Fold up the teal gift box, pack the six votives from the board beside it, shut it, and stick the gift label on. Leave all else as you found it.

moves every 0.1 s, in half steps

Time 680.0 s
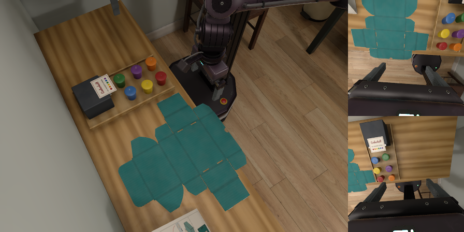C565 R445651428500600500451500587110e461555503 L523665357500600500451500587110e595587370

R502498504 L502498504
R502494504 L502494504
R502484504e500486496 L502482504e497486497
R502468504e498470494 L502468504e497468497
R502456504e500460496 L502456504e497458497
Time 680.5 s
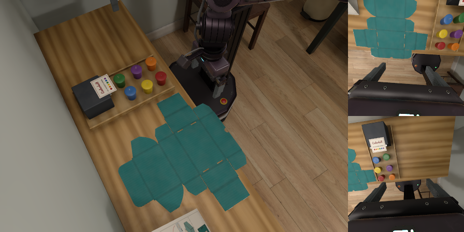C565 R445646428500600500451500587110e461552503 L523659357500600500451500587110e595583370

R502448504e504458498 L502446504e497456499
R501450502e503460497 L501450502e497460499
R501458502e500462496 L501460502e497462497
R501464502e500464494 L502464504e497462497
R499462503e500462496 L502460504e497462497
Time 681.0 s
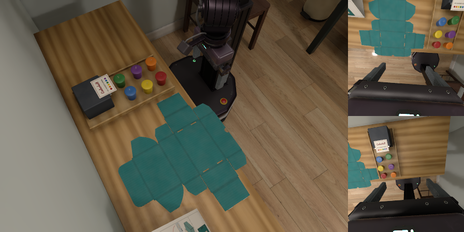C565 R445634428500600500451500587110e461540503 L523647357500600500451500587110e595572370

R500460504e498462496 L502458504e497462497
R502458504e498462496 L502458504e497462497
R502460504e498462496 L502460504e497462497
R502468504e497464493 L502466504e496464495
R502482504e494474492 L502480504e496474495
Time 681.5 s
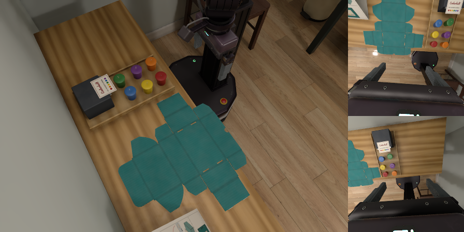C565 R445624428500600500451500587110e461529503 L523637357500600500451500587110e595561370

hold
hold
hold
hold
hold
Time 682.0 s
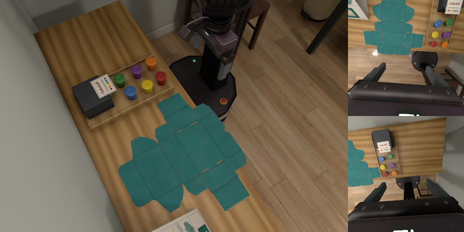C565 R445624428500600500451500587110e461528503 L523637357500600500451500587110e595560370

B500501500
B499505500
B498511500
L504500498 B497517501
B496522501
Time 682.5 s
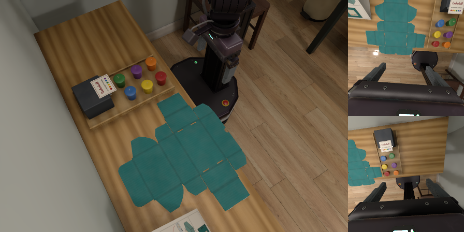C565 R448624424500600500451500587110e464528499 L526637353500600500451500587110e598560366

B495528501
B494533501
B493537501
B492541501
B491544502
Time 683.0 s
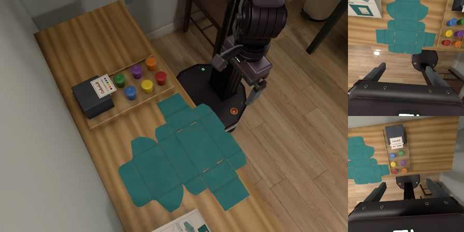C565 R462624408500600500451500587110e476528484 L540637336500600500451500587110e610560352

B491548502
B491551502
B490553502
B490555502
B490556502
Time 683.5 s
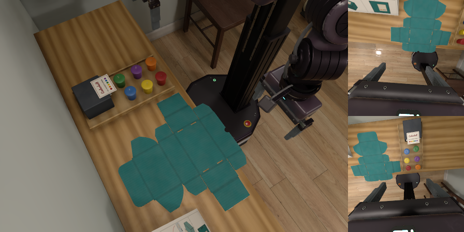C565 R482624384500600500450500587110e494528461 L560637313500600500450500587110e630560330

B489556502
B489556502
B490556502
B490554502
B490552502
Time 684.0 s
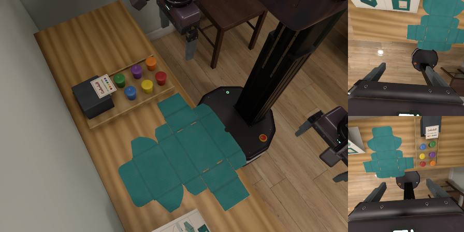C565 R503624359500600500450500586110e515528437 L582637289500600500450500586110e651560306

B491550501
B491548501
B492545502
B492540502
B493536501
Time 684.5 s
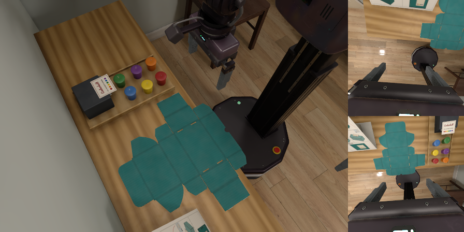C565 R520624339500600500449499586110e531528417 L599637270500600501449499586110e669560287

B494532501
B495526501
B496521501
B497516500
B498510500
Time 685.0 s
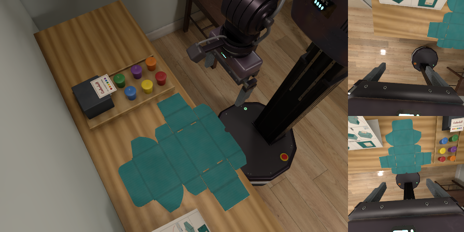C565 R528624330500600500449500586110e541528406 L607637261500600501449500586110e678560276

hold
hold
hold
hold
hold
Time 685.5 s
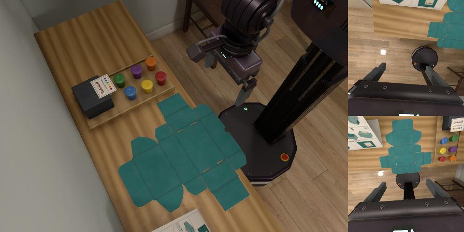C565 R528624330500600500449500586110e541528405 L607637261500600500449500586110e679560276

hold
hold
hold
hold
hold
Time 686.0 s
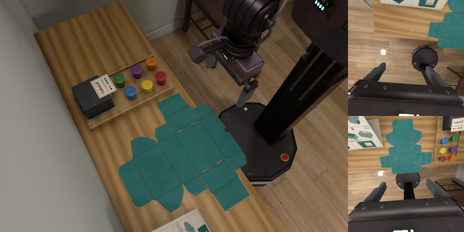C565 R528624330500600500449500586110e541528405 L608637261500600500449500586110e679560276

hold
L498504501502500504500
L494510500504502505500e498518490
L487514501508504508500e496528484
L479520502511504511500e494536481
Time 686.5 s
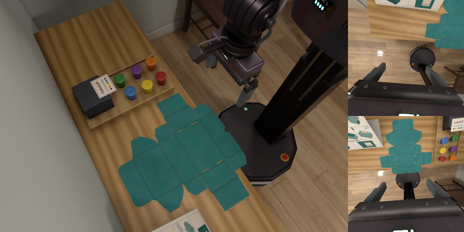C565 R528624330500600500449500586110e541528405 L605640260496600505451493587110e679563274

L473528503514506512500e497544477
L467534505514508513500e492552475
L460540508515512515500e488562472
L453548511516514517500e481568471
L446554516519516518500e472570470
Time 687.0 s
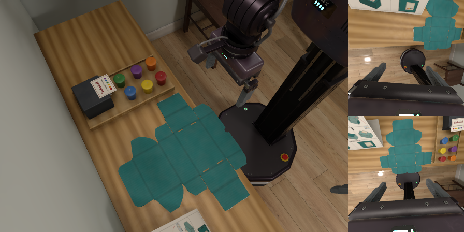C565 R528624330500600500449500586110e541528405 L594652261483596522462473589110e677577268

L438558522518518516500e463574468
L432562529516522517500e452580468
L427566537513526516500e443580472
L422566546511528515500e431568475
L418564552508532514500e416558477
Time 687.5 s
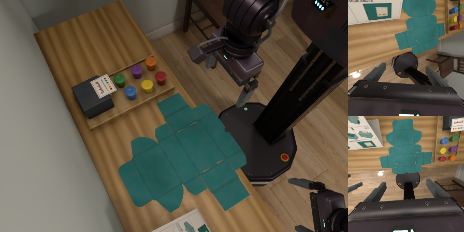C565 R528624330500600500449500586110e541528405 L576668269477589539486457589110e663597260

L419564556505536513500e410550481
L421564559500538511500e401544487
L423560560495540509500e393534493
L429556558492542508500e389522499
L433552552488544507500e392512506
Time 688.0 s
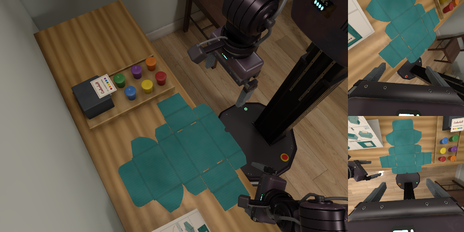C565 R528624330500600500449500586110e541528405 L552688286487588546529459586110e635608257

L440548543482544508500e394504512
L443542530479542507500e397492517
L449534519476542506500e403484521
L453526507474540505500e409478525
L455520497474538505500e415474529
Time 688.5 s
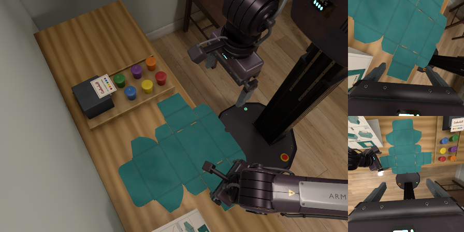C565 R528624330500600500449500586110e542528405 L537698291499596529564478574110e609605262

L457512490474534505500e426472531
L459504485474532505500e435474532
L464498481473528503500e440476532
L467494479477522503500e453476528
L473492481482518503500e464482524
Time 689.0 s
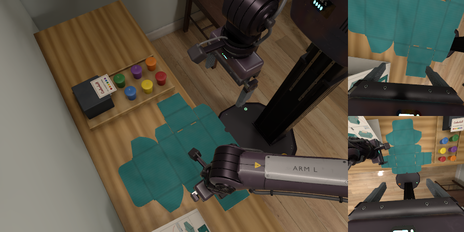C565 R528624330500600500449500586110e542528405 L526699285501600507582495557110e593598270

L478492483484514503500e468486522
L486494488487510501500
L494494496494506500500
hold
hold
L503500501
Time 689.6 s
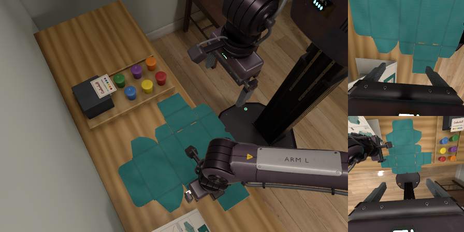C565 R528624330500600500449500586110e542528405 L523698283500600500586500551110e589595273

hold
hold
R501500502500504500500 L502498504
R500502500498508501500
R498502496497514499500
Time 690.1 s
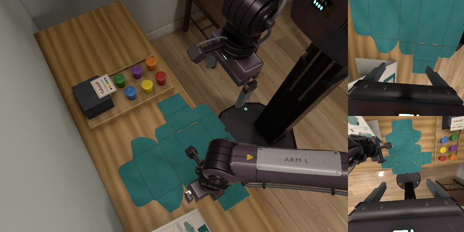C565 R528624330500600500451500587110e541528405 L523698283500600500586500551110e589595273

R496504495497520499500
R493506494497524499500
R492508492495530498500
R492508490494536496500
R489512489494540496500e481518491
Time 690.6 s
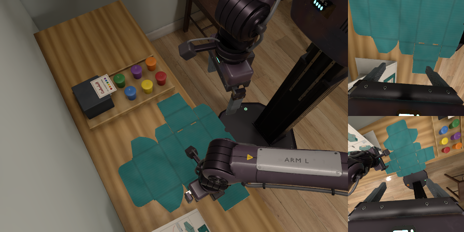C565 R526626327502600496476504597110e536531405 L523698283500600500586500551110e589595273

R486514488496546495500e483518490
R486514487496550495500
R484516487496556495500
R482520488495560493500
R478522488494564492500
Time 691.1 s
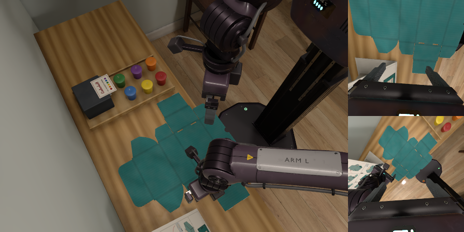C565 R521631322503600491526508596110e530537404 L523698283500600500586500551110e589595273

R476524489494568492500e474530494
R475526491496572491500
R474528494498576490500
R471530493497578488500
R470536495497580488500e472542495
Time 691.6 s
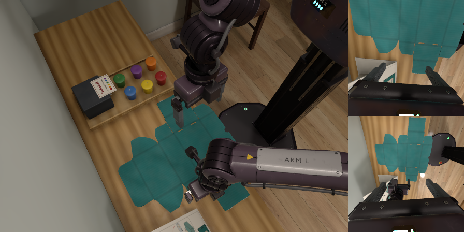C565 R514638319504599486579506562110e522547403 L523698283500600500586500551110e589595273

R468538501499584487500e474540496
R467540503501584487500e474544496
R466542508500586485500e473548498
R467546509500588485500e474550500
R467548514503586486500e478550499
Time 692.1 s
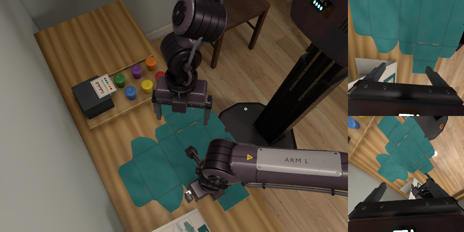C565 R504651319504598481597491477110e514559404 L523698283500600500586500551110e589595272

R467550518505586487500e480552498
R468552522505586487500e482550499
R469552524504586488500e484548503
R470552528506584489500e486548502
R475554532506582489500e487546501
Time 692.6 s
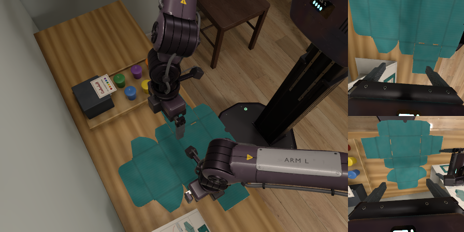C565 R494666325502599484547485413110e509571406 L523698283500600500586500551110e589595272

R475554534507580491500
R476552536507576491500
R479550537508572492500
R481550538507568495500
R486548538507564495500e498534501
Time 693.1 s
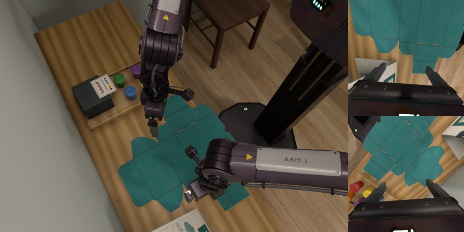C565 R487681334501599489476490403110e506584409 L523698283500600500586500551110e589595272

R488544540507560495500
R489540537507556497500
R491536536507550497500
R492532534506544500500
R495528530506538500500
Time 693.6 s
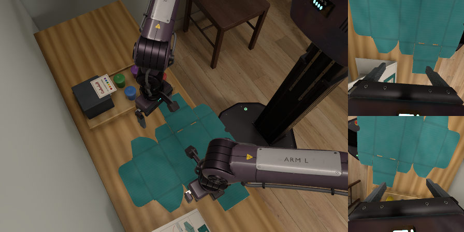C565 R484692344500600496431497428110e505591412 L523698283500600500586500551110e589595272

R498524527506534500500
R499520522504528500500
R500516520504522500500
R500510515502516499500
R501506508502508499500
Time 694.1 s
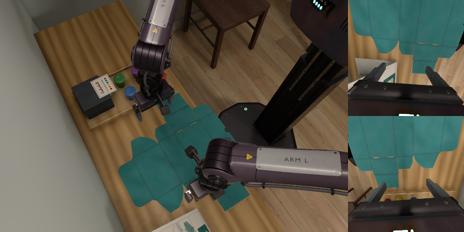C565 R483698350500600500415500447110e505596413 L523698283500600500586500551110e589595273

hold
R503498503500500500500
hold
hold
hold
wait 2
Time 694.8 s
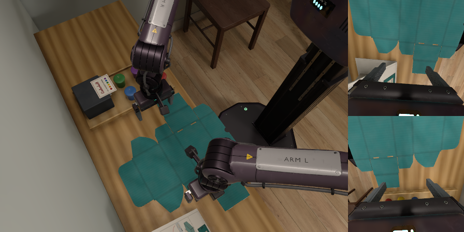C565 R483698350500600500414500448110e505596413 L523698283500600500586500551110e589595273

hold
R503496503
hold
hold
R503502501500502500460 L503500501500500500460
R503512501500502500460e503506486 L504510500500500500460
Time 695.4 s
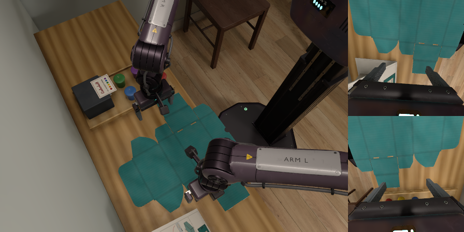C565 R483699350500600500414500449110e505596413 L523699283500600500586500551110e589595273

R505522502500500500460e505506485 L504522500500500500460
R505532502e506518482 L506532498
R503540503500500500460 L506538498
R503542503500500500460 L506542500500500500460
R505540502499500503460 L504540498501500502460
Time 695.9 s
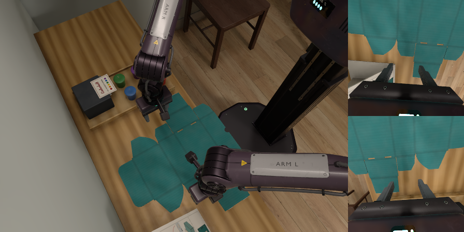C565 R483709350500600500414501449058e507600411 L524709283501600500586499551063e588601274

R506542504499500503460 L506542498499500503460
R503542503500500500460 L506542500498500501460
R503540503500500500463 L506540500500500500460
R503540501 L504540500
R502538504 L504538498
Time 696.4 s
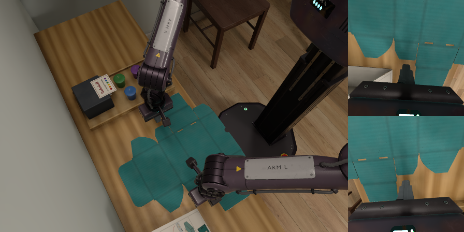C565 R484721351500600500414500449000e509608408 L525721282500600500586500551000e586608277

R503534501 L503534501
R503524501 L503524501
R503514503 L503514501
R503506501
hold
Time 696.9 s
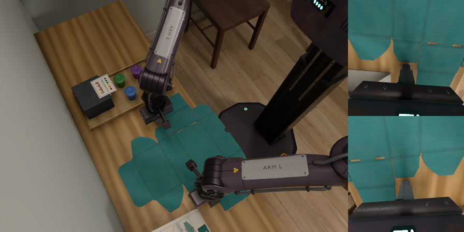C565 R484725351500600500414500449000e511612405 L525726282500600500586500551000e585612280

hold
R506502498 L502502506
R507500495 L499500507
R510500492 L498500512
R510500492 L497500514
R510500492 L496500512
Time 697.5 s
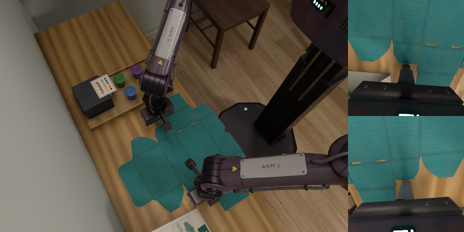C565 R485725349500600500414500449000e511612404 L524726283500600500586500551000e585612281

R510500492 L495500513
R508498492 L498498510
R508494492 L498494510
R508490492 L498490510
R507488495 L498488510
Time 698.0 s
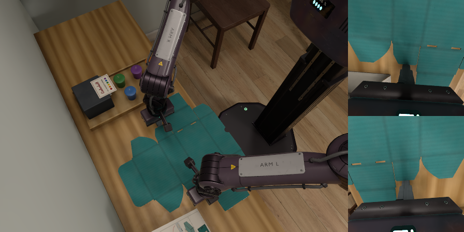C565 R485725349499600501414500449000e511611404 L524725283501600499586500552000e584612281

R503492503 L503492503
R499498509 L507498495
R498504510 L508504494
R500506504 L504508498
R505504496 L500506504
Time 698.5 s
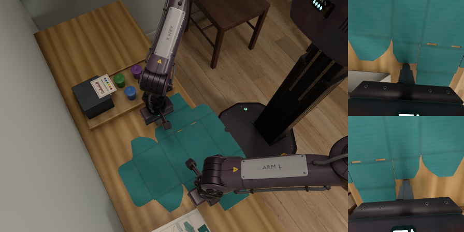C565 R484725350500600500414500449000e511612405 L524726282500600500586500551000e585612280

R506500493 L497500508
R508500492 L495500513
R508498492 L496500510
R507492491 L496494510e489494509
R509486490 L496486510
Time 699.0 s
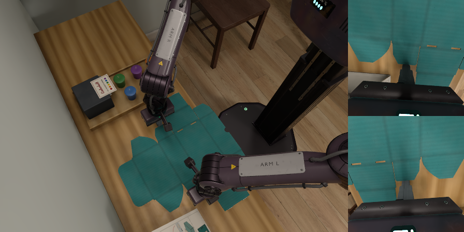C565 R485725349499600501414500449000e511612404 L524725283501600499586500552000e584611281

R509480490 L495480513
R511480489495500498500 L495478515503502503500
R512482488485500491500e493490514 L494482518515502509500
R515484485476500484500 L494486518526500515500
R519482477471500482500 L489482526529500518500
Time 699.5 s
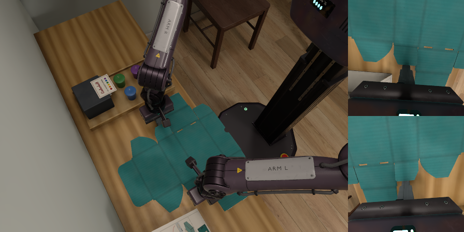C565 R485721348505600493414500450000e509609409 L523721285495600508586500552000e588609276

R524478468471498484500 L484478535529502516500
R525478466480498489500 L481478538520502511500
R522482465 L481482536
R522488465 L479486539
R522494465 L481494536
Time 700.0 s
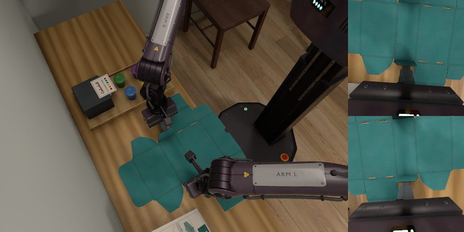C565 R491716338513597478414500449000e508609412 L517716294487597522586500550000e590609274

R523504467 L482504536501498502500
R524514468 L482514536
R520520474 L485522530500500500500
R516524480 L489524524
R510522487 L494520516
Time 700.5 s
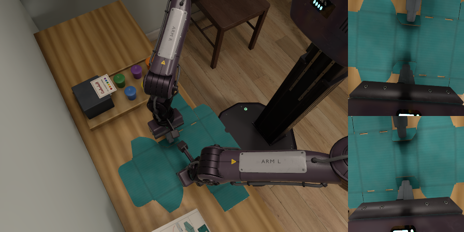C565 R496721330513597479414500449000e512613404 L512721303487597522586500551000e585613281

R508516492 L498516510
R506508498498500501500 L502510506
hold
L503498501
hold
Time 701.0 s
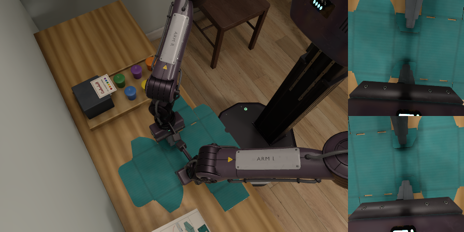C565 R497723328513597478414500449000e513615403 L512723304487597522586500551000e584614283

hold
hold
hold
L504496500
hold
hold
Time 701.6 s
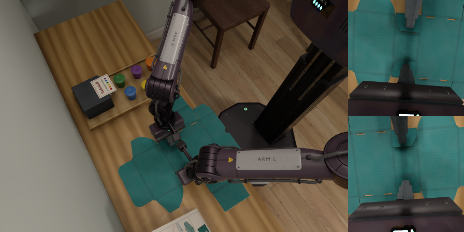C565 R497723328513597478414500449000e513615403 L512723304487597522586500551000e584614283

hold
R506470498 L500468506
R507438497 L501438508
R511420511502500499500e478452525 L516420502497500499500e511452469
R517420536504500500500e475450543 L540422496497500497500
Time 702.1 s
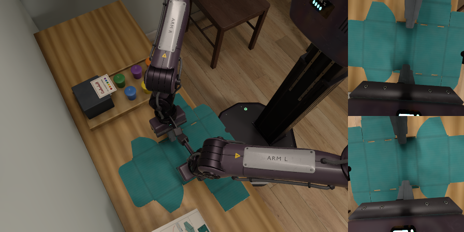C565 R498710330513597479414500449000e509608407 L513710304487597521586500551000e586608277

R520450574508500503500e478464566 L575450482494500496500
R525486607511500506500e484480576 L606486468491500493500
R533510621514500507500e491490577 L621510469488500492500
R540518616512500508500e497496571 L621518478486500493500
R552532604514500507500 L616532497487500490500
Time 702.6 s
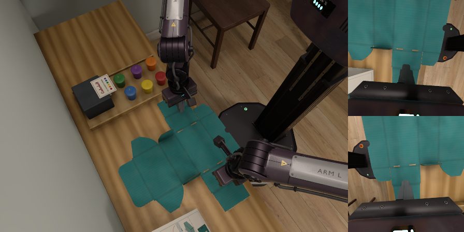C565 R507709358506599489414499449000e505602429 L543709297493599510586501551000e604601263

R563542588514500507500 L606542514487500490500
R561546568514500507500 L589546521488502492500
R551538548511500506500 L568538522489500494500
R537526530509500505500 L544526516491500495500
R522514517505500502500 L526516511494500496500
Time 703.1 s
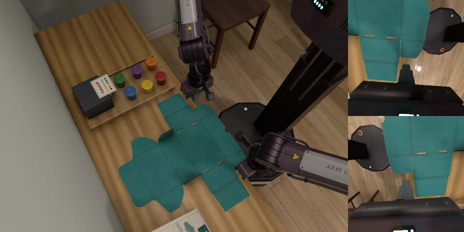C565 R520719373500600499414500449000e506607434 L562719302499600501586500551000e610606262

R513508510503500501500 L514508507
R507504506 L509502505
hold
R503498501
hold
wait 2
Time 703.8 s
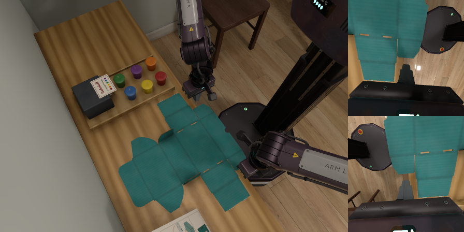C565 R521720373500600500414500449000e507608434 L563719303500600500586500551000e609607263

hold
R503516497 L500516504e486508508
R506530493e503514475 L498530510e480514510
R508528492 L499528509
R504516494 L498518505
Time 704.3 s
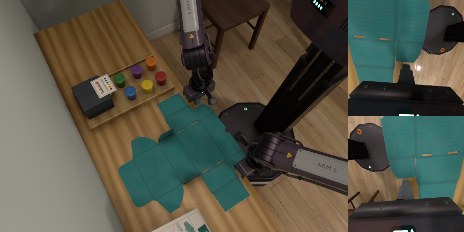C565 R522725372500600500414500449000e507610430 L563725304500600500586500551000e607610264

R505508496 L499508507
R507500495 L498502510
R510500492 L496500512
R508500492 L494498511
R506496493 L496496510
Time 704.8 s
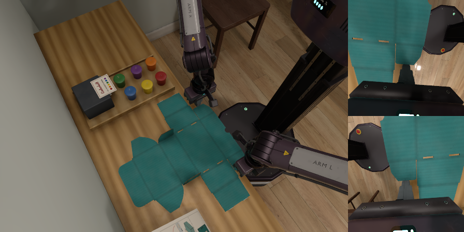C565 R523725371499600501414500450000e507611428 L562726305501600499586500551000e605611265

R506492493 L496492510
R506490493 L498490510
R506490493 L497490508
R503494501 L502494499
R499500507 L506498493
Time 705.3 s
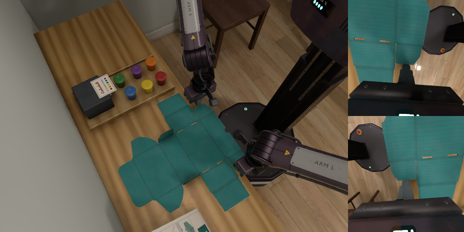C565 R523724371500600500414500449000e507611429 L562724305500600500586500551000e606610265

R498506510 L506504493
R500508504 L502508499
R503504497 L500506504
R506500493 L497502508
R508500492 L496500510
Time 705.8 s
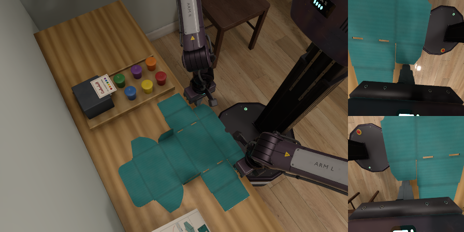C565 R523725371500600500414500449000e507611429 L562726305500600500586500551000e606611265

R508498492 L496498512
R506492493 L496492512
R507486491 L496486512
R507480491 L495480513
R511480489495498498500 L495480513505500502500
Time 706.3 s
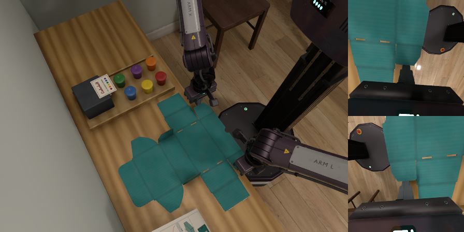C565 R523723371499600501414500449000e507611429 L562723306501600499586500551000e605610265

R510482487485500491500 L493482514515500509500
R511484485476500484500 L492484516524500516500
R515480474471500482500 L487480525529500518500e545486479
R519476468471500484500 L482478534529500516500e535490485
R520478465480500489500 L478478535518500512500
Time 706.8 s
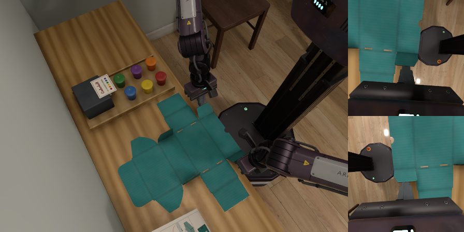C565 R526718366511598482414500449000e508609440 L559718310489598518586500551000e615607260

R522484465490500496500e497498484 L479482537509500505500
R524490464e495500467 L479488537
R522496465 L481496536
R522504465 L481506536501500502500
R523514467 L482514536
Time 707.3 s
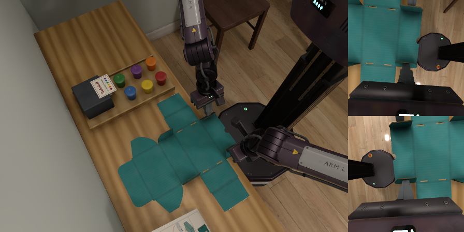C565 R532717355513597478414500449000e507610434 L552717321487597522586500551000e610610263

R519520473 L486520530
R515524479 L488524522
R510522487 L492522516
R508518492 L496518510
hold
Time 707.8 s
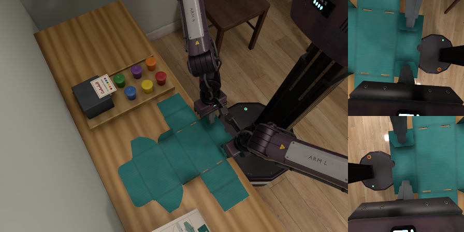C565 R535723350513597478414500449000e508615427 L550723326487597522586500551000e605614267

hold
L503500501
hold
hold
hold
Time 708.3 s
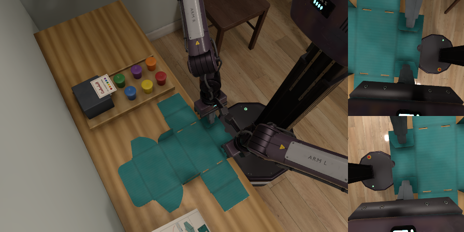C565 R535723350513597478414500449000e508615427 L550723326487597522586500551000e605615267

R503474501 L500468504
R503446501500500500540 L495434509e495464489
R500422506497500508540 L476412506
R499420518494500518540e489456531 L455412495499500503500
R495456539490502532540 L418446476498502512500
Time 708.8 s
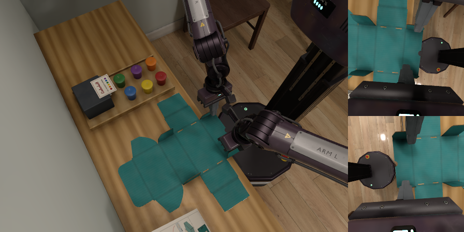C565 R535707353503596474414489450000e506607432 L542705325484596522586502551000e603606265

R492500553484504546540 L387484458499504518500
R497526540482504551540 L373500451498502520500e464502522
R501532517483504548540 L372504454499502524500e461504525
R503524507488502538540 L369506466498504527500
R503514503494502526531 L368510486496502528500
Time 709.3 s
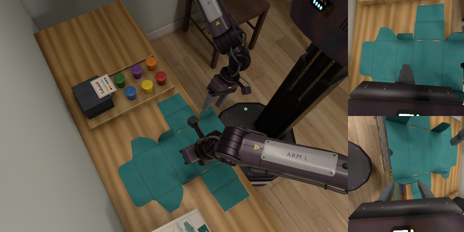C565 R534712360465586462425450456071e508612438 L506706315465591522585521548000e593607271

R503508501497502514500 L374516514496502528500
L384524538498502527500
R501502502498500501500 L412534548498502527500
L441542546497502525500
L470536532497502519500
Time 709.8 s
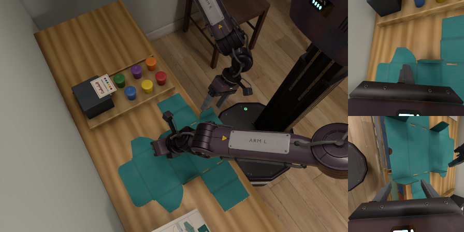C565 R534713360462584462427447457081e508612434 L481715324446582521579540546000e581618288

L489524520498500512500e493522529
L499514509500500506500e494510518
L502506506
L501502502
L503500501
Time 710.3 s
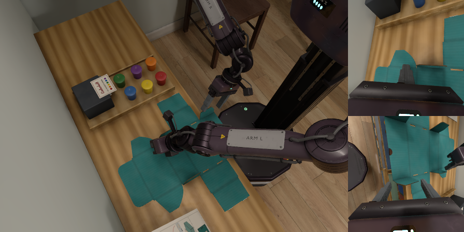C565 R534713360462584462427447457081e508612434 L480718326443580521578543545000e580621292

hold
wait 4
L504498498
hold
hold
hold
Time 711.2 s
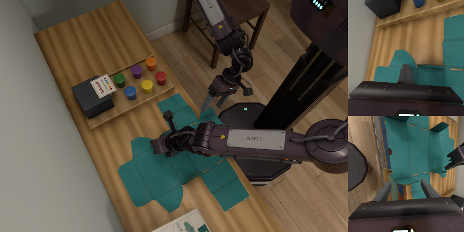C565 R534713360462584462427447457081e508612434 L480718326443580521578543545000e580621292

R497504499 L503516501
R495508498e503508507 L503536503
R492510497e505512511 L503540503
R492508497e505512511 L501528502
R489504494 L504518500498500501500
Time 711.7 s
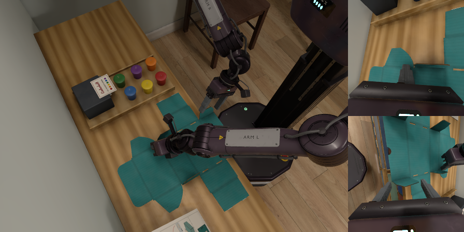C565 R532715359462584462427447457081e509614436 L479724326443579522578544545000e580625296

R483502490 L504518500
R484498492503500497500
R491490493503500492500
R488482492506500489500
R483478490507500486500
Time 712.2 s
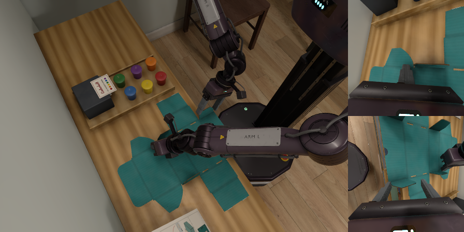C565 R530714358467587464424453455081e509615439 L479724327442579521577545545000e580625297

R476478489509500485500
R471478484511502485500
R468480481510502483500
R465484480510502483500
R463488479508502488500
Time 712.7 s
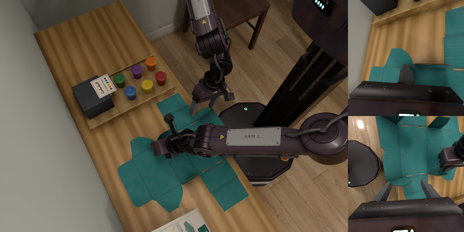C565 R524708354483595473417472452081e508612437 L479724327442579521577545545000e580625297

R463492479507500491500
R460496478504500494500
R460502478501500497500 L504516500
R460508478 L507506495
R462512481 L511492489500498496500
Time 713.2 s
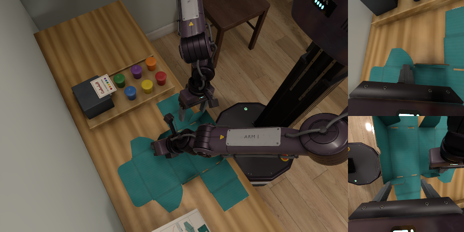C565 R514706348491597477415480451080e507610432 L479723326442579521577545545000e580625296

R478514490502500504500 L519476477501490493500
R495512498 L525460468504480490536
R505510502500500504500 L534456457506464484500
L544462449510450476500e516476465
L546464444513442473500e511478474
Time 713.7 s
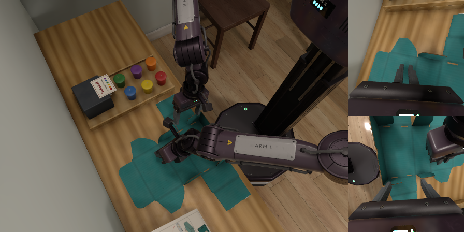C565 R511706347491597478415481451080e507610431 L487715316449585511567532567019e585619285

L547466441512436471500
L549470440513434469500
L551474442514432466500
R503510503 L552482448514430466500
L553492456512430467500
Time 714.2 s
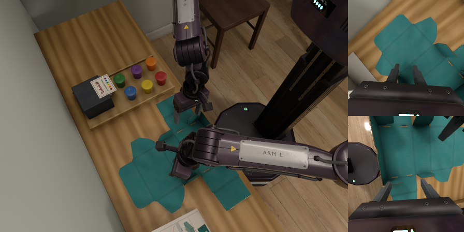C565 R511706347491597478415481451080e507610431 L500708300474596497519508598036e586617282

L550500468512434467500
L541504479513436469500
L530506488514438470500
L523504493511444474500
L516502497509458479500
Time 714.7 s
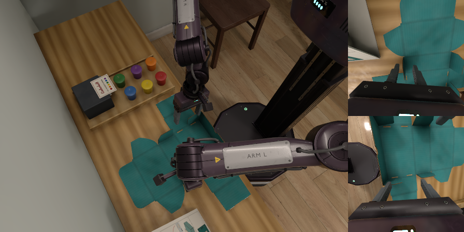C565 R511706347491597478415480451080e507610431 L509709294503600502461499592036e578617292

L513500499505474485500
L511498500501488493500
hold
hold
hold
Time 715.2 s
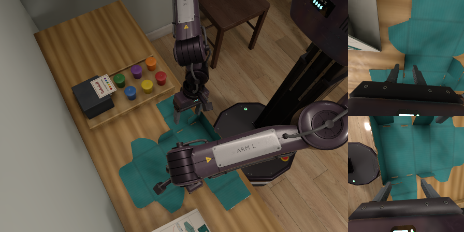C565 R511706347491597478415480451080e507610431 L510709294509599505450500587036e573615300

hold
hold
L508498503
hold
hold
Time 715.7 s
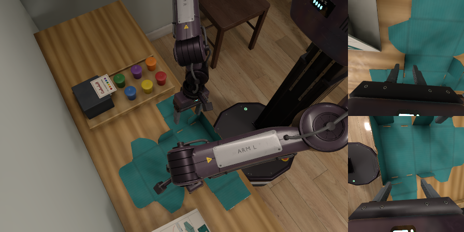C565 R511706347491597478415480451080e507610431 L511709294509599505450500587036e573615299

hold
L512518504500496500480
L517540504
L517544504500496500500
L514534503
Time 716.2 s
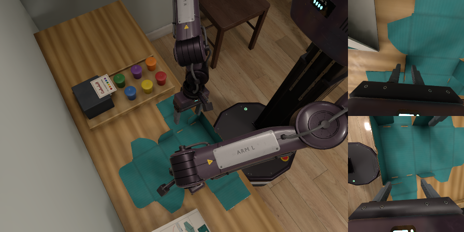C565 R511706347491597478415480451080e507610431 L512716294509599506448500585022e573618303

L512520502500498500478
hold
hold
R503510503499500503505 L507496501499500503500
R503510501499498503500 L505498502496500506500
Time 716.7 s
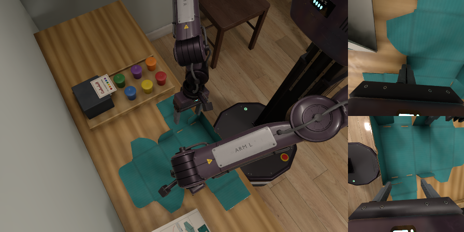C565 R511706347491597477415480451080e507610431 L513719294509599505447500585001e573619304

L510494502494498511500
R500508500502496504500 L510490502493498514500
L508490503493500514500e537504450
R500508500500496504506 L509490505490500517500
R500508500 L509488507483500527500
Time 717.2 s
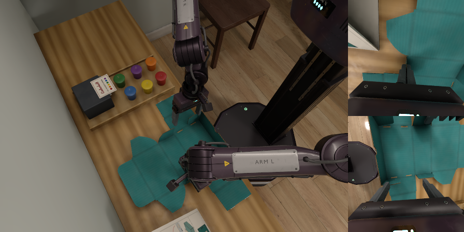C565 R510706346491597478417480449091e507610430 L515717295496600497447500585001e586623285

R500510500 L512486508479500533500
R498508501499500503506 L515484509477502538500
R498508501 L518482512472502547500
R498508501499500503505 L521484515471502549500
R498508501 L520488516474502546500e544488471
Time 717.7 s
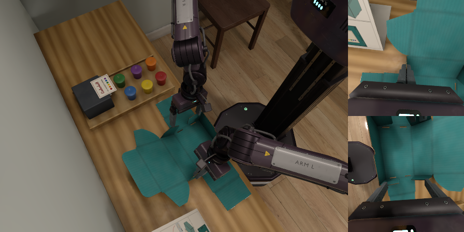C565 R509705345491597478417480448101e507610430 L519713297458587473446501584001e607625271

R498508501499500503506 L518494516476502541500e511474480
R496508500 L519496518477502538500e477466492
L519498518479504537500
R498508501 L515500515485504526500
L512500512492504512500
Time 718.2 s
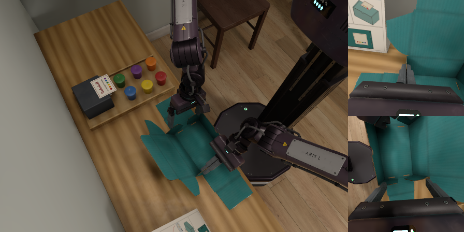C565 R508705345491597478417481448107e507610429 L524712300433561457445500584001e600617271

L506500510496504506500
hold
hold
R503514503504498494500 L497500508
R504520500511496485500e501500465
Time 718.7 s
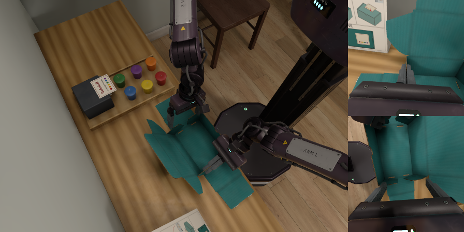C565 R508706345494598479417484447107e507610428 L525712300432558456445500584001e598616272

R504522500514496481500
R505522502513496484500 L497502508501504497515
R503518503505498491500 L497500508
hold
hold
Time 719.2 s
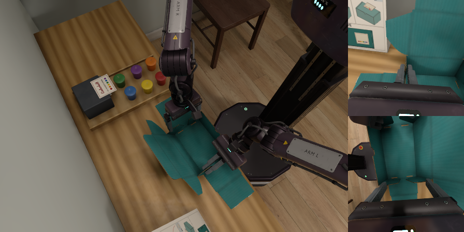C565 R508708344507599487417498445107e507609421 L525712301432559457446500584015e598617272

R505512507503500501500
hold
R507512506501500502491 L503496501
R508510510 L517478510
R511510511499500503482 L533460521
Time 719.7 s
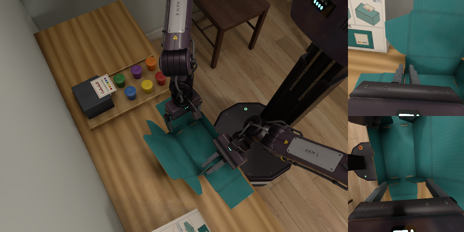C565 R508708344506599487417498445107e507609421 L526710302432559457447500585016e598615271

R511510511 L552446520503500497500
R513510510500498504479 L568446508508500488484
R510510509 L577470481514500477500e620494445
R509510507502500499491 L578496454520498470500e658512453
R509510507 L574510439523498467500e651516473
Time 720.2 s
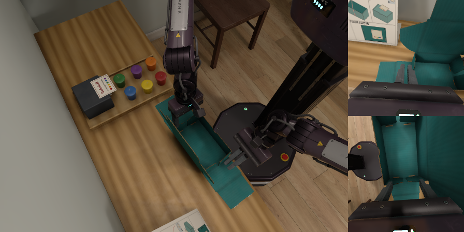C565 R510708346505599486417496445070e507610423 L544701300442573464447499585000e622611260

R507508506 L571520436522500465500e608504489
R508510508502500499491 L565528438523498462500e556490494
R509510507503500497500 L555546436527498456500
R507510506503500497500 L542560435530498453500
R505510507503500497500 L527560445528496453500
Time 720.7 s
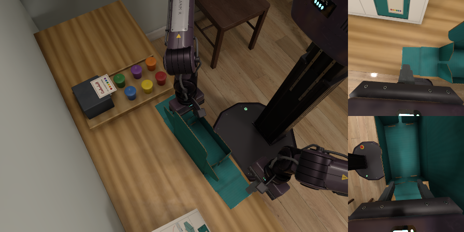C565 R511708346507599488417499445061e507610423 L560711282475596485446499584000e637610258

R504510505 L515548463526498459500
L507530480520498470500
L504516490511498480500
L502508495504500490500
L501504497
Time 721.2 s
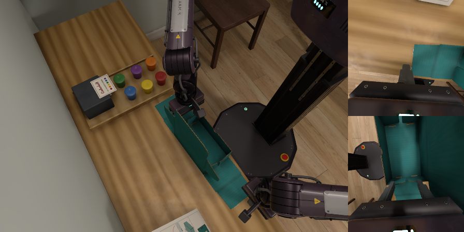C565 R512708346508599488417500445061e507610423 L563719276500600500444500583000e626614260

hold
hold
hold
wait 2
L496500502
L494500502
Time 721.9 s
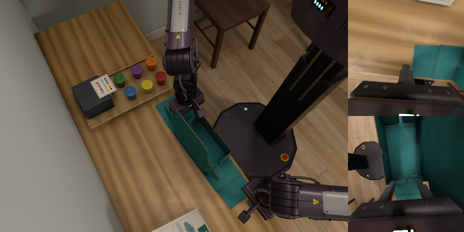C565 R512708346508599488417500445061e507610423 L562720276500600500444500583000e625614260

hold
hold
L501500502
L500514504500498500500
L498528510
L498528512
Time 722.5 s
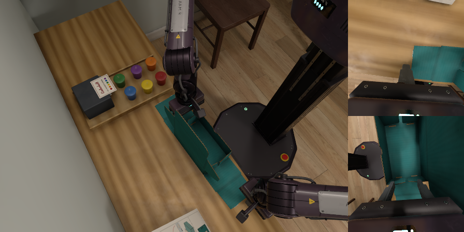C565 R512708346508599488417500445061e507610423 L562723277500600500444500583000e624616261

L498520510
L495508509
L495502509
L494502511
L493500514e488500503
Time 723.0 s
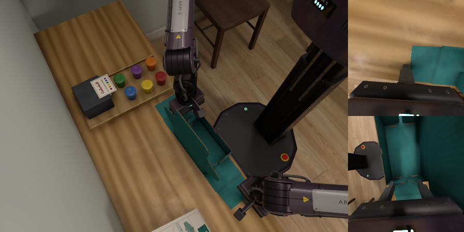C565 R512708346508599488417500445061e507610423 L561726278500600499444501583000e622617262

L494498511e489494500
L494494511e494498500
L494490511
L495490509
L499494503
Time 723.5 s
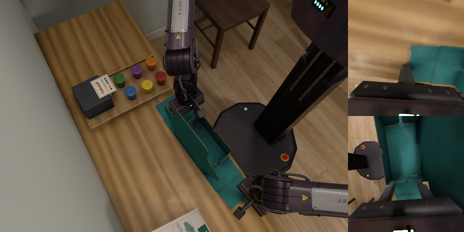C565 R512708346507599489417500445061e507610423 L561725278501600499443501582000e621616262

L503498497
L503504497
L502508499
L500506504
L497502508
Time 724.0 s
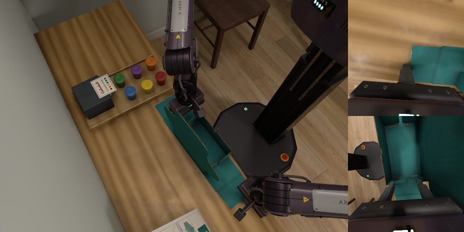C565 R512708346508599488417500445061e507610423 L561726278500600500444500583000e622616262

L494502511
L493500514
L493494514
L494486511
L494480511
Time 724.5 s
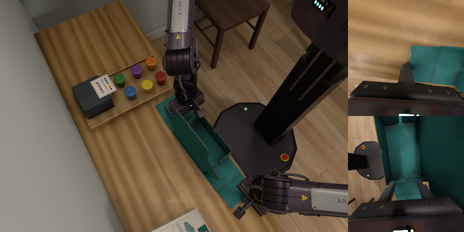C565 R512708346508599489417500445061e507610423 L561725278501600499444501583000e621616262

L491478510503500503500
L486472508506500508500
L480466509510500518500
L479468513516500523500
L483472520524498527500
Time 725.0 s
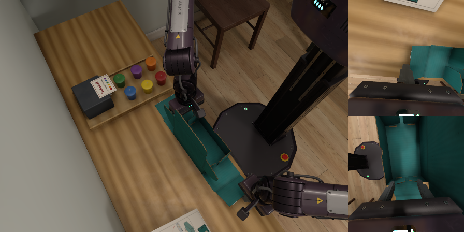C565 R511708346508599488416500445061e507610423 L558717280490599506444489582000e628613259

L481478527529498533500
L477484533531496537500
L479496533527496534500e544500501
L483506527524496531500e532504504
L485508521521496524500e519510505
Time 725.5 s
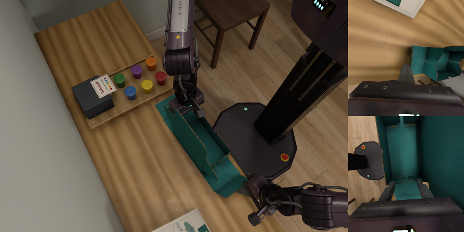C565 R512708346508599488417500445061e507610423 L553715286463589528449455574000e642613259

L489504520518498516500
L488490522510500509500
L488476522
L489470520
L490472517
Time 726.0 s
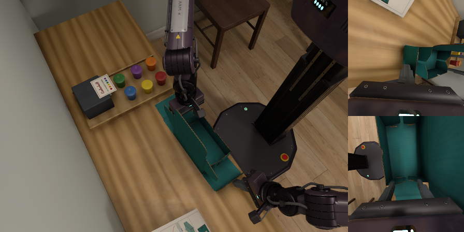C565 R512708346508599488417500445061e507610423 L549712291454581537454443568000e644613259

L492482512
hold
L499498503501500502500
hold
hold
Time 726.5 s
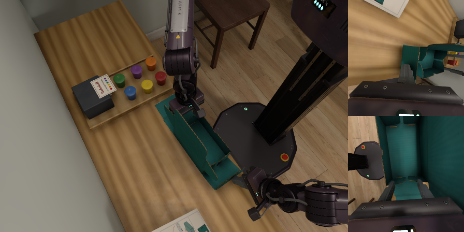C565 R512708346508599488417500445061e507610423 L548709293454580537454442568000e644613259

L501498502500500500540
L501498502500500500540
L499498503500500500540
L499500503500500500540
L499500503500500500540
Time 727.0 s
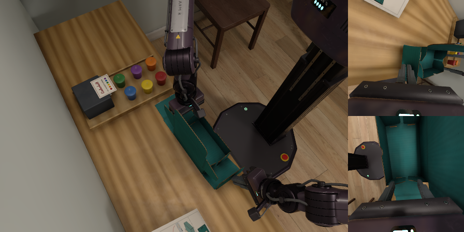C565 R512708346508599488417500445061e507610423 L549709293454580537454442568011e644613259

L501498502500500500540
hold
hold
L496498506
L485490521
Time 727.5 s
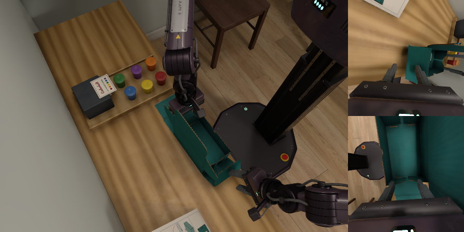C565 R512708346508599489417500445061e507610422 L548709293454580537454442568051e644613259

L475484539
L478502546
L488522544
L490520539
L485504532
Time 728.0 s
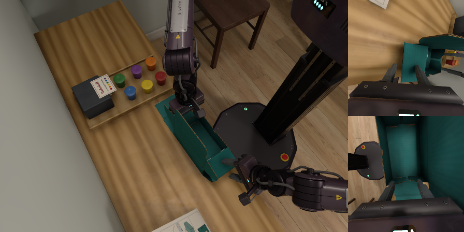C565 R512708346508599488417500445061e507610422 L543710303454580537454442568051e639617260

L482492529e475504502
L482488529
L482488529
L482490529
L482492525
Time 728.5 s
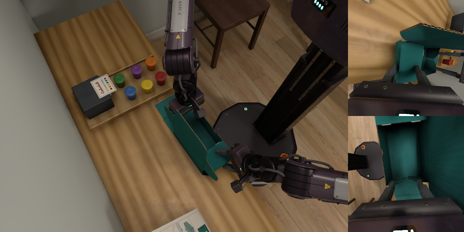C565 R512708346508599488417500445061e507610422 L538708311454580537454442568051e634618261

L485498521496498500500
L485504511483494501500
L485510500470488500500
L485514495463488500500
L485516495461490501500
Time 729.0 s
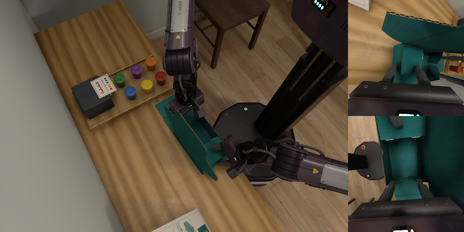C565 R512708346508599488417500445061e507610422 L534709313452586517449457574051e628621263

L485518495460490502500e455518517
L485516495458492504500e452518520
L487514495460494504497e454520524
L487516495461494501500e453522526
L488518492460496502496e449518528
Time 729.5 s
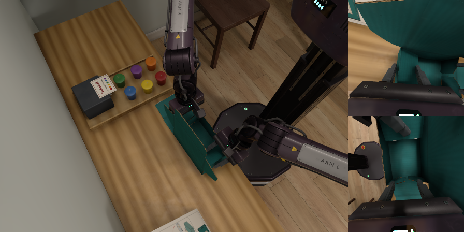C565 R512708346508599488417500445061e507610422 L530714311450585481444485582051e616627268

L490514491460498504500
L498514486476498504500
L505514481492500501461
L510514476
L509514479
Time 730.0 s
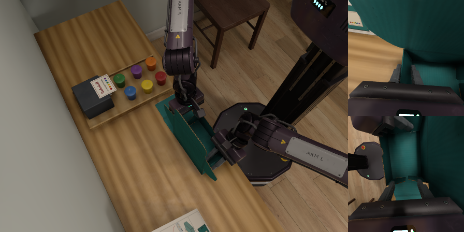C565 R512708346508599488417500445061e507610422 L530718307449579465444500583020e610627271

L505510487
hold
L499504498499498498497
L499506498
L499514498
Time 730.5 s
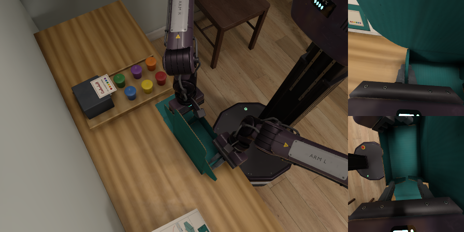C565 R512708346508599488417500445061e507610422 L531719305448579466445500583006e610626270

L499524498
L501534497
L501544497
L501546497
hold
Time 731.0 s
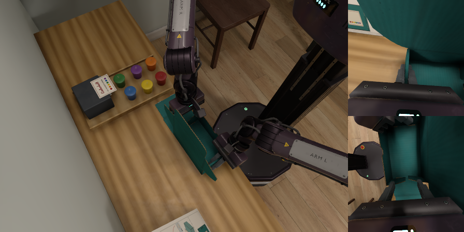C565 R512708346507599488416499445061e507610422 L530719305448578466445500583006e610626270

L501542497501496497500
L501540497501496497509
hold
hold
hold
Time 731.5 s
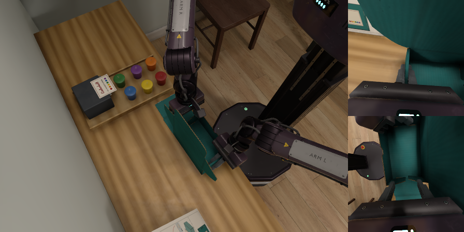C565 R512708346507599488416500445061e507610422 L530720305447578466445499583007e610626271

hold
hold
hold
R505494507 L499518498
R505478513 L499514498e484496504
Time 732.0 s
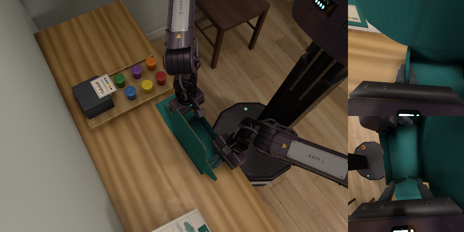C565 R512708347508599489417500445061e507610423 L531722305450580467444499583007e610627271

R502464521 L499508498
R499462535500502500460 L500502496
R494478552502522499460 L504502488497500503500
R487496566504544500460 L507502482
R482510571506558500500e507500558 L511504476497504503500
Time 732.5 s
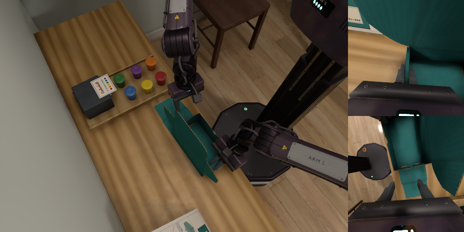C565 R510702358506599489408501460061e506607435 L531721303450580466444500583007e611626270

R478520568506564498500e510506550 L511504476497506503500
R475534558506568498460e512514538 L513506473498506501500
R473544548508572499466e510518524 L513506473498506501500
R472546538508574499500 L510506476498506501500
R477544527508572499500 L508506484498506501500
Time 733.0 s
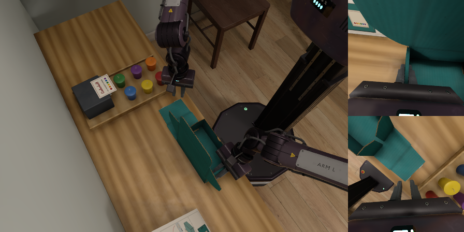C565 R503711373502600493403503526017e509611445 L533721297448579469448500585007e613621266

R481536521506572500500 L505506491
R487528514506570500500 L502508499499502503500
R491520510506564500500 L501510502
R493512505506558500500 L500512504
R497508503504546500500e500510485
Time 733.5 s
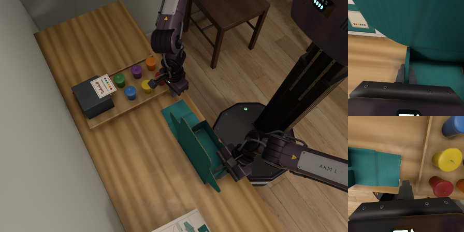C565 R499718377500600499438501579000e511617444 L533721297448580470450500586007e613621266

R499506503504530498500e500506489
R499504503502514499500
R501502502500504500500
hold
hold
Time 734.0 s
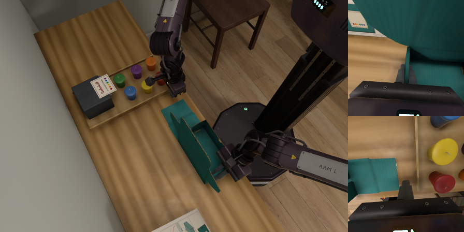C565 R498719378500600500450500587000e511618443 L533721297448580470450500586007e613621266

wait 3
R500500500
hold
R500500500
hold
hold
R499516492
R497530484
R500528485
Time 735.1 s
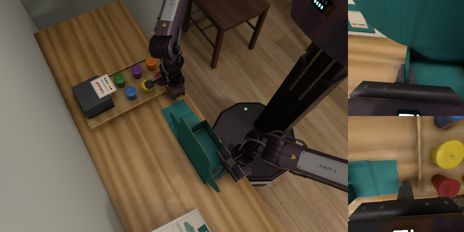C565 R497723376500600500450500587000e512619440 L533721297448580470450500587007e613621266

R504518490
R506508493
R506502493
R506500493
R506500493
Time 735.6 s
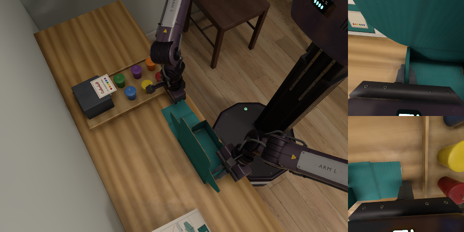C565 R498725374500600500450500587000e512621438 L533721297448580470450500587007e613621266

R504498494
R504494494
R503490497
R503490497
R499496503
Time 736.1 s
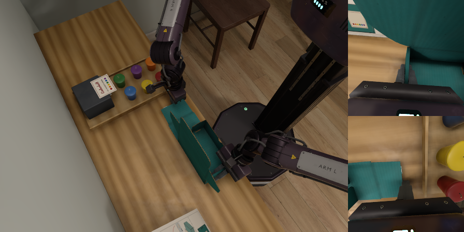C565 R498724374500600500450500587000e512621438 L533721297448580470450500587007e613621266

R495500509
R496506510
R500508504
R503506497
R505500491e496498486
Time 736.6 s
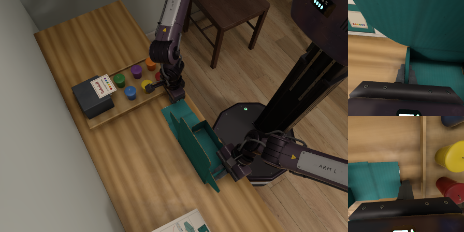C565 R498725375500600500450500587000e512621439 L533721297448580470450500586007e613621266

R506500489
R505500491
R505494496
R506486493
R506482493
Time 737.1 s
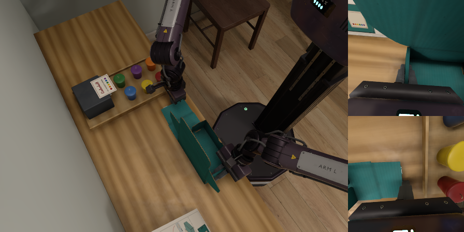C565 R498724373500600501450500587000e511620437 L533721297448580470450500587007e613621266

R505480491
R501474487491500499500
R497468482480500498500
R502468480472500495500
R509472479464500491500
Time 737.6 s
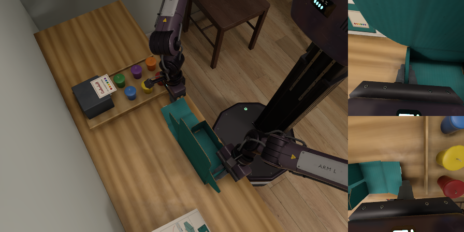C565 R498718371501600491450508586000e512618445 L533721297448580469449500586007e613621266

R514478472459502489500
R518484466456504488500
R519498468457506490500
R515508474460506493500 L502510504
R513508479468504492500e514508518
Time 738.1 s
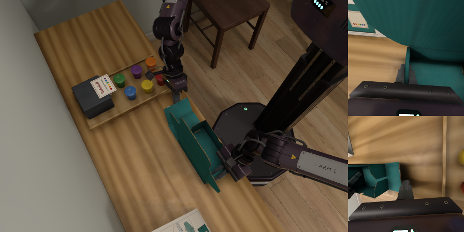C565 R502715363510587451456548576000e518619459 L533721297448580470449500586007e613621266

R512504482478502490500
R512490482489500494500
R515478479
R515470479
R512470482500500500500
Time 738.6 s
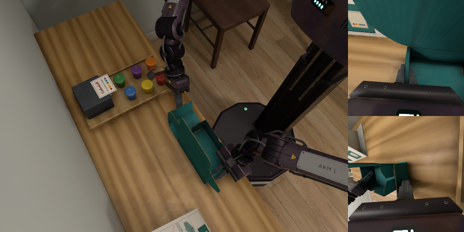C565 R505711358513581443459557571000e518619460 L533721297448580470450500586007e613621266

R508482488
hold
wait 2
R502500499500500500540
R502500499500500500540
R502500499500500500540
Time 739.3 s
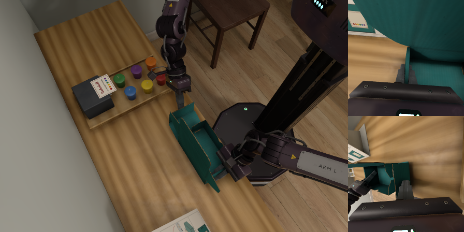C565 R506709357513581443459557571000e518618460 L533721297448580470450500586007e613621266

R502500499500500500540
R502500499500500500540
R502498499500500500540
R502498499500500500529
hold
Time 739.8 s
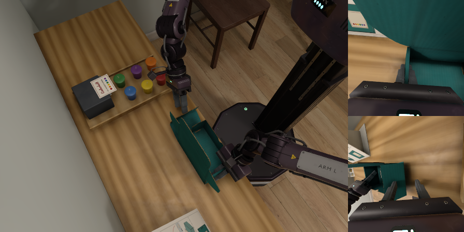C565 R506709357513581443459557571050e518618460 L533721297448580470450500586007e613621266

hold
hold
R506494489
R519484468
R529492460
R534514466
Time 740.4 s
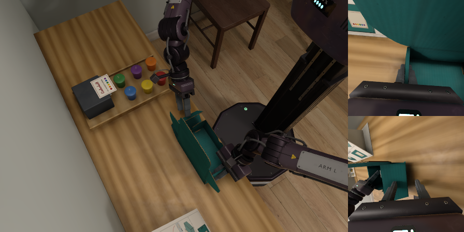C565 R509707351513581442459557571050e518620457 L533721297448580470450500586007e613621266

R532524473
R526512474
R521498472
R518490471
R518488471e491502478
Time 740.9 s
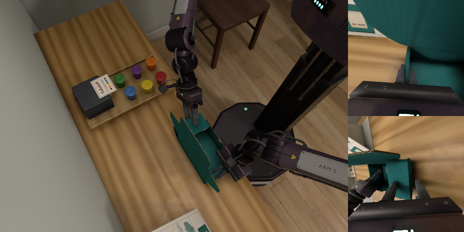C565 R516709343513581442459557571050e517624452 L533721297448580470450500587007e613621266

R516488471
R517492473
R516494476
R509500481504504509500
R498508486510508524500
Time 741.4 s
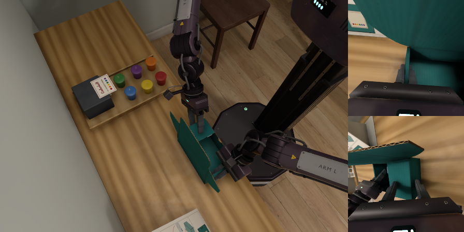C565 R519708337510582443458555572050e516625447 L533721297448580470450500587007e613621266

R490514487514510533500
R488516488517512534500
R489516489517510534500
R487516490515508537500e498512455
R487518490514508538500e501512452
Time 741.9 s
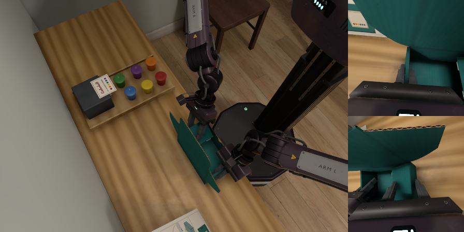C565 R516712334478587457452529583050e516629437 L533721297448580470449500586007e613621266

R487516490514506538500e504514448
R491516493515504537500e504512446
R489516494514502538500
R487514499511502530490
R484514509504502516460
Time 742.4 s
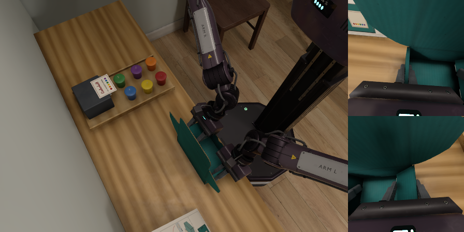C565 R513716332448580469450501586050e517631424 L533721297448580470449500586007e613621266

R484514518502500504490
R481516521500500500460
R485510515500500500463
R493504509
hold
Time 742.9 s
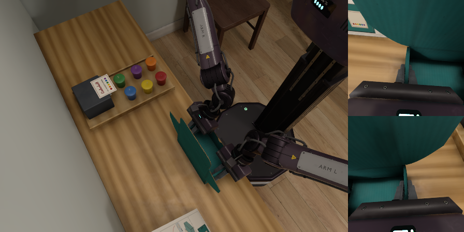C565 R509719335447579469450500586006e516630425 L533721297448580470449500586007e613621266

hold
R500504500
R500514500
R500522500
R501532502
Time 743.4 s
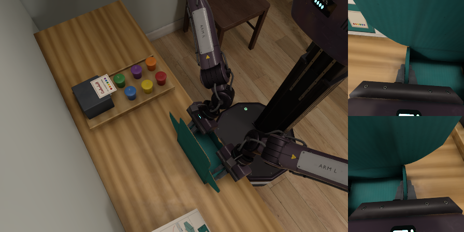C565 R509720335446578469450500587006e516630425 L533721297448580470449500586007e613621266

R501534502
hold
hold
hold
R501514502e496494491 L501506502
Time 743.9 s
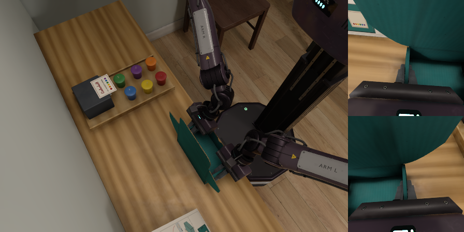C565 R509721335447579470450500587007e516631424 L533721297448580470449500586007e613621266

R499502503 L499500503
R496498510 L494500511
R489498520 L488500522
R486498530 L485500532
R485498532 L484500535e475510517
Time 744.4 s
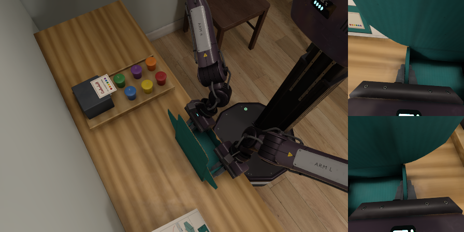C565 R507721339447579470450500587007e515628428 L531721300447579469450500586007e611623268

R486500530 L486502530
R490500522498500501509 L490502524500500500514
R495500513 L495502515500500500509
hold
hold
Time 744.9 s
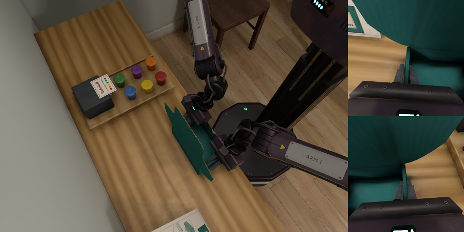C565 R505721344447579469450500587007e514626431 L528721305447579469450500586016e608624270

hold
hold
R503496501 L503500503
R505474502 L506486504
R509444505e493486520 L506468504
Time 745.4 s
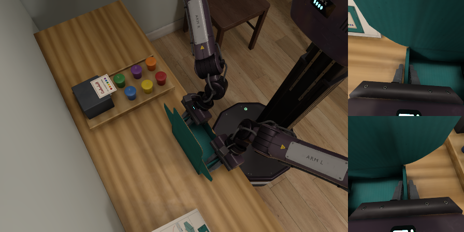C565 R505718344447579469450500587016e513625433 L528720305447579469450500586016e609624270

R511414511502500499500e496486532 L509450505
R507404523502500495540e504492546 L509440507
R486432560505500491540e506482571 L511432506
R464470600508500488540e507462590 L515428505500504500500
R453494620511500485540e511450598 L522432495498522496500
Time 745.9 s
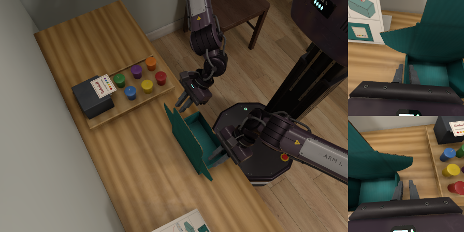C565 R502700356452583472450500586016e514619450 L531703306447579470451500587016e616621265

R450504623510500483540e520448594 L533440482497540493518
R453506620510500483540e526450582 L546454465496554491500
R456504612510498483540e527454569 L551462457498560490500
R465502593511498485531 L547460452497564488500
R472502573509500485500 L536458450497568488500
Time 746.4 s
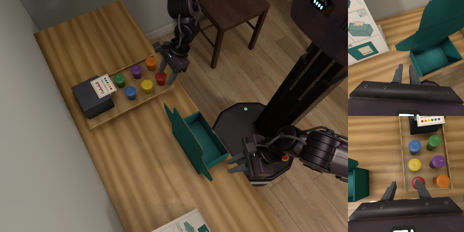C565 R490701388466592480449500586060e521606471 L542690297445583495499505600024e637602256

R481504547506502489500 L506456452496570486500
R488502529506500493500 L477454455496570486500
R494502516503500497500 L457456464498570486500e438472496
R495502509 L449464472498568486500e413474500
R500500504 L455484486497562488500e403480506
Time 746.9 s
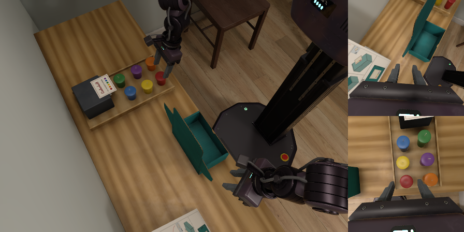C565 R486702395472595483449500586062e522604474 L536678286463590525562504578034e632593255

L467506499496556491500e405490512
L480516504497544493500e419492514
L490514506498532494500
L498510505499516498500
L501508502500504500500
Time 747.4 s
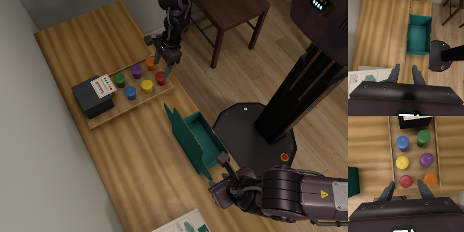C565 R486702395472595483449500586062e522604474 L530681286480592534586500550034e615591258

hold
L501502502
hold
hold
hold
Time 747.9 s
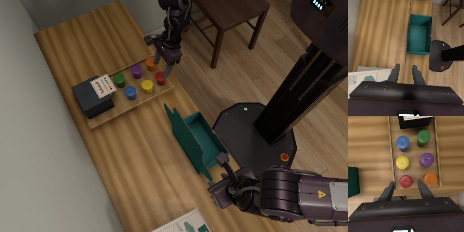C565 R486702395472595483449500586062e522604474 L530682287480592534586500550034e614592258

hold
hold
hold
R504498500 L506498498
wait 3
R503524501 L499522507
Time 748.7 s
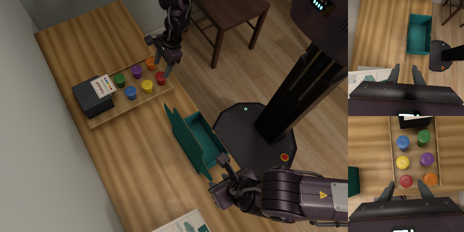C565 R486702395472595483449500586062e522604474 L530682286480592534586500551034e615592258

R503548501 L493546514500500500486
R503552501 L490554517
R502542499500500500478 L490546517500500500466
R502522499 L496526510
hold
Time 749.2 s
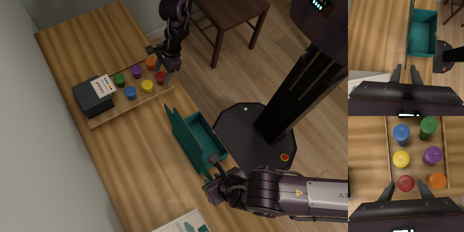C565 R486713395472595484449500586062e521608471 L527694290481592534586500551018e610597260

hold
hold
hold
R502494499
R502472499500500500494
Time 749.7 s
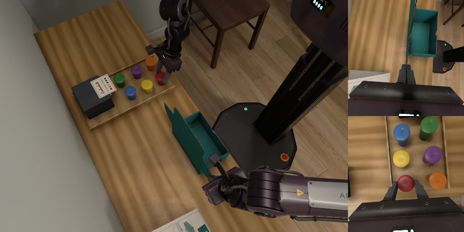C565 R487713395472595484449500586045e521608471 L528693290480592534586500551001e610597260

R501444497
R505420485
R511414465e484480487
R524442423500498500500
R536476385499498498500 L502500499
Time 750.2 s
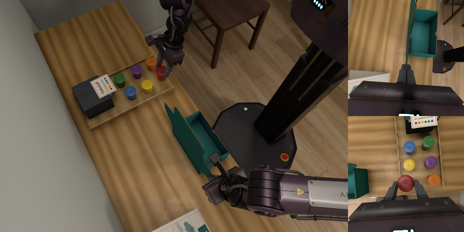C565 R489695386472594483449501586044e519604469 L528693290480592534586500551001e610597260

R548494371497498497500
R557500372494496496500e462534394
R566502377494494496500e470530393
R569500380492494497500e482530390
R572502381492494497500e493530390
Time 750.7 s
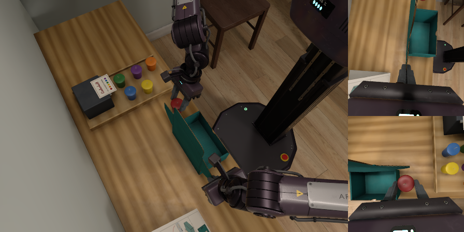C565 R504695351476594477446507584044e509614440 L528694290480592534586500551001e610597260

R569502384494494496500e502528391
R564502389493494494500e509524397
R561502396491494495500e515518407
R549500416492496497500
R539498438494496496500
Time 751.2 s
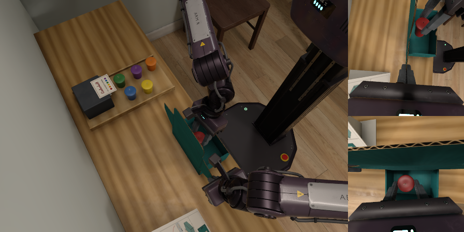C565 R521696322482594471442514580044e512620413 L528694289480592534586500551001e610597260

R525498461
R513498479
R507498491498500501500
R505498496
hold
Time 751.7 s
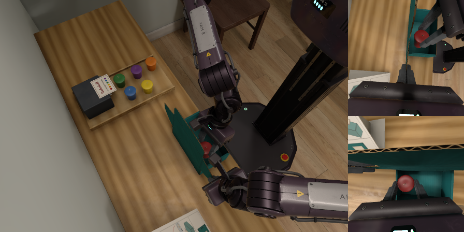C565 R525696315483593469441516579044e514621408 L528694290480592534586500551001e610597260

hold
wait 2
R500498504
R499498507 L500498504
hold
L500498504
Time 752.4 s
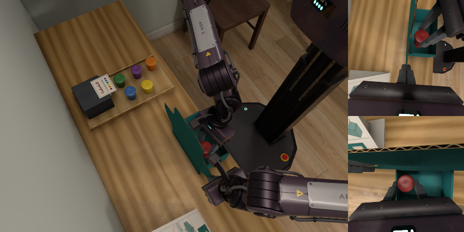C565 R524696315483593469441516579044e514621408 L527694290480592534586500551001e610597260

hold
hold
R493524499500504500500
R484550494500506500500
R487564490500510500500e515518483 L502498504
R494564490498512501500
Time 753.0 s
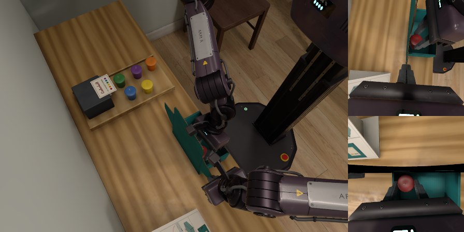C565 R522706313482594470445515582044e516624406 L527694290480592534586500551001e610597261

R501554493498510501500
R506540498498508501500
R503522501
hold
hold
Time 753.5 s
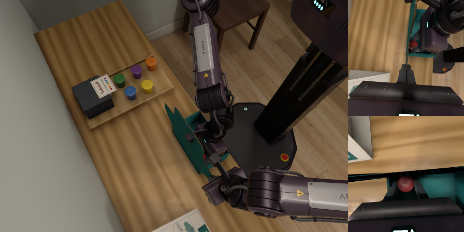C565 R522715312479593470450516585045e519628404 L528694290480592534586500551001e610597260

R501498502
hold
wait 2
R502498504500500500514
hold
hold
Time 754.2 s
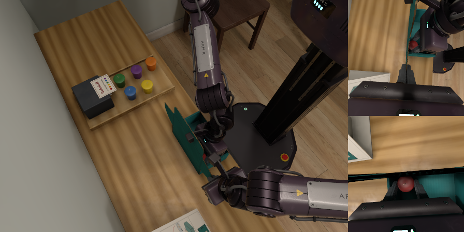C565 R522715312479593471450515585045e519628404 L527694290480592534586500551001e610597261

R499476503
R500448504
R495420515500500500489
R487408531e473466524
R468436568e469468554
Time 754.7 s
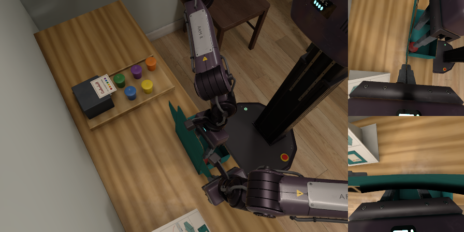C565 R520698316479593470449516585048e515623408 L528694290480592534586500550001e610597261

R450476603503500501508
R441498622505500502500
R440502627506500504500
R443504624506500504500e495474606
R444504621505500502500e503468601
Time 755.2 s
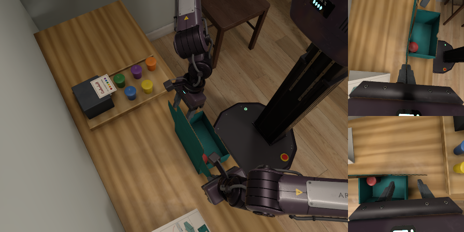C565 R504698349477594475449510586062e510618437 L527694290480592534586500551001e610598260

R439504619508500503500e511470598
R434506617508500503500e518470590
R428508606506500504500e521472576
R421510596506500504500e518474558
R424512577506500504500
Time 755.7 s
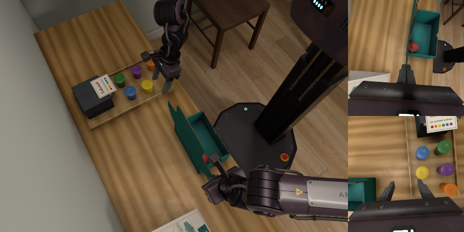C565 R483700379474595481449503586062e515609461 L527693290480592534586500551001e610597261

R434508556
R454506535503500503500 L502498499
R473502518503500503500
R486500508
R493500505
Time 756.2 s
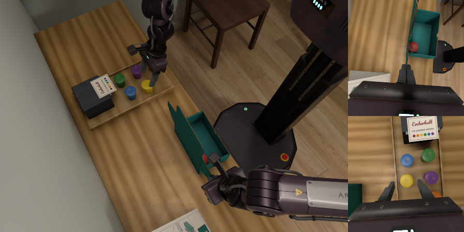C565 R473702386472594483449500586062e516608464 L527694290480592534586500551001e610597261

hold
hold
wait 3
R504498498
R505498496
R504498498
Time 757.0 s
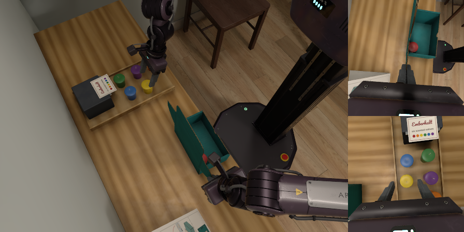C565 R473702385472594483449500586062e516608464 L527693290480592534586500551001e610597261

hold
hold
R502522499
R500546500
R500550500
R501542502500500500478
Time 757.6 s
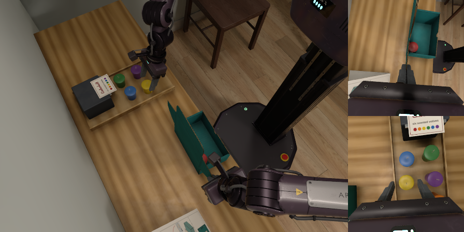C565 R473710385472595483449500586062e516611462 L527693290480592534586500551001e610597261

R503524501
hold
hold
hold
hold
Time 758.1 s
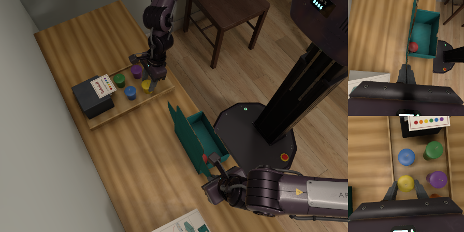C565 R473713385472595483449500586045e516613461 L527693290480592534586500551001e610597261

R502492499500500500494
R502470499
R504444498
R517420493e494470507
R536412483e493470503
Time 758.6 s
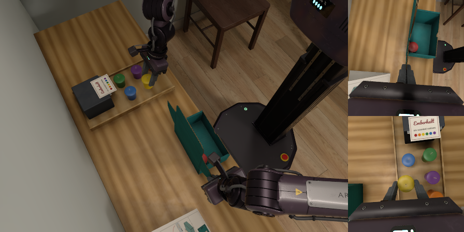C565 R475699384472594483449501586044e516608463 L527693290480592534586500551001e610597261

R572440459e489492485
R600476434499498498500e484514461
R607496414497496497500e478528438
R601502404497496497500e476534421
R593504396494496496500e478536407
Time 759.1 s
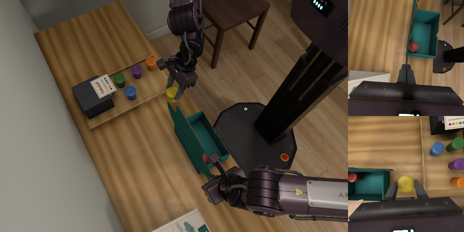C565 R501695363474595480447504584044e512611452 L527693290480592534586500551001e610597261

R590502393493494494500e485536402
R588502394493494494500e493534396
R588502394491494495500e502532395
R585502397492494497500e508528399
R575500405492494497500e515524407
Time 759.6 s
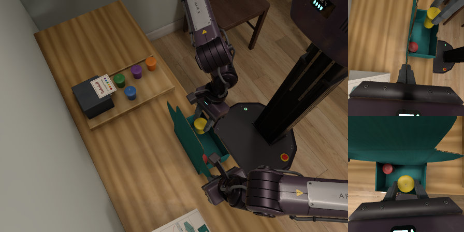C565 R524696333480594472442512581044e511620424 L527693290480592534586500551001e610597260

R561500424494496496500e517518426
R548500443494496496500e514512446
R533498465
R519498483
R510498492
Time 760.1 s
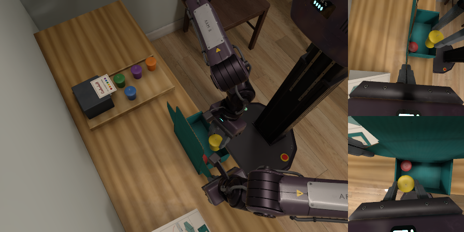C565 R534696321483593469441515579044e514624411 L527694290480592534586500551001e610598260

R506498498
hold
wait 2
R501500502
R501504502
R503524503500504500500
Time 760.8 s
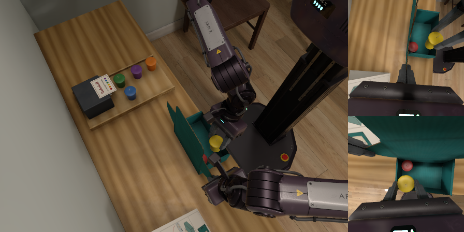C565 R534697320483593469441515579044e515624410 L527694290480592534586500551001e610598261

R505548502500510500500
R506562498498514501500
R505564496498516501500
R505556496498514501500e516518487
R504540498500510500500
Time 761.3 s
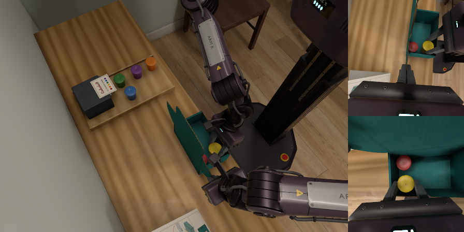C565 R535713319479593471451516586044e519631408 L527694290480592534586500551001e610598260

R502520499
hold
R502500504
hold
R500500504500500500514
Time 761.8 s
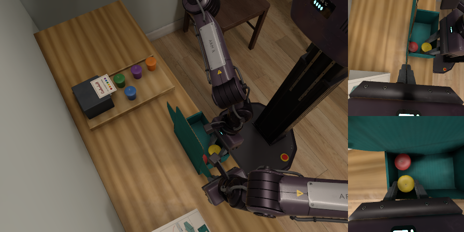C565 R535715318478593472453515587044e520631407 L527694290480592534586500551001e610598261

R500500504500500500503
R502496504
R500472504
R498440505
R490416517e482476510
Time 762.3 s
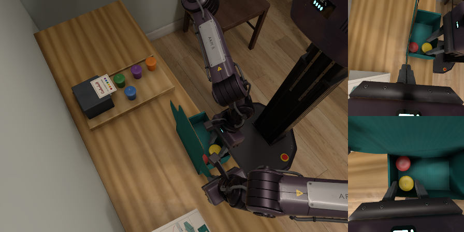C565 R535709319478593472453516587047e519630408 L527694290480592534586500550001e610598260

R478412535e473468524
R453444570e470472563
R433482600503500501515e470476599
R422500613505500502500e478474613
R422504613505498502500e489470613
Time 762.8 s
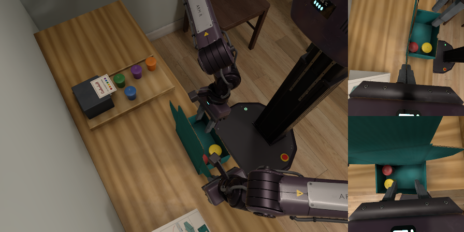C565 R521697339477594473453514587047e512623428 L527693290480592534586500551001e610597261

R424504612505498502500e499468611
R423502611506498504500e507464605
R419504606506498504500e514464596
R412506600506500504500e517464582
R399506584506500504500e512470556
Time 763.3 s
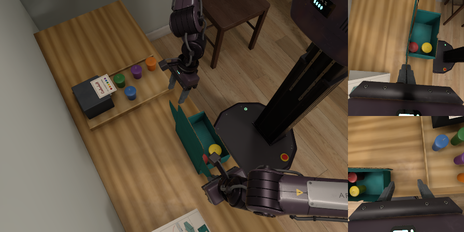C565 R498699368475594478451507587062e514613457 L527693290480592534586500551001e610597261

R387506562505498502500e505478526
R379508538505498502500
R380508518504498505500
R396506507504500505500
R421504503505500502500
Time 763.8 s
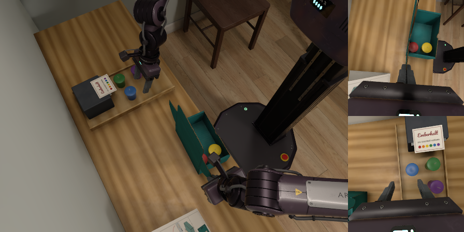C565 R466701378473595482449502586062e513610456 L527694290480592534586500550001e610597261

R451502501
R472500501502500504500
R487498501
R496498500
R498498501500500500500
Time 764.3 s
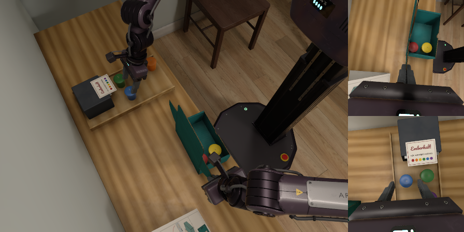C565 R457702378472594483449500586062e512611452 L527693290480592534586500551001e610597260

hold
hold
hold
R504524498
R502548499
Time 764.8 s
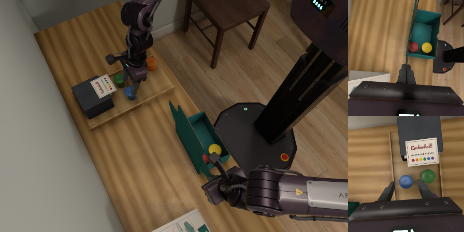C565 R457706378472595483449500586062e512612451 L527693290480592534586500551001e610597261

R503552501e499518477
R502540499500500500478
R502522499
hold
hold
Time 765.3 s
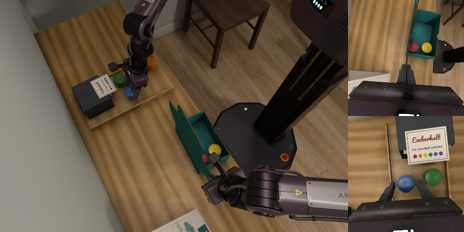C565 R457713378472595484449500586053e512615448 L527694290480592534586500551001e610597261

hold
hold
R503492501
R503470501500500500494
R504444500
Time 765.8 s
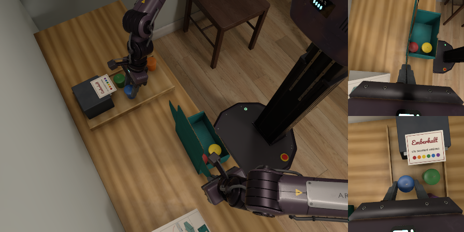C565 R457709378472595483449500586044e512614449 L527694290480592534586500551001e610597261

R515422500
R536414502
R579438502500498500500
R618474498500496500500e511490532
R633494485500494500500e507498517
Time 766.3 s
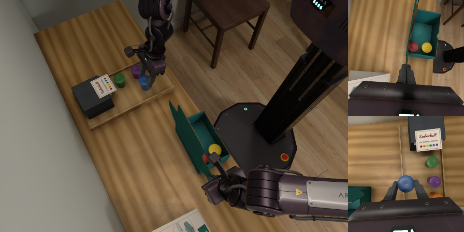C565 R476694377472594483447500585044e514608459 L527693290480592534586500551001e610597260

R630500469500492500500
R616504440502490499500
R601504414502488499500
R583504393500488500500e476532397
R571504386499488498500e481528382
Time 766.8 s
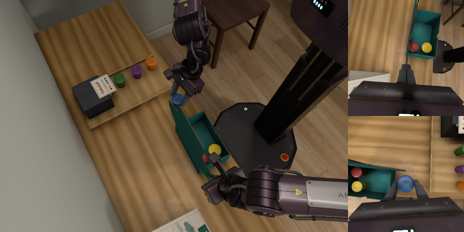C565 R504695356474594480439500579044e511614445 L527694290480592534586500550001e609597261

R562502389500490500500e492528382
R557502398500490500500e502524391
R548500417500490500500e506514411
R535500440500492500500e507508434
R521500463e506504458
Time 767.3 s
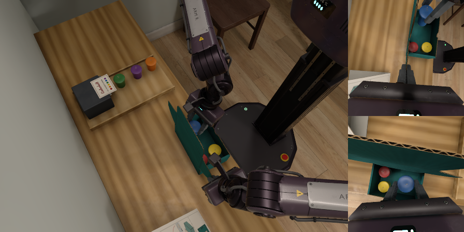C565 R517696332476595479433499574044e511620419 L527694290480592534586500551001e610597260

R511498480498498501500
R507498491
R506498498
R503498501
hold
R501498502
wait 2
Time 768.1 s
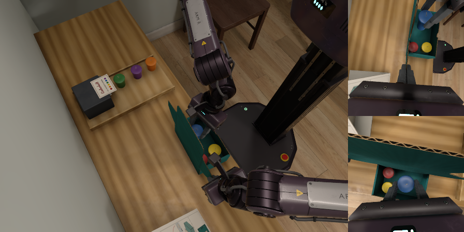C565 R518696330476595478432500573044e512620415 L527694290480592534586500551001e610597261

hold
R500498504
R500498506
hold
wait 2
R492524497500506500500
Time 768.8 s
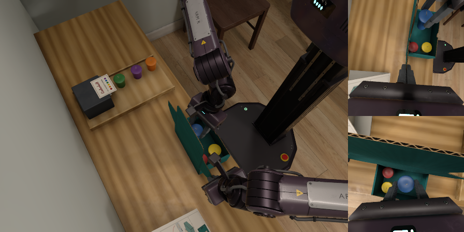C565 R518696330476595478432500573044e511620416 L527694290480592534586500551001e610597261

R484552492500512500500
R486566493500518500500
R492566497498520501500
R498558501498518501500
R501544502498514501500e512514486
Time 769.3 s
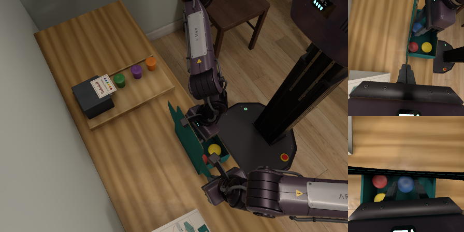C565 R514713328473595482444500583044e516627412 L527694290480592534586500551001e610597261

R501522502500508500500
hold
hold
R500500504500500500514
R500500504500500500503
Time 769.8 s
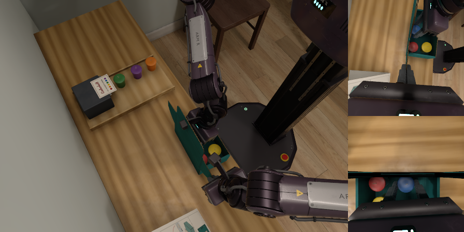C565 R514716328472595483447500585044e517628411 L527694290480592534586500551001e610597261

R502496504
R502472504
R500442504
R495416513
R489408531
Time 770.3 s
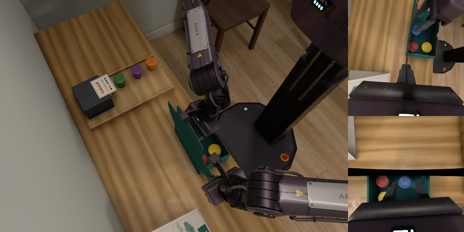C565 R514702330472595483447500585047e514625413 L527694290480592534586500551001e610597261

R474440572e474470563
R457480609500502500515e480476606
R451502627e491480628
R450506629e504476628
R446506625e514470622
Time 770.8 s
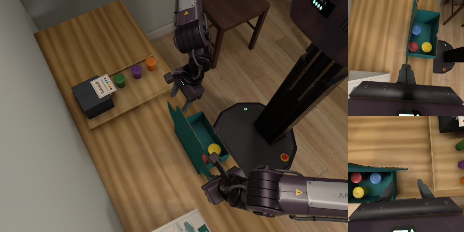C565 R501698360472595483448500585062e511618441 L527693290480592534586500551001e610597260

R438504615e520462611
R423506602
R406508585
R389508566500502500500
R380506550
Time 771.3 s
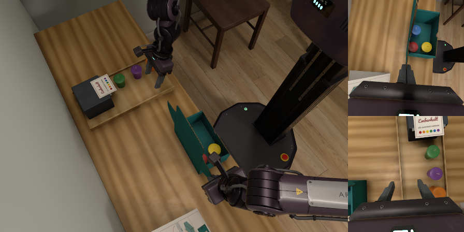C565 R475700384472595483449500586062e517610463 L527693290480592534586500551001e610598261

R377504538
R384504534
R403502528
R424500521e483498466
R452500516
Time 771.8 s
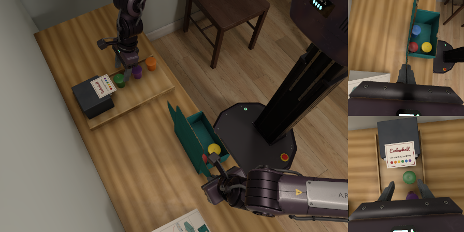C565 R448702392472595483449500586062e514609458 L527693290480592534586500551001e610597260

R473498509
R489498505
R494498502
hold
hold
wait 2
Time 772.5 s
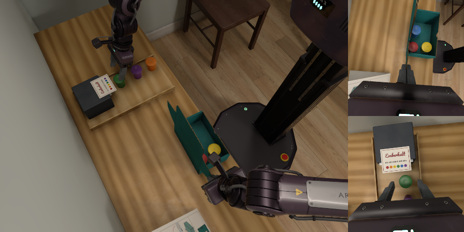C565 R445702393472595483449500586062e513609456 L527693290480592534586500551001e610597260

hold
R504498498
hold
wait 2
R504522500
R506546500
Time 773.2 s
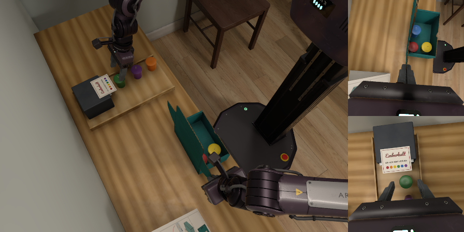C565 R445704393472595483449500586062e513610455 L527693290480592534586500551001e610597261

R506550498
R503540497500500500478
R504522500
R504504500
R503498503
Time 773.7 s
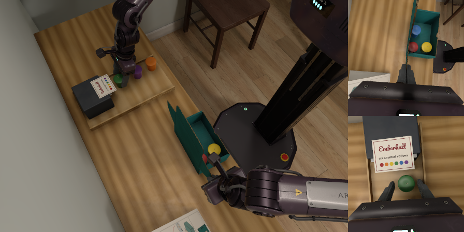C565 R445713392472595484449500586055e513614452 L527694290480592534586500551001e610597260

R503498501
hold
R502494499
R502472499500500500494
R504442500
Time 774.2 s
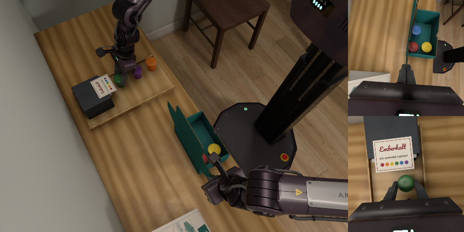C565 R445711392473595484449500586044e513613453 L527694290480592534586500551001e610597261

R518418497
R539412490e502464530
R580440479
R617474468500498500500
R634494463500496500500
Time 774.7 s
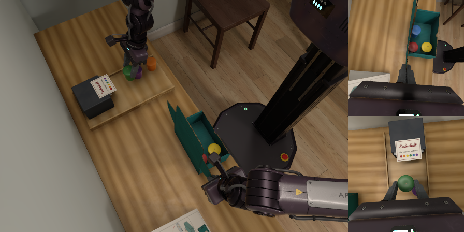C565 R461694388472595483448500586044e515607463 L527693290480592534586500551001e610598260

R633498461500494500500
R630500454500492500500
R626502443499490498500e489514474
R617502427499490498500
R608502411500490500500
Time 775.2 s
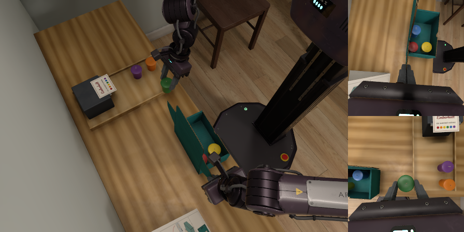C565 R493695376473594481443500582044e515610459 L527693290480592534586500551001e609597261

R598504403502490499500
R588504396502490499500e477538384
R581504399500490500500e488530379
R575502405500490500500
R563500424500492500500
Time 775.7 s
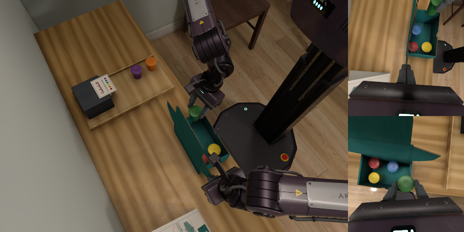C565 R520696345476595479434500575044e511621429 L527694290480592534586500550001e610597261

R547500441498494501500
R530500463
R518498481
R510498492
R505498496
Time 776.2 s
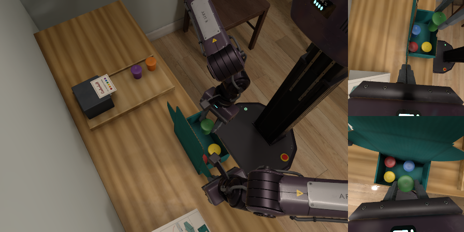C565 R527696335476594478432500574044e513623417 L527694290480592534586500551001e610597261

hold
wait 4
R500498504
hold
hold
hold
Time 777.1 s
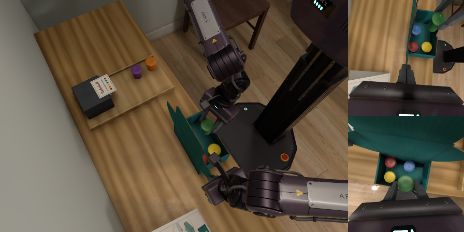C565 R527696335476594478432500574044e513623417 L527694290480592534586500551001e610597261

R498526505500504500500
R494554507500510500500
R496566506500514500500e513522499
R497566503500516500500e512520493
R499556503500514500500
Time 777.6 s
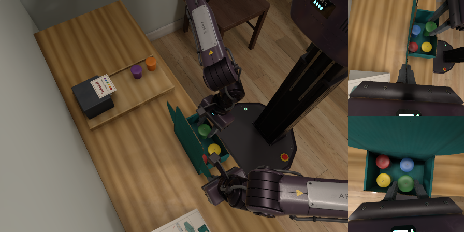C565 R526710335474595481440500580044e515628417 L527694290480592534586500551001e610597261

R502542504498512501500
R502522504
R502504504
hold
hold
R501500502500500500515
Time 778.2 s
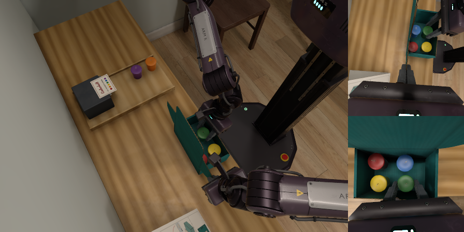C565 R526716335473595482444500583044e517631417 L527694290480592534586500551001e610598261

R501500502500500500503
R501484502
R501456502
R493428509
R485412526e477462512
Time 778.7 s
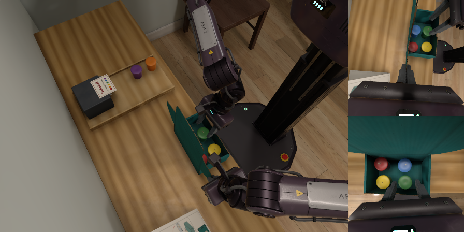C565 R525705337473594481444500583047e516629418 L527694290480592534586500551001e610598261

R468428557503492501500e464438539
R447468592508478503500e467442587
R434498617512464504515e484454622
R430506623513458505500e500456630
R429504621514454507500
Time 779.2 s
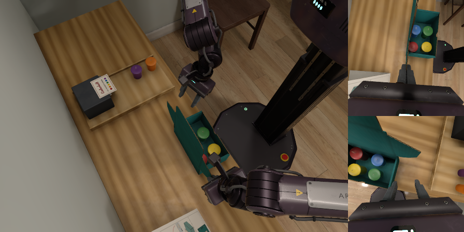C565 R509699364474595483424491564047e510615443 L527693290480592534586500551001e610597261

R430506618516450506500
R429506614516450506500
R428506613516448506500
R428508613516448506500
R426508609514450507500
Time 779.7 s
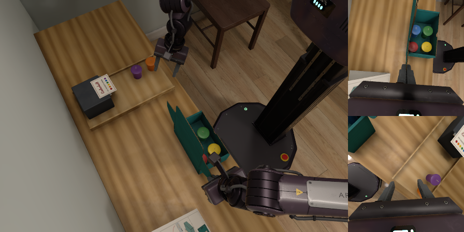C565 R488701395476596485404479519062e520603471 L527693290480592534586500551001e610597261

R433506598514452507500
R445506582514456507500
R460504560511464506500
R476502536509474505500
R489500520505484502500
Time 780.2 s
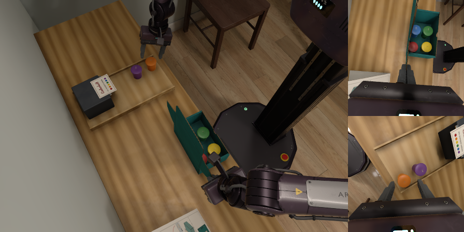C565 R476703412476596487405474484062e526599479 L527693290480592534586500551001e610597261

R495498509
R500498504
R503498501501500502500
hold
hold
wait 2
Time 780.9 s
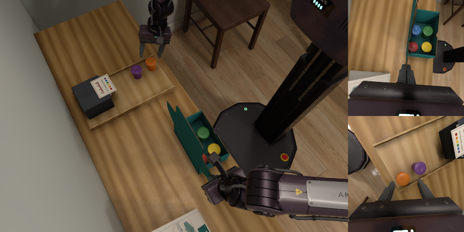C565 R475703413476596487405474482062e526599479 L527693290480592534586500551001e610597261

R503498497
hold
R504498498
hold
hold
R503522501500510500500e488506486
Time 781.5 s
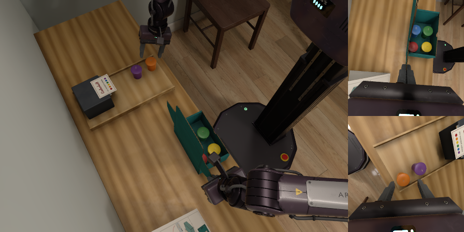C565 R476703413476596487405474482062e526599479 L527693290480592534586500551001e610597261

R501546502500518500500e478512474
R498550501500512500500e481518475
R500542500500504500478
R503524501
hold
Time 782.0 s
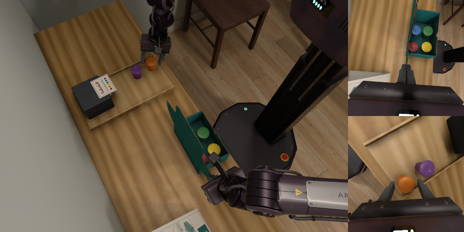C565 R475714413476596489404475490062e522602475 L527694290480592534586500551001e610598261

hold
hold
hold
hold
hold
R502494499500500500494
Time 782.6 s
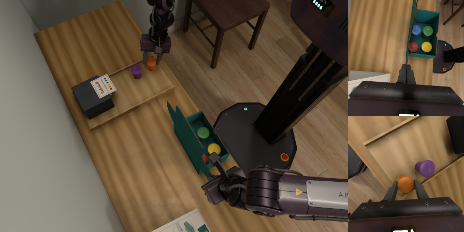C565 R475714413476596489404475490045e522602475 L527693290480592534586500551001e610597261

R502472499
R504444498
R512420488
R527412471
R550440438500498500500
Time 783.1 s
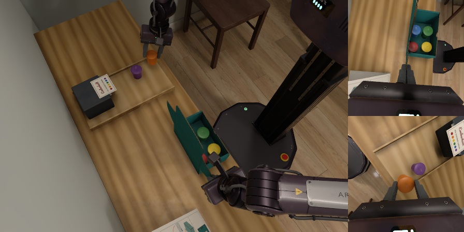C565 R478698410475596489404474490045e525598478 L527693290480592534586500551001e610597261

R572474407500496500500
R582494390500492500500e453524435
R583498387500488500500e450526421
R580500386500484500500e451530408
R578500385500482500500e454532396
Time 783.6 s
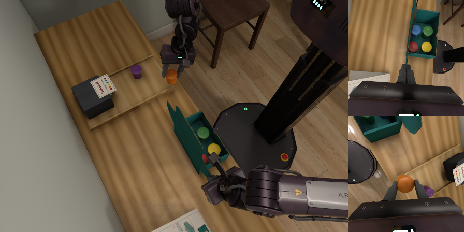C565 R498696382477596487405474482045e514603462 L527694290480592534586500550001e610598261

R573500385500482500500e461532386
R570502382500482500500e470530376
R567504381500482500500e481528371
R565502382500482500500e493522370
R563502387500482500500
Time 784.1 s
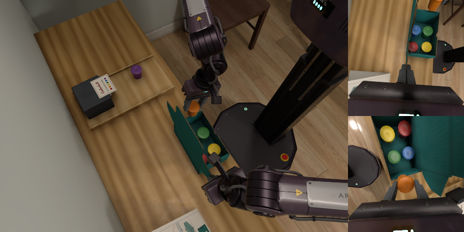C565 R517697348479596483410474465045e507611428 L527694290480592534586500551001e610597261

R559502397498484501500
R548500417498486501500
R536498437498488501500
R524498459
R515500479
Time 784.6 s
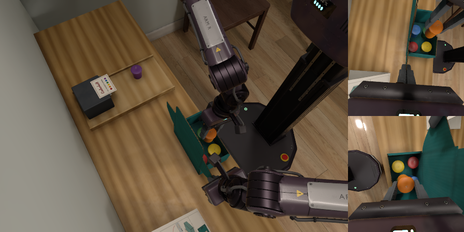C565 R528697327481596480414474455045e511614406 L528694290480592534586500551001e610597261

R508500492
R503498497
hold
hold
R502498504
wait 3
R500498504
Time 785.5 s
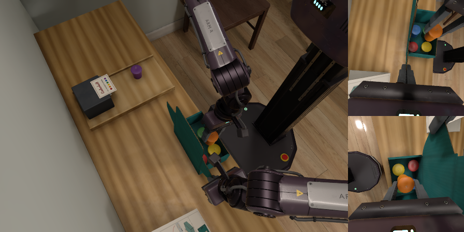C565 R529697325481596480414474455045e512615405 L527694290480592534586500551001e610597261

R499498507
hold
hold
hold
R486522497
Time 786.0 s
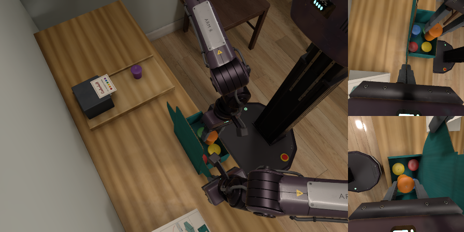C565 R529697326481596480414474455045e512615405 L527694290480592534586500551001e610597261

R471548493
R474564496500498500500e507516497
R484568498
R494558500
R502544504
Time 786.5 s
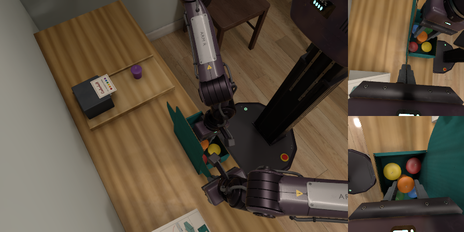C565 R523714324481596481415474455045e514620404 L527694290480592534586500551001e610597260

R502524504
R500510506
hold
hold
R499498503500500500500
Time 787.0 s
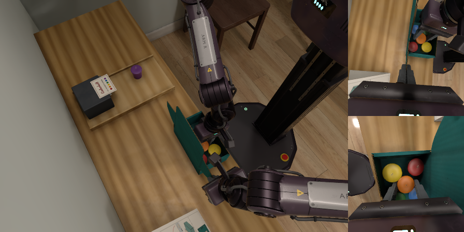C565 R524716323481596479415473455045e515621404 L528694290480592534586500551001e610598261

hold
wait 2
R502500504500500500514
hold
R502498504
R507482506
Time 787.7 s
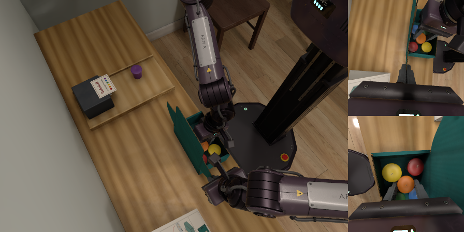C565 R524716323481596480415473455045e515621404 L527694290480592534586500551001e610597260

R512458512502500499503
R514428522
R512408534
R490428563500502500500
R457468598500504500515e473472596
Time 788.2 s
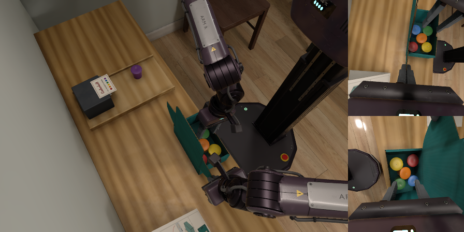C565 R525699332481596480415474455048e510615412 L528694290480592534586500551001e610597261

R437496620499506498500e480476623
R432504622499508498500e492478627
R434506621500508500500e505476621
R435504618500508500500
R431504614500508500500
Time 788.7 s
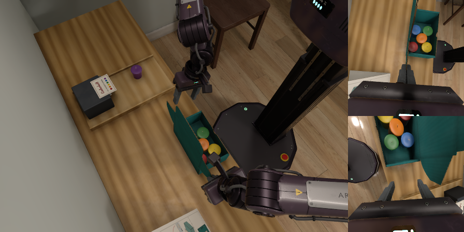C565 R506699364480596481412474461063e509608448 L527693290480592534586500551001e610597261

R424506608500508500500
R414506599500508500500
R402508593500510500500
R396508583500508500500
R394508573501508502500e505486511
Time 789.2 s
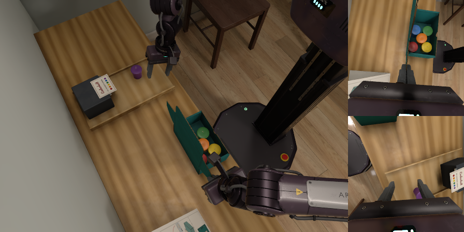C565 R481701391479596483409474468063e517602468 L527693290480592534586500551001e610597261

R406506559501508502500
R424502547500508500500
R449502534
R470500521501504502500
R485498511
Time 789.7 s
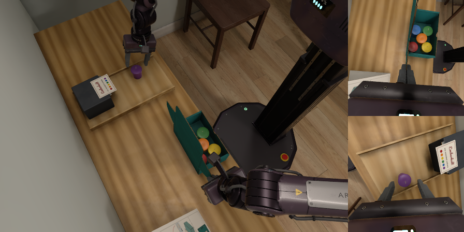C565 R462703403478596484407474474063e517601468 L527694290480592534586500551001e610597261

R495498504
R501498502
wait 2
R502498499
hold
R502506499
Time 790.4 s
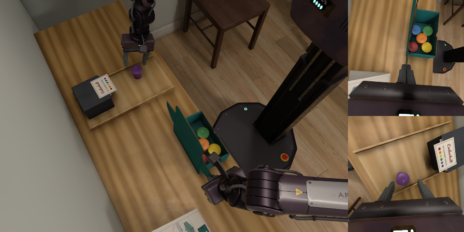C565 R461703403477596485407474474063e517601468 L527693290480592534586500551001e610597261

R503528501
R503546501
R502546499
R504538498500500500478
R504520500
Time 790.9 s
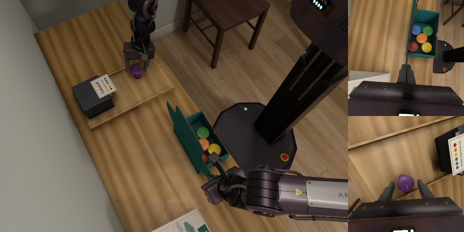C565 R461714403478596485407475474063e516606464 L527694290480592534586500551001e610597261

hold
hold
hold
hold
hold
hold
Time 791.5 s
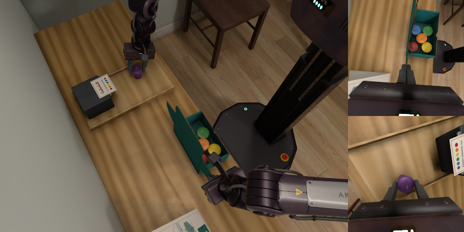C565 R461714403478596485407474474045e516606464 L527694290480592534586500551001e610597261

R502490499500500500494
R502466499
R506440498
R518416490
R539416479
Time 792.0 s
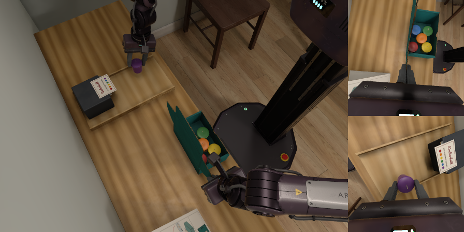C565 R463700402477596485407474474045e517602468 L527693290480592534586500551001e610597261

R575446457500498500500e501482508
R606478438500496500500e494498492
R618494429500492500500e489510479
R615500423500490500500e479514461
R608502416500490500500
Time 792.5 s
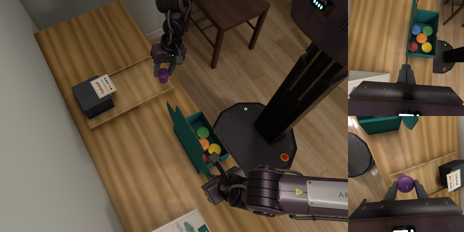C565 R491696384478596483409474468045e516601466 L527694290480592534586500551001e609597261

R598500407500488500500
R587502396501488497500
R577504389499488498500e467530386
R567504392500490500500e474522381
R557502402500490500500
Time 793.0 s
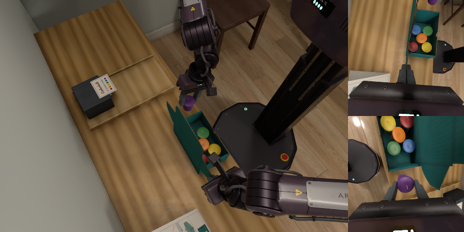C565 R513697355481596481412475459045e508608440 L527694290480592534586500550001e610597261

R543502421500490500500
R532502443500492500500
R520500465
R512498482
R508498492498500501500
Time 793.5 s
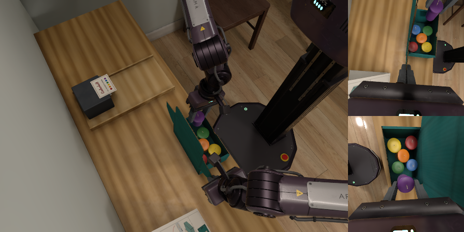C565 R519697342482596481415475455045e507612424 L527694290480592534586500551001e610597261

R506498498
hold
hold
R485524495
R474548489
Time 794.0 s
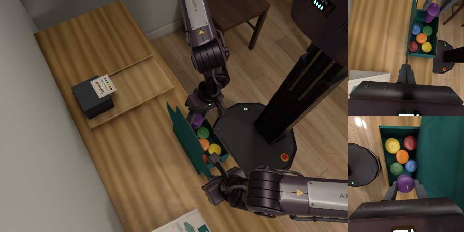C565 R517701341481596481415474455045e508613423 L528694290480592534586500551001e610597261

R479564491
R488568496
R496560502
R499544503e507514491
R502522504
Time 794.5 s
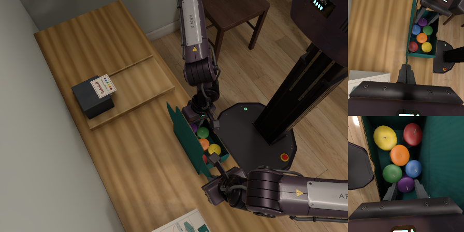C565 R514716339481596480415474455045e510619421 L527694290480592534586500551001e610597260

R504508505
hold
R502506506
R501498502500500500500
hold
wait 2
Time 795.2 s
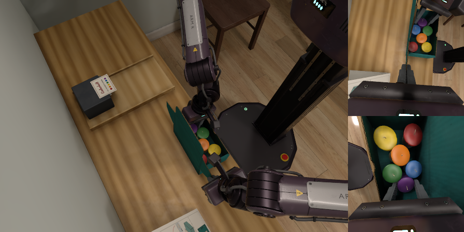C565 R514716339481596480415473455045e510619421 L527694290480592534586500551001e610597261

R501498502500500500514
R501500502500500500509
hold
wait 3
R502496504
R508482508
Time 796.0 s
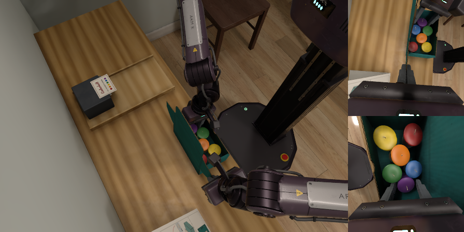C565 R514716339481596480415474455054e510619421 L527694290480592534586500551001e610597261

R511464511502502499500
R518448506
R524440496502498499504
R533456475504496498500
R536480452507496497500
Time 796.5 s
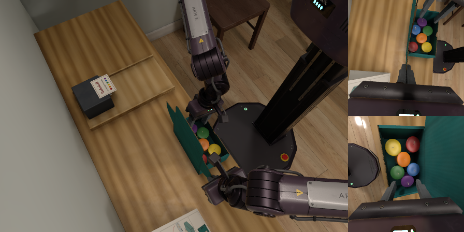C565 R520704338482597481415475454054e509616419 L527693290480592534586500551001e610597260

R535494444511496495500
R531498450511494495500e521496420
R522498465507494497500
R514498481506496498500
R510498492
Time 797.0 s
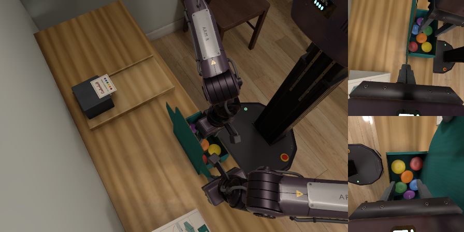C565 R527704326486598489416482448058e514615401 L527694290480592534586500551001e610597261

R506498498
hold
R501500502
hold
hold
R497510503499500498500
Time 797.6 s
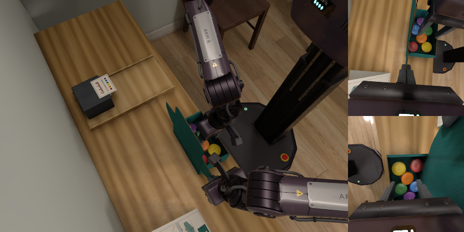C565 R527704325486598489416483448058e514616400 L527694290480592534586500551001e610597261

R493522503
R491530504
R493532503502500499500
R494532500
R496530500
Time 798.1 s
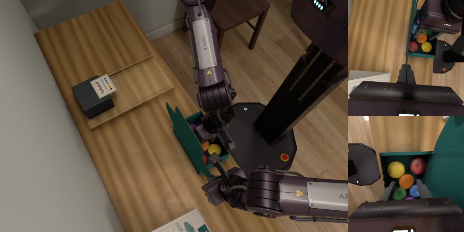C565 R525713325487599490416484448058e516619400 L527694290480592534586500551001e610597261

R498526501499500498500
R499520503
hold
hold
R501498502500500500484
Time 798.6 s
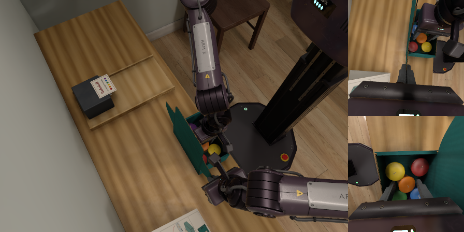C565 R525717325488599490416485448058e517621399 L527694290480592534586500551001e610597261

hold
hold
hold
hold
hold
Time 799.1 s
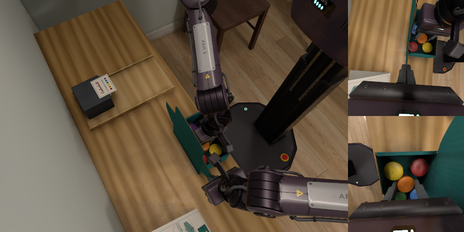C565 R525716324488599490416485448045e517621399 L527694290480592534586500551001e610597261

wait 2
R498500501499500503496
R495500498497500503500
R493498494497500503500
R493498494496500506500
R494500496494500511500
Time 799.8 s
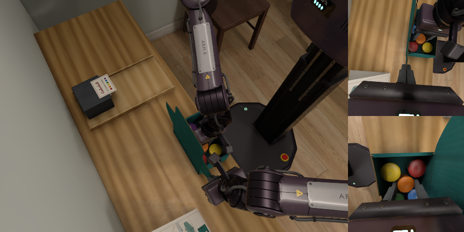C565 R523716323486598489416482448045e517621399 L527694290480592534586500551001e610597261

R497500499493500514500
R498500501492500516500
R498500501491500515500
R501502502495500509500
hold
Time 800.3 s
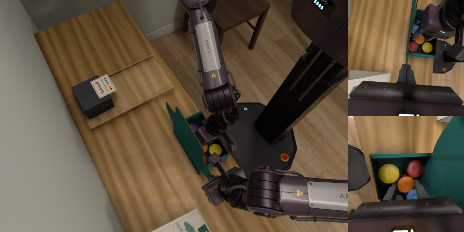C565 R523716322473595482420468450045e517621400 L527694290480592534586500551001e610597261

R499504503
hold
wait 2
R499502503498500501514
R499502503498500501508
hold
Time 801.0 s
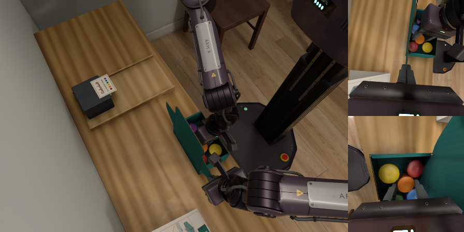C565 R522716322474595482420468450045e516621401 L527694290480592534586500551001e610597261

hold
R503494503
R509476507
R512458512e490482502
R507448523
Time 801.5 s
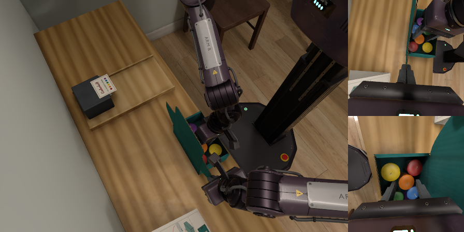C565 R524712323473595482420468450053e515619402 L527694290480592534586500551001e610597261

R500448537499502498503
R489466550497502493500
R475486560495502487500
R472498562491504484500
R475500554491504484500
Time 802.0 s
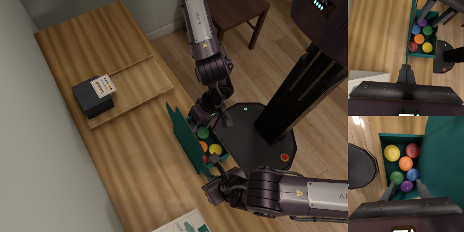C565 R519705336481596478416472453056e509615420 L527694290480592534586500551001e610597261

R483498537494502490500
R491498521495500493500
R496500512498500496500
R499500507
hold
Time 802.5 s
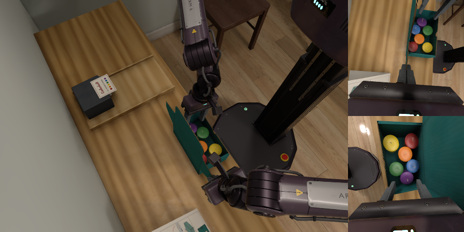C565 R516705342486596475414476455056e508614429 L527694290480592534586500551001e610597261

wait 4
R503498501
hold
hold
hold
R499510498
R496522495
R496528495e502506484
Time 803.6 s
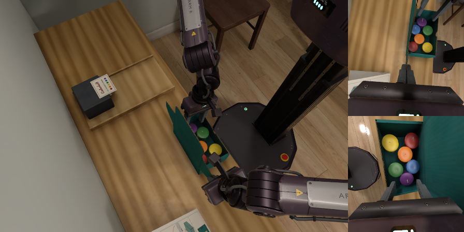C565 R516707341486596475414476455056e509616428 L527694290480592534586500551001e610597261

R496528495
R495528493
R498528494
R498522496
R499516498
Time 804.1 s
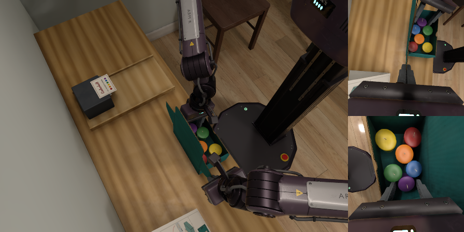C565 R515715339486596475414476455056e510618425 L527694290480592534586500551001e610597261

R500508500
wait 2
R501498502500500500485
hold
R501498502
hold
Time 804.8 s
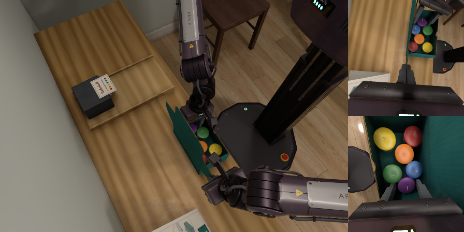C565 R514717339486596475414476455047e510619424 L527694290480592534586500551001e610597261

hold
hold
R502498504
R500496506503500501495
R500498506508500503500
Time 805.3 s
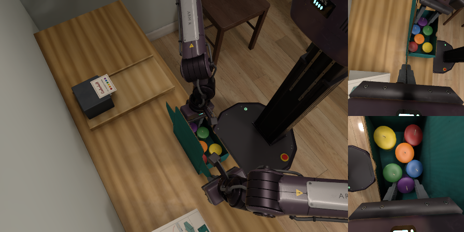C565 R514716340486596477414476454045e510619424 L527694290480592534586500551001e610597261

R500498504512500504500
R500500504515500505500
R502500504513500505500
R502500504510500502500
R501500502
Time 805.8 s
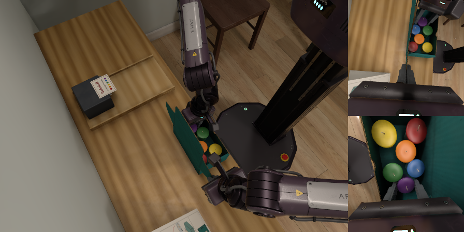C565 R514717340483598487415479452045e511619417 L527694290480592534586500550001e610597261

R501500502
hold
hold
hold
R501498502500500500515
R501498502500500500509
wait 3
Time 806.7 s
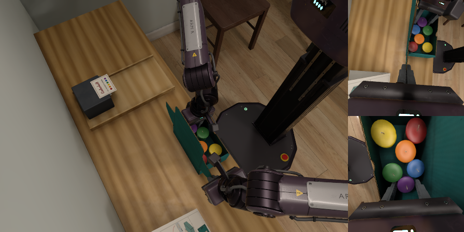C565 R514717340483598488415479452054e511619416 L527694290480592534586500551001e610597261

hold
R504482505
R513454510
R524434516
R538430523
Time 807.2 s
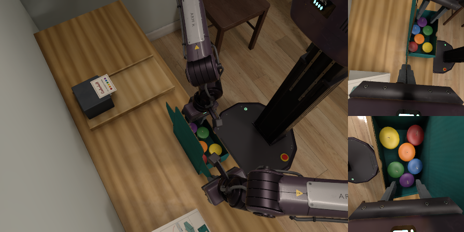C565 R516710341483598487415479452054e509616419 L527694290480592534586500551001e610597261

R535444520497510493500e491480515
R521472509491526480500
R509490501487538469500
R504494500482546462500
R504492500480550458500
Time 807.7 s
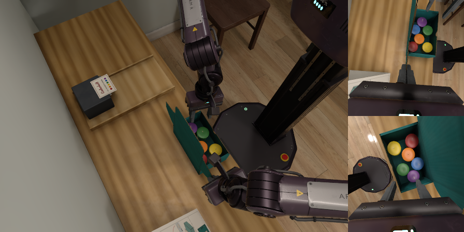C565 R522700344499598480403495478054e509615429 L527694290480592534586500551001e610597261

R507492501480552457500
R508492499479554455500
R508490499479556455500
R506490500479556455500
R506490500477554455500e526514561
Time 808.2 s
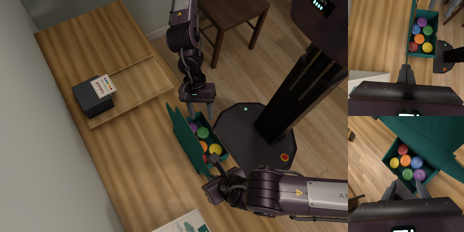C565 R524698343523586455411537526054e514621447 L527694290480592534586500551001e610597260

R506490500478552457500
R506490500480550458500
R508492499481548460500
R506494498481544465500
R498486505486534462477
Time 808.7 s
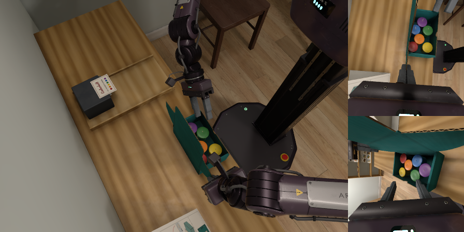C565 R525696342525565428452572549054e523625462 L527693290480592534586500551001e610597261

R484472518494522455500
R469458528497514447500
R459446537497512441500
R450436536496512434500
R443432528495514431500
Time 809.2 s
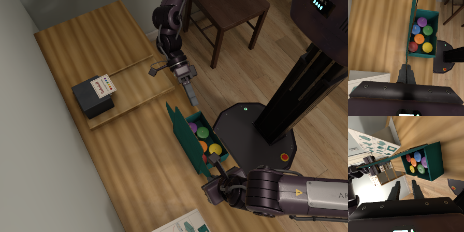C565 R515684350542545421504586550031e524622466 L527694290480592534586500551001e610598261

R440434508494514429500e485506469
R444442485496514428500
R452454473497512432500
R466470471497512436500
R479482476495512448500e506544452
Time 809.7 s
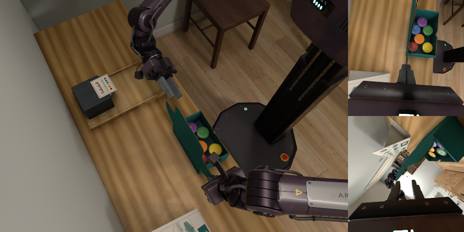C565 R500670347549510414562565543031e521627456 L527694290480592534586500551001e610597261

R490490487498508464500e510540461
R496492495498504479500e505524472
R498494496499502492500e500510480
hold
hold
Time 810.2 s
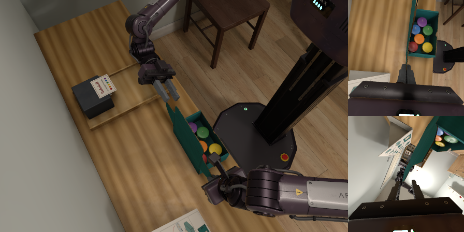C565 R498669344546500411575552539031e523633450 L527694290480592534586500551001e610597260

R503498501
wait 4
R504498500
hold
hold
R510496483e499510477
R518498466500498500500e500516463
R522498460500496500500
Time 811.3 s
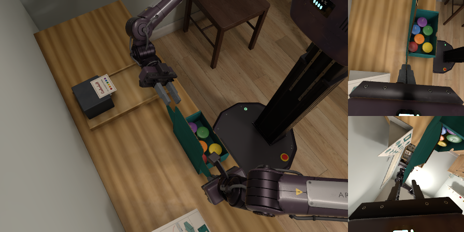C565 R500669341547500412575553540031e524635447 L527693290480592534586500551001e610597261

R521496463499496503479
R526498485495496504500
R530498509490496506500
R521498513
R512500508496498506500
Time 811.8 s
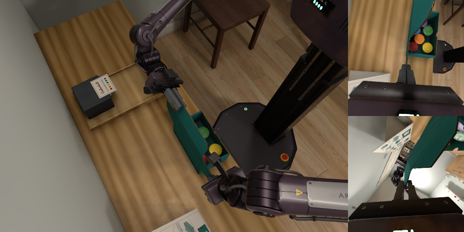C565 R505669337550497413572557540010e525637446 L527693290480592534586500550001e610597260

R516504508483496527500
R525508513467496551500
R528514514461494562500
R526520515460492565500
R521524513460492565500
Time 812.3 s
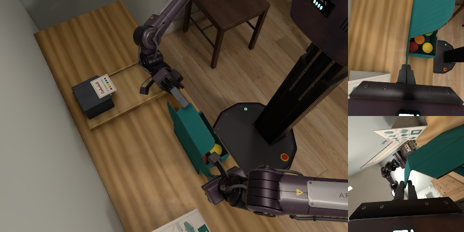C565 R511672340556497417536591521009e523634448 L527694290480592534586500550001e610597260

R517528510461494566500
R512532508461494568500
R509532507463492567500
R504532505465492567500
R500532500466494569500
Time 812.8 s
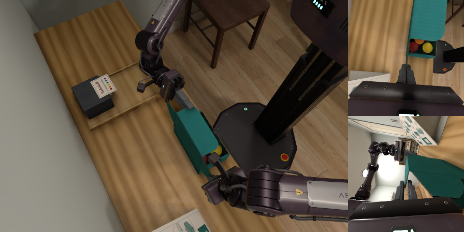C565 R513681342561504421474595485009e518629446 L527694290480592534586500550001e610597260

R497532497467494570500
R494530496467494570500
R489528494467494570500
R485524491468496570500
R483520490471498566500e490484498
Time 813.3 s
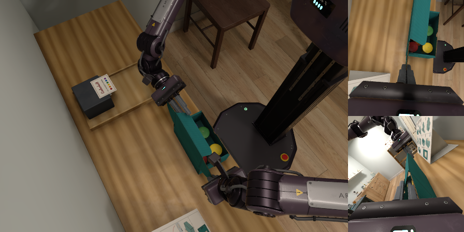C565 R510689340558519420425550457009e515625445 L527694290480592534586500551001e610597260

R483516490475498558500
R485510491481498543500
R491504493488500529500
R497500497494502516500
hold
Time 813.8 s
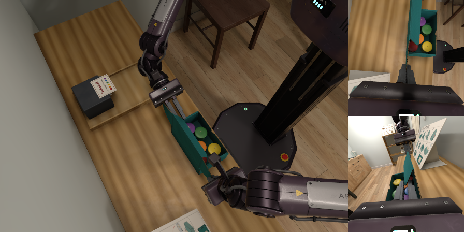C565 R506692338550526418414513451010e514622445 L527694290480592534586500551001e610597261

hold
R499496507500500500503
R494496516501500502500
R483496527508500508500
R473492535519498514500
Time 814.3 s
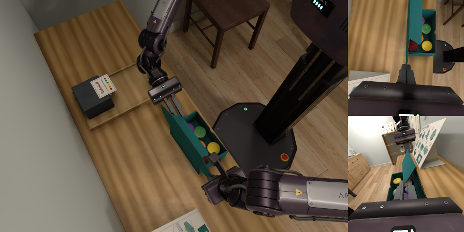C565 R504692341550529418413512452009e514620447 L527694290480592534586500551001e610597261

R470482543534496525500
R472476551547494534518
R474470557554494540500
R475468554557492543500
R471470534555492542500e476426464
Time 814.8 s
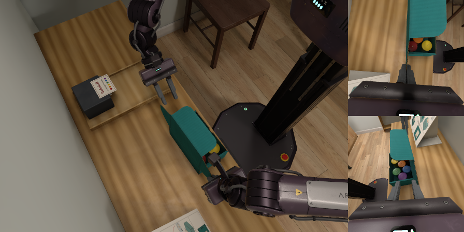C565 R496685354536574443413504451031e509599453 L527694290480592534586500551001e610597261

R467476509550492536500
R473484492534496525500
R484492483519498514500
R495504487
R503512492
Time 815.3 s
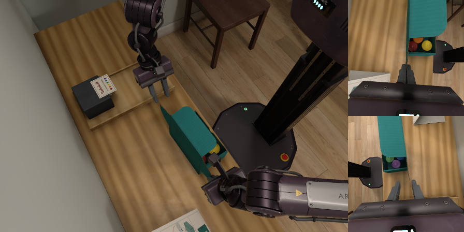C565 R489682353520592466414500449031e505590441 L527694290480592534586500551001e610597261

R510530492
R513542486501500502491
R513544484
R511538485500500500469
R508522492
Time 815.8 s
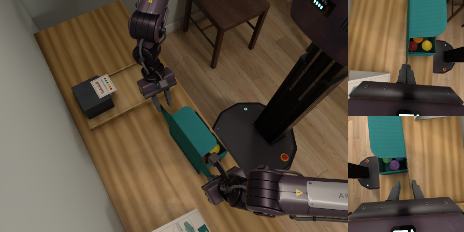C565 R492693349520592467414500448031e505596435 L527694290480592534586500551001e610597261

hold
hold
hold
hold
hold
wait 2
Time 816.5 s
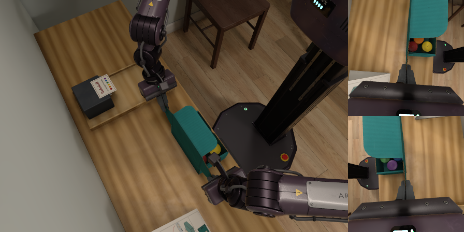C565 R492694349520592467414500448001e505596435 L527694290480592534586500551001e610597261

R513498505500524500500 L510498509498476501500
R525500509500548500500 L520498516498450501500
R534500509500562500500e509514542 L525498524500438500500
R535500507500570500500e508514529 L523498529500430500500
R533500501500572500500 L518498533500428500500
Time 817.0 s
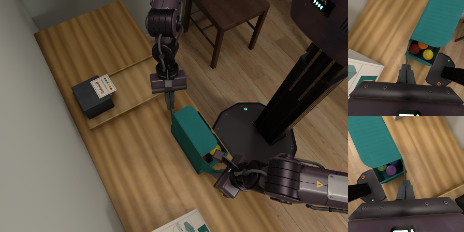C565 R497694351503592461400500491001e507599445 L532693294468592522556500583001e620601258

R531500496500572500500 L515498535500428500500
R531500491500572500500 L509500537500428500500e485518506
R530500489500572500500 L505500539501428502500e466518512
R529500486500572500500 L501498539500428500500e447522518
R528500484502570499500 L497498538500430500500e432530529
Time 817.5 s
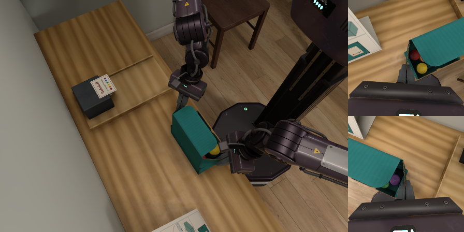C565 R505694348477592468418500558001e507605441 L534693304461592495489500599001e616606260

R523500482500562500500 L492498534500436500500e426528535
R519502483498554501500 L492498527501446502500e433522537
R517504489494538507500 L499504522498462510500
R516510497489522515500 L505510517490476517500
R519516503484510524500 L511516515485490526500
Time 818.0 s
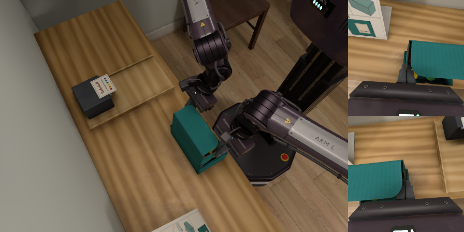C565 R509694345460589477451500587001e507612427 L533695310461589475447500584001e602613268

R518520507481502532500e508526518 L514520513481498532500e527528497
R518520507482498534500 L514522513480502535500
R518522506481498532500 L514522512481502532500
R513520505482498529500 L510522509482500529500e434454519
R509518505485500526500 L507520506485502526500e420456536
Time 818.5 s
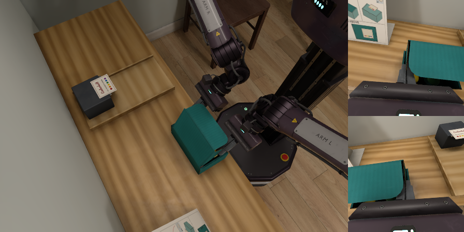C565 R513700347435567463452502588001e507609423 L536701313437567460445498584001e598611270

R503510503492500516500 L504512500490502517500
R501504502499498507500
hold
hold
hold
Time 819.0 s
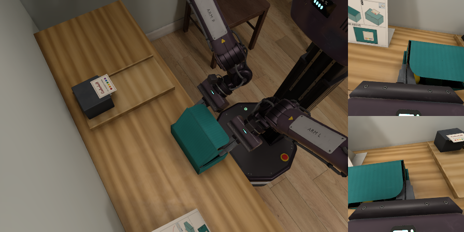C565 R513701347431560460452502587001e507606414 L536702313432560458446498584001e591608274

hold
hold
L500500500
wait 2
L502500499500502500514
L502500499500502500509
R500500500
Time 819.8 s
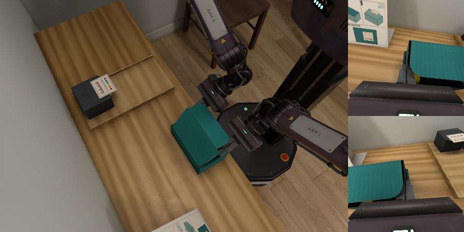C565 R514702347431560460451502587001e507606414 L536703313432560458447498584008e590607274

L501500502
hold
hold
L506498504503500497500
L518500512508500488500
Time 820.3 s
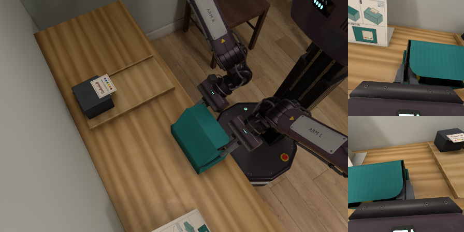C565 R513701347431560460451502587001e507606414 L537703313433562459446498584010e591607273

L532502519511500480500
L539502525515500474500
L539496516515500474500e602572479
L534486492509500485500e572530485
L524476475501506493500e538482477
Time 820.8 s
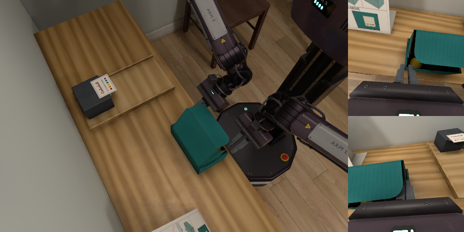C565 R513701347431560460451502587001e507606414 L547701316447578467447499585010e613621266

L521464467497524488500e532446467
L518456466496540480500e537430465
L504442474494550476500e529430471
L490432482493556473540e509436481
L477430492492560471540e488442492
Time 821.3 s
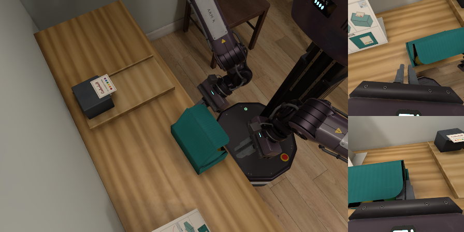C565 R513701347431560460451502587001e507605414 L548686308453587485489511599010e621604258

L467434505491562469540e462446498
L457444522491564469540e434452513
L452458540491566469540
L448476552491564469500
L449490560493562468500e388472558
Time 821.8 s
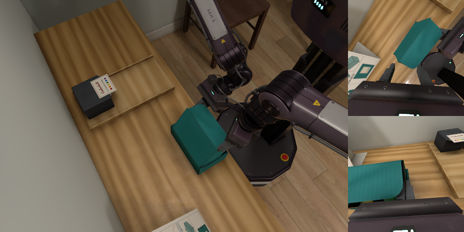C565 R513701347431560460451502587001e507606414 L535675317477597500551512585060e603592263

L452500561494560470500e390464570
L457510553494556474500e404462575
L473526535493550477500e424470571
L488540518494542481500e443492561
L496540506498522490500e472510531
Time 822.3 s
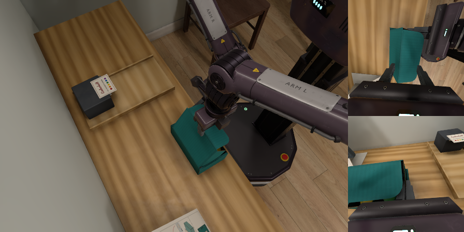C565 R513701347431560460451502587001e507606414 L527682327500600500586500552060e579585282

Re500500500 L500534500
L504524498
L504514498
L504508500
hold
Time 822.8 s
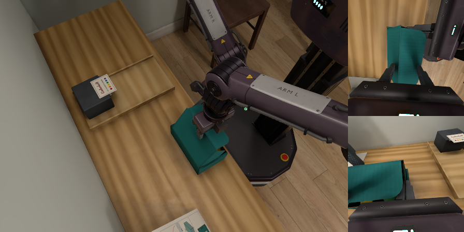C565 R513702347431560460451502587001e507605414 L527687327500600500586500551060e578587283

hold
R503500501500500500514
R503500501500500500509
hold
hold
hold
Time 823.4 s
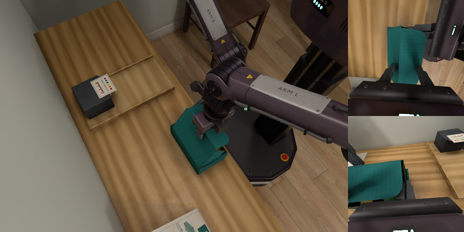C565 R513702347431560460451502587010e507605414 L527687327500600500586500551060e578587283

hold
R505500502503500497500
R519500509506500489500
R531500517511500480500
R540500522515500474500
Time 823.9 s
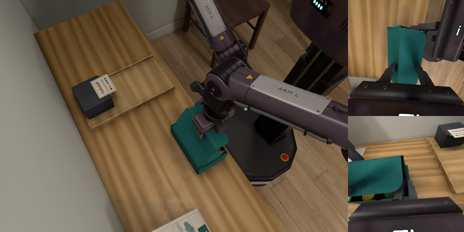C565 R517702349436568463451502587010e507610423 L527687327500600500586500551060e578587283

R536498528517500473500e525568591
R511488541511500485500e513522568
R482478551e493464551 L503502501498500501500
R463470561502496506500e480418541 L503514501496500506500
R453470563505492511526 L503524501495500509500
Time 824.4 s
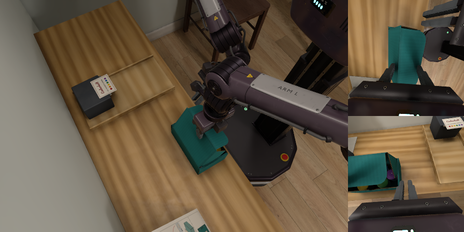C565 R517698362444577469450499587010e508609441 L527688327498600499586502552060e578587283

R458480544504490514500 L504522500497500508500
R469490524504488514500e491440493 L504516498498500505500
R472492516506488515500e494460492 L503512497497500503500
R473492518506490515500e500474500 L503512497497500503500
R476494515506488515500 L502512499498500505500
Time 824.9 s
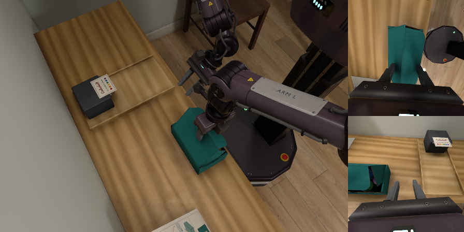C565 R507695370438571466442488581036e505592442 L527693327493600496585508551060e578590283

R472494516506488515500e517534560 L502514499498500505500
R463490520507484521500e528556582 L502518499498500505500
R451490529509480527500e526540561 L500520500496500506500
R450488525510478528500e517524536 L500522500495500509500
R443488524512476534500e518520532 L499524498495500509500
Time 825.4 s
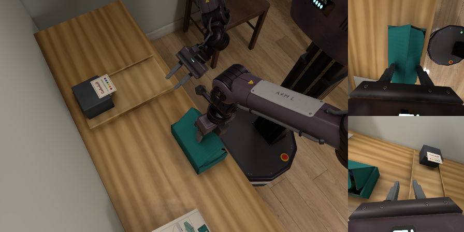C565 R495693376431561461434470569036e511600456 L526698327486599492585516551060e578592284

R425486529517466545500e524520542 L500526496497500508500
R411484537518458553500e531516552 L501524497498500505500
R408482543520456557500e536516554 L504520500500500500500
R408482543522454558500e535514548 L505514502502500495500
R409482541522454558500e527512534
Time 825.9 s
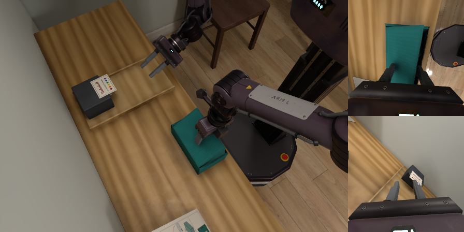C565 R471689386426534442440428535036e519604470 L526703327484598490584519550060e577595285

R410484538521456556500e519518518
R415484536522458552500e511524506 L502502499
R429486532520460548500e500526489
R447488524518464547500e495534478 L502502499502500499500
R463490515514470539500e493536473
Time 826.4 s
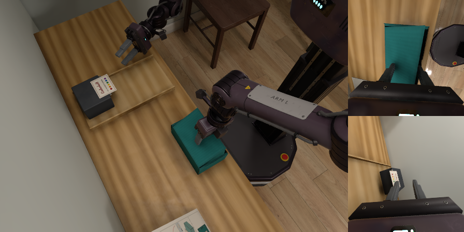C565 R449685395442514420476403500036e522610471 L526704327485598490584518550060e577595285

R479496511511480526500
R489494505505488513500
R496496502502496506500
hold
R500498500
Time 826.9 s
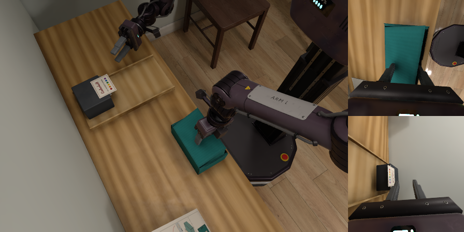C565 R445685397449511414490401493036e521614468 L526704327485598491584518550060e577595285

hold
hold
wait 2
R504496498
R506494498
hold
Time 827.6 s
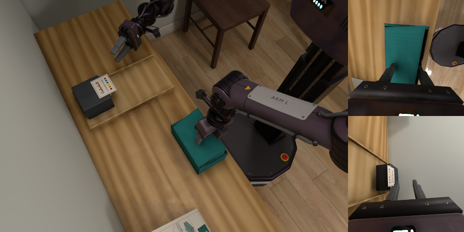C565 R445684397449511415489401493036e521614468 L526704327485598491584518550060e577595285

hold
hold
R500516496500500500495 L502500499502500499518
R498534494
R497542493
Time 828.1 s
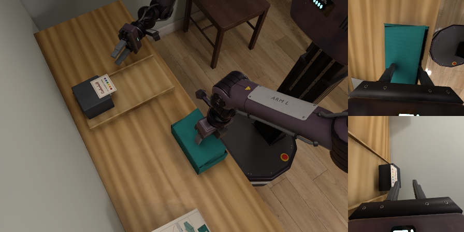C565 R445689396449511415489401493036e521618465 L526704327485598491585517550066e577595285

R497546493 L504500500
R498546494 L512502504503500497500
R499544492 L520502507504500494500
R492534482 L520506507506502489500
R488524470 L513510505509500485500
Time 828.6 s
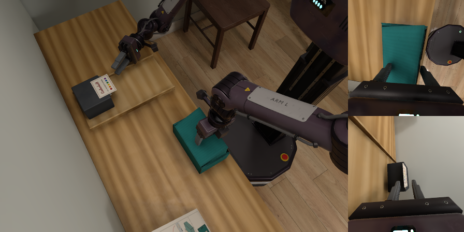C565 R442701393449511414490401494031e524633453 L528705328491599495586511551079e577596284

R483510464 L510514502509500485500
R479500461 L507514501507500486500
R482496467 L507522501506500489500
R487496475 L507528501507500491500
R492498486 L510530502
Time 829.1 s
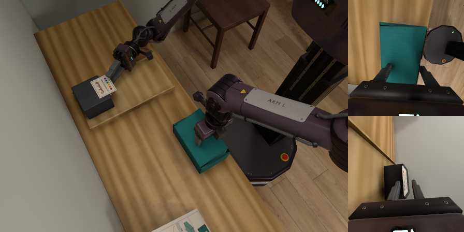C565 R438702384449511415490401494031e526640442 L528705328496600498586505552078e577597285

L512530502505502491500
hold
hold
R501496497500500500469
R501496497
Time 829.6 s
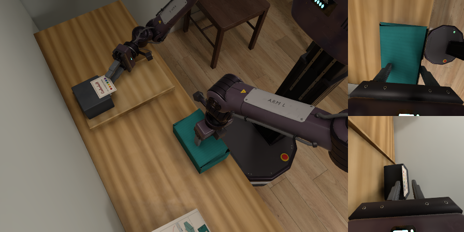C565 R438702384449511415489401494031e526640442 L528705328495600497586506551078e577597285

hold
hold
hold
hold
R495484493502500499500
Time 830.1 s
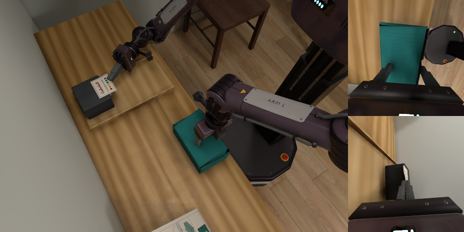C565 R438703384449512415488401493000e526640442 L528705328495600497586506551079e577597285

R496482495507500491500
R494478496510500483500
R494476496512500478500
R494470496512500478500
R494466496513500479500
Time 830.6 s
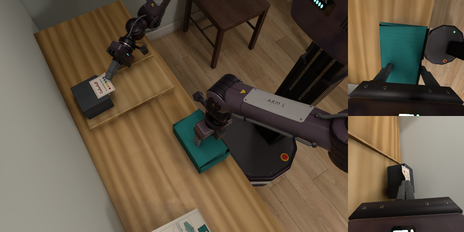C565 R436700384454533418468407480000e516619453 L528705327495600497586506551078e577597285

R497466497509500485500
R503468501
hold
L518528506
hold
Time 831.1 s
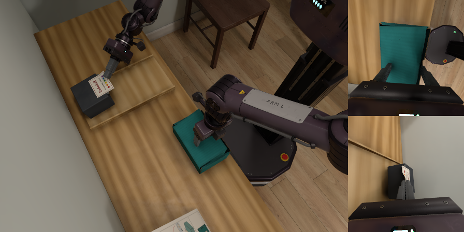C565 R436697383456539419462410477000e514611457 L527705327495600497586506551079e577597285

R502484499497498503500
hold
R503488501496498502500 L515524505
R505496502499498498500 L510516504
R507502501502500495500 L508510503
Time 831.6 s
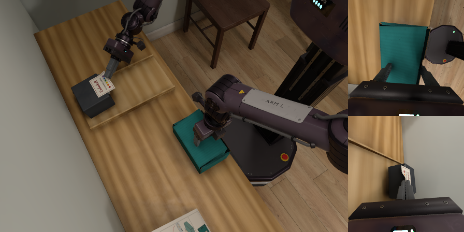C565 R437698384457542420460412475000e514611457 L528705327496600498586504551079e577597285

R507504501504500494500 L503504501
R505504502506500489500e502496504 L503498501
R502500499508500484500 L507494501503502497500
R498496496514500472500 L510492502500500500500
R496490495524500459500e481466480 L509488501499500503500
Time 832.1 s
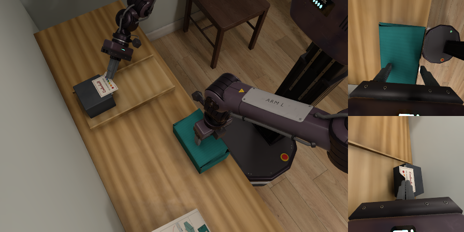C565 R438700385468560426442426465000e513606458 L529703328498600499586502551078e577596285

R495488493529500451500 L508490499499500503500
R494488492530500448500
R492490492529500451500
R493490494525500457500
R495490493519502468500
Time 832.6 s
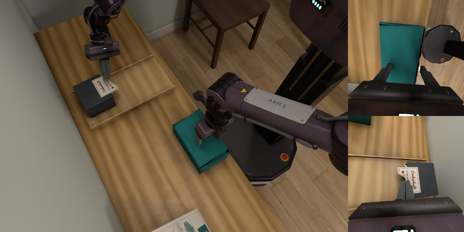C565 R436699384504585448418472449000e506600439 L529702327497600498586503551078e578596284

R497490493507502486500
R500492496499502498500
hold
hold
hold
hold
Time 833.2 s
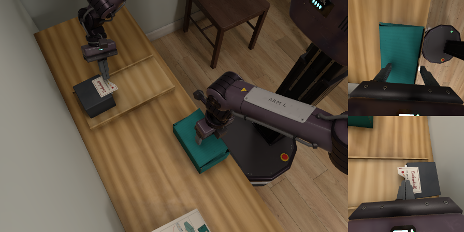C565 R436699384507586450417477449000e505601432 L529702328497600498586503551078e577596284

L505500496
L505500496
hold
hold
R500490496 L507498491498500505503
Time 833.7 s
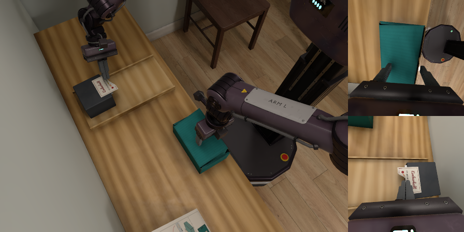C565 R436699384507586450417477449000e505601432 L529702327497600498586503551078e578596284

R500486496 L510496483494500511500
R500484496 L510496478492500512500
R502486495 L511500480492500512500
R503484497 L512504482493500514503
R503484497 L511506485493500514500
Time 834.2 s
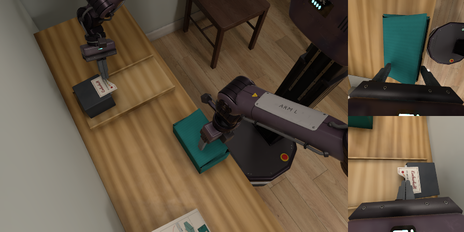C565 R435698383507586449417477449000e505600432 L531703322486599492585516550081e581595279

L509508490496500510500
L508508494496500506500
L507508497497500503500
R506490500 L504508500
L504508498
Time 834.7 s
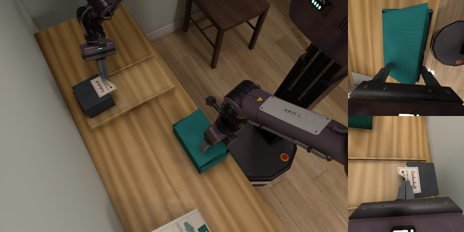C565 R435697383507586449417476449000e505600433 L532705321481597488584522550081e583596278

L504508498
L506508500
L507508501
L510506502
L510506504
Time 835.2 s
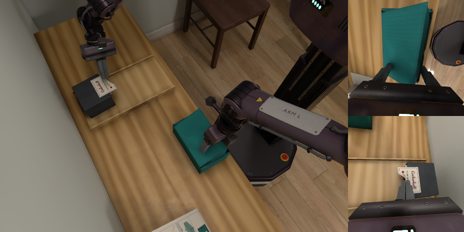C565 R435697383506586449417476450000e505600433 L532706321481598489584522550081e583597278

L510506504
L510506502
L510506502e494500507
hold
hold
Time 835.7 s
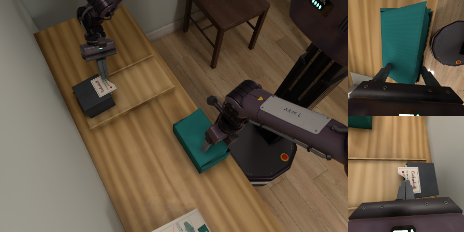C565 R435697383506586449417476450000e505600433 L533706322481597488584522550081e582596279

hold
R506492500499500503500 L507508501501500497500
R507496501497500503500 L507508501503500497500
R505498502496500506500 L507510501504500494500
R505502502495500509500 L507510501504500494500
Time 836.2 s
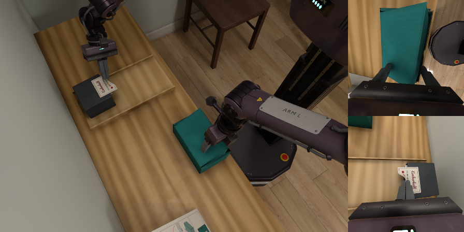C565 R436698383505585448418474450000e505600434 L533706322483598490584519550081e582596279

R507504501484500524500e513514562 L507512501504502494500
R507502501473500544500 L507512501505500491500
R507500501467500555500 L507512501505500491500
R505500502462500559500 L504512500505500491500
R504502500463500561500 L502512499504500494500
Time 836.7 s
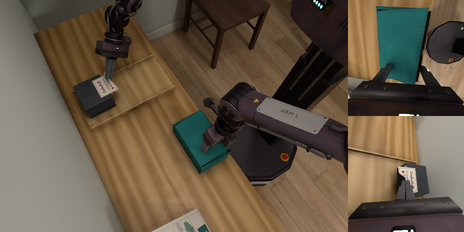C565 R438700385474566429436433461000e513606458 L533707322490599494585512551081e582597279

R503502497465500560500
R500502496465500560500
R500500494463500561530
R505506496473500544500
R506506498489500520500
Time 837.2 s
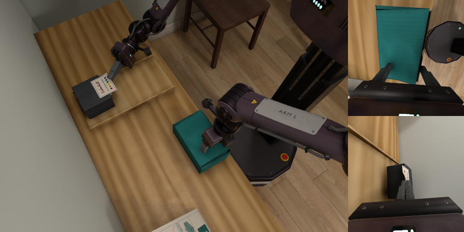C565 R438701385451521415480403488006e522629456 L533707322491599495586510551081e582597279

hold
hold
hold
R504500500
hold
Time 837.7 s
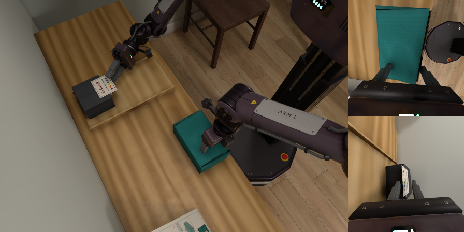C565 R438702384451519415482402489030e523631454 L533707322491599495586510551081e582597280

hold
R505498502 L506508500
R511498515 L506500500500500500500
R519496529 L506494500
R530492541 L509494501501500497500
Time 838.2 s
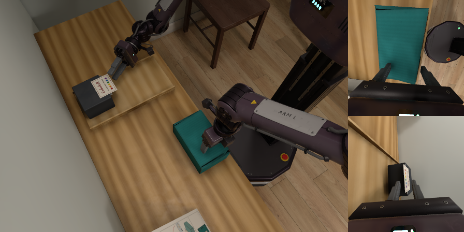C565 R441702389451519415482402489030e523630457 L533707322492600495586509550081e582597279

R534486549 L508498503503500497497
R526464537 L503502507506500493500
R515440515 L498504510506500489500
R504430498501500497500 L497510508507500491500
R502432488503498492500 L500512504504500494500
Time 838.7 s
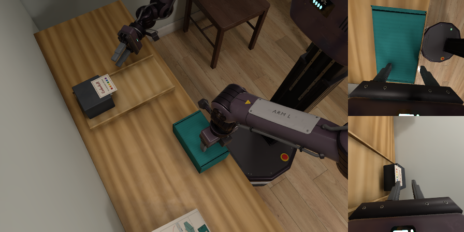C565 R445689395451520415480403488030e524617470 L533708324499600500586501551078e580598281

R501436471506496484500 L503508501
R498446455510496476470 L503500501
R496456443512496471500 L503480501
R495464437513494469500 L501452502e500468496
R497468436515494468500 L489426505500502504500
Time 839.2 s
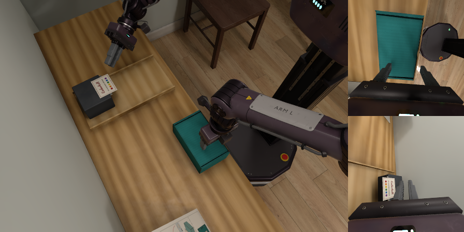C565 R443677381462540416458412478005e523603475 L532701324499600500586501551078e580595281

R497468436517494467500 L473412513498502510460
R495468437516494465500 L449416528495506524460
R494470435516494465500 L426428540490510539460
R496472434516494465500 L415436545486512549500e477468529
R494470435515494468500e454476417 L411438546485514556500e477470529
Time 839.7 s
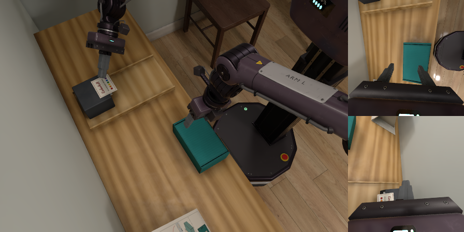C565 R441669363483560422434434464000e514599462 L514680334467594492584533542058e578584284

R495470437515496468500 L411440546484514561471e478480531
R497468436515496470500 L413440545483514563500e479488533
R498472438514496472500 L414440547483514563500e475494539
R498474444513496475500 L414440547483516563500e475492543
R499478457507496482500 L413440545482516562500e472486553
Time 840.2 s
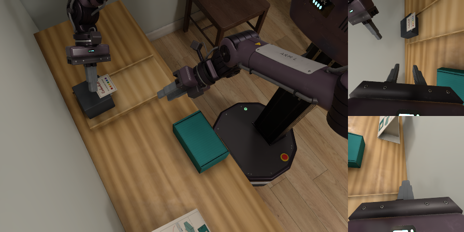C565 R439662347504571430421459454000e504592436 L489664347419558489555580522036e571580294

R501484471504498490500 L415442545484514561500e470480569
R502492488502500495500 L424446541485514558500e472480577
L437452535486512554500e476494573
L454464524489510541500e483504557
L471476514493508529500e488510540
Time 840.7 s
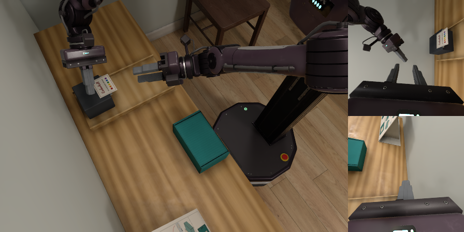C565 R438660345507572431420463453000e504591428 L470652357401515494515599508036e565577311

L488486503e494506522
R507498497 L499496498e497506508
L503498497499500503500
L504498498
L503498501500500500500
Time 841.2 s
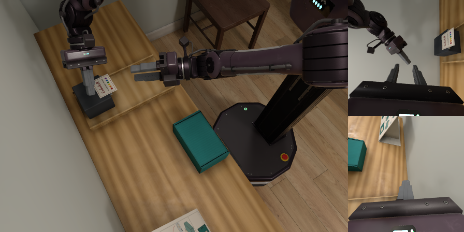C565 R439660344507572431420463453000e504591428 L469651357401510495510599506036e564578314

hold
L504500498
hold
hold
R509498501
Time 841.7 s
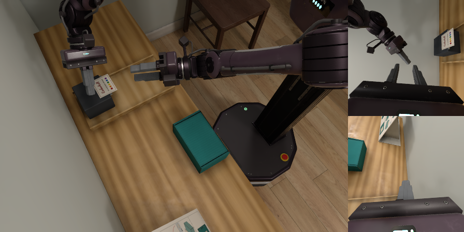C565 R439660344507572431420463453000e504591428 L469652357401511495510599506036e564578314

hold
hold
hold
hold
B500497500
B500488500
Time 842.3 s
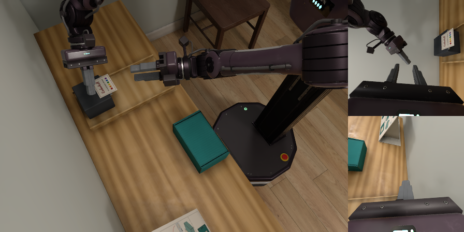C565 R439660344507572431420463453000e504591429 L469652357401511495510599507036e564578314

B500476500
R501498508500500500500 B500465500
R498500512 B500458500
B500455500
B499457500
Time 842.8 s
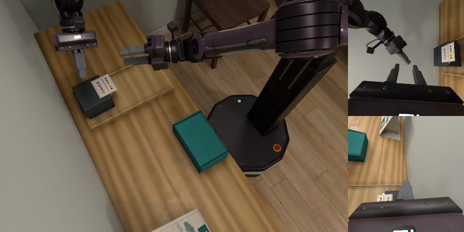C565 R430660359507572431420463453000e494590445 L460652371401511495510599506036e554578331

B499463500
B500474500
B501486500
hold
hold
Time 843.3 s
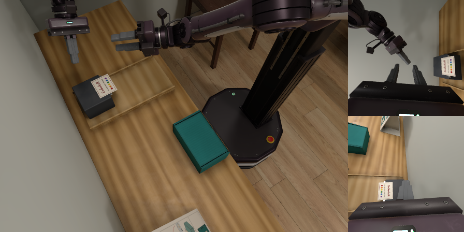C565 R423660372507572431420463453000e488590455 L453652384401511495510599506036e548577341

hold
hold
hold
hold
hold
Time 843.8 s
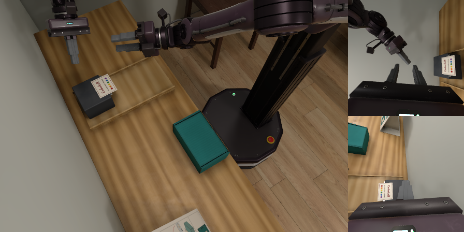C565 R422660372507572431420463453000e488590455 L453652384401511495510599506036e548578341

hold
hold
hold
R505500502 L503502501
R503512503e501518487 L503512503e499518503
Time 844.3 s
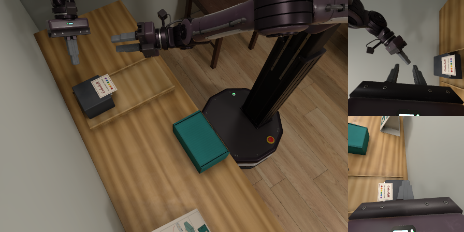C565 R423660371507572431420463453000e488590455 L453652384401511495510599506036e548578342

R503526503e501532487 L503526501e500532500
R506538500e501544487 L504536498e500544500
R506546498e500550485 L503546497e497550503
R506550500e500550485 L504550498e498552505
R504540500e501544487 L504542500e498548505
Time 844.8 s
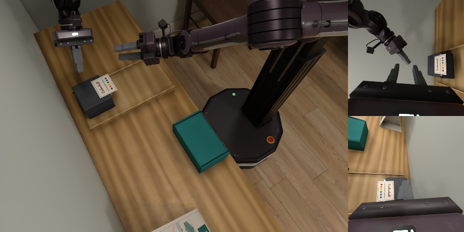C565 R423672371507572431420463453000e488601455 L453663384401511495510599506036e547589342

R504536500e501544487 L504536500e499544503
R504538500e501546487 L504538500e499546503
R504540500e501548487 L503542501e498548501
R506540500e501548487 L502542499e498548501
R506540500e501544487 L504538498e498546501
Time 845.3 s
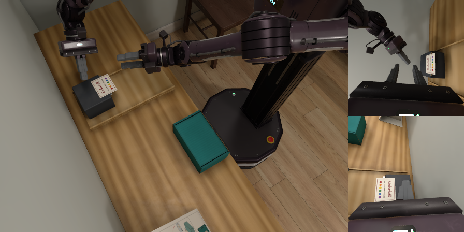C565 R423684372507572431420463453000e488613455 L453675384401511495510599506036e547601342

R504532500e499538487 L504532498e500540500
R504532500e499540487 L504534500e501540502
R504530500e500542489 L504530500e500540500
R504522500e501532491 L503520501e501532497
R504506500e500516489
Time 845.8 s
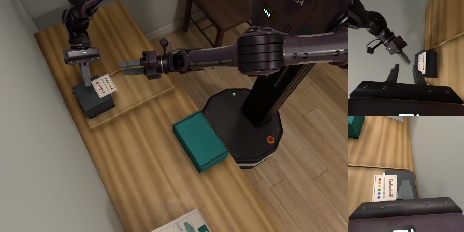C565 R422693372507572431420463453000e488623455 L453684384401511495510599506036e548610342

hold
hold
L504500498
hold
R504502500 L502504499500500500495
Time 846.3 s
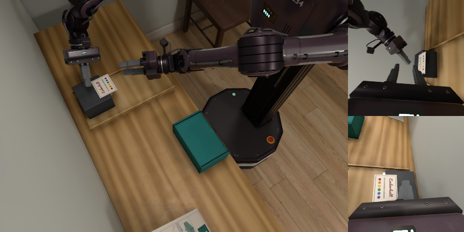C565 R423693372507572431420463453000e488623455 L453684384401511495510599506036e548610341

R506510500 L501518497e496522502
R506518498 L499534498e494540502
R503522497 L497544497e494550507
R504524498 L497548497e496552506
R506524498 L497548497e500556504
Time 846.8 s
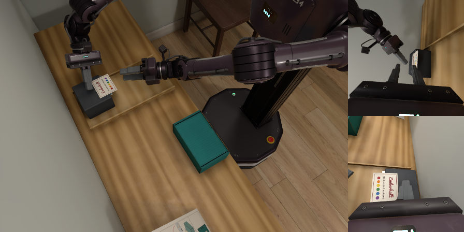C565 R423698371507572431420463453000e488626453 L452694384401511495510599506031e547620342

R506518498 L495546498e500558504
R506512500 L483536496e501554508
R507514501 L472528495e504552509
R504512500 L462514497e507548506
R504516500 L458502498e507542506
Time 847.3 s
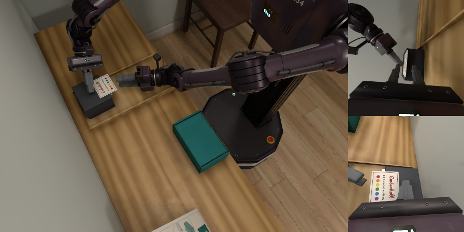C565 R423701371507572430420462453000e488628452 L445703383401511495510599506031e547633344

L464500496e507534506
L474500496
hold
hold
hold
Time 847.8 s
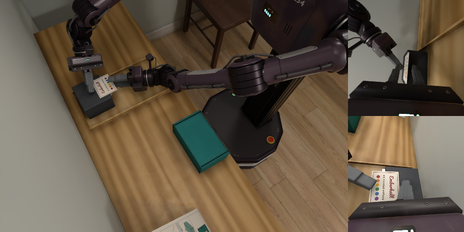C565 R423701371507571430420462453000e488628452 L439703383401511495510599506031e548638345

L501500497500498500469
hold
L500498500
hold
hold
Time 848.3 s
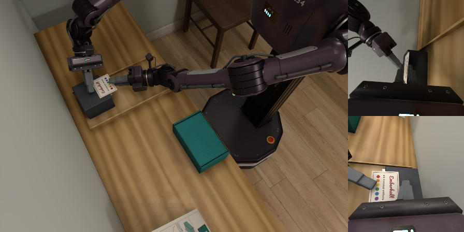C565 R423701371507571430420462453000e488628451 L439703383401511494510599506003e548638345

hold
hold
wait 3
L500494500
L498492501
hold
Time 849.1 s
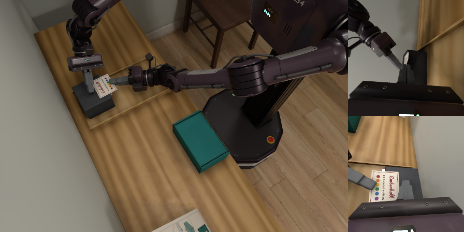C565 R423701371507571430420462453000e488628452 L439703383401512494511599507000e548638345

hold
R504520500 L498492501507500491500e503502481
R504522500 L498492501513500479500e508500462
R504524500 L499490503517500473500e512504456
R504526500 L501486502517500473500e513506458
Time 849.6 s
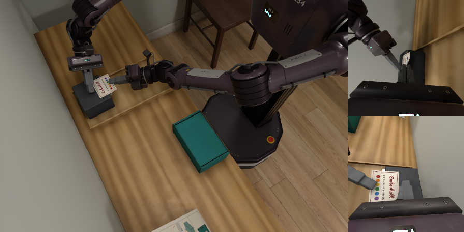C565 R423701371507571430420462453000e488629451 L439703383404527495526595516000e550638337

L502482506516500476500e512502467
L505480507514502481500
L508476508507502491500
L510474509
L511474511
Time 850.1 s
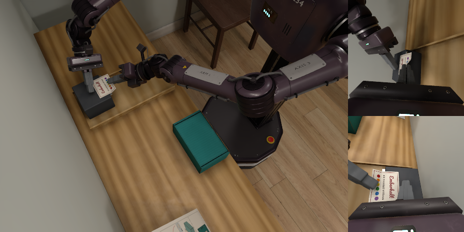C565 R423702371508571430420463453000e488628452 L438702382410544499542587525000e552638332

hold
hold
R504528500 L511472511
R505530502
R508532503 L514472512
R508534503 L514470512
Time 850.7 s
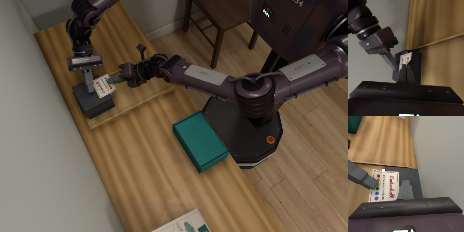C565 R423702371508570429420462453000e488628453 L438702382410544499542587525000e552638331

R509534505 L514468513
R510536504 L514466513
hold
L517464515
L517462515
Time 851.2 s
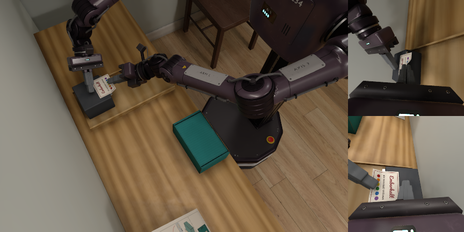C565 R423701371508570429420462453000e488628454 L439702382410544499543587525000e552638331

hold
hold
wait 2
R509534505 L511470515
R509530505 L507478512
R506526504 L502484510
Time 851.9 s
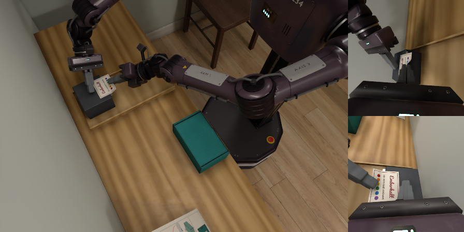C565 R423701371508570429420462453000e488628454 L439702382410544499543587525000e552638331

R505522502 L499490507
hold
L498490505
hold
hold
R506520504
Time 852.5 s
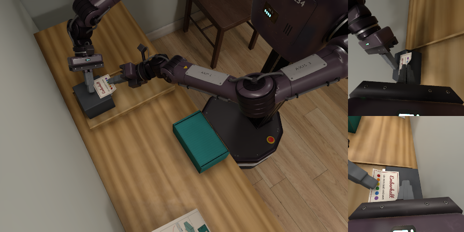C565 R423701371507571430420462453000e488628452 L439702382410543498541588525000e552639332

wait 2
L499490507502502504500
L499488507
L499486507503502501500
L499486509504502498500
L501484508
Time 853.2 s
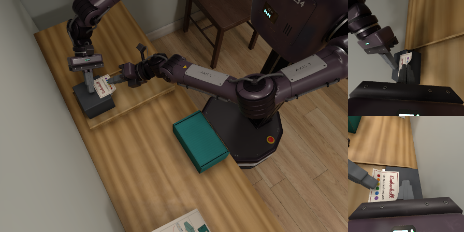C565 R423701371507571430420462453000e488628453 L439702382411546499544586526000e552639331

hold
hold
hold
L500490506495502513500
L500498504489502524500
L499500503482502534500
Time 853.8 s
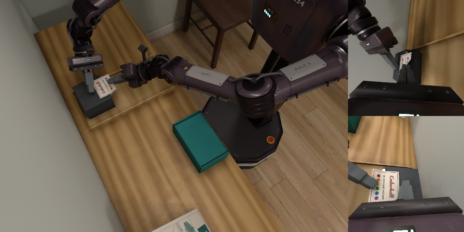C565 R423701371507571430420462453000e488628453 L439702382408539497537590522000e552639332

L499502503478502540500
L498502501478502540500e495534545
L498500501480502535500e504548542
L499498503490502522500
L502496504497502508500e506518508
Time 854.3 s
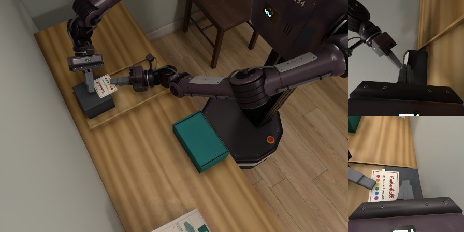C565 R423701371507571430420461453000e488628452 L439703382401509493508600505000e551647342

L504494505
L507494506e505510496
L508494508e504512498
L510494509e503510501
hold
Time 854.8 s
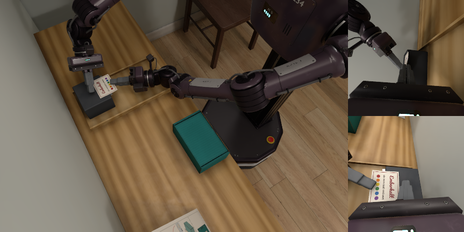C565 R423701371507571430420462453000e488628453 L439703382401509493508600505000e553649341

hold
hold
L504494505
L498494501499504503514
L497494499499504503513e503510501
hold
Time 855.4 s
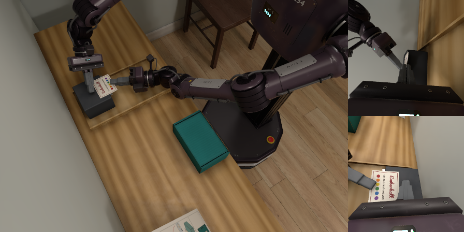C565 R423701371507571430420461453000e488628452 L439703382401509494509600505000e553650340

hold
hold
hold
hold
L502502495
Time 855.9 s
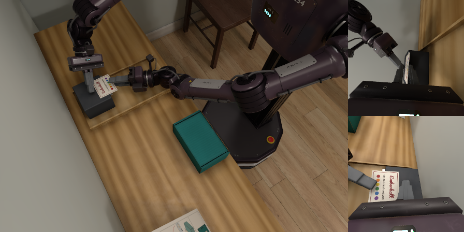C565 R423701371507571430420461453000e488629452 L439702382400508495507600504013e553650340

L502502490501500497500e505508491
L504500488e508510488
L504500488e507508491
L501500493502500499500
hold
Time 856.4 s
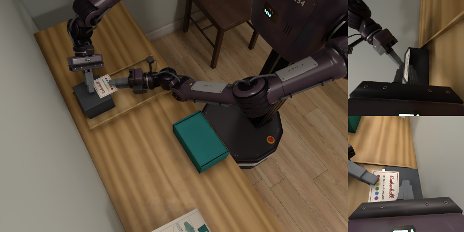C565 R423701371507571430420461453000e488629452 L439703380401509495509599505013e554651338

L502500499
L502500499500500500497
hold
hold
hold
L502498499500500500497
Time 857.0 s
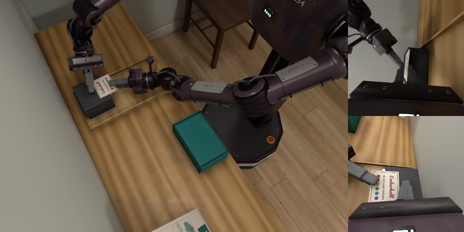C565 R423701371507571430420461453000e488629452 L439703380401509495509599506010e554651338

hold
L501500497500500500497
hold
L499494498
hold
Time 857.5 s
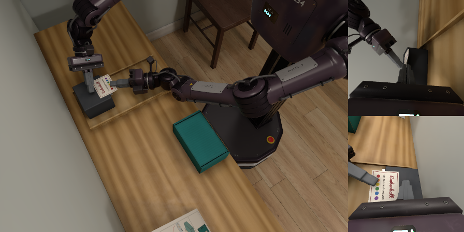C565 R423701371507571430420461453000e488628452 L439703380401510495510599506000e554651338

hold
hold
hold
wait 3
L498492496503500497500
L499488498506500489500
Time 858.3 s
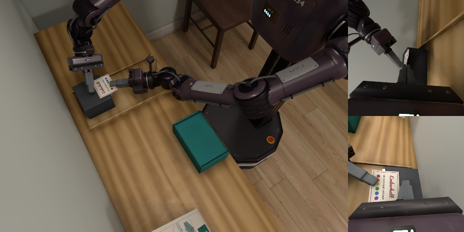C565 R423701371507571430420461453000e488628452 L439703380401514496514599508000e555651336

L499486498508500488500
L499484498507500491500
L499482498506500493500
L499478498507500495500
hold
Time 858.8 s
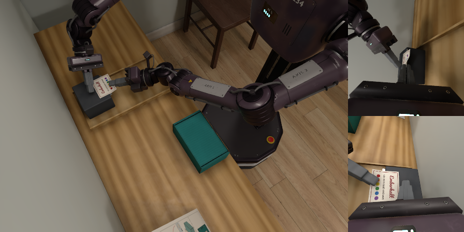C565 R423701371507570429420461453000e488628453 L439702380404526497526596515000e556649331

hold
L504486500498500505500
hold
hold
L503490501
L503494503498500505500
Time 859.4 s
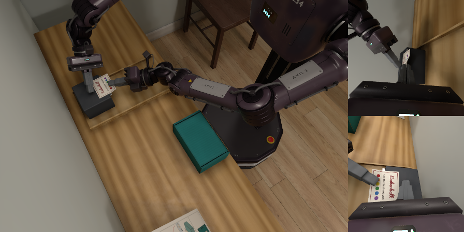C565 R423701371507570429420461454000e488628453 L439702380404527497526595515000e556649330

L503494503491500499500
L503490501483500496500
R508522503 L500488500481500495500
L503490501480500493500
L503490501477500492507
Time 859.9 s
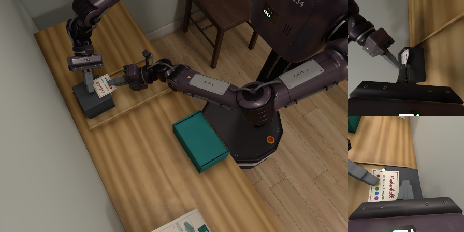C565 R423701371507571430420461453000e488628453 L439702380406533494533594504002e555647331

L503488501478500494500
L500488500486500497507
L503490501492500501500
L503490501497500503507
hold
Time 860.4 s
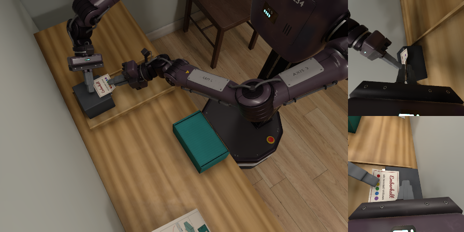C565 R423701371507571430420462453000e488628453 L439702380408537490538592495005e554646332

L500490500498502505507
L503510497
L503510497500500500497
hold
L504506498
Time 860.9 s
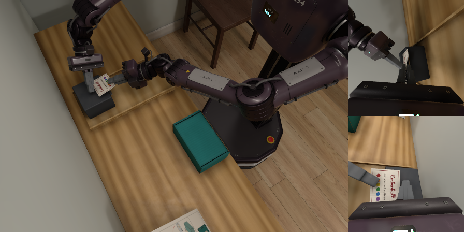C565 R423701371507571430420461453000e488628453 L439700381407535491535593494002e554645332

L504504498
hold
R502500499500500500500 L502500499
hold
L502498499
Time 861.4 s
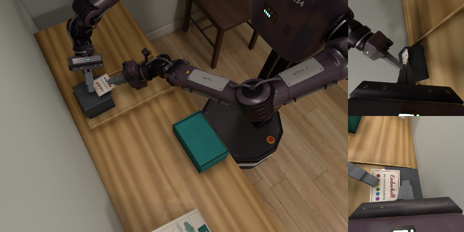C565 R423701371507570429420462453000e488628453 L439701381407535491536593494000e554646332

hold
hold
L504494500504500500500
L505488502510500502500
L510484502515500509500
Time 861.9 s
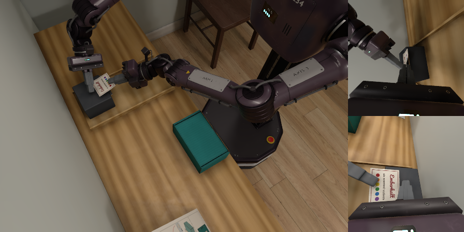C565 R423701371507571430420462453000e488628453 L439700381407535491535594497000e554645331

L515482505518500516500
L518480506518500523500
L516480508515502524500
L510486504507502517500
L505492502503500507500
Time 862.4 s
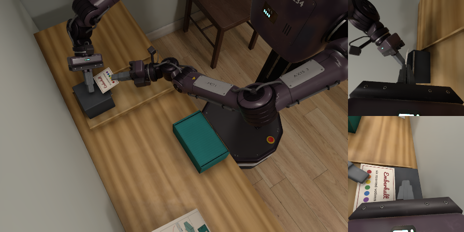C565 R423701371507571430420462453000e488628453 L442695382402519496519598510000e555646329

hold
L504500500
hold
hold
hold
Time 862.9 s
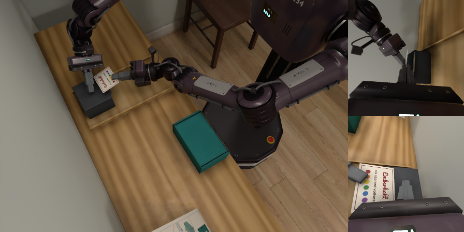C565 R423701371507571430420462453000e488628453 L443695383402518496518598511000e555646329

hold
hold
L504500498
hold
hold
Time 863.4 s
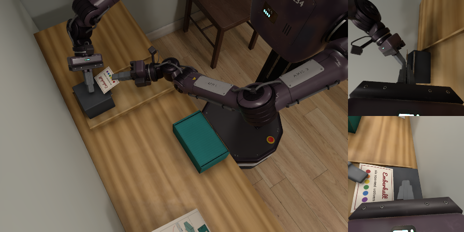C565 R423701371507571430420462453000e488628453 L443696383402518496518598511000e555646329

hold
L524482501
L549466499
L575460488502500495500e519470442
R503496501 L594464476504500490500e535466424
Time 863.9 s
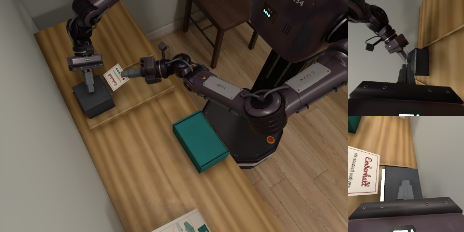C565 R423701371507571430420462453000e488628453 L455689381402521497521597512000e558642321

R502478504 L605478456508500488500e549474416
R504454505 L610496441510500487500e564480415
R523434503 L612504436509500485500e575480416
R547432498502502499500 L612504436508500484500e586480421
R574454491504508494500 L612506436508500484500e595480427
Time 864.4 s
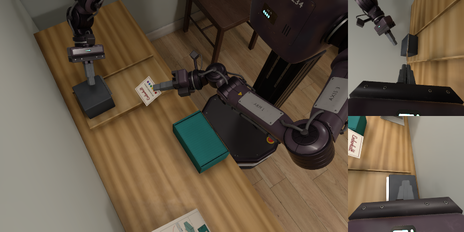C565 R429688371506571430419462455000e488622462 L485688365406535499534592520000e576634298

R595480479508516488500 L611508434509500485500e607478435
R605494476513526484500 L609512428509500485500e617480442
R608496472517534478500 L605516425510500487500e640494452
R608496472519540473500 L599522421507502491500e660514468
R606496473521542472500 L592526420504500494500e659510485
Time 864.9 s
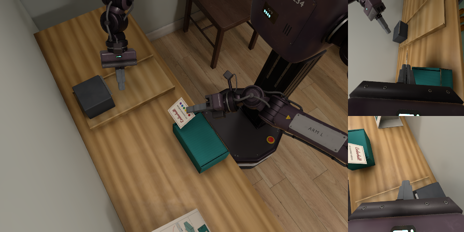C565 R457687364501580440403485478000e490622473 L513693345411546503545586526000e613632283

R603498472523544471500 L576524429503500497500e631500501
R602502468524546468500 L558522443e602494509
R597508463523548467500 L538516462
R595514458523548467500 L521508478
R594520454524546468500e495500406 L511504489
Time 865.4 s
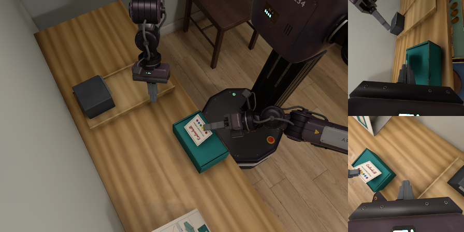C565 R485689353504591458404515523000e488622459 L525697333411546503545585527000e638630285

R591520449523546471500 L507502495
R589522448523546471500
R585526449520544470500e513508401
R572524455519542473500e522496417
R555518466519538477500
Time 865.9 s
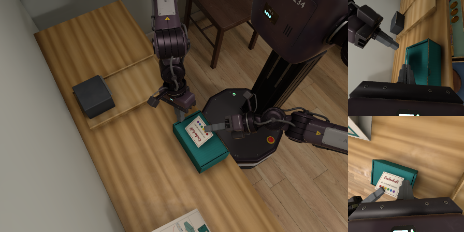C565 R507696339515595474428528563000e491623433 L525697332411546503545585527000e639630285

R536510478512528482500
R523506488507518486500e509500470
R511502495504508494500e507488480
R506500500e505490491
Re503492497
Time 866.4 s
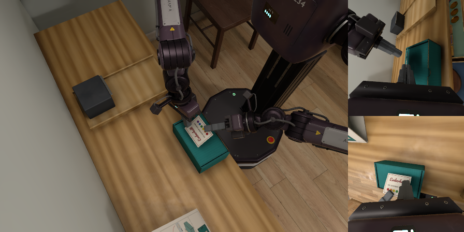C565 R511697336519595477438530573000e493622425 L525697333411546503545585527000e639630285

hold
L501498502
hold
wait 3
R498500505 L500498506
R496500506
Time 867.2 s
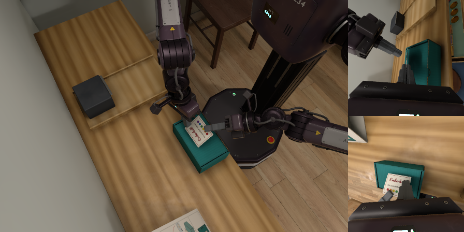C565 R511697336519595477438530573000e493622426 L525697333411546503545585527000e639630285

L500500504
R502498504
hold
hold
R506504498500502500500 L502506504
R511512491 L502516506498502501500
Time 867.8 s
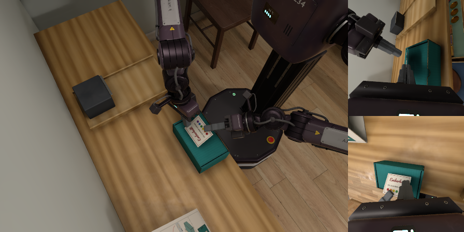C565 R511698336519595477439530573000e493622426 L525698333411546503545585527000e638631285

R517520484 L503524507500504500500
R517522480 L503526507e496516500
R517520484 L503520507500502500500
R513514490 L504514505
R507512497 L502506504
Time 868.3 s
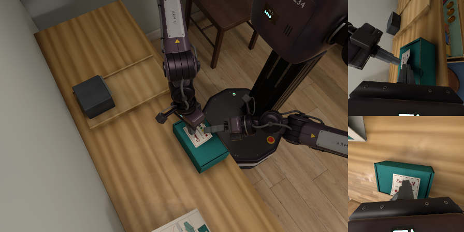C565 R515703331519595477439530573000e496625420 L526704334412546505546585526000e636634285

R503516501
R501520502497500499500
R501518502 L502500504500502500514
R500512504 L502500504500502500508
hold
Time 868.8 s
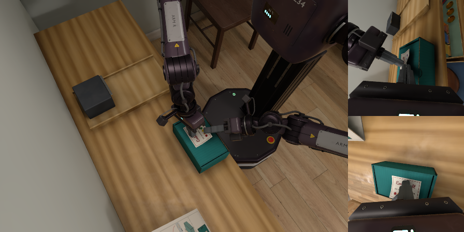C565 R516707331520595476439531573000e496628420 L526704334412546506546585526001e636634285

hold
L502500504500500500497
hold
L501498502
L517496499
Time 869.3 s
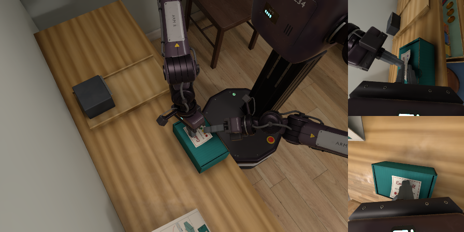C565 R516707331520595476439531573000e496628420 L526704334411546506546585526010e636634285

L540490496500500500497
L560476488
L573458478500500500519
L573452456
L564454436
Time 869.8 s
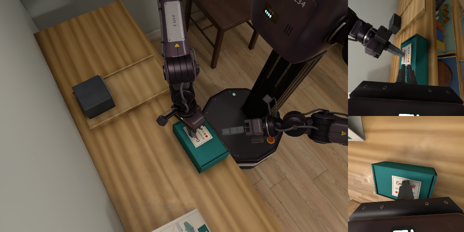C565 R516707331520595476439531573000e496628420 L542697328411546506546585526005e660624294

L557460428
L549466432e577464574
L538474447
L526482463
L514490481
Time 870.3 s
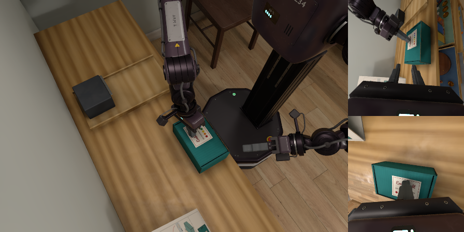C565 R516707331520595476439531573000e496628420 L554689312411546506546585526030e679614311

L504496494
hold
hold
hold
hold
R500496504
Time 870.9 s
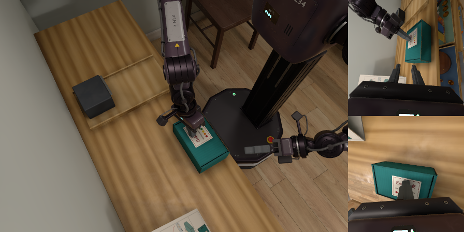C565 R516707331520595476439531573000e496628420 L555688311411546506546585526030e680613312

R502486504503502503500
R509488507514510512500
R520494511526518521500e536468441
R527500513532522525500e551456420 Le498500496
R524502510530522524500e562456420
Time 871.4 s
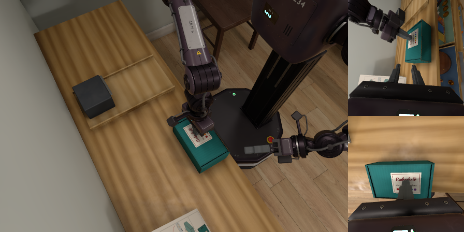C565 R520706333502600494447506585000e503621409 L555688311411546506546585526030e680613312

R512512508518514516500e542476450
R502520506e519492479
R499514507
R499506507
R499496507
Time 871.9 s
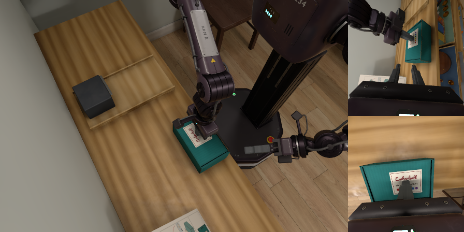C565 R521708333497600498450500587000e508617403 L555688311411546506546585526030e679613311

R501488508
R521486513e495510504
R535494522e490532508
R527510519e495538504 Le500506500
R509520507
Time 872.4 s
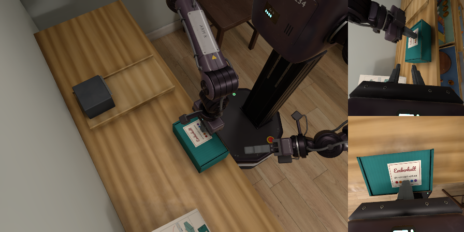C565 R525708336497600499450500587000e506622405 L555688311411546506546585526030e680613312

R501514502 L501498502
R499506503500500500540
R499496503500500500540
R499486503500500500540
R501486502500500500540
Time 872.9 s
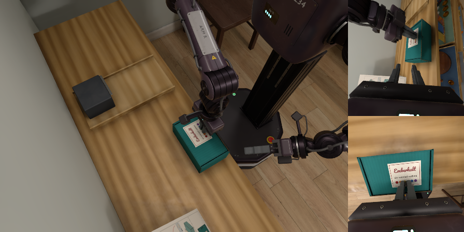C565 R525707336497600499450500587014e506622405 L555688310411546506546585526030e680614312

R502492504500500500540
hold
R501500502
R501514502
R501526502
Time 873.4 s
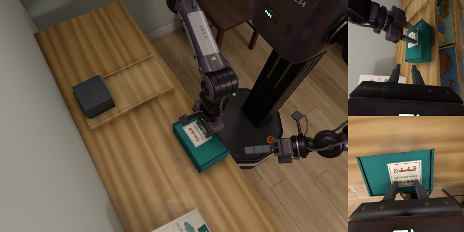C565 R525708336497600499450500587046e506622405 L555688311411546506546585526030e680614312

R501518502e505506496
R499512503e505502496
R499500503
R496488502
R482484493
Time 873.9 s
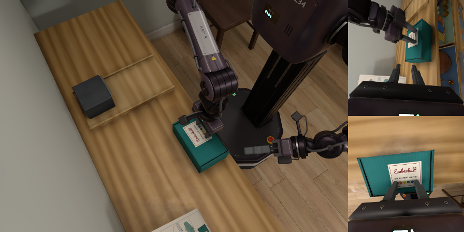C565 R524707335497600499450500587046e506622405 L555688310411546506546585526030e680614312

R468490485e509476490
R478508490e513478486
R493522499e511496489
R501518502e506504493
R499512503e500508496
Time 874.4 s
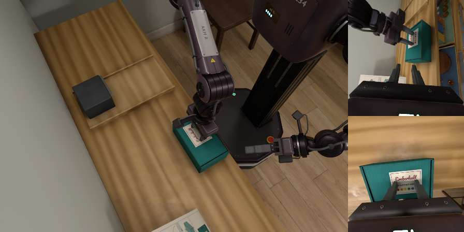C565 R520708333497600498450500587046e508618403 L555688311411546506546585526030e680613312

R499500503
R496488502
R482484493
R469490487
R477510492
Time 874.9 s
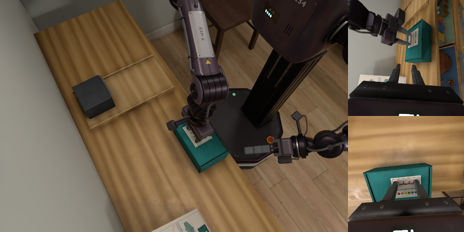C565 R516706331497600499450500587046e509617402 L555688311411546506546585526030e680613312

R493524499
R501518502
hold
hold
hold
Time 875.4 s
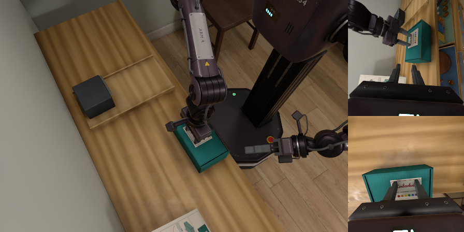C565 R515708330497600498450500587046e509619402 L555688311411546506546585526030e679613311

hold
hold
R499490503
R499464507502498499524e498472505
R493434529500486500500e483440527
R489422557500472500500e473420548
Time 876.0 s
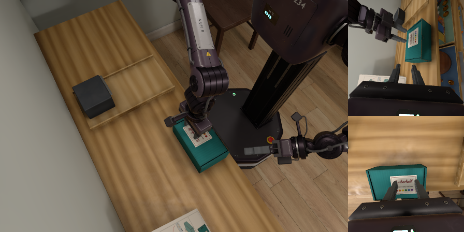C565 R514698334497600499444500583046e507612405 L555688310411546506546585526030e680614312

R479432585501460497500e464424569
R474448602501452497500e458440587
R470456608502446499500e468438594
R471458606504444498500e482436592
R477462594504448498500e488452585
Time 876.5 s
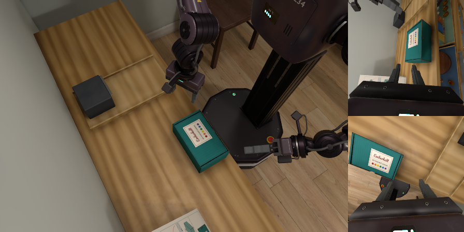C565 R506685361499600499412499548070e498593429 L555688311411546506546585526030e680614312

R482468581502452499500e492468573
R486476560502464499500e496480554
R489484541502480499500e499488533
R494492522502492499500
hold
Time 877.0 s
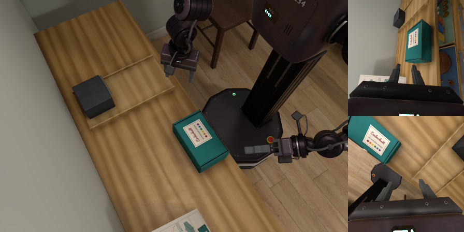C565 R504680373499600500403499526070e497587443 L555688311411546506546585526030e680614312

hold
R501500502500500500500
hold
hold
hold
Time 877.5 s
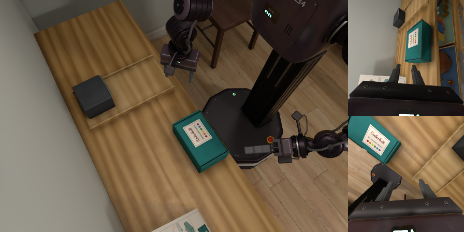C565 R503680372500600500403499526070e497587443 L555688311411546506546585526030e680614312

hold
hold
hold
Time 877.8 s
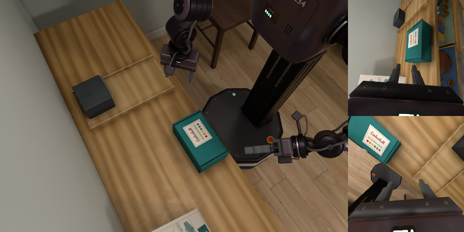C565 R503680372500600500403499526070e497587443 L555688311411546506546585526030e680614312

R502498504
done
